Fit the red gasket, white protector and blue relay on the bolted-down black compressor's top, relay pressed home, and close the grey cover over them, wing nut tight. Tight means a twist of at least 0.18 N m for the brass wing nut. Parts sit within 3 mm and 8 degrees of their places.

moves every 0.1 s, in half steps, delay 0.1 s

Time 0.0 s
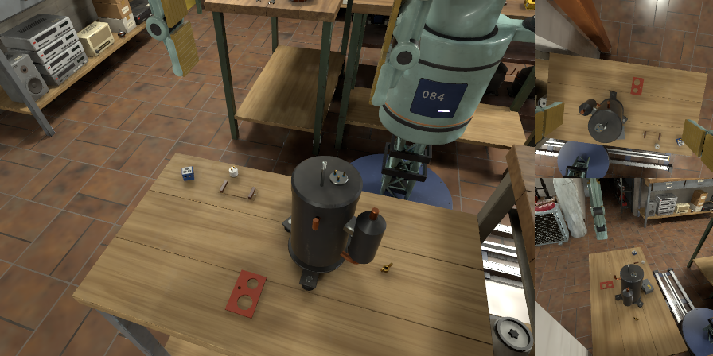C548 R500542320500600500405500531176e569423409

hold
R500504500
R500514500e500514500
R500528500e500528500
R500540500e500540500
R500550500e499544498
R500554500e499546498
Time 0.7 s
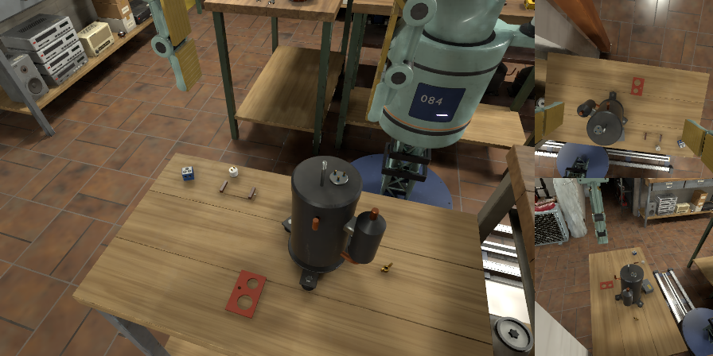C548 R500548320500600500405500531176e569427409

R500550500e499544498
R500542500e500542500
R500540500e501542502
R502542499e501544502
R501542502e501544502
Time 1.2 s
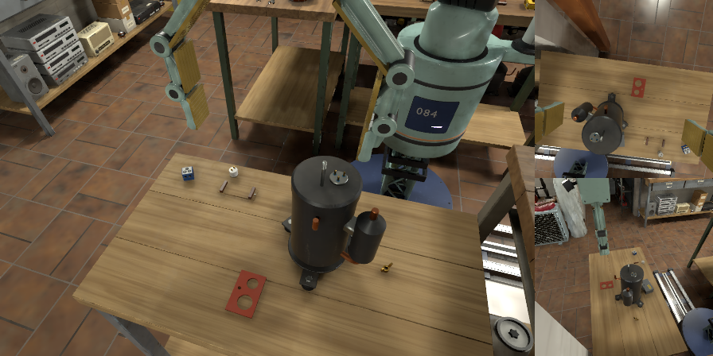C548 R500560320500600500405500531176e569439409

R500544500e500544500
R500544500e500544500
R500544500e500544500
R500542500e500544500
R500540500e500544500
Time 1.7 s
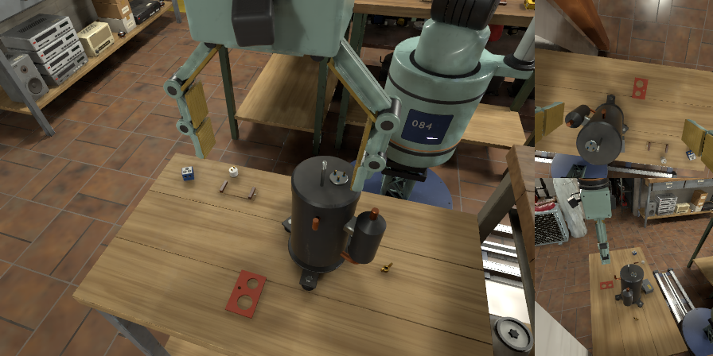C548 R500572320500600500405500531176e569451409

R500534500e501542502
R500520500e502530503
R500508500
hold
hold
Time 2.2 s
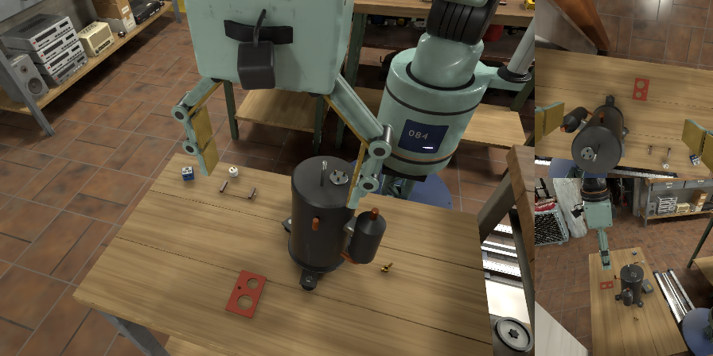C548 R500579320500600500405500531176e569459409

hold
hold
R493520500500500500460
R484542499500500500460
R472574499500500500460
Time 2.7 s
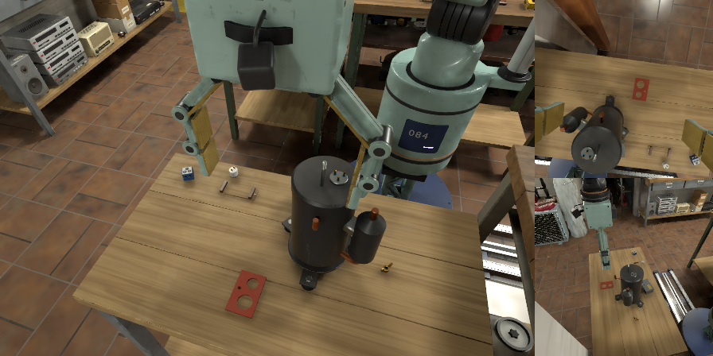C548 R499581320500600500405500531176e568460408

R466592500
R456614500498502501460
R454620502498502501460
R454628502498500501460
R460630500497500502460
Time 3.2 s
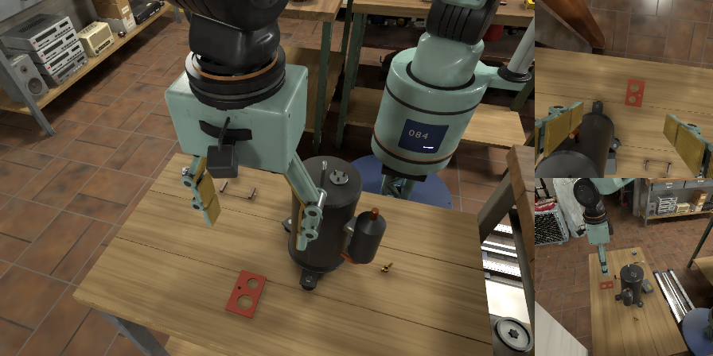C548 R489608320501600501405501532116e555472399

R468632501498502504464
R476628501
R484616499
R491600502
R498578501
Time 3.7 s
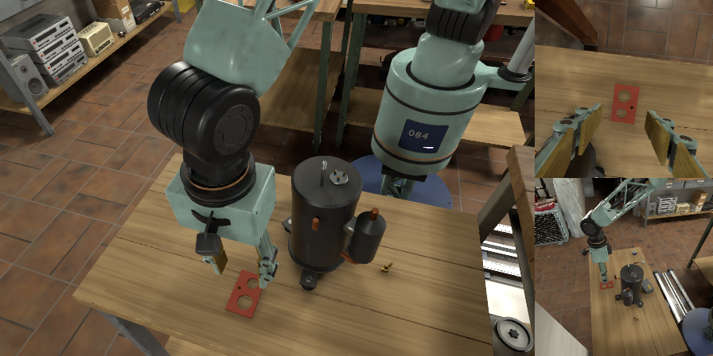C548 R482640320501600501405501532073e544487389

R500558500
R502528499
R500510500
hold
hold
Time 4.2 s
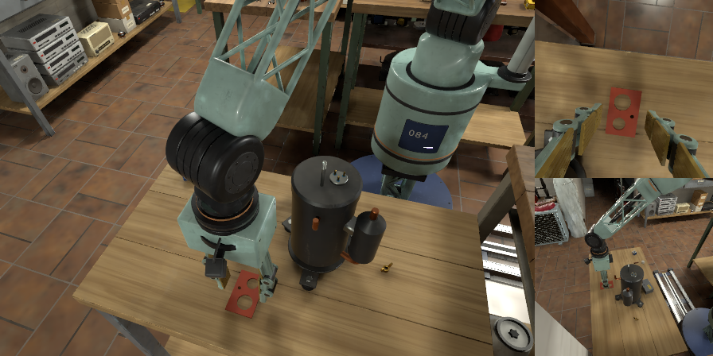C548 R482650320500600500405500532073e542490387

hold
hold
R502516499
R503532500
R503536500
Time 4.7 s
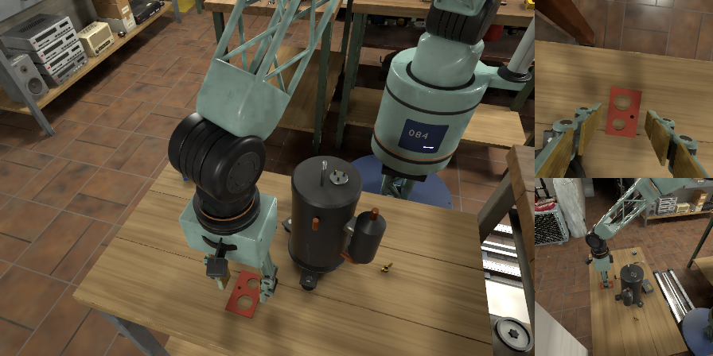C548 R482652320500600500405500532073e542490387

R500524500
R500512500
hold
hold
R500498500500500500476
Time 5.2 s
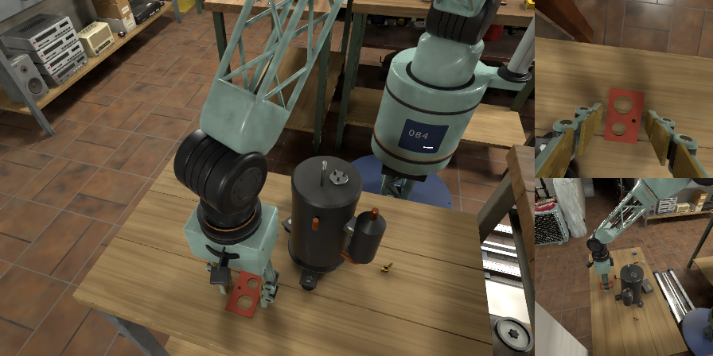C548 R482656320500600500405500532073e541493386

R500500500
hold
hold
hold
hold
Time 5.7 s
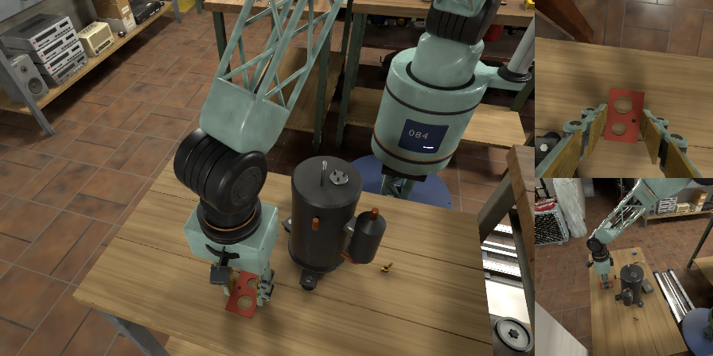C548 R482656320500600500405500532055e541493386

R500500500500500500492
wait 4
R500486500
R500468500
R500440500500492500500
R500418500500482500500
R501392502500464500500
R505380504502446499500
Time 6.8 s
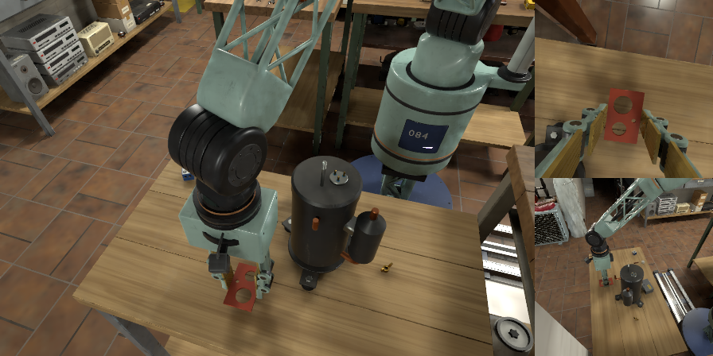C548 R483643320499600500403499524055e546483391

R513372508503432498500
R521368512503428498500
R531370519502426499500
R539374526502426499500
R548378532503426498500
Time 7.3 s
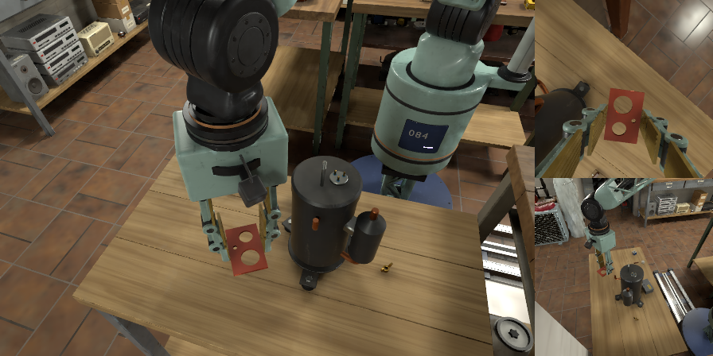C548 R487613323499600499405499469055e555470401

R557382537505428496500
R562392541505430496500
R563404545503432498500
R563426548503440498500
R559450551504450495500
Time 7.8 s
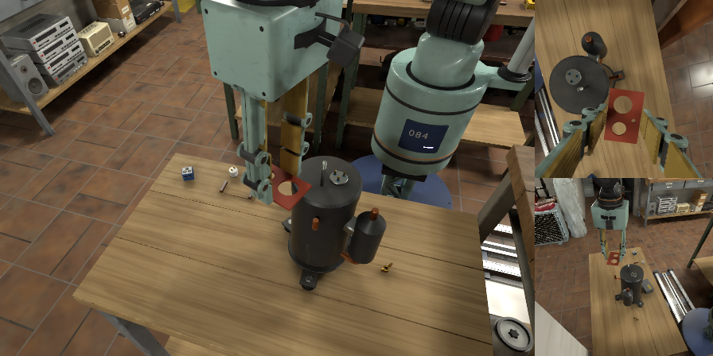C548 R502582334498600498447498415055e575451420

R554480550504464495500
R547500547504478495500
R535514534503488498500
R520516520
R506512508
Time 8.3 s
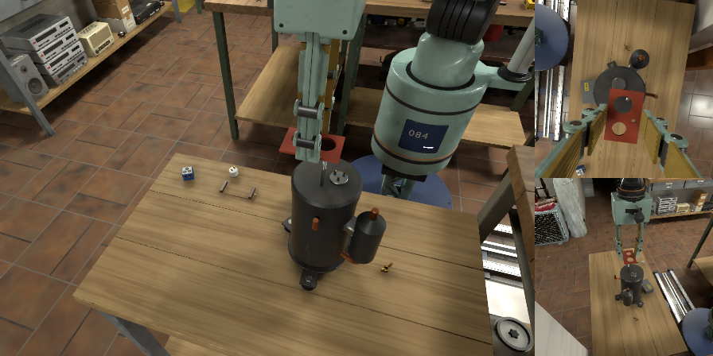C548 R514578345499600499469499405055e583445429

R502506503
hold
hold
hold
R507502500
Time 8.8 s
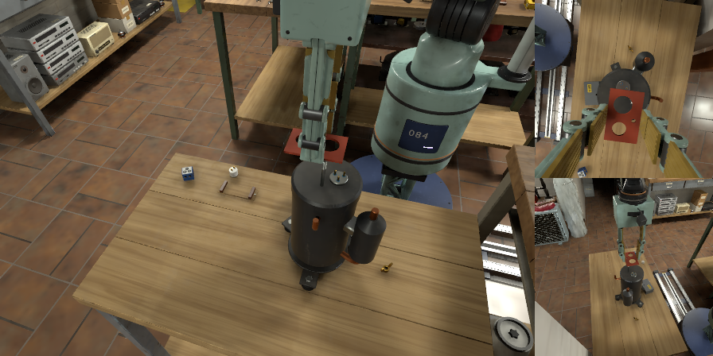C548 R515580345500600500469500405055e583446428

R515506497
R522506496
R522506496
R519506496
R512510496499498498500
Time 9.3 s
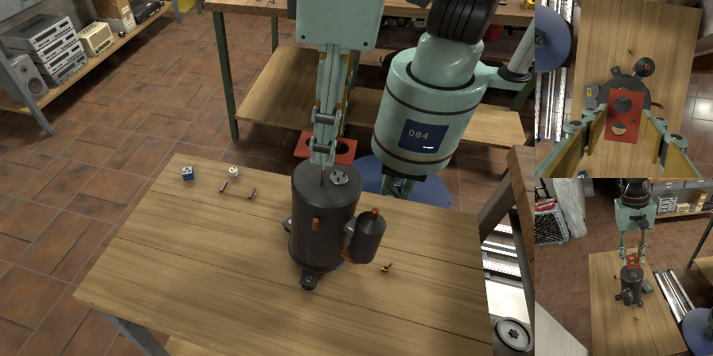C548 R520581344499600500469500405055e585445428

R506512498
R501512502
R500512500
R500514500
R500520500
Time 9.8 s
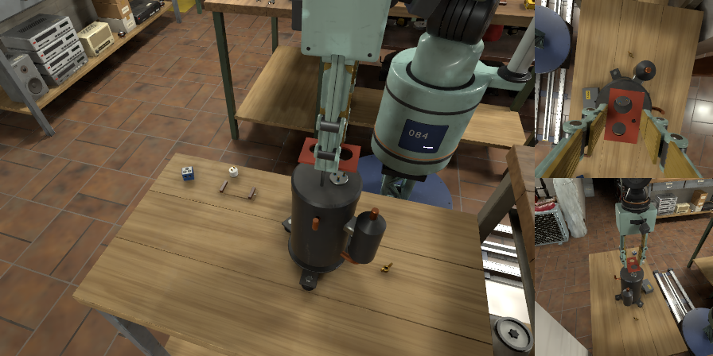C548 R520584344500600500470500405055e584445428

R500526500
R500532500
R500534500
R500532500
R500528500
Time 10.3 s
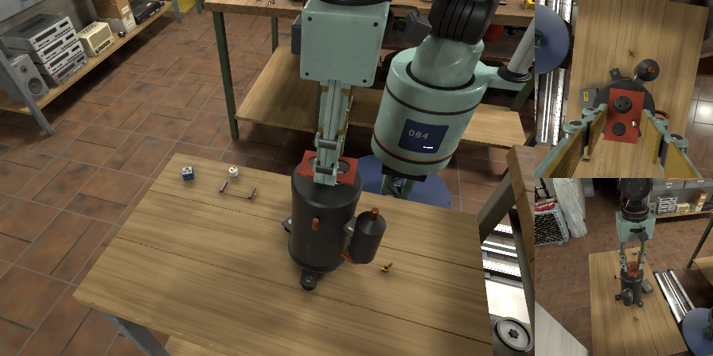C548 R520593344500600500470500405055e582447424

R500522500
R500518500
R500514500
R500510500
R500506500
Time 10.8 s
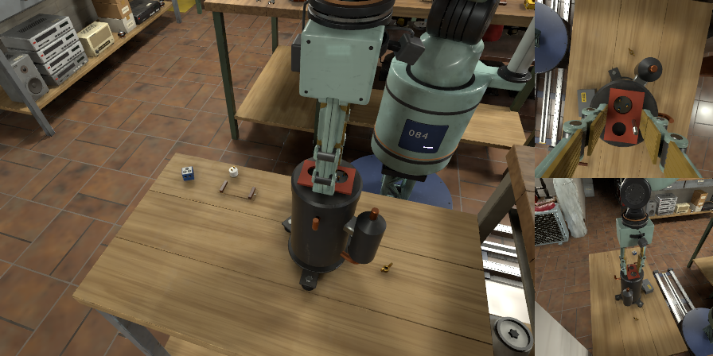C548 R520597344500600500470500405055e581448423

R500504500
hold
hold
R500502500500500500515
R500502500500500500510
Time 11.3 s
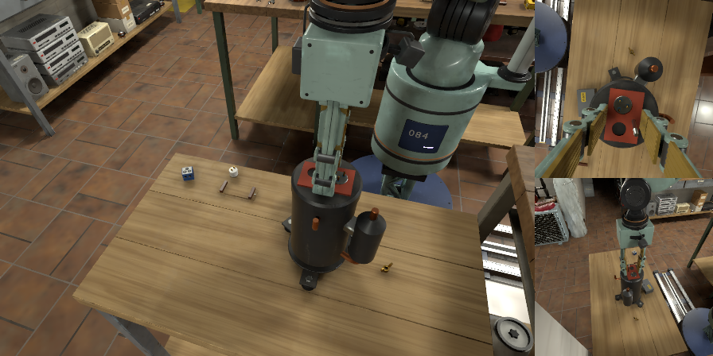C548 R520598344500600500470500405055e581448423

hold
hold
R500488500
R500472500
R500450500
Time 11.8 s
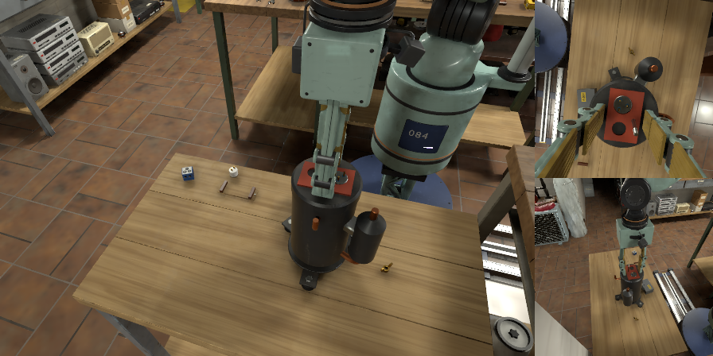C548 R520596344500600500470500405066e581448423

R500436500
R496434505502504499500
R491444512502508499500
R478464524502518499500
R464484542500532500500
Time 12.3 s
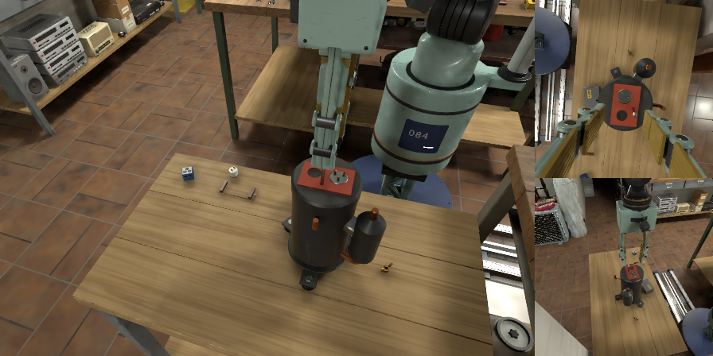C548 R519581346500600500466500406066e585445429

R448502558500552500474
R439520569500570500500
R434540573502584499500
R436556575502590499500
R438568571501592502500
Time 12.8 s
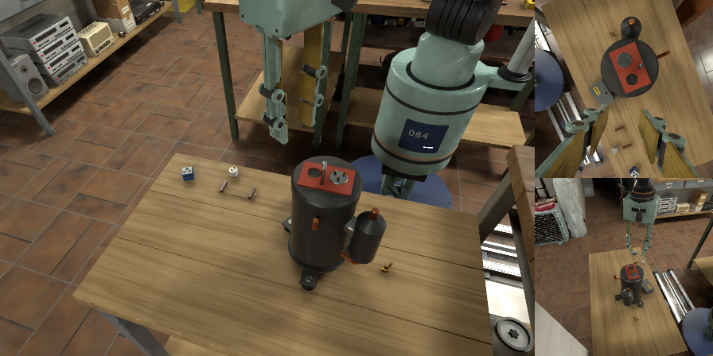C548 R503587364501600499415501447039e577445435

R444574566502590503500
R447580563504590502500
R447582563504592502500
R446580562502592503500
R446580562502590503500
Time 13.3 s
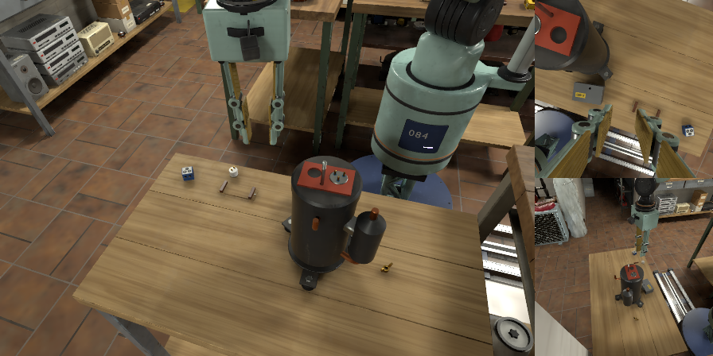C548 R489607380502600499404502527040e563450436

R446580562502590503500
R446580562502590503500
R451578561502586503500
R451578558502582503500
R457574549502566503500
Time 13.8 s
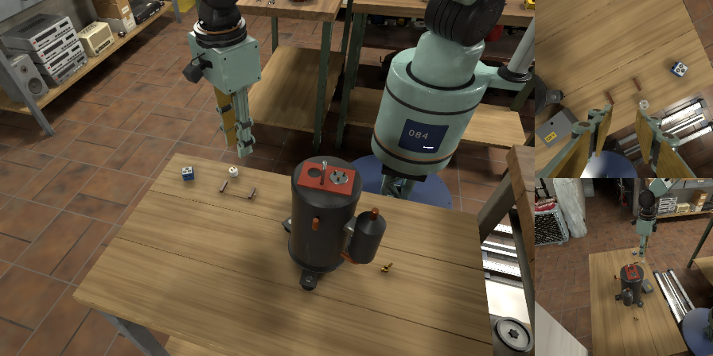C548 R475628396502600499452502588040e546459437

R467574539502544503500
R481568524502522503500
R491558512502508503500
R500538503
R500518497
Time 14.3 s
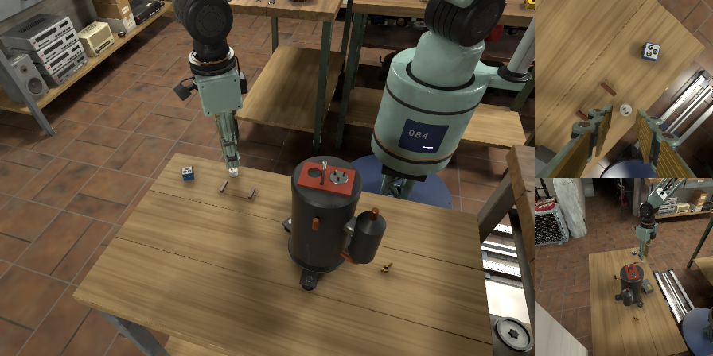C548 R470644402501600500473501596040e534467435

R502502499
R500500500500500503500
R500500500
hold
R500506500500492500500
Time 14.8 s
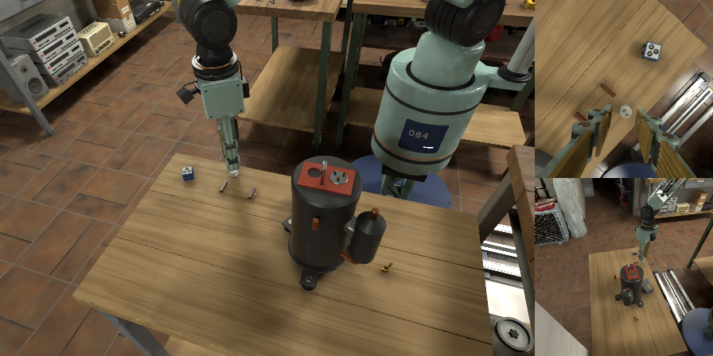C548 R470644402500600500472500596040e535466435

R499520506500480500500
R500534507500478500500
R501542504500486500500
R501540502500494500500
R500532500
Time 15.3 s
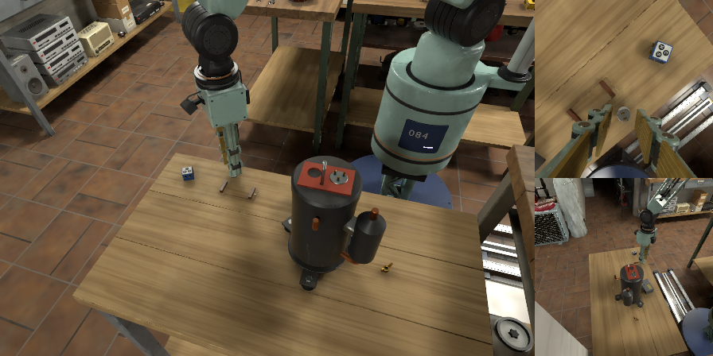C548 R470652403500600500460500592040e530471433

R500520500
R500508500
hold
hold
R500500500500500500473
hold
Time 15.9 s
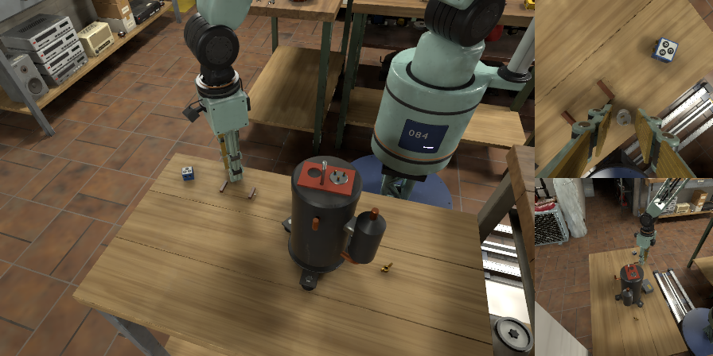C548 R470655403500600500460500592040e529472432

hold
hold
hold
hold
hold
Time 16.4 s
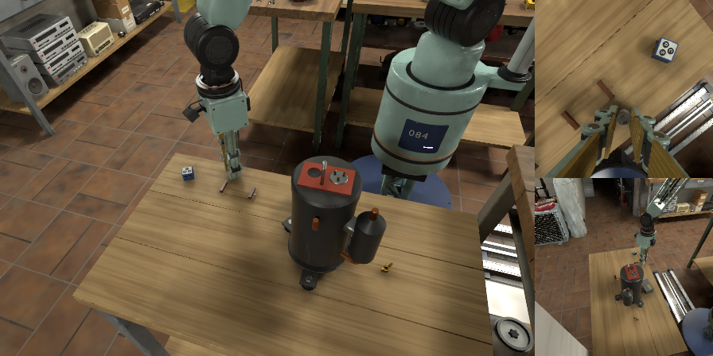C548 R470655403500600500460500592021e528472432

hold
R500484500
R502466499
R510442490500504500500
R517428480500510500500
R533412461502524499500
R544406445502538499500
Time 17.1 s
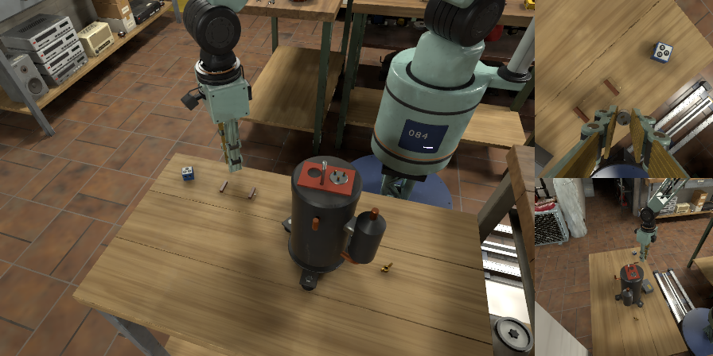C548 R472644401499600499463500593023e536466434

R553402437500546497500
R554400435500548497500
R556398434499548496500
R555400433499550496500
R555400433498550497500
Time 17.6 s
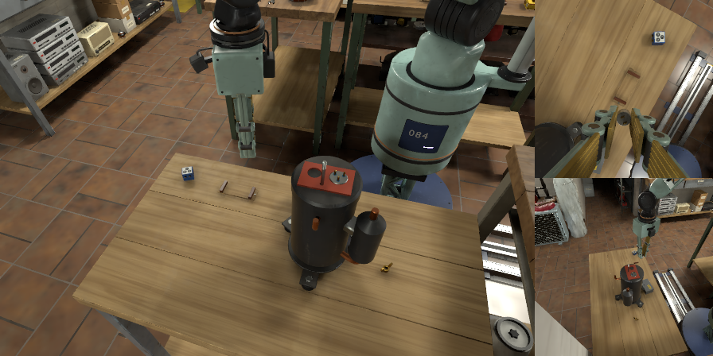C548 R486616384498600501506499600021e561452434

R555400433498550497500
R556402434499550496500
R555402433499550496500
R555408430499548496500
R555416430498546497500
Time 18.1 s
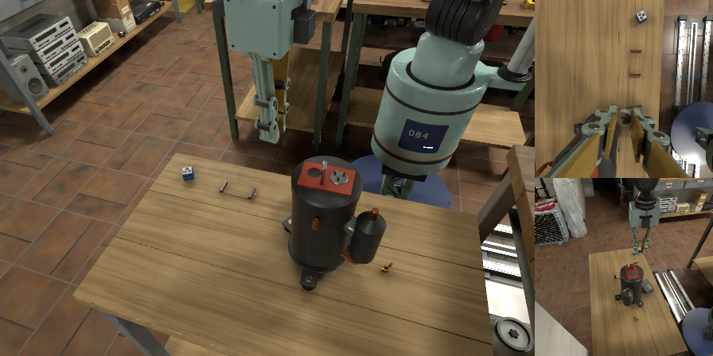C548 R501590367498600501549500587021e578445435

R552440429498540497500
R547462433498532497500
R538496440499522496500
R531520450498514497500
R518546467498508497500
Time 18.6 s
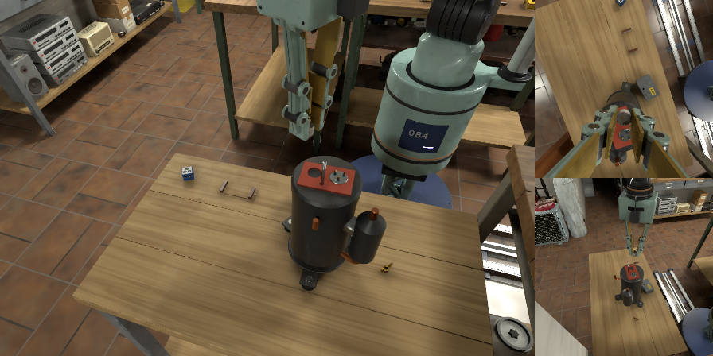C548 R513580350499600501572500569021e583445430

R510554483
R502550493497502500500
R502532499
R500514500
R500506500
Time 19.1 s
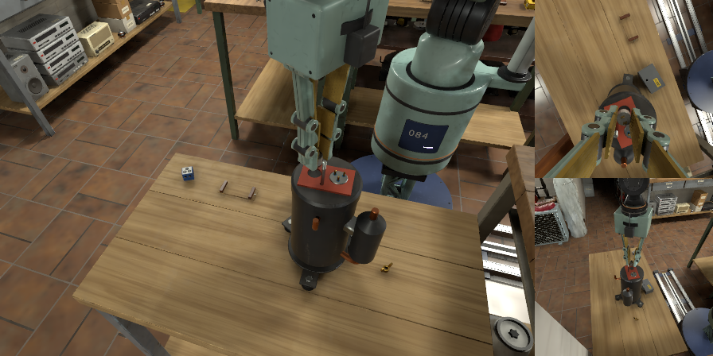C548 R515590347500600500574500567021e580447426

hold
hold
hold
R500508500
R503516500
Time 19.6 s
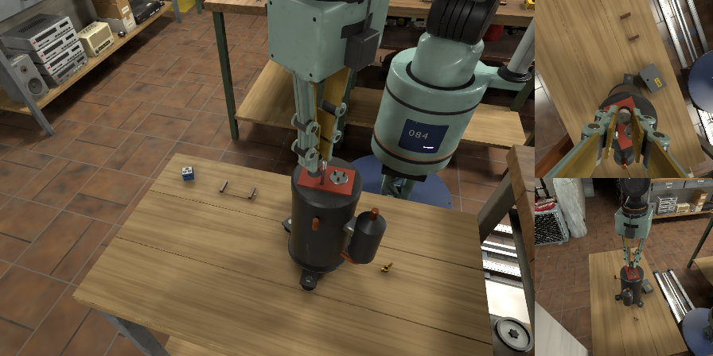C548 R515591347500600500574500567021e580447426

R503520500
R501516502
R498514501
R500512500
R500510500
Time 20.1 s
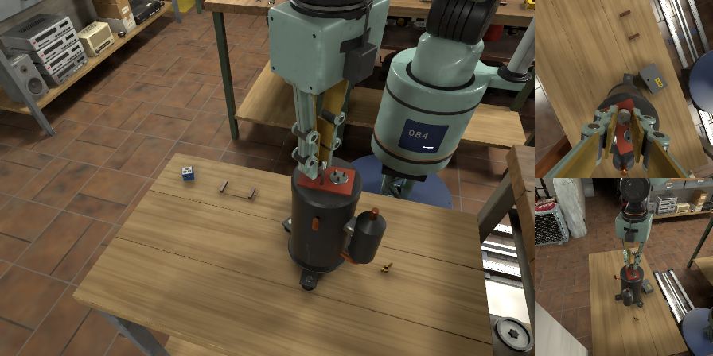C548 R515595347500600500574500567021e579448424

R500508500
hold
hold
R500502500500500500514
R500502500500500500507
hold
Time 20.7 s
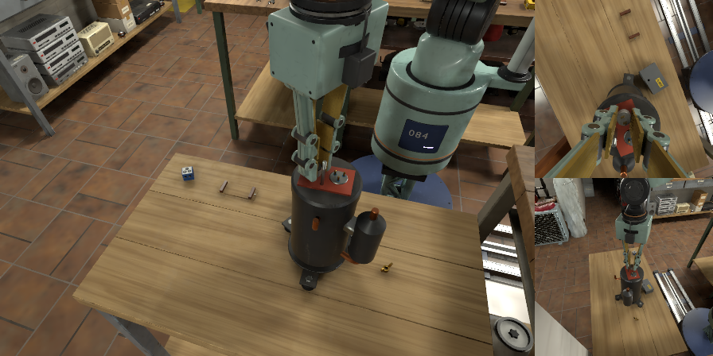C548 R515596347500600500574500567021e579448424

hold
R500496500
R500480500
R500460500
R498438504
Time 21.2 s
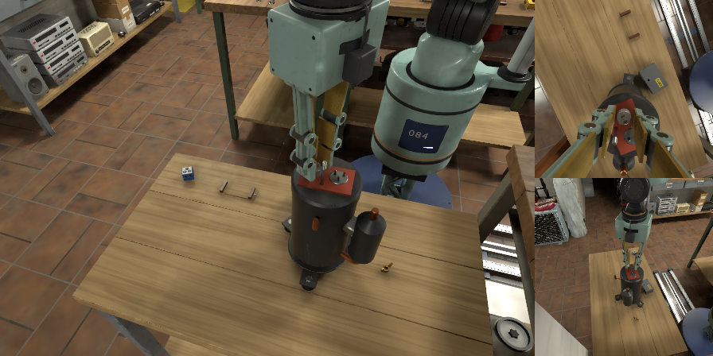C548 R515594347500600500574500567029e579448425

R489428508
R474442519500502500500
R458468531502504499500
R438502543502510499500
R423528554502514499515
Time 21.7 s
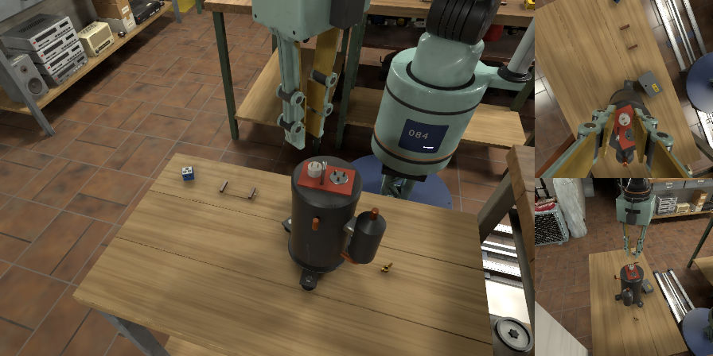C548 R507581353500600500576500564029e579445431

R413552561500518500500
R407566563501520502500
R407574566501520502500
R407580563502520503500
R409580565502520503500
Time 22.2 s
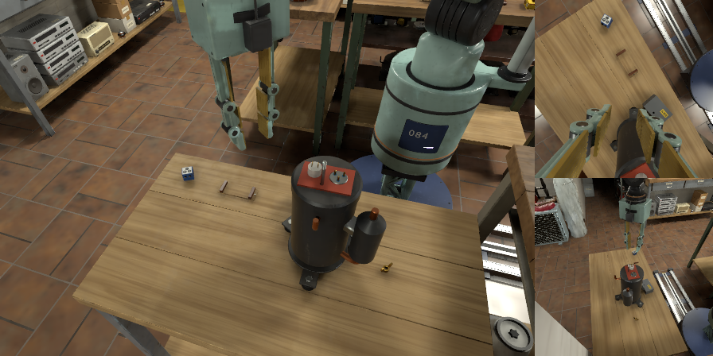C548 R484598369502600499586498551044e562452432

R410580563501520504500
R410580563501522504500
R410580563502522506500
R407580563502520506500
R409578562502520506500
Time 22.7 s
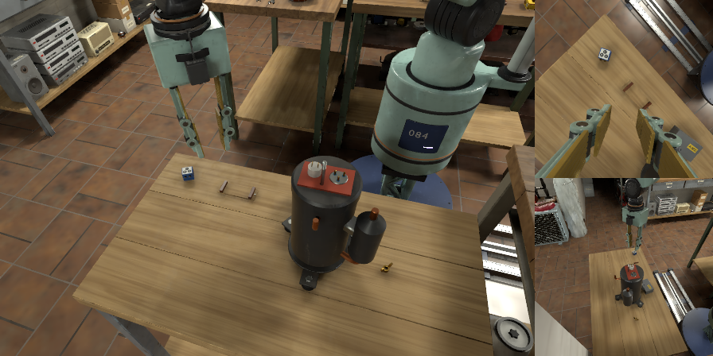C548 R463616384502600500594498535044e545461432

R411578561501520504500
R415578557501518504500
R431576548501514504500
R450574534502508506500
R474566519
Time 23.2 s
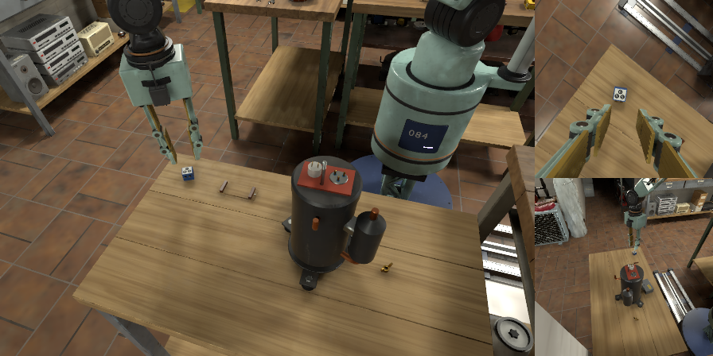C548 R442636398503600499598498520044e524474435

R489552508
R498530501
hold
hold
hold
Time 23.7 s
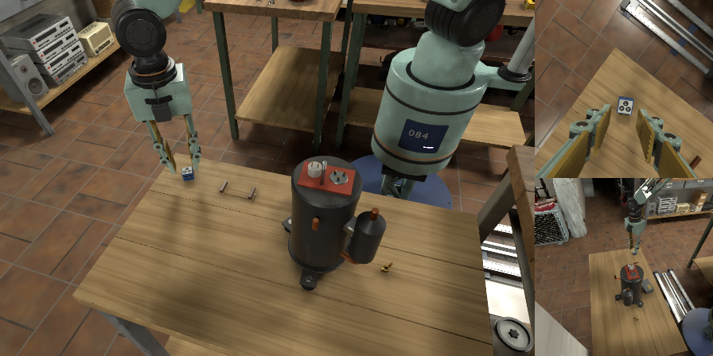C548 R440645400500600500598500520044e519480434

R500520503500502500500
R502538506
R502544506500502500500
R501530502
R500514500
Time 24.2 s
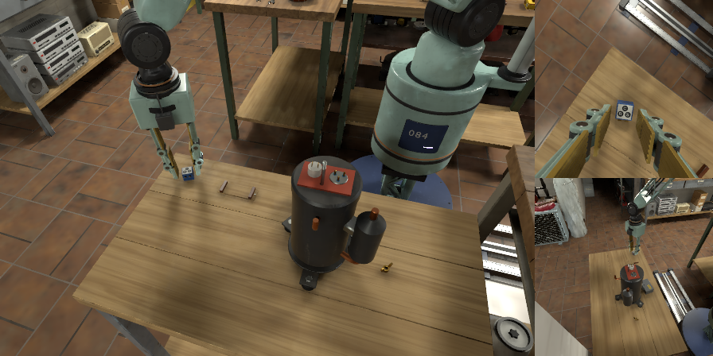C548 R440652401500600500598500519044e516483433

R500506500
hold
R500500500500500500474
hold
hold
hold
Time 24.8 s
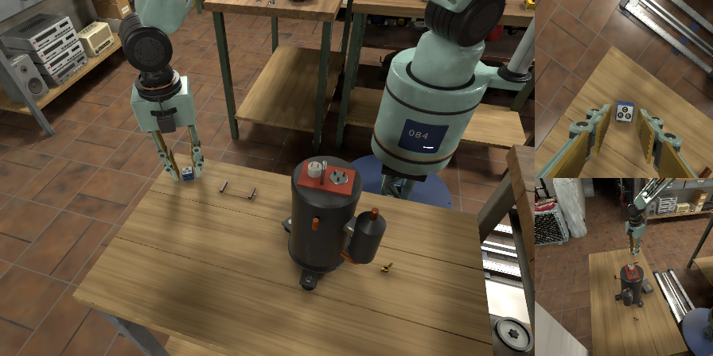C548 R440653401500600500598500519040e515484433

hold
hold
hold
hold
R500488500
R500472500
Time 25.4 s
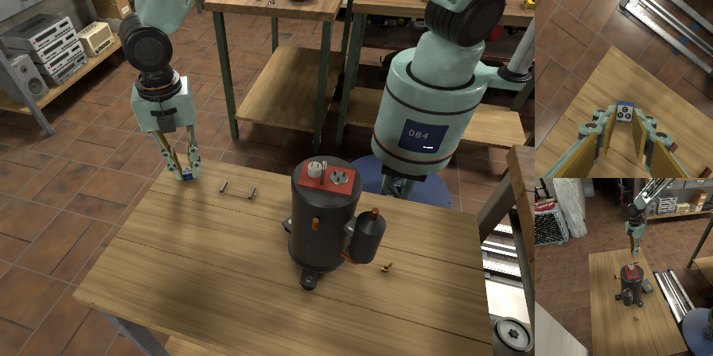C548 R440653400500600500598500519027e516483433

R503448498500496500500
R510428493500490500500
R526410481500472500500
R543400471502454499500
R558400460502438499500
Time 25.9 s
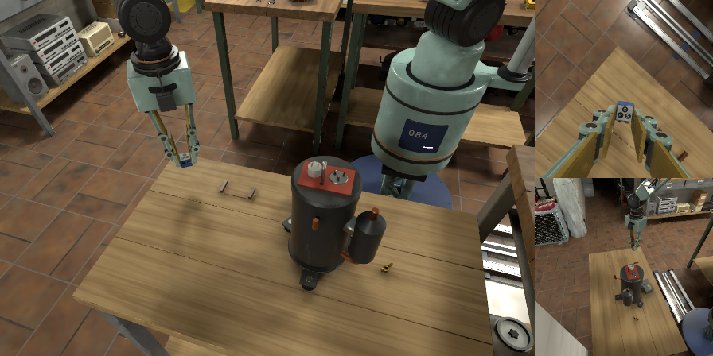C548 R444636398499600499595501532027e523475435

R567404453502426496500
R571410448502420496500
R574412446501420494500
R575410447501420494500
R574408448499422496500
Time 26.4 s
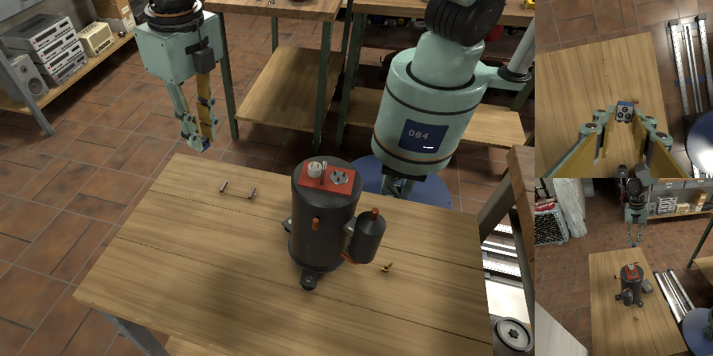C548 R461612386498600500554501584027e544460434

R574408448499422496500
R573408447500420497500
R573412447502420496500
R577414446502420496500
R583424444501420494500
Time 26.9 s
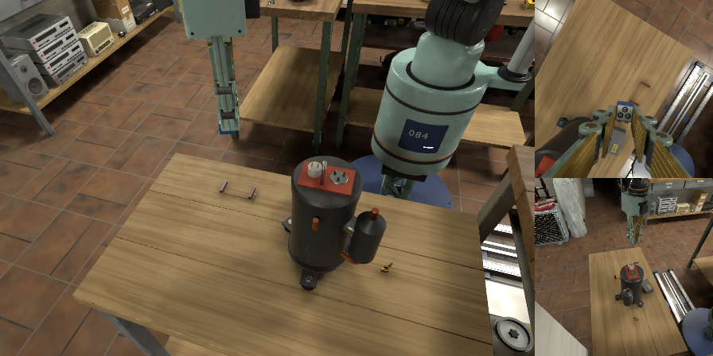C548 R483586371498600500478499598027e567448436

R591434441499420496500
R597452439499422496500
R605464437499422496500
R605482437499424496500
R603492441499428496500
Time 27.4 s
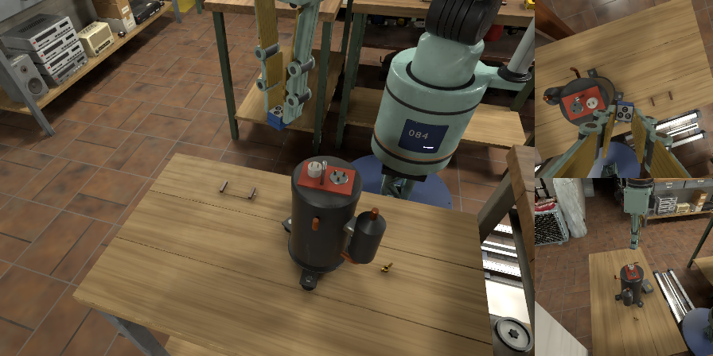C548 R505574357498600500424499565027e581444436

R591500448499444496500
R575504457499462496500
R553520471499478496500
R533538481499488496500
R515554489
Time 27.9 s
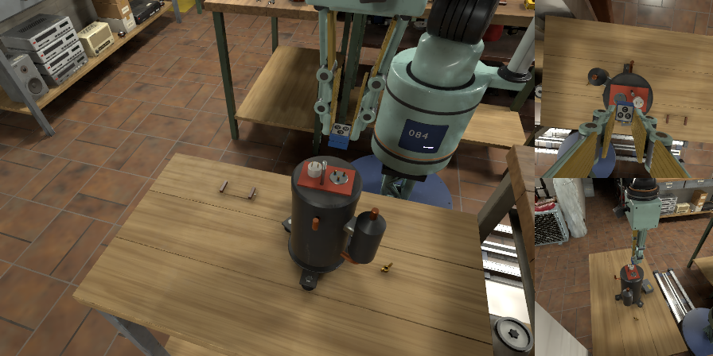C548 R525577346499600501405499531027e589443432

R505560496
R500552500
R500536500
hold
R501506502
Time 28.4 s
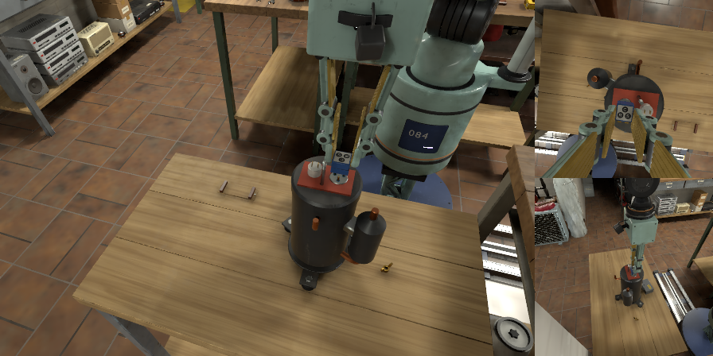C548 R526588346500600500405500531027e586445428

hold
R499500498
hold
hold
hold
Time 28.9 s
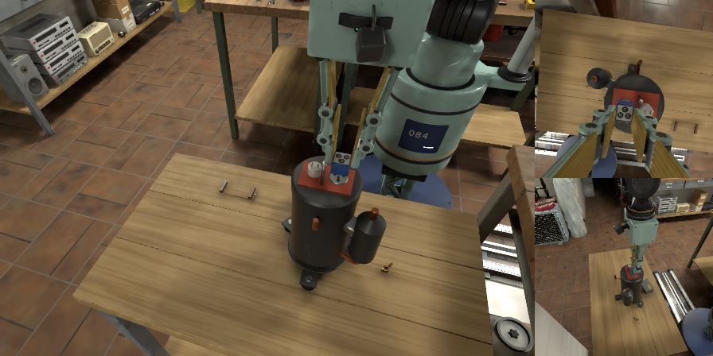C548 R526588346500600500405500531027e586445428

R500506500500498500500
R500514500
R500516500500498500500
R500512500
R500510500
R500510500
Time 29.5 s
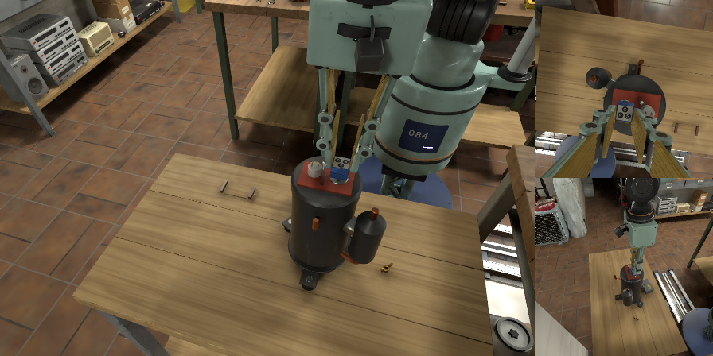C548 R526591346500600500404500530027e586445427

R500510500
R500510500
R500510500
R500508500
R500510500500500500500
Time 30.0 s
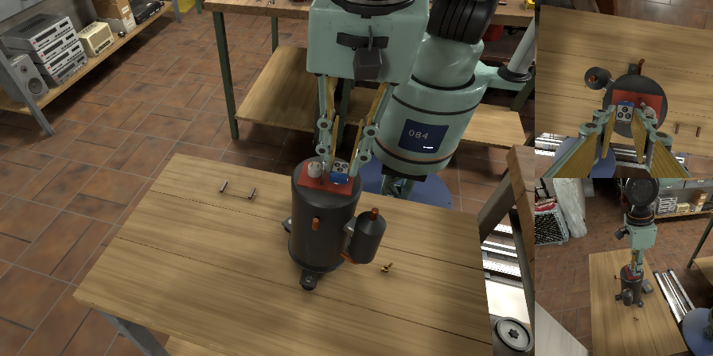C548 R526593346500600500405500530027e585446426

R500512500
hold
hold
R500508500
R500502500
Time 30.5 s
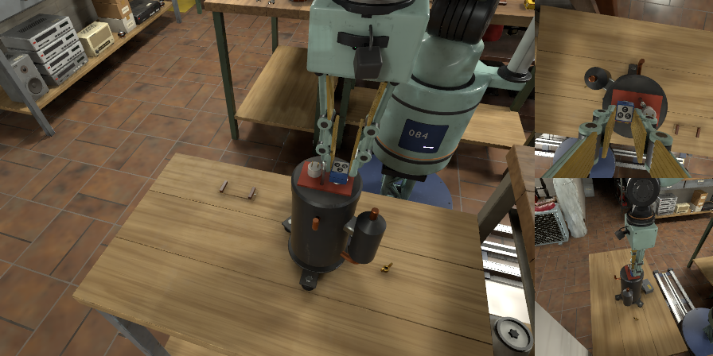C548 R526593346500600500404500530027e585446426

R500500500
R500496500
hold
hold
hold
R500500500
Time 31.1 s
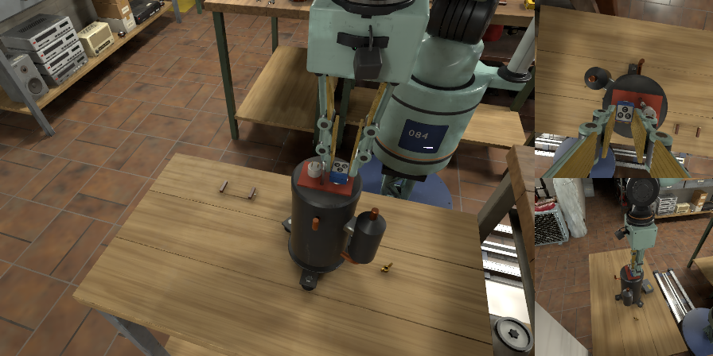C548 R526593346500600500404500530027e585446426

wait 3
R500500500500500500515
R500500500500500500506
hold
hold
R500492500
R500474500
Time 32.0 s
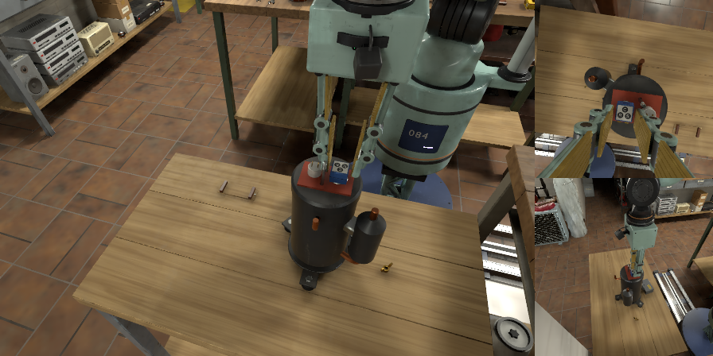C548 R526593346500600500404500530033e585445426

R498456504
R497446512
R493450528500498500500
R487464547500496500500
R482486560500496500540
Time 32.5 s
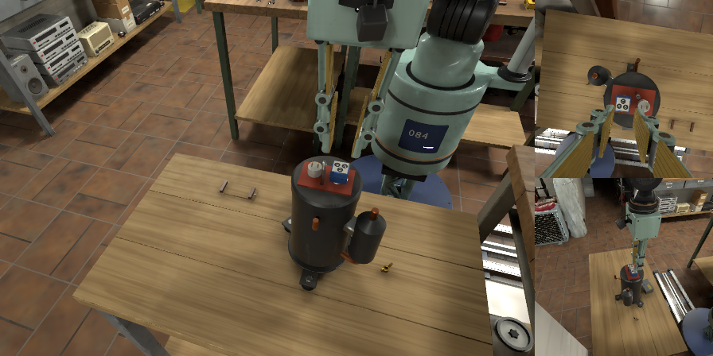C548 R525582349499600499404500529033e589442434

R482508563499494498540
R486532562500494500540
R488560558498492501540
R491582556498492501540
R494602549498490501531
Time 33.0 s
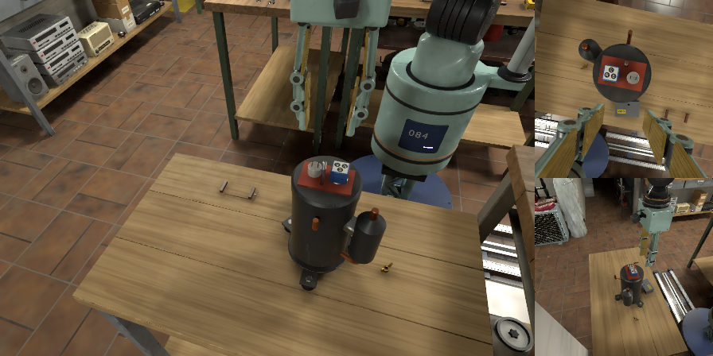C548 R521587364500600497403501524073e588440440

R498612544500490503500
R502616540498488504500
R502618536497488502500
R500616530497490502500
R499610523497492502500
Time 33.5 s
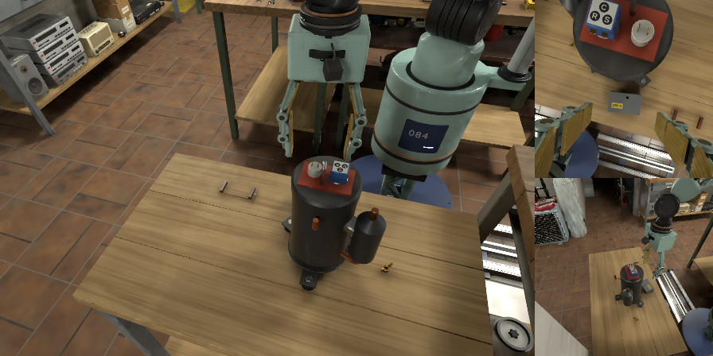C548 R520619376500600494401501513104e575446433

R501596514497494502500
R501580504500496503500
R500562497
R500542497
R500520500498500501500
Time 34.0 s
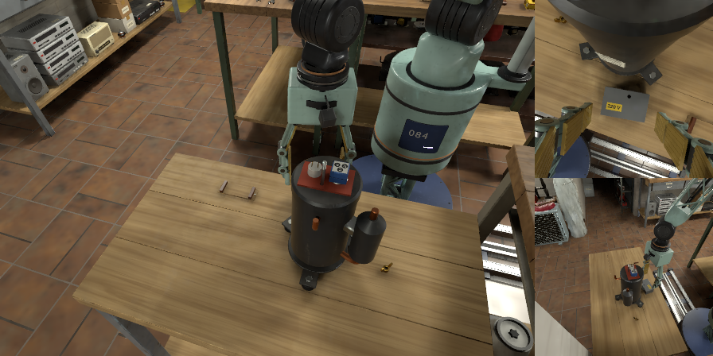C548 R520641378500600494400500509104e563455423

hold
hold
hold
R500514500500506500500
R500530500500510500500
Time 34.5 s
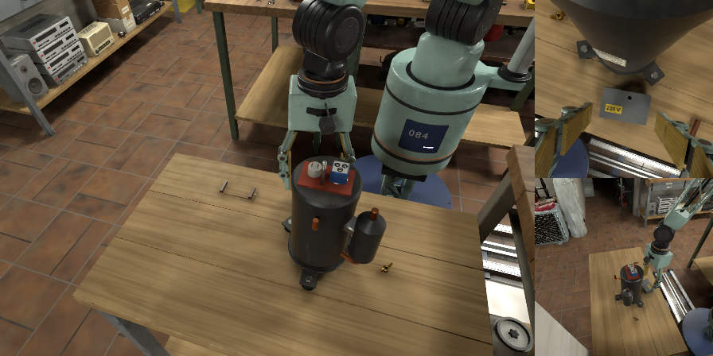C548 R520642378499600493400500509104e562455423

R499540498
R499536498
R499528498
R500522497
hold
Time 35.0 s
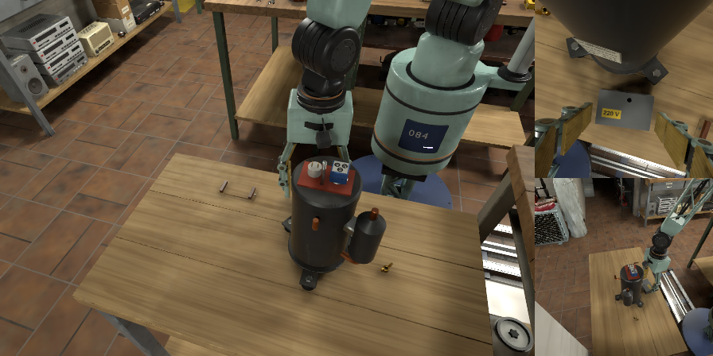C548 R520651378499600493401500513104e558460418

R500504500
hold
R500500500500500500476
hold
hold
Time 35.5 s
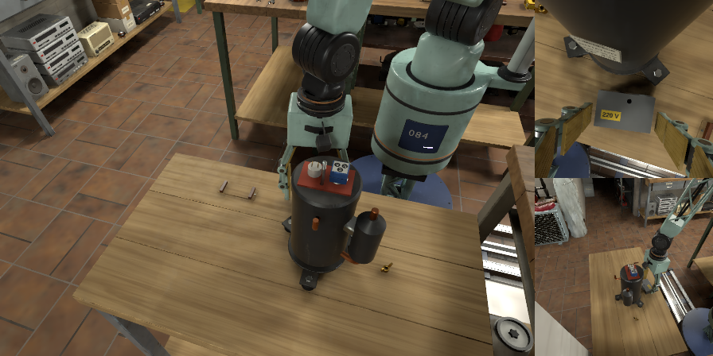C548 R520652378499600493401500513096e557460417

hold
hold
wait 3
R501486502
R500468503
R501440504500502500500
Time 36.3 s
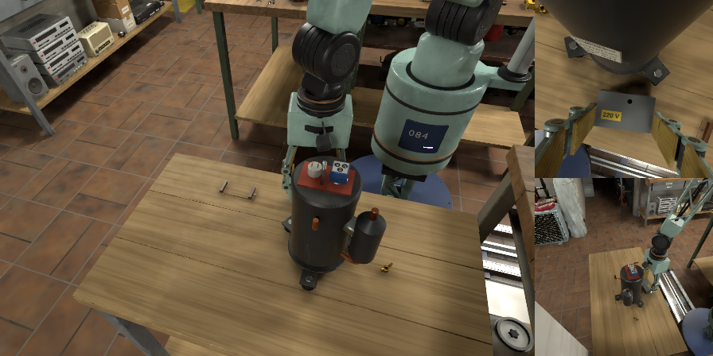C548 R520651378499600493401500513087e558460418

R501418504
R502394506502504499500
R499378506502506499500
R500368503502508499500
R500366497502508499500
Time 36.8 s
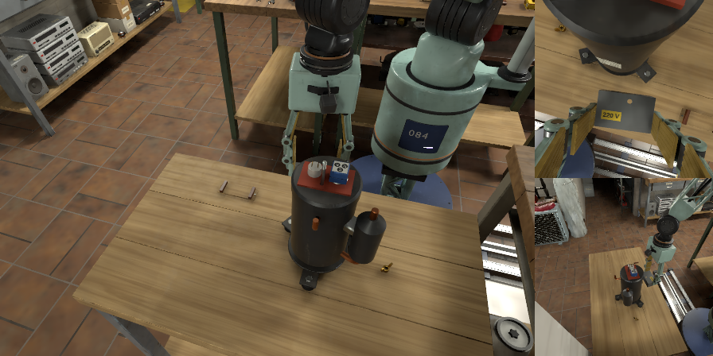C548 R520625379498600493401499517087e576445436

R501370487502508499500
R500370480502508499500
R499372471500508497500
R500380463500508497500
R498398450500508497500
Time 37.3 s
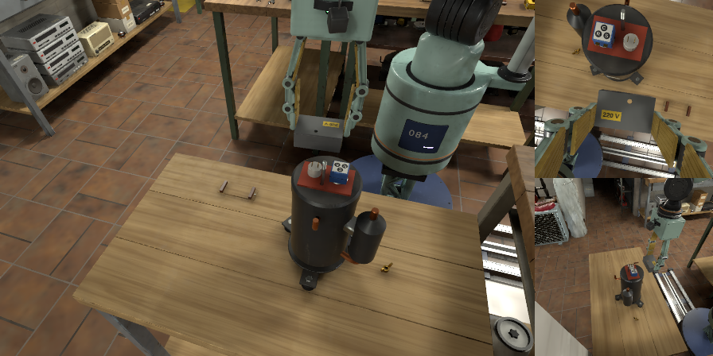C548 R521591375497600493403499524087e592437448

R499420438502506499500
R499450424500506497500
R502474414499504498500
R500494416499504498500
R502502424
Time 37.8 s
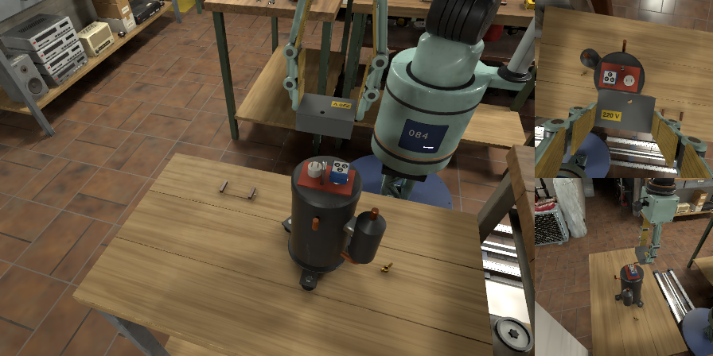C548 R521575357498600495404500530087e591439441

R500506443
R501508464496500501500
R500506483
hold
hold
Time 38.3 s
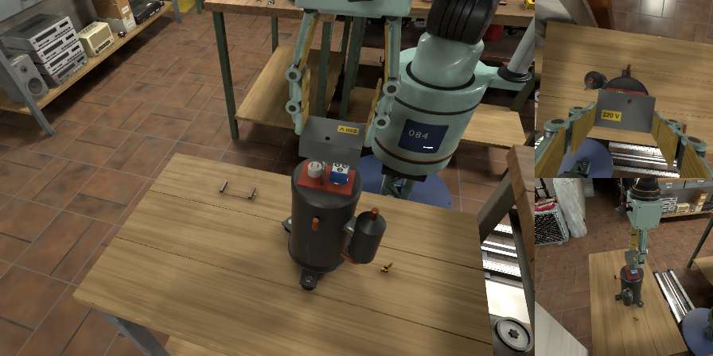C548 R521577347498600494405500530087e589441435

hold
hold
R500508503
R500518503
R500528503
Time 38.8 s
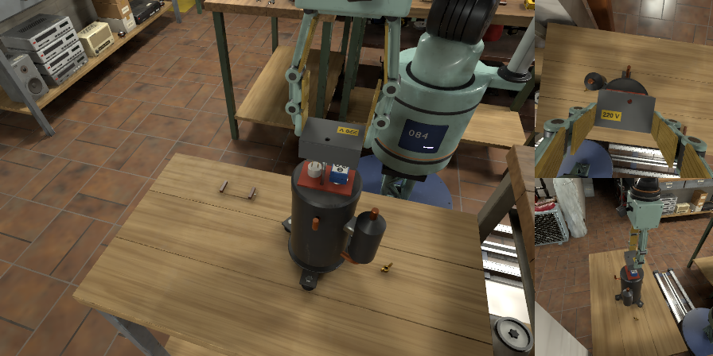C548 R521578347498600494405500530087e589442435

R500532500
R500532500
R500528500
R501522502
R501518502
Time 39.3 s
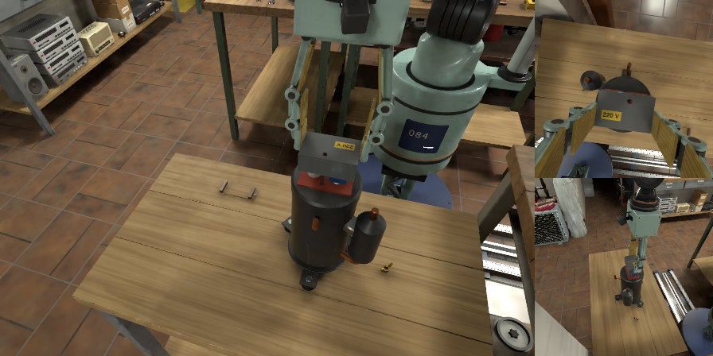C548 R521585347498600494405500530087e587443433

R500512500
R499512498
R500514500
R500516500
R500514500
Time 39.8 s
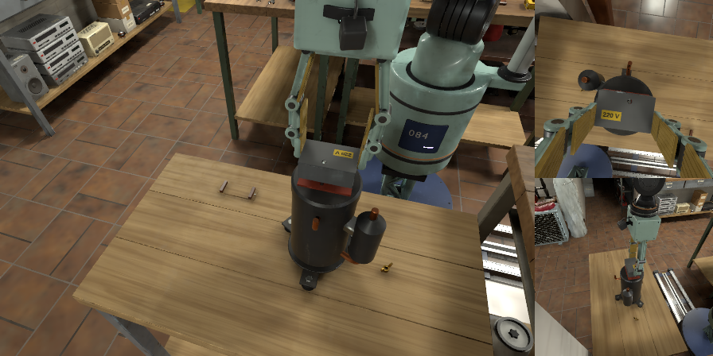C548 R521589347498600494405500530087e586444431

R500514500
R500512500
R500508500
R500504500
hold
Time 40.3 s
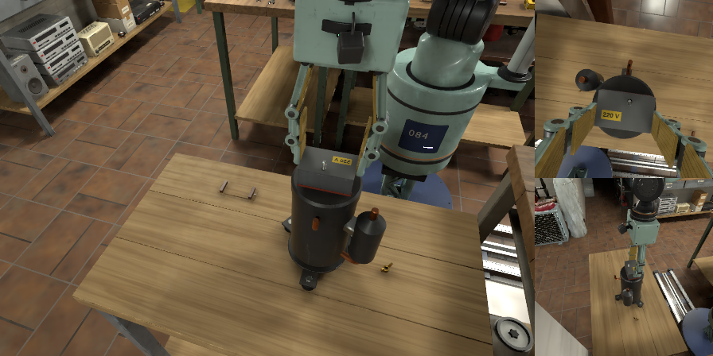C548 R521592347498600493405500530087e585444430

hold
R500502500500500500514
R500502500500500500509
hold
hold
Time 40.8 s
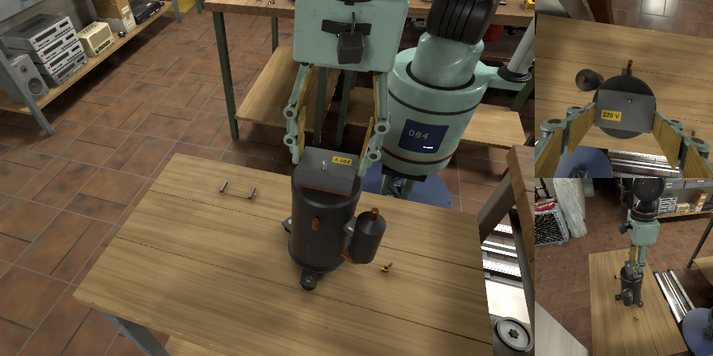C548 R521593347498600493405500530099e585444430

R500488500
R500470500
R503452500
R509444498
R524452495500504500500
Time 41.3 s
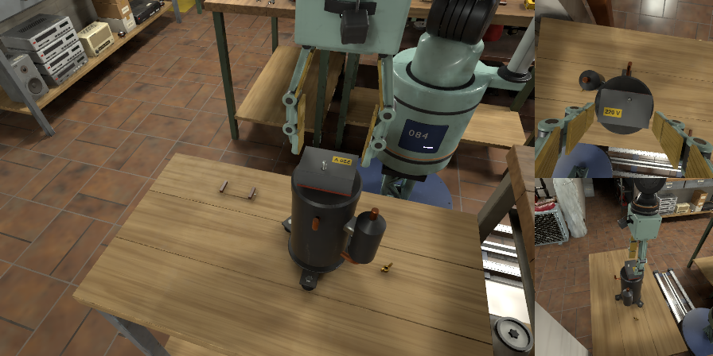C548 R521586347498600493405500530096e587443433

R545470490500510500500
R571490485500516500460
R592500480497522500460
R601506478496524501460
R593520479496524501500
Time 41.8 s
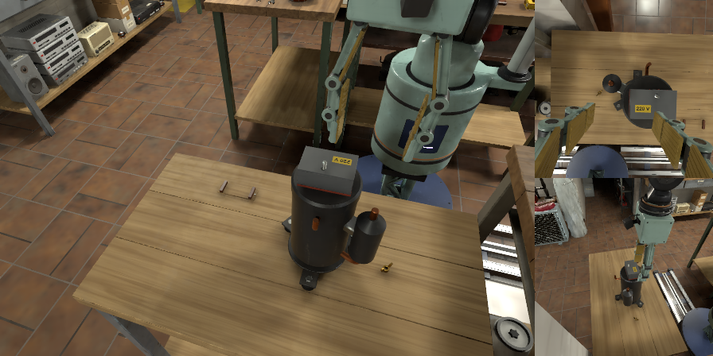C548 R540581343494600492411499545096e599439438

R576542479496522498500
R561562482496522498500
R544586482496524498460
R532606486496528498462
R518622487494532499500
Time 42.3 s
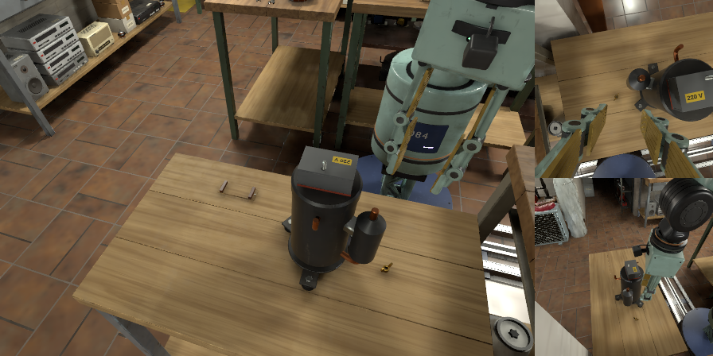C548 R555599338491599491423498564043e602441429

R509630488494532502500
R507632490494532502500
R506634488494532502500
R505624489495528504500
R501610492495520504500
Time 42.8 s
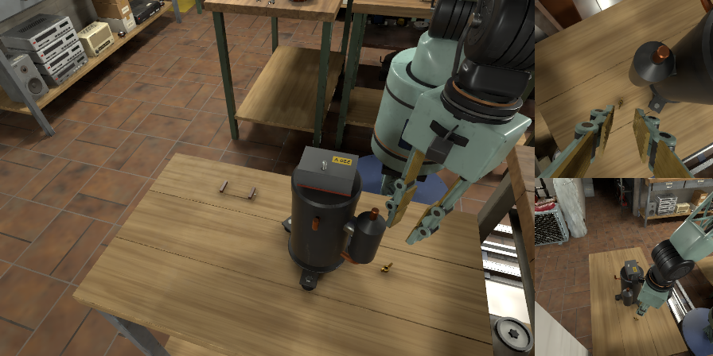C548 R558632335486599492445499583034e595452406

R497588492497512502500
R495566496
R493544498
hold
hold
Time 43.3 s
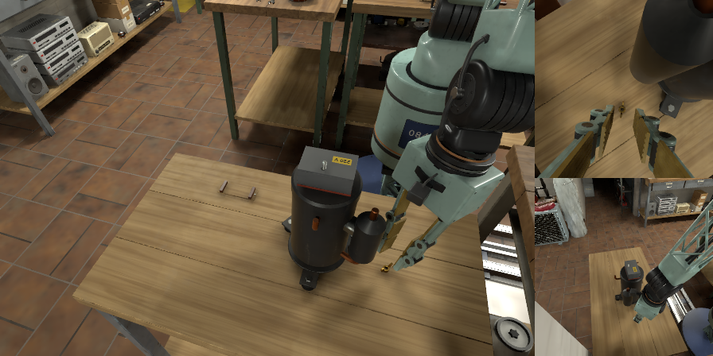C548 R557647334485599492449500586034e591460394

R500500500
hold
hold
hold
R499512496500502500500
R498526491500504500500
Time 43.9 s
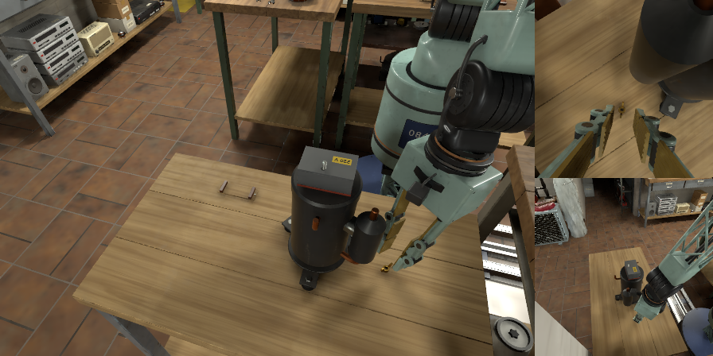C548 R557647334485598491449500586034e590461393

R496536491500504500500
R495534494
R495526496
R498520497
R498508501
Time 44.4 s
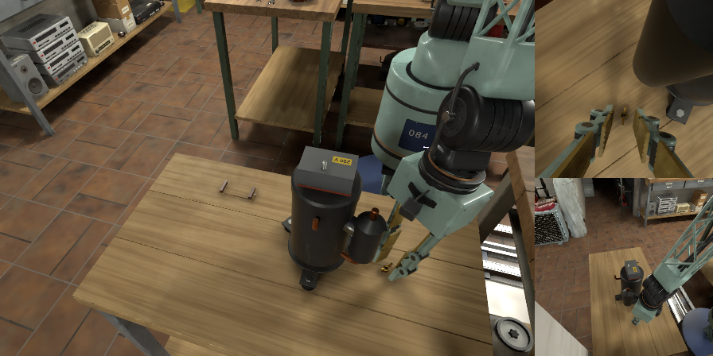C548 R556655332485599492451500587034e588466387

hold
hold
R500500500500500500466
hold
hold
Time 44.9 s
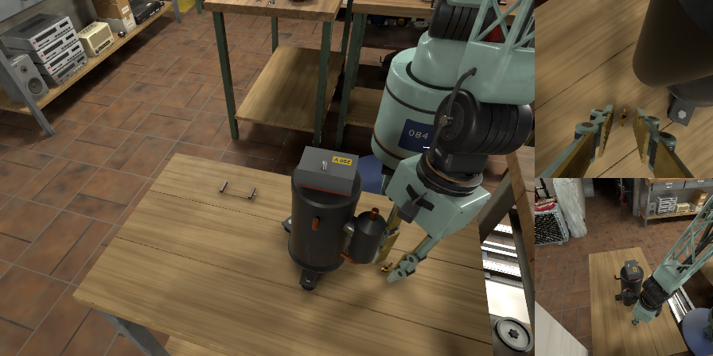C548 R556656332485598492451500587026e587466387

hold
hold
hold
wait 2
R503486500
R504468502
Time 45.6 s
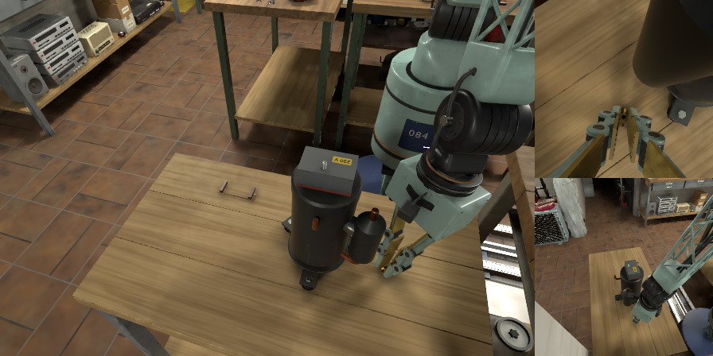C548 R556656332485599492451500587012e588466387

R509442506500492500500
R512426506500482500500
R515418507502470499500
R512420506502458499500
R509426506502452499500
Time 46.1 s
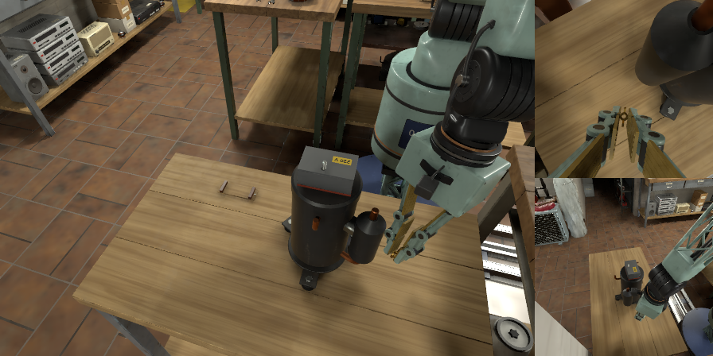C548 R558639334486598489438500578012e594454403

R508426507500450497500
R502428506500450497500
R498426507502448499500
R495424506502446499500
R493422508502444499500
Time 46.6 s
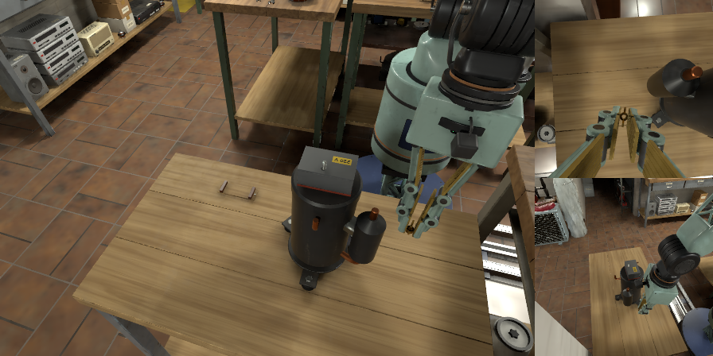C548 R559620336492598484409500542012e598445420

R487418509502442499500
R480416510502440499500
R473418510502440499500
R467418509502438499500
R454420509502436499500
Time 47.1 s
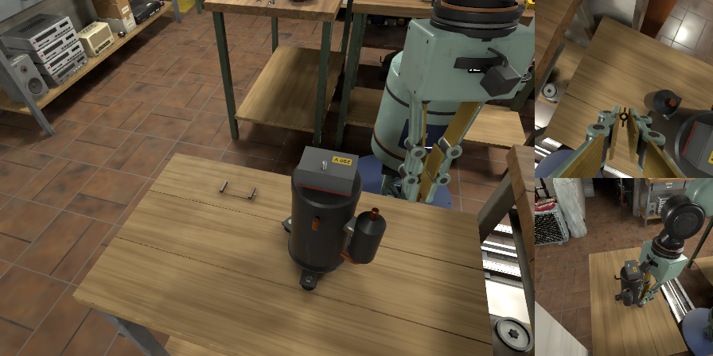C548 R555598338501598482401499490012e598440434

R443422510502432499500
R429436508502432499500
R416450507502430499500
R405470505503432500500
R399488505501436502500
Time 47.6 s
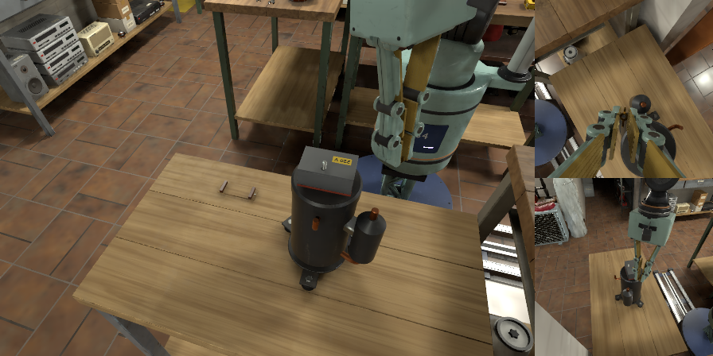C548 R541581340511598486421500439012e592441435

R406502504501450502500
R416506504501466502500
R441508504501484502500
R462512503501494504500
R483510500
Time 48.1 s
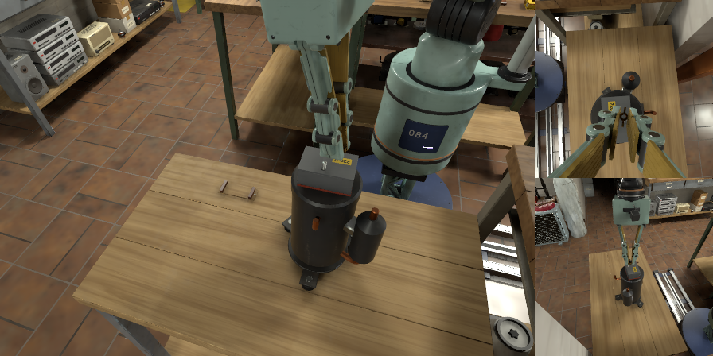C548 R519580341517598491451501413012e577447428

hold
hold
hold
hold
R498506501
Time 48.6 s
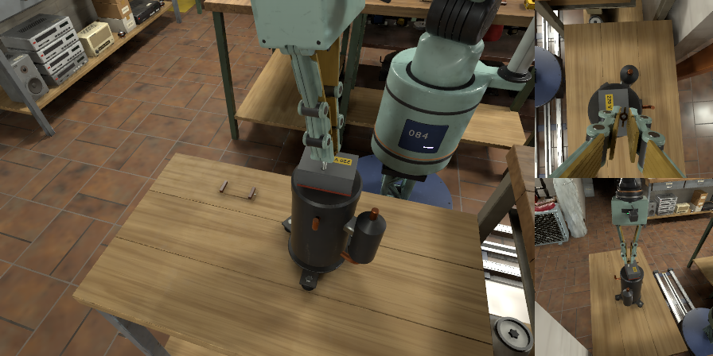C548 R517581341515599492451500413012e577448427

R498512501
R498514501
R500512500
R500510500
R500512500
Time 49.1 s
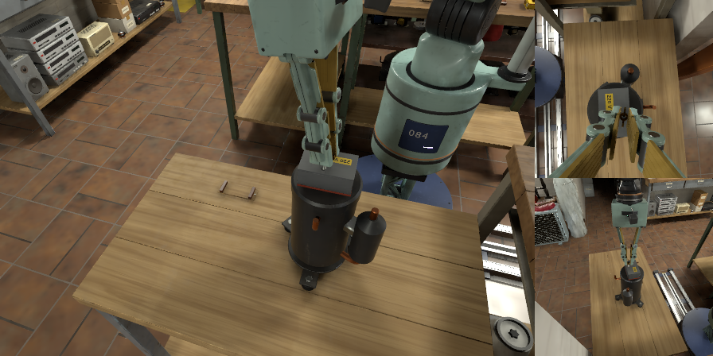C548 R517583341515598492451500413012e576448427

R500512500
R500512500
R500510500
R500508500
hold
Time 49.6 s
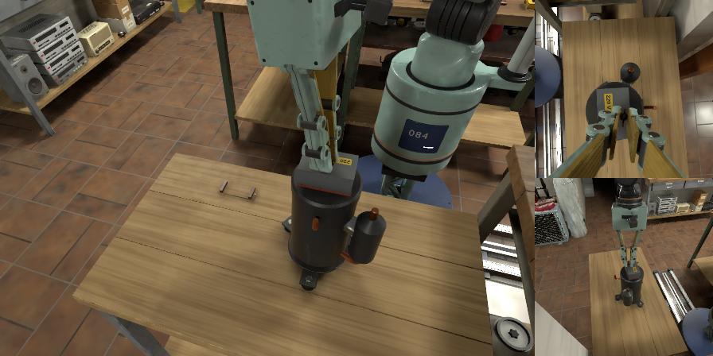C548 R517586341515599492451500413012e575449426

hold
R500500500
hold
hold
hold
R500500500500500500518
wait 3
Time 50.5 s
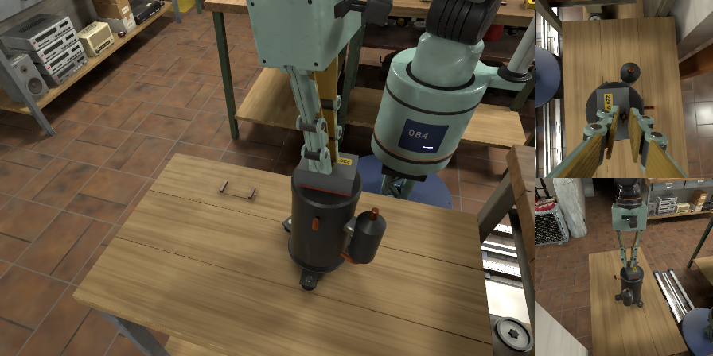C548 R517586341515599492451500413024e575449426

hold
hold
R500502500502500503500
R502504499505500511500
R502504496510500517500
R505502496511498522500
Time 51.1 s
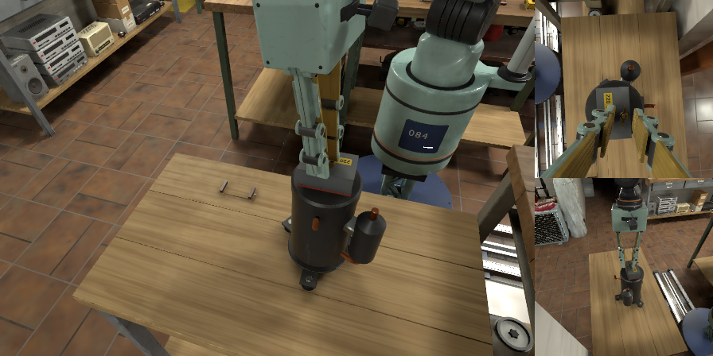C548 R517587341511599494451500413030e576449425

R502502496510500520500
R502500499507500512500
hold
hold
hold
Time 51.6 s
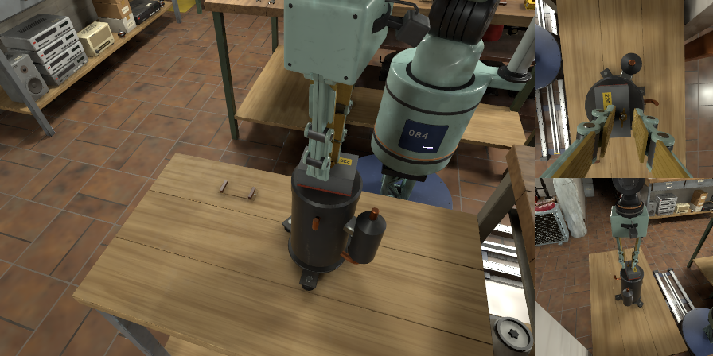C548 R517587340500600500452500413030e581448423

R502500499500500500470
R500500500500502500500
R500500500
R500500500500508500500
R500500500500536500500
R499500498500566500500
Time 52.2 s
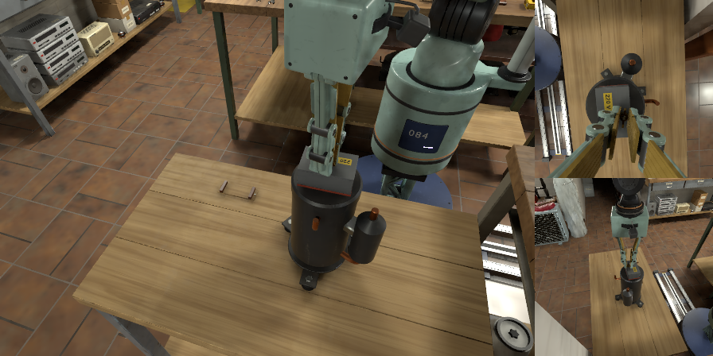C548 R518587341500600500447500415013e581448423

R499500498500584500500
R499500498500588500500
R498500497500586500500
R498500497498586501500
R498500497498586501500
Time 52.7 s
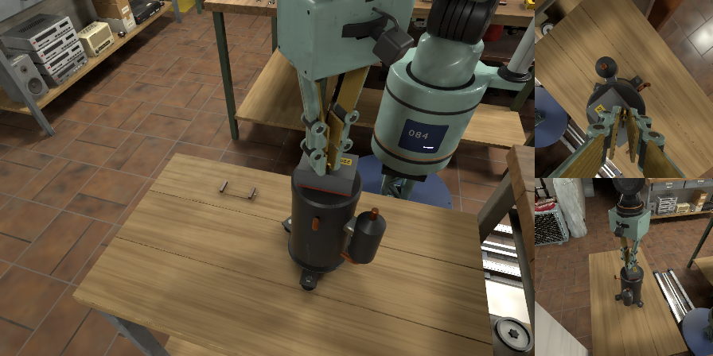C548 R518587341500600500404500473012e581448423

R498500497498586501500
R498500497500586500500
R498498497500586500500
R498498497498586501500
R498498497498586501500
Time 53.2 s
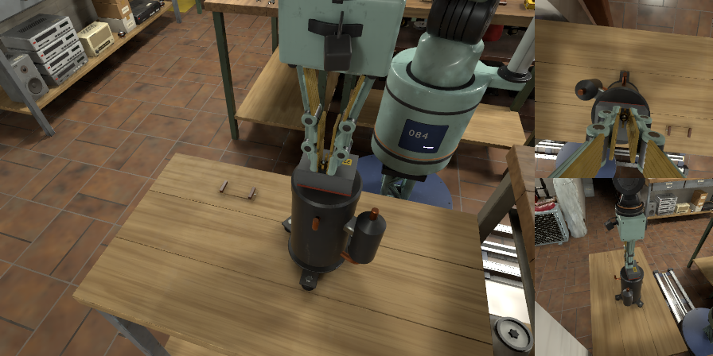C548 R518587341501600501412500548012e581448423

R498498497498586501500
R498498497500586500500
R496498498500586500500
R496498498500586500500
R496498498500586503500
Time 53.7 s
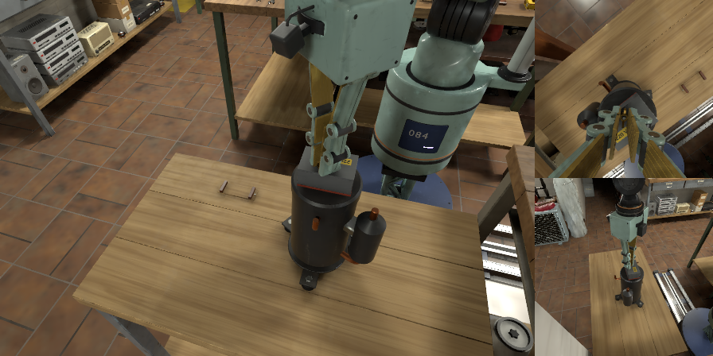C548 R518587341501600500463500593012e581448423

R496498498500586503500
R496498498498586501500
R496498498500586500500
R496498498500586500500
R496498498501586502500
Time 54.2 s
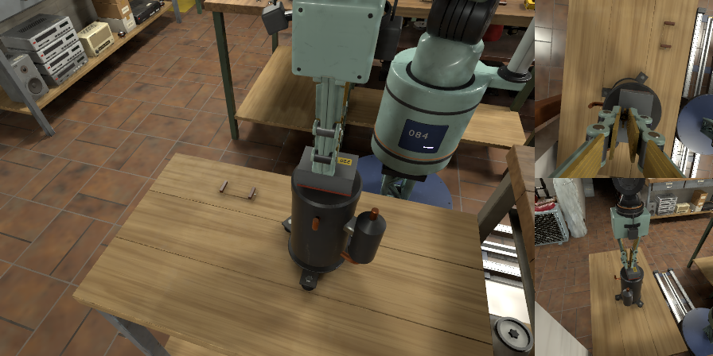C548 R518587340500600500546499589012e581448423

R497498500498586501500
R497498500498586501500
R497498500498586501500
R497498500501588502500
R497498500501586502500
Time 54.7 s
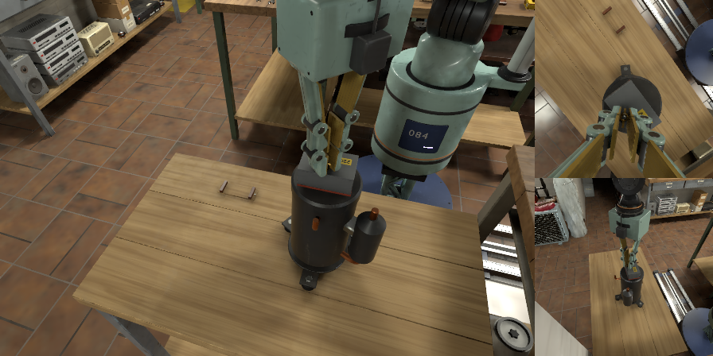C548 R518587340500600500592500539012e581448423

R497498500500586500500
R497498500498586501500
R497498500498580501500
R497498500500550500500
R497498500500520500500
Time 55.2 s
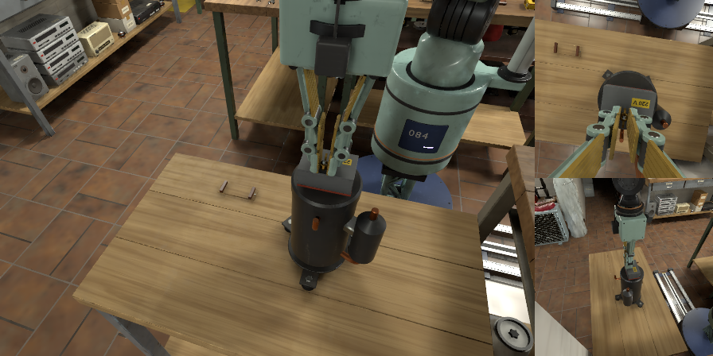C548 R518587340500600500593500464012e581448423

hold
hold
R499498498500500500527
hold
R500498500498498501500
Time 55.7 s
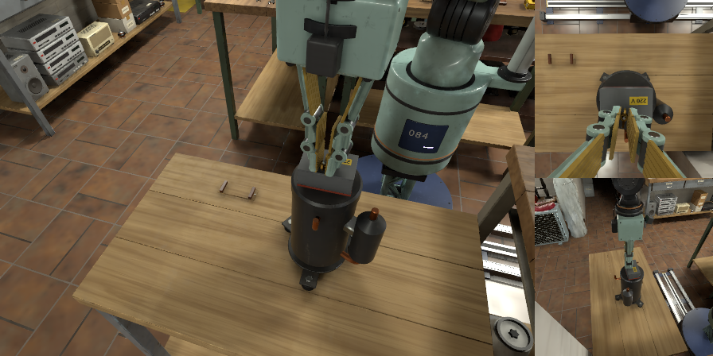C548 R518587340501600500590500456013e581448423

R501500502498492501500
R500500500500476500500
R499502498500456500500
R500502500500436500500
R501500502500424500500
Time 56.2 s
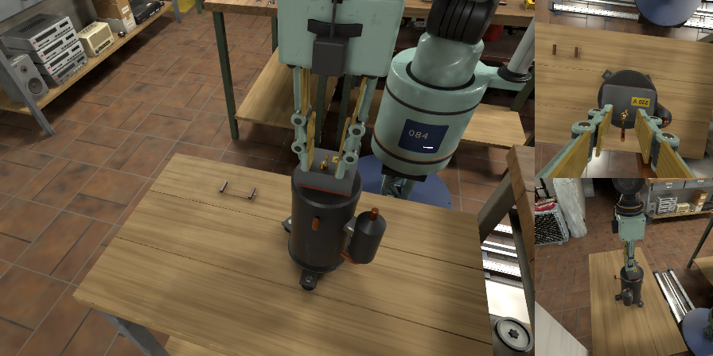C548 R518587340500600500597500478039e581448423

R500500500500418500500
R500500500500418500500
R500500500500418500500
R500500500500416500500
R500500500500416500500
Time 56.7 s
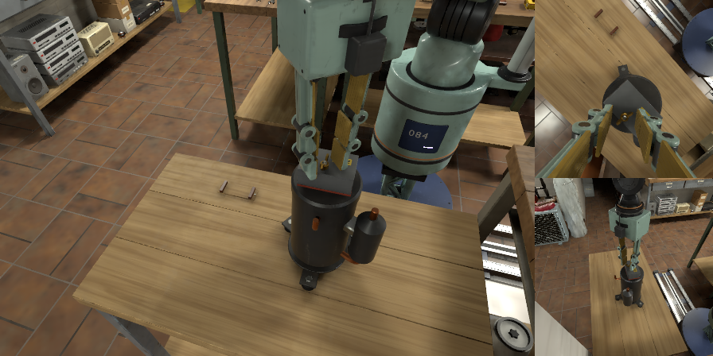C548 R518587340500600500587500550039e581448423

R500500500500418500500
R500500500500418500500
R500500500500418500500
R500500500500416500500
R500500500500418500500
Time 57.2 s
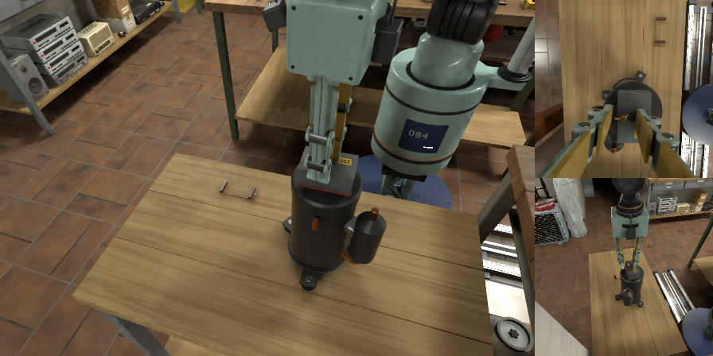C548 R518587340500600500536500593039e581448423

R500500500500418500500
R500500500500418500500
R500500500500416500500
R500500500500416500500
R500500500500418500500
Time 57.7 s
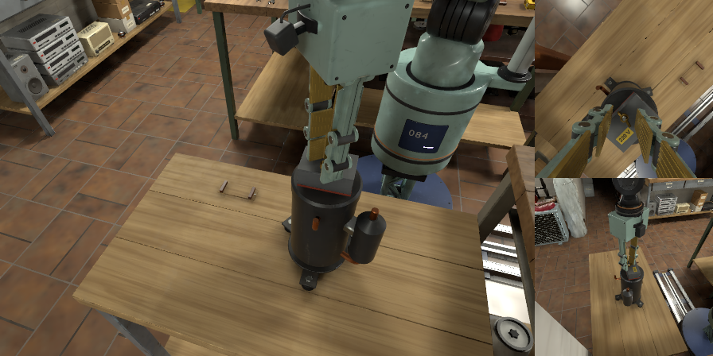C548 R518587340500600500462500592039e581448423

R498500501500418500500
R498500501500418500500
R500500500500418500500
R502500499500418500500
R500500500500416500500
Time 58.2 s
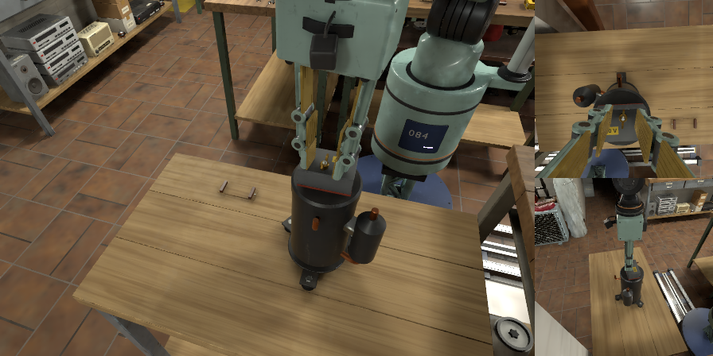C548 R518587340500600500406500534039e581448423

R500500500500416500500
R500500500500418500500
R500500500500418500500
R500500500500418500500
R500500500500416500500
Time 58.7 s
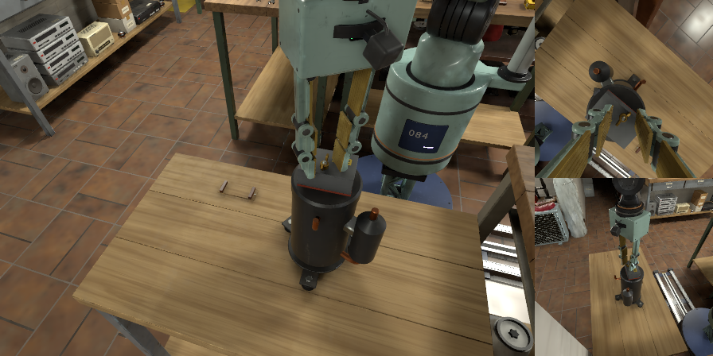C548 R518587340500600500406500467039e581448423

R500500500500416500500
R500500500500418500500
R500500500500418500500
R500500500500418500500
R500500500500416500500
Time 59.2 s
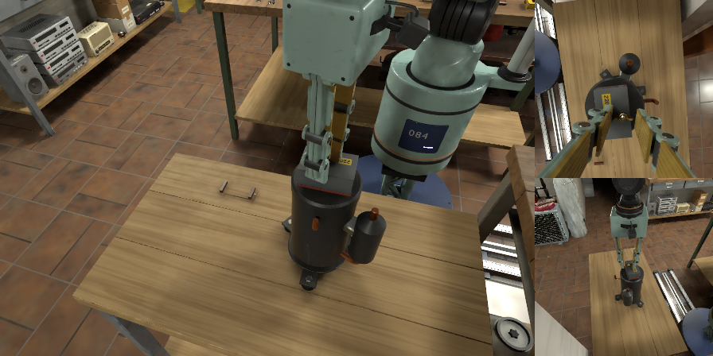C548 R518587340500600500454500411039e581448423

R500500500500418500500
R500500500500418500500
R500500500500418500500
R500500500500422500500
R500500500500450500500
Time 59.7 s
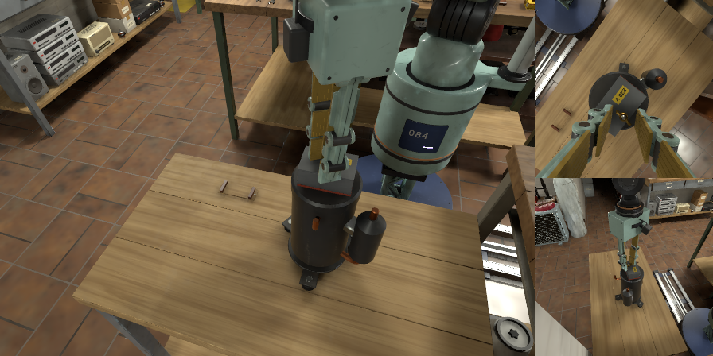C548 R518587340500600500527500404039e581448423

hold
hold
hold
R500500500500500500461
R500500500500502500500
hold
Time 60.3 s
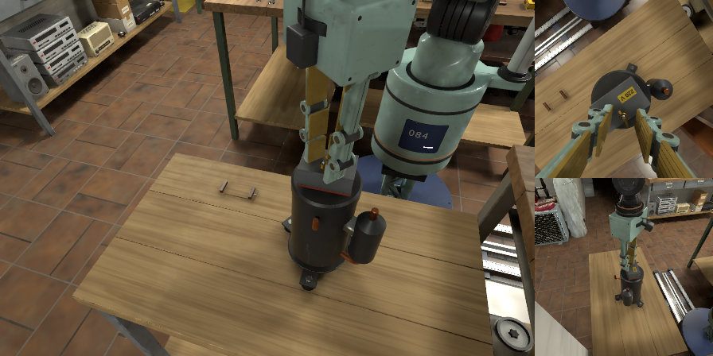C548 R518587340500600500548500412039e581448423

R500500500500508500500
R500500500500536500500
R500500500500568500500
R500500500500584500500
R500500500500586500500
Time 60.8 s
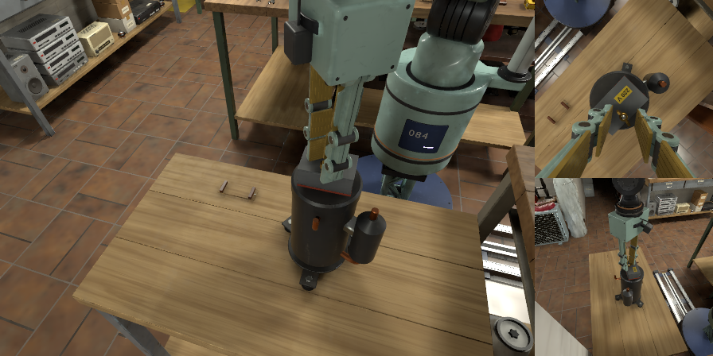C548 R518587340500600500524500403036e581448423

R499500498498586501500
R499500498500586500500
R499500498500586500500
R499500498500586500500
R499500498498586501500
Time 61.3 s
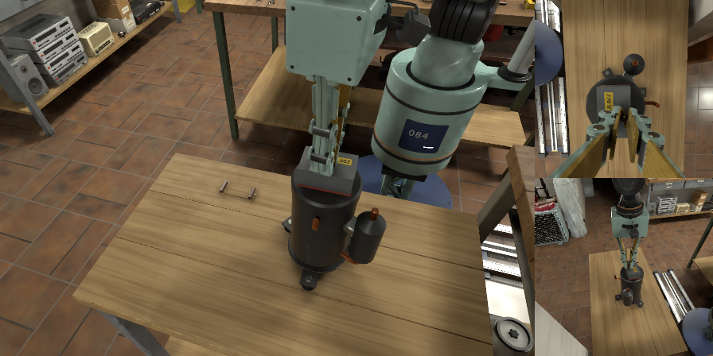C548 R518588341500600501448501414012e581448423

R499500498498586501500
R499498498500586500500
R498498497500586500500
R498498497498586501500
R498498497498586501500
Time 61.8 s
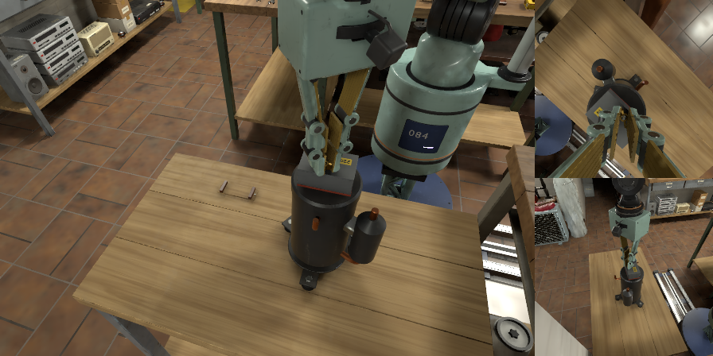C548 R518588341500600500403501476012e581448423

R498498497498586501500
R498498497498586501500
R498498497498586501500
R498498497500586500500
R498498497500586500500
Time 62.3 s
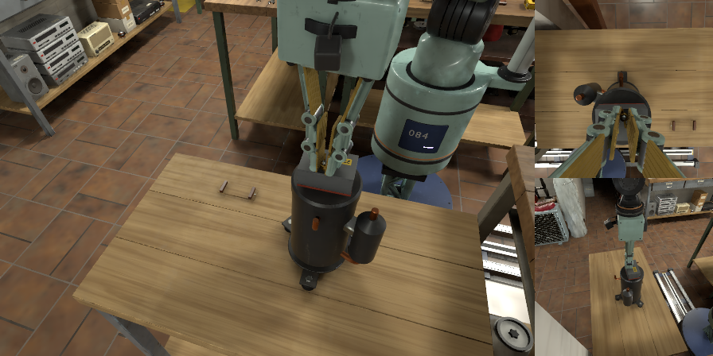C548 R518588341500600500414500552012e581448423

R498498497498586501500
R498498497498586501500
R496498498500586500500
R496498498501586502500
R496498498500586503500
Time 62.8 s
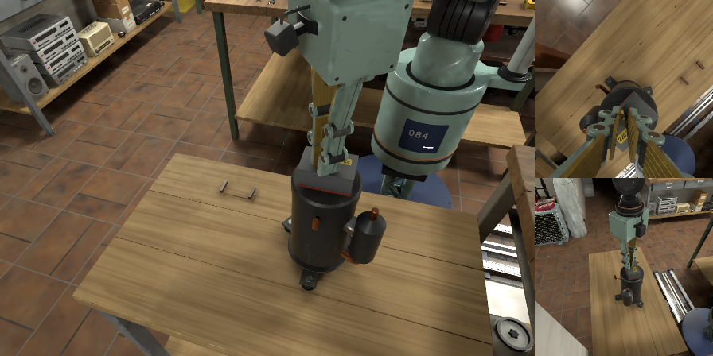C548 R518588341501600500484500599012e581448423

R498498497498586501500
R497498500498586501500
R496498498501586502500
R497498500501586502500
R497498500500586500500
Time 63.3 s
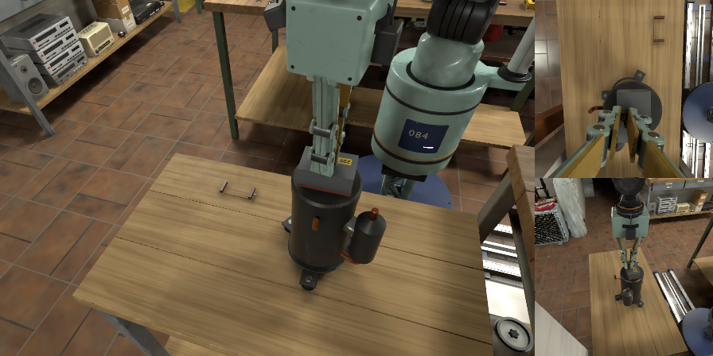C548 R518588341500600500552500586012e581448423

R497498500498584501500
R497498500501586502500
R497498500501586502500
R497498500500586500500
R497498500500584500500
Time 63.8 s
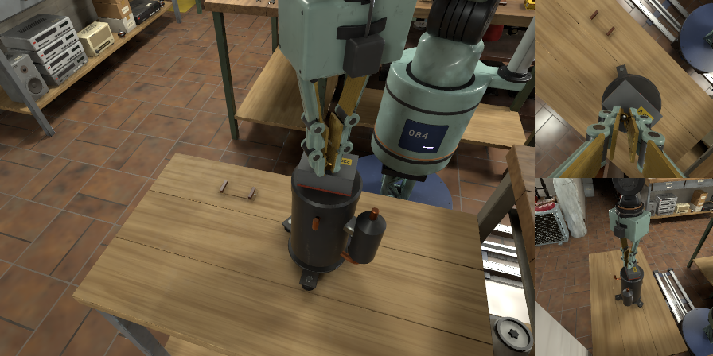C548 R518588340500600500599500517012e581448423

R497498500501586502500
R497498500501580502500
R499498498500550500500
R499498498500520500500
hold
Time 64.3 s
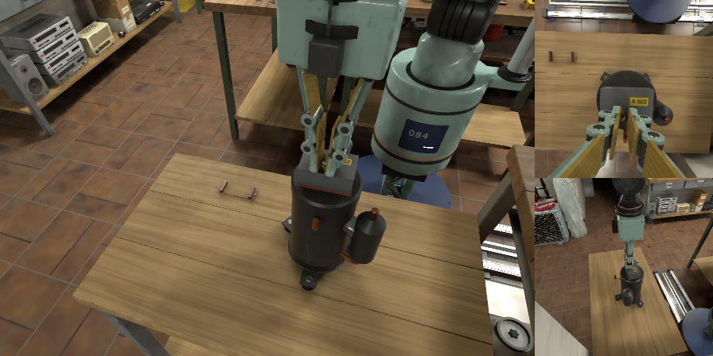C548 R518588341501600500590500457012e581448423

hold
R500500500500500500500
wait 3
R500498500500498500527
R499498498
R499498498500496500500
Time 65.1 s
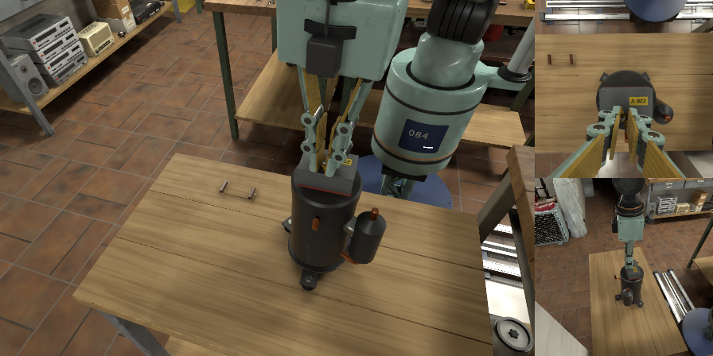C548 R518588340500600500590500456012e581448423

R500498500500492500500
R500500500498476501500
R500502500498456501500
R500502500500436500500
R500502500500422500500
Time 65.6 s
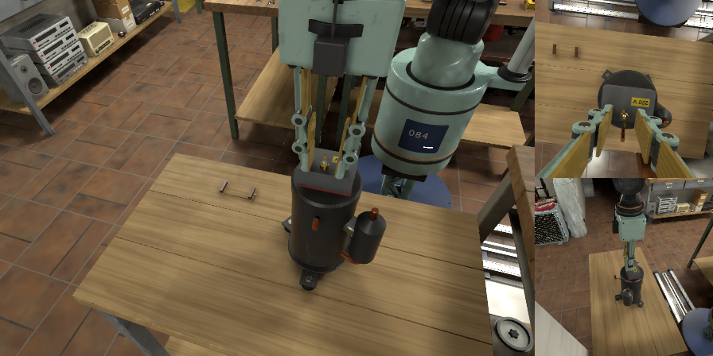C548 R518588340500600500596500472039e581448423

R500500500500416500500
R500500500500414500500
R500500500500414500500
R500500500500414500500
R500500500500416500500
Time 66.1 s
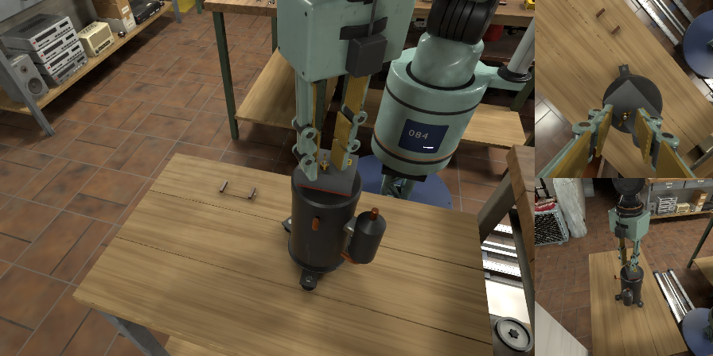C548 R518588340500600500585500552039e581448423

R500500500500416500500
R500500500500414500500
R500498500500414500500
R500500500500414500500
R500500500500416500500
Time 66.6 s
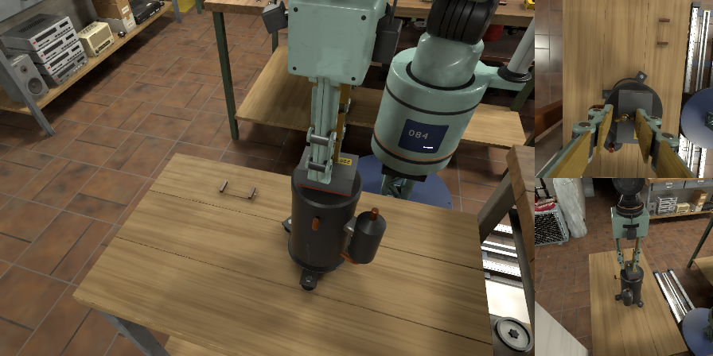C548 R518588340500600500524500597039e581448423

R500500500500416500500
R500500500500416500500
R500500500500414500500
R500500500500414500500
R500500500500416500500
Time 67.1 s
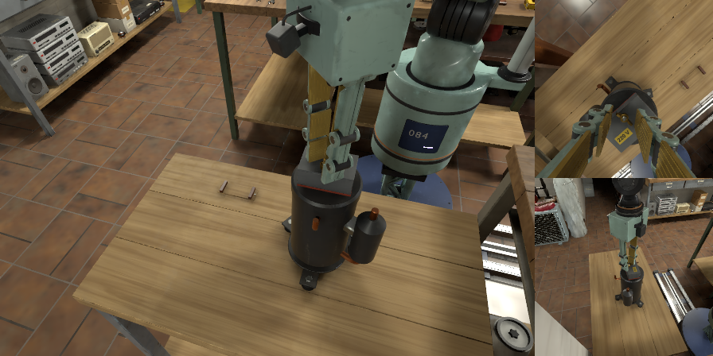C548 R518588340500600500449500586039e581448423

R500500500500416500500
R500500500500414500500
R500500500500414500500
R500500500500416500500
R500500500500416500500
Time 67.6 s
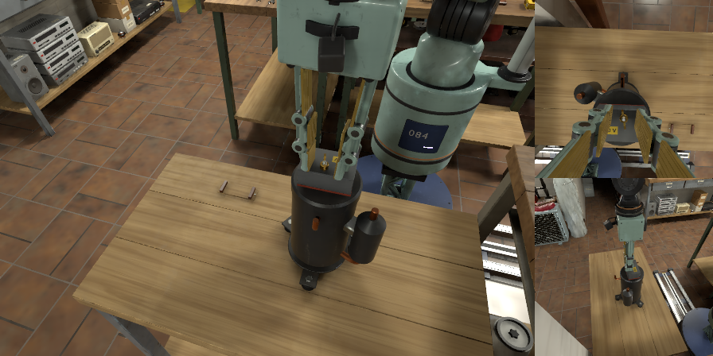C548 R518588340500600500406500533039e581448423

R500500500500414500500
R500500500498414501500
R500500500498416501500
R500500500500414500500
R500500500500414500500
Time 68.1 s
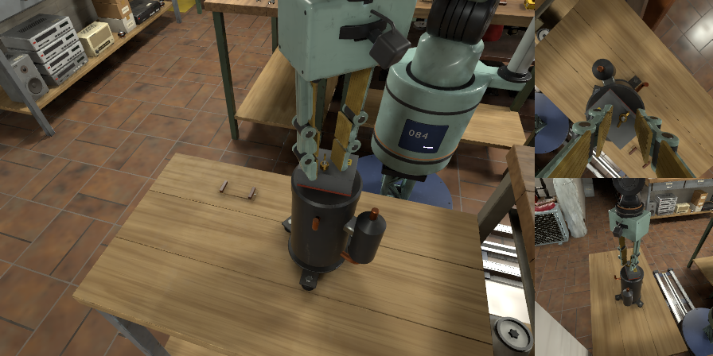C548 R518588340500600500413500451039e581448423

R500500500500414500500
R498500501500416500500
R500500500500416500500
R500500500500416500500
R500500500500414500500
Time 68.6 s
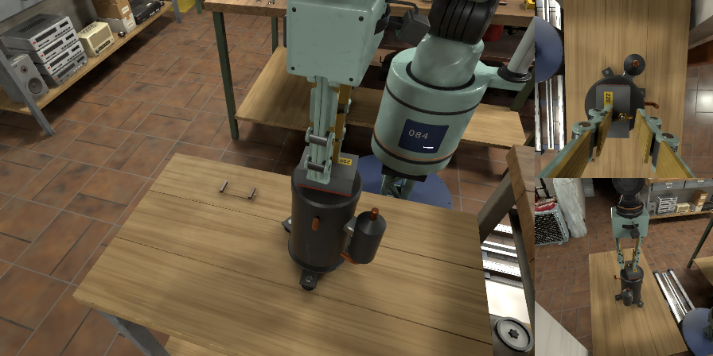C548 R518588340500600500473500404039e581448423

R499502498500414500500
R500500500500414500500
R501498502500414500500
R500500500500420500500
R500502500500450500500
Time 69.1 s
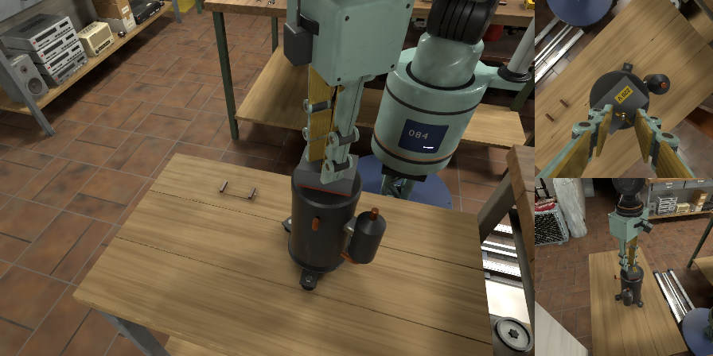C548 R518588340500600500549500413039e581448423

R500500500500482500500
hold
hold
R500500500500502500461
hold
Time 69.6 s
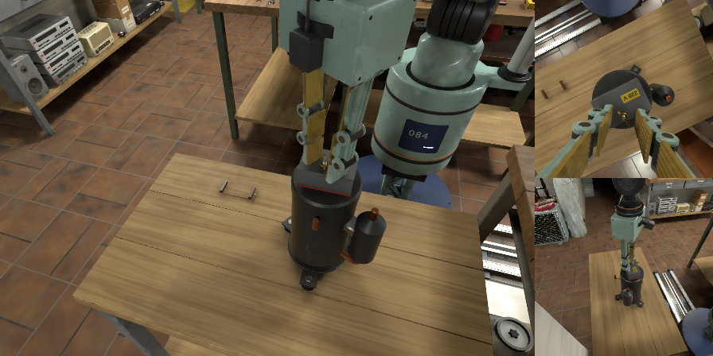C548 R518588340500600500561500421039e581448423

R500500500500502500500
R500500500500508500500
R500500500500536500500
R500500500500566500500
R499500498500582500500
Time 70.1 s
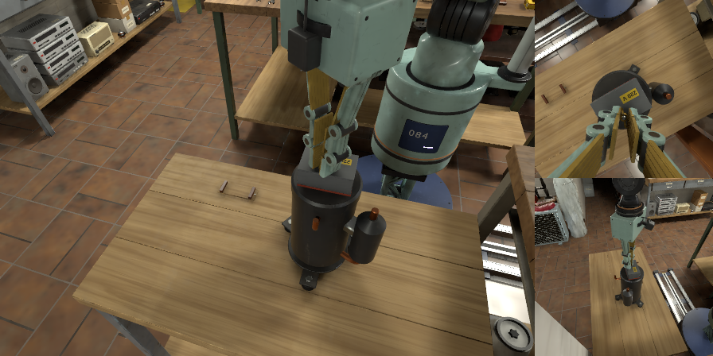C548 R518588341500600500547500412012e581448423

R499500498500586500500
R499500498500584500500
R499500498498584501500
R499500498500584500500
R499500498500586500500
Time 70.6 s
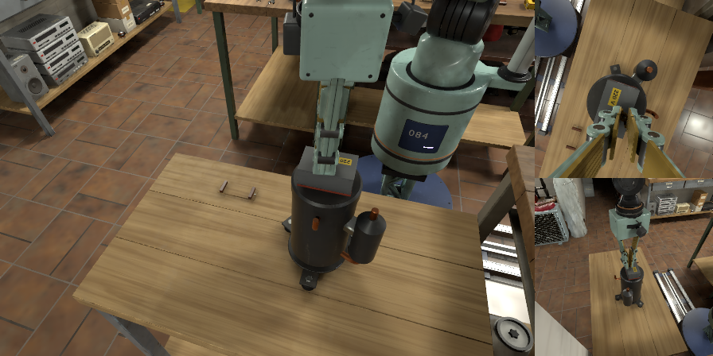C548 R518588341500600500480500402012e581448423

R500500497500584500500
R500500497500584500500
R500500497500584500500
R499500498500584500500
R499500498500584500500
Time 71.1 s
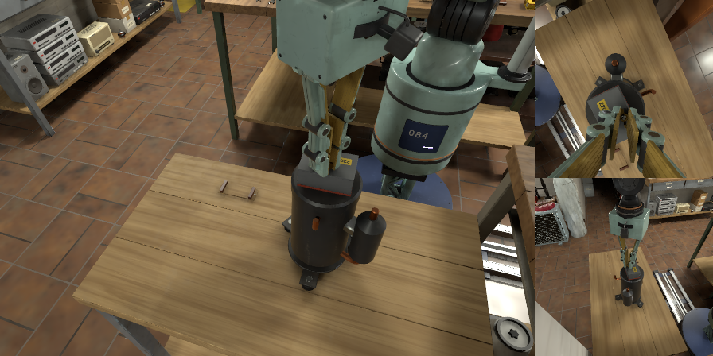C548 R518588341500600500417500444012e581448423

R498500497500584500500
R499500496500584500500
R499500496500584500500
R498500497500584500500
R498500497500584500500
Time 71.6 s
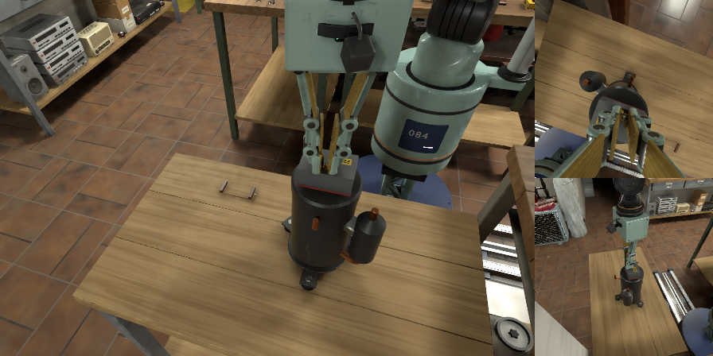C548 R518588341500600500403500524012e581448423

R498500497500584500500
R498500497500584500500
R498498497500584500500
R498498497500584500500
R498498497500584500500
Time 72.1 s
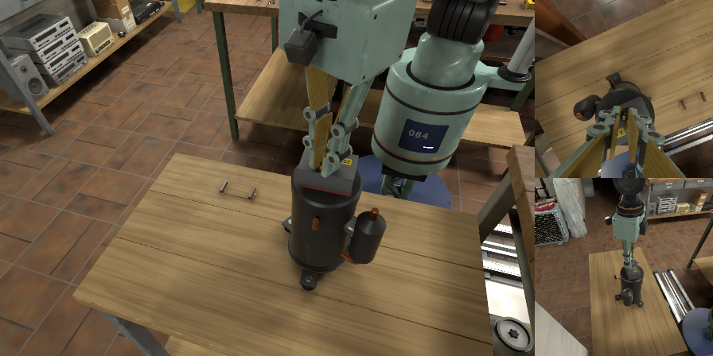C548 R518588341500600500446500584012e581448423

R498498497500584500500
R498498497500584500500
R498498497500584500500
R498498497500582500500
R496498498500584500500
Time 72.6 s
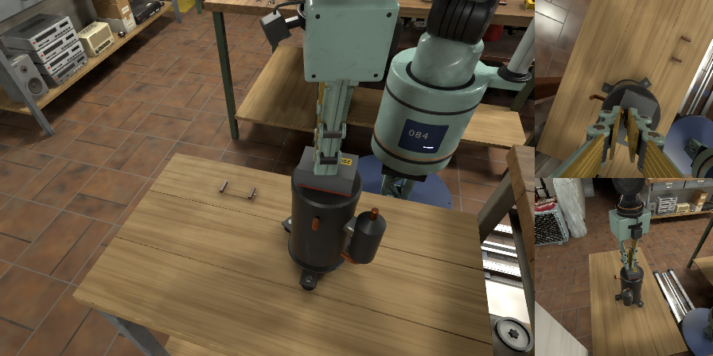C548 R518588341500600500512500599012e581448423

R497498500500584500500
R499498498500584500500
R499498498500584500500
R499498498501584502500
R497498500501584502500
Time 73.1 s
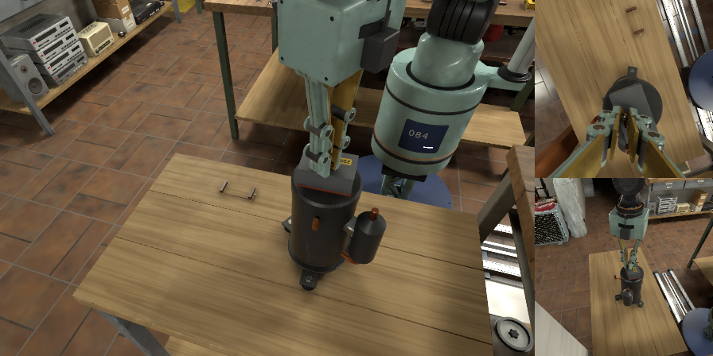C548 R518588341501600500577500563012e581448423

R497498500500584500500
R497498500498584501500
R499498498498584501500
R499498498500584500500
R499498498500578500500
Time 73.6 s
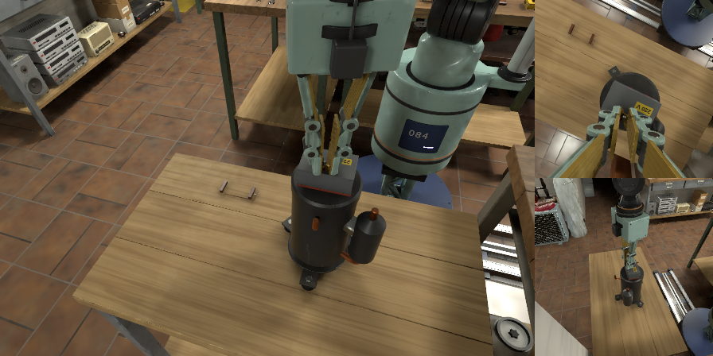C548 R518588340500600500599500484012e581448423

R499498498500548500500
R499498498500518500500
hold
hold
R500500500500500500500
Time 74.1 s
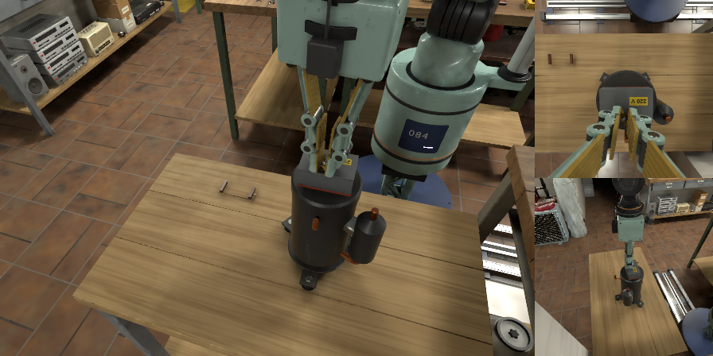C548 R518588340500600500590500456012e581448423

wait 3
R500500500500498500527
R499498498
R499498498500498500500
R500500500500494500500
R500500500500476500500
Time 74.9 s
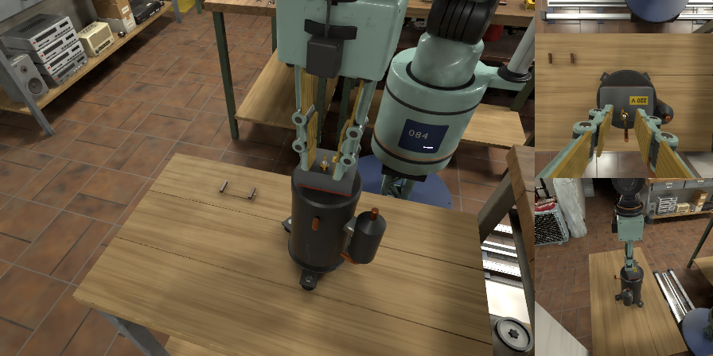C548 R518588340500600500591500458039e581448423

R500500500500456500500
R500500500500434500500
R500500500500422500500
R500500500500416500500
R500500500500414500500
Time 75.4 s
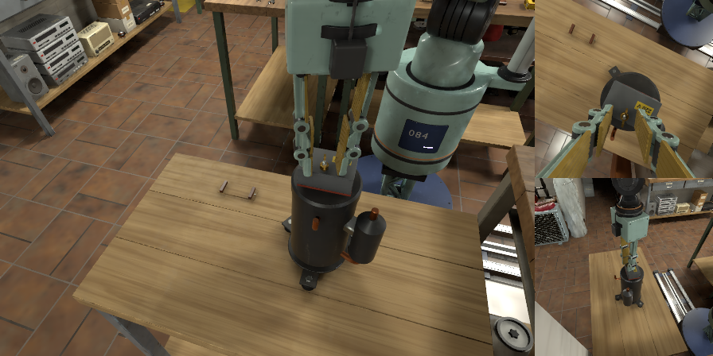C548 R518588340500600500599500515039e581448423

R500500500500414500500
R500500500500414500500
R500500500500416500500
R500500500500416500500
R500500500500416500500
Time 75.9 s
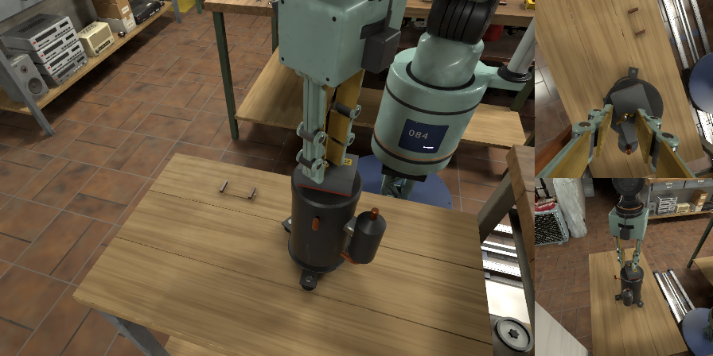C548 R518588340500600500566500575039e581448423

R500500500500414500500
R500500500500414500500
R500500500500414500500
R498500501500416500500
R498500501500416500500
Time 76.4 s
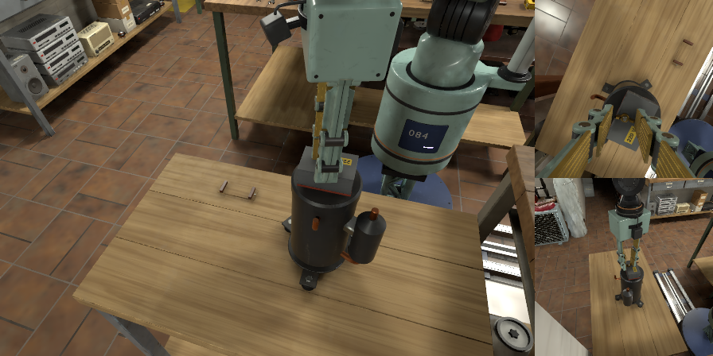C548 R518588340500600500486500599039e581448423

R500500500500414500500
R502500499500414500500
R500500500500416500500
R500500500500416500500
R500500500500414500500
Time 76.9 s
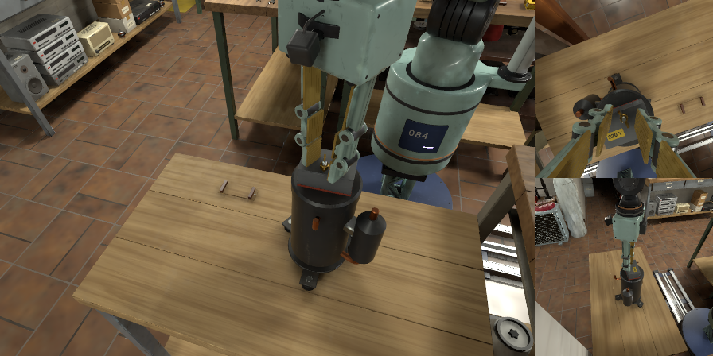C548 R518588340500600500425500567039e581448423

R500500500500414500500
R500500500500414500500
R500500500500416500500
R500500500500416500500
R500500500501414502500
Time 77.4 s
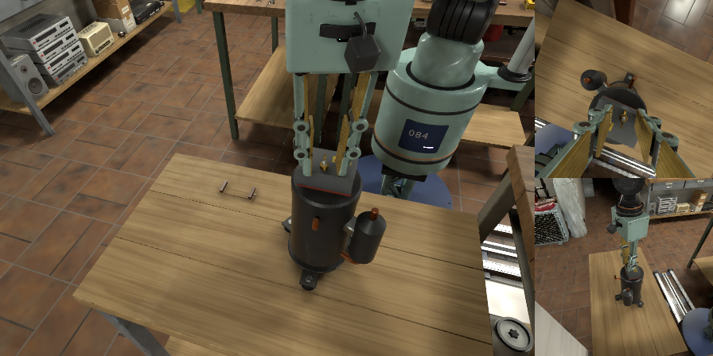C548 R518588340500600500401500487039e581448423

R500500500501414502500
R500500500500414500500
R498500501500416500500
R500500500500416500500
R502500499500414500500
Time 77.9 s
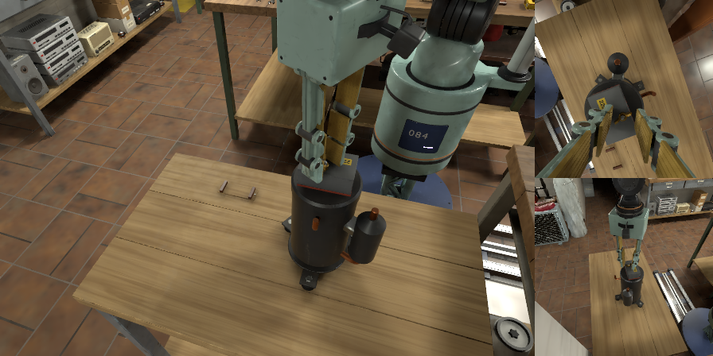C548 R518588340500600500439500421039e581448423

R500500500500414500500
R500500500500416500500
R500500500500416500500
R500500500500414500500
R500500500500414500500
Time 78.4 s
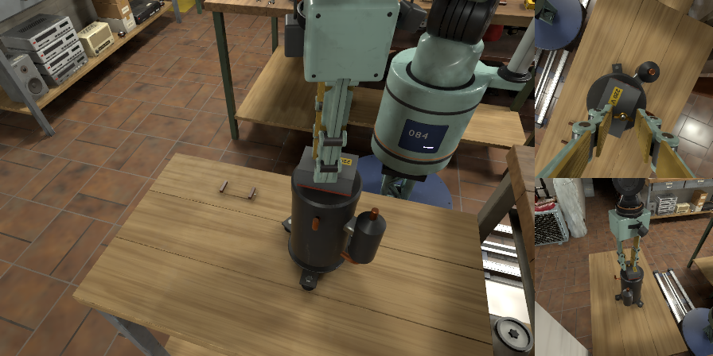C548 R518588340500600500512500401039e581448423

R500500500500416500500
R500500500500422500500
R500500500500450500500
R500500500500480500500
hold
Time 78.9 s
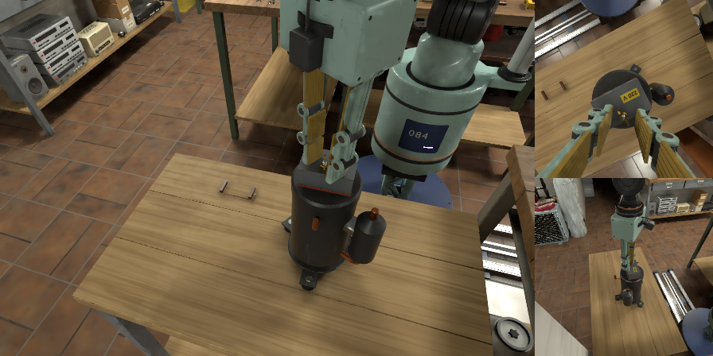C548 R518588340500600500561500421039e581448423

hold
R500500500500502500461
hold
R500500500500502500500
R500500500500508500500
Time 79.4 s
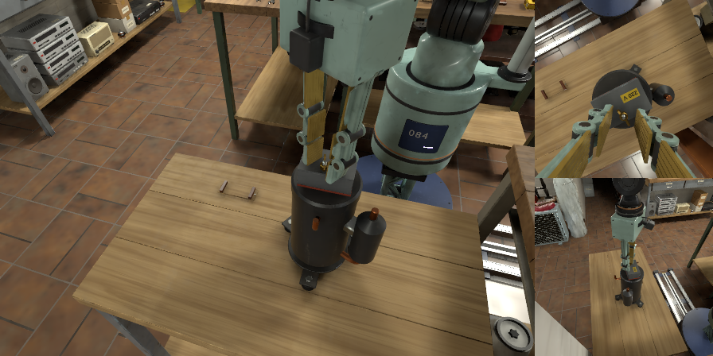C548 R518588340500600500561500421028e581448423

R500500500500536500500
R500500500500566500500
R500500500500582500500
R500500500500584500500
R502500499500584500500
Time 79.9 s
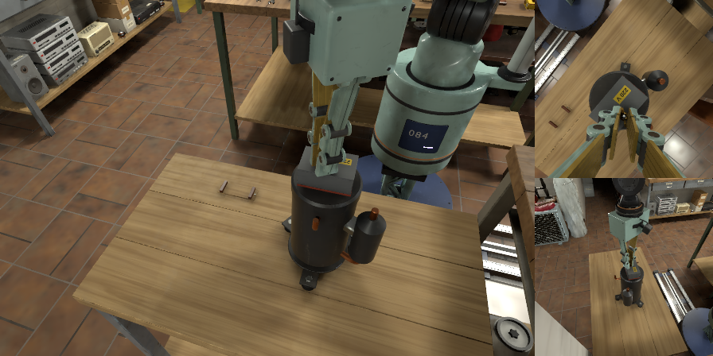C548 R518588341500600500518500402012e581448423

R502500499500586500500
R500500497500584500500
R500500497500584500500
R500500497500584500500
R500500497500584500500
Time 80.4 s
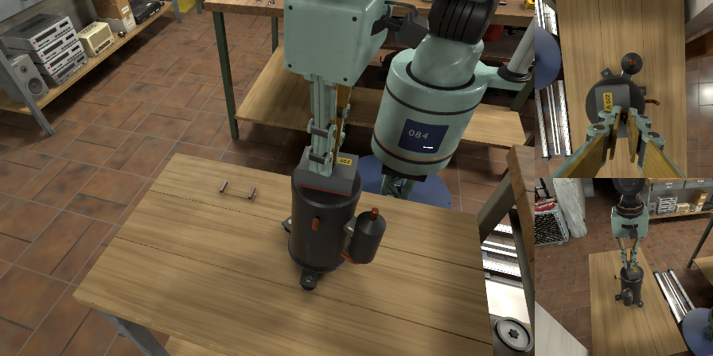C548 R518588341500600500438500421012e581448423

R500500497500584500500
R499498496500584500500
R499498496500584500500
R499498496500582500500
R499498496500582500500
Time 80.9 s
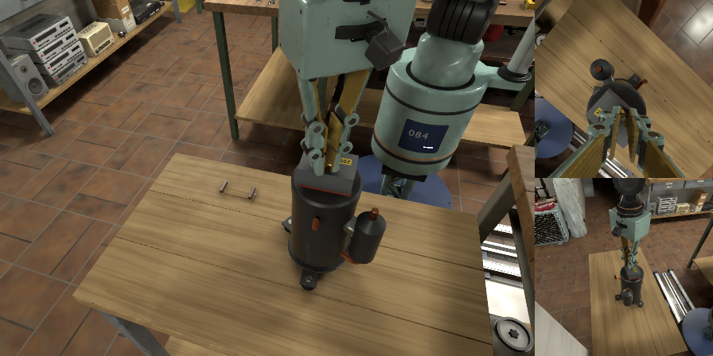C548 R518588341500600500402500479012e581448423

R499498496500584500500
R499498496498584501500
R498498494498584501500
R496498495498584501500
R496498495498584501500
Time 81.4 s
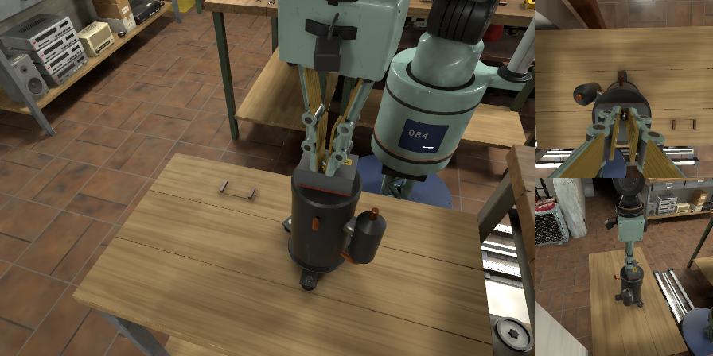C548 R518588341500600500419500558012e581448423

R496498495498584501500
R496498495498582501500
R496498495498584501500
R495498496498584501500
R496498498498584501500
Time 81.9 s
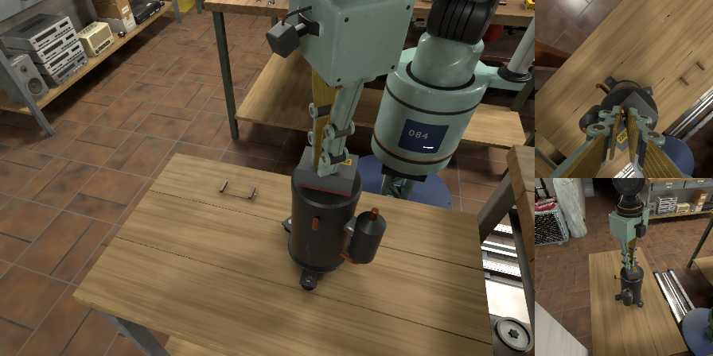C548 R518588341501600500482500598012e581448423

R496498498500582503500
R496498498501584502500
R496498498500584500500
R496498498498584501500
R496498498500584503500
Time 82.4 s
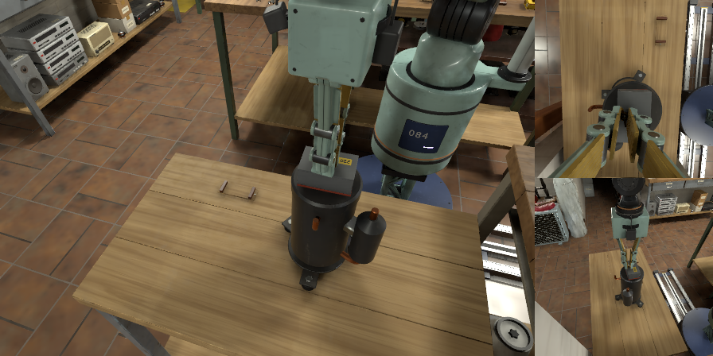C548 R518588340501600500548500588012e581448423

R497498500501584502500
R496498501500584500500
R496498501498584501500
R497498500501582502500
R497498500501582502500
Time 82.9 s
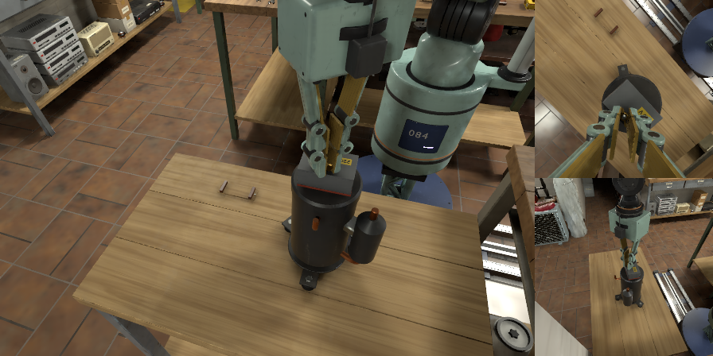C548 R518588340500600500597500523012e581448423

R498498501500584500500
R498498501498584501500
R498498501498578501500
R498498501500550500500
hold
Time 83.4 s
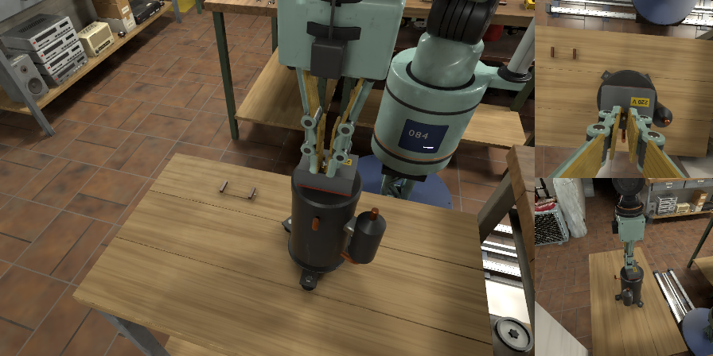C548 R518588340500600500590499457012e581448423

hold
hold
R500498500501498502527
hold
R500498500500498500500
R498500501500494500500
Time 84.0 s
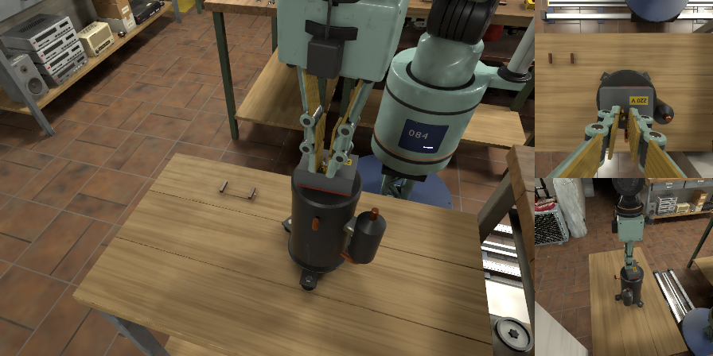C548 R518588340500600500590500457028e581448423

R500500500500476500500
R500500500500456500500
R500500500500436500500
R500500500500422500500
R500500500500416500500
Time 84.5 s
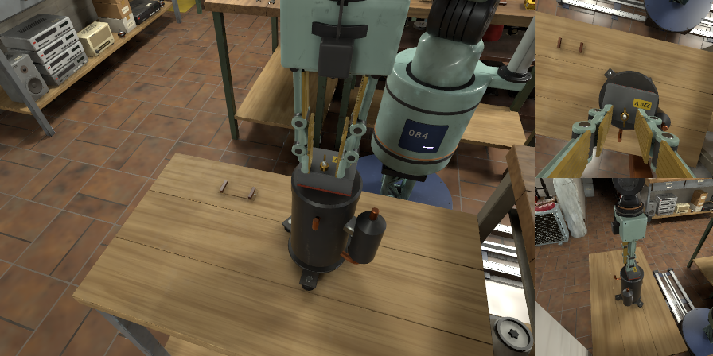C548 R518588340500600500600500492039e581448423

R500500500500414500500
R500500500500416500500
R500500500500416500500
R500500500500416500500
R500500500500416500500
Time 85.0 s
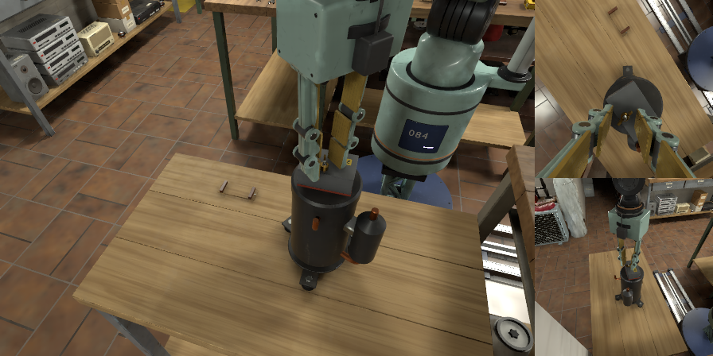C548 R518588340500600500582500558039e581448423

R500500500500416500500
R500500500500416500500
R500500500500416500500
R500500500500414500500
R500500500500414500500
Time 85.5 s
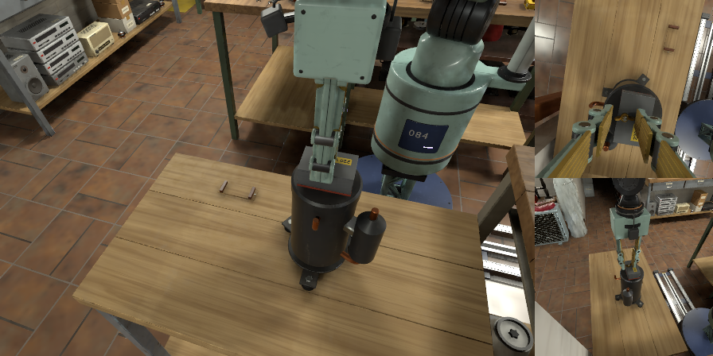C548 R518588340500600500511500599039e581448423

R500500500500416500500
R500500500500416500500
R500500500500422500500
R500500500500450500500
hold
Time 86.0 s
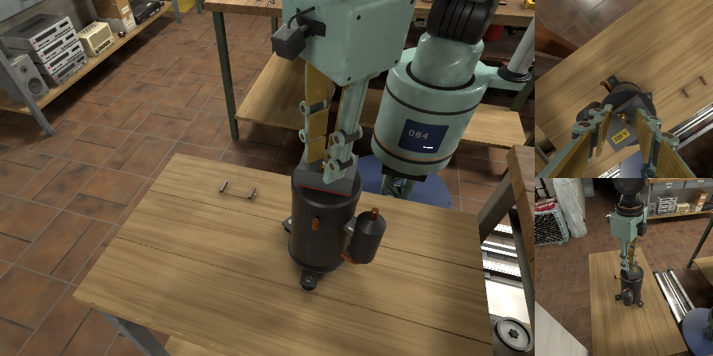C548 R518588340500600500441500581039e581448423

hold
hold
R500500500500500500461
R500500500500502500500
hold
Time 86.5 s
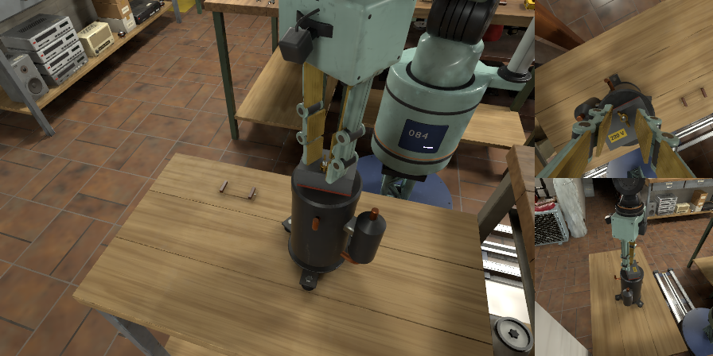C548 R518588340500600500439500579039e581448423

R500500500500508500500
R500500500500532500500
R500500500500558500500
R500500500500572500500
R502500499500574500500
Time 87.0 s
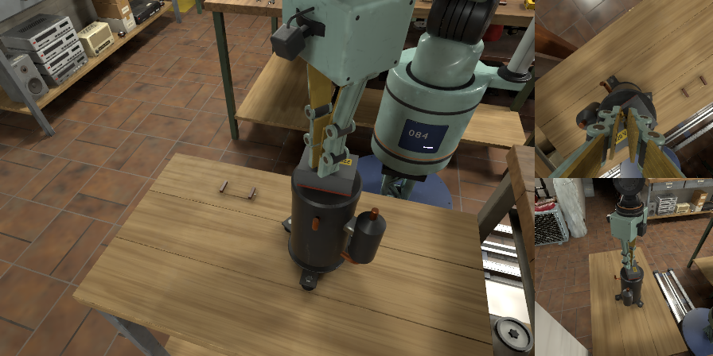C548 R517588340500600499464501593012e581448423

R502500499500574500500
R502500499500574500500
R502500499500572500500
R500500497500572500500
R500500497502574499500
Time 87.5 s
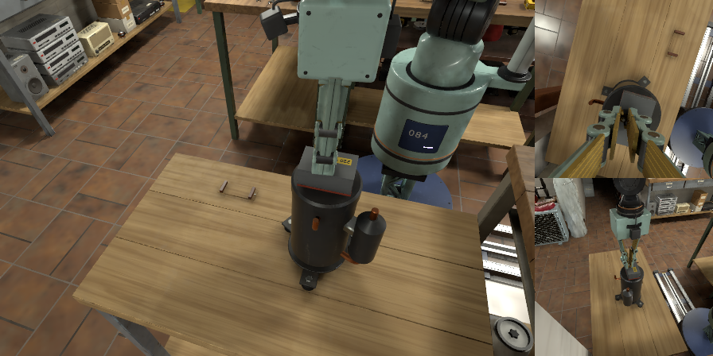C548 R517588341500600500523500597012e581448424

R500500497500572500500
R500498497500562500500
R500498497500554500500
R499498496500550500500
R499498496498550501500
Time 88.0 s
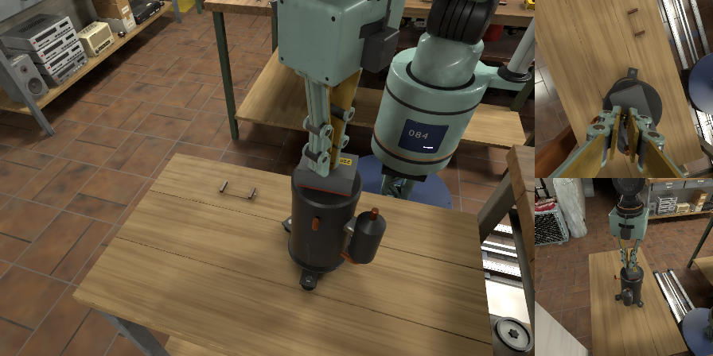C548 R518588341500600501577500564012e581448423

R499498496498550501500
R499498496498548501500
R499498496498536501500
R499498496498524501500
R499498496498518501500
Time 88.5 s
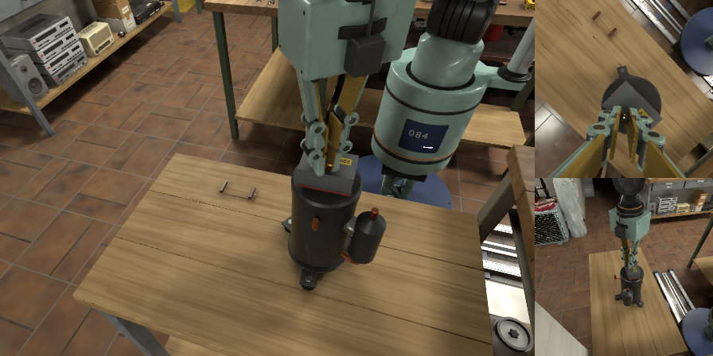C548 R518588341500600501595500530012e581448423

R499498496500518500500
R499498496499518498500
R499498496497518500500
R499498496498518501500
R499498496498518501500
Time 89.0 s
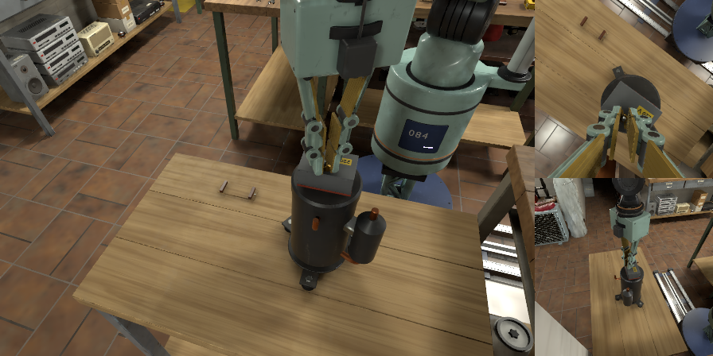C548 R518588341500600501599500517012e581448423

R498498494498518501500
R499498496498518501500
R498498494498518501500
R498498494498518501500
R498498494498518501500
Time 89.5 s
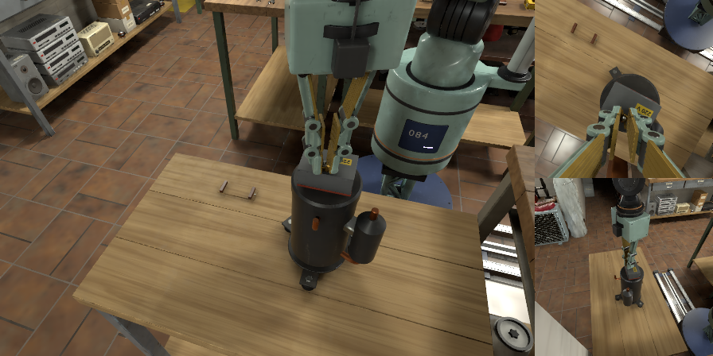C548 R518588341500600501600500501012e581448423

R498498494498518501500
R500500500500500500500
hold
hold
hold
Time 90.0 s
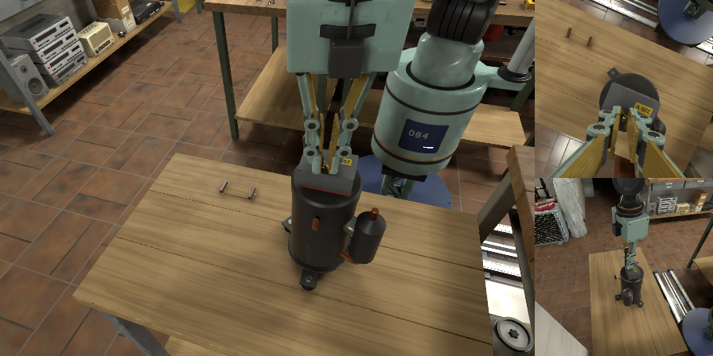C548 R518588341500600501600500496012e581448423

hold
R500500500500498500527
hold
hold
hold
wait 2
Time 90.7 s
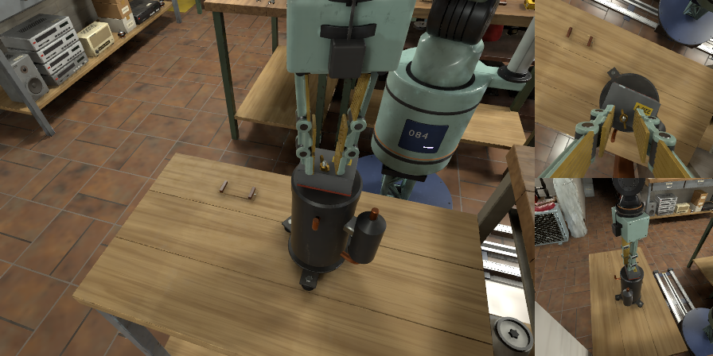C548 R518588341500600501600500496039e581448423

hold
R500490500
R500474500500500500540
R500452500500500500540
R500436500500500500540
R500422500500500500535
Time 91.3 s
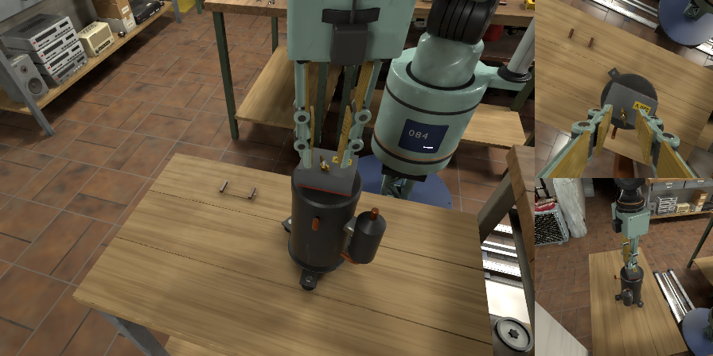C548 R518581341500600500600500497052e583446426

R500414500
R500418500
R499426498
R499438498
R500454500
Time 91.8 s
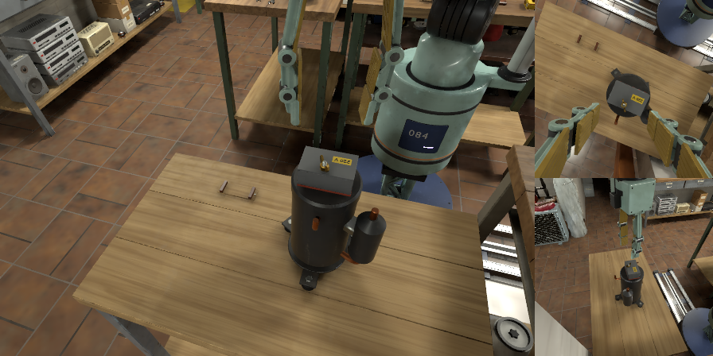C548 R518562341499600500600501497080e587443431

R500474500
R500490500
hold
hold
hold
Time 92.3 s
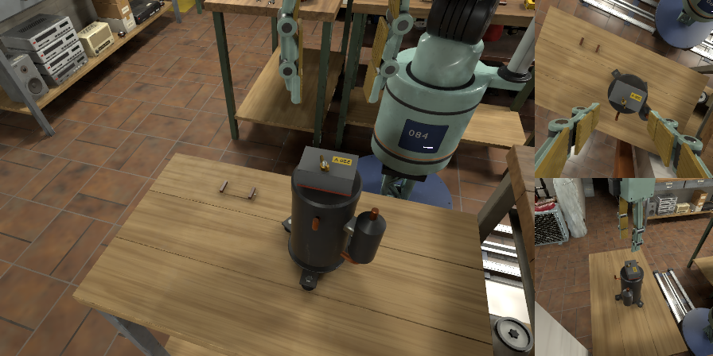C548 R518555341500600500600500497080e588443432

hold
hold
hold
hold
hold
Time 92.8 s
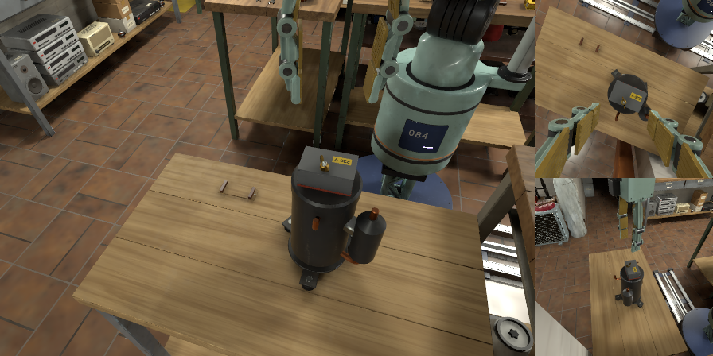C548 R518555341500600501600500497080e588443432

hold
hold
hold
hold
hold
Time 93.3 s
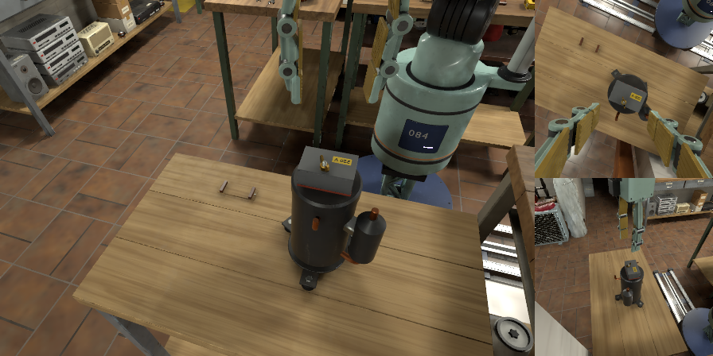C548 R518555341500600501600500497080e588443432

done
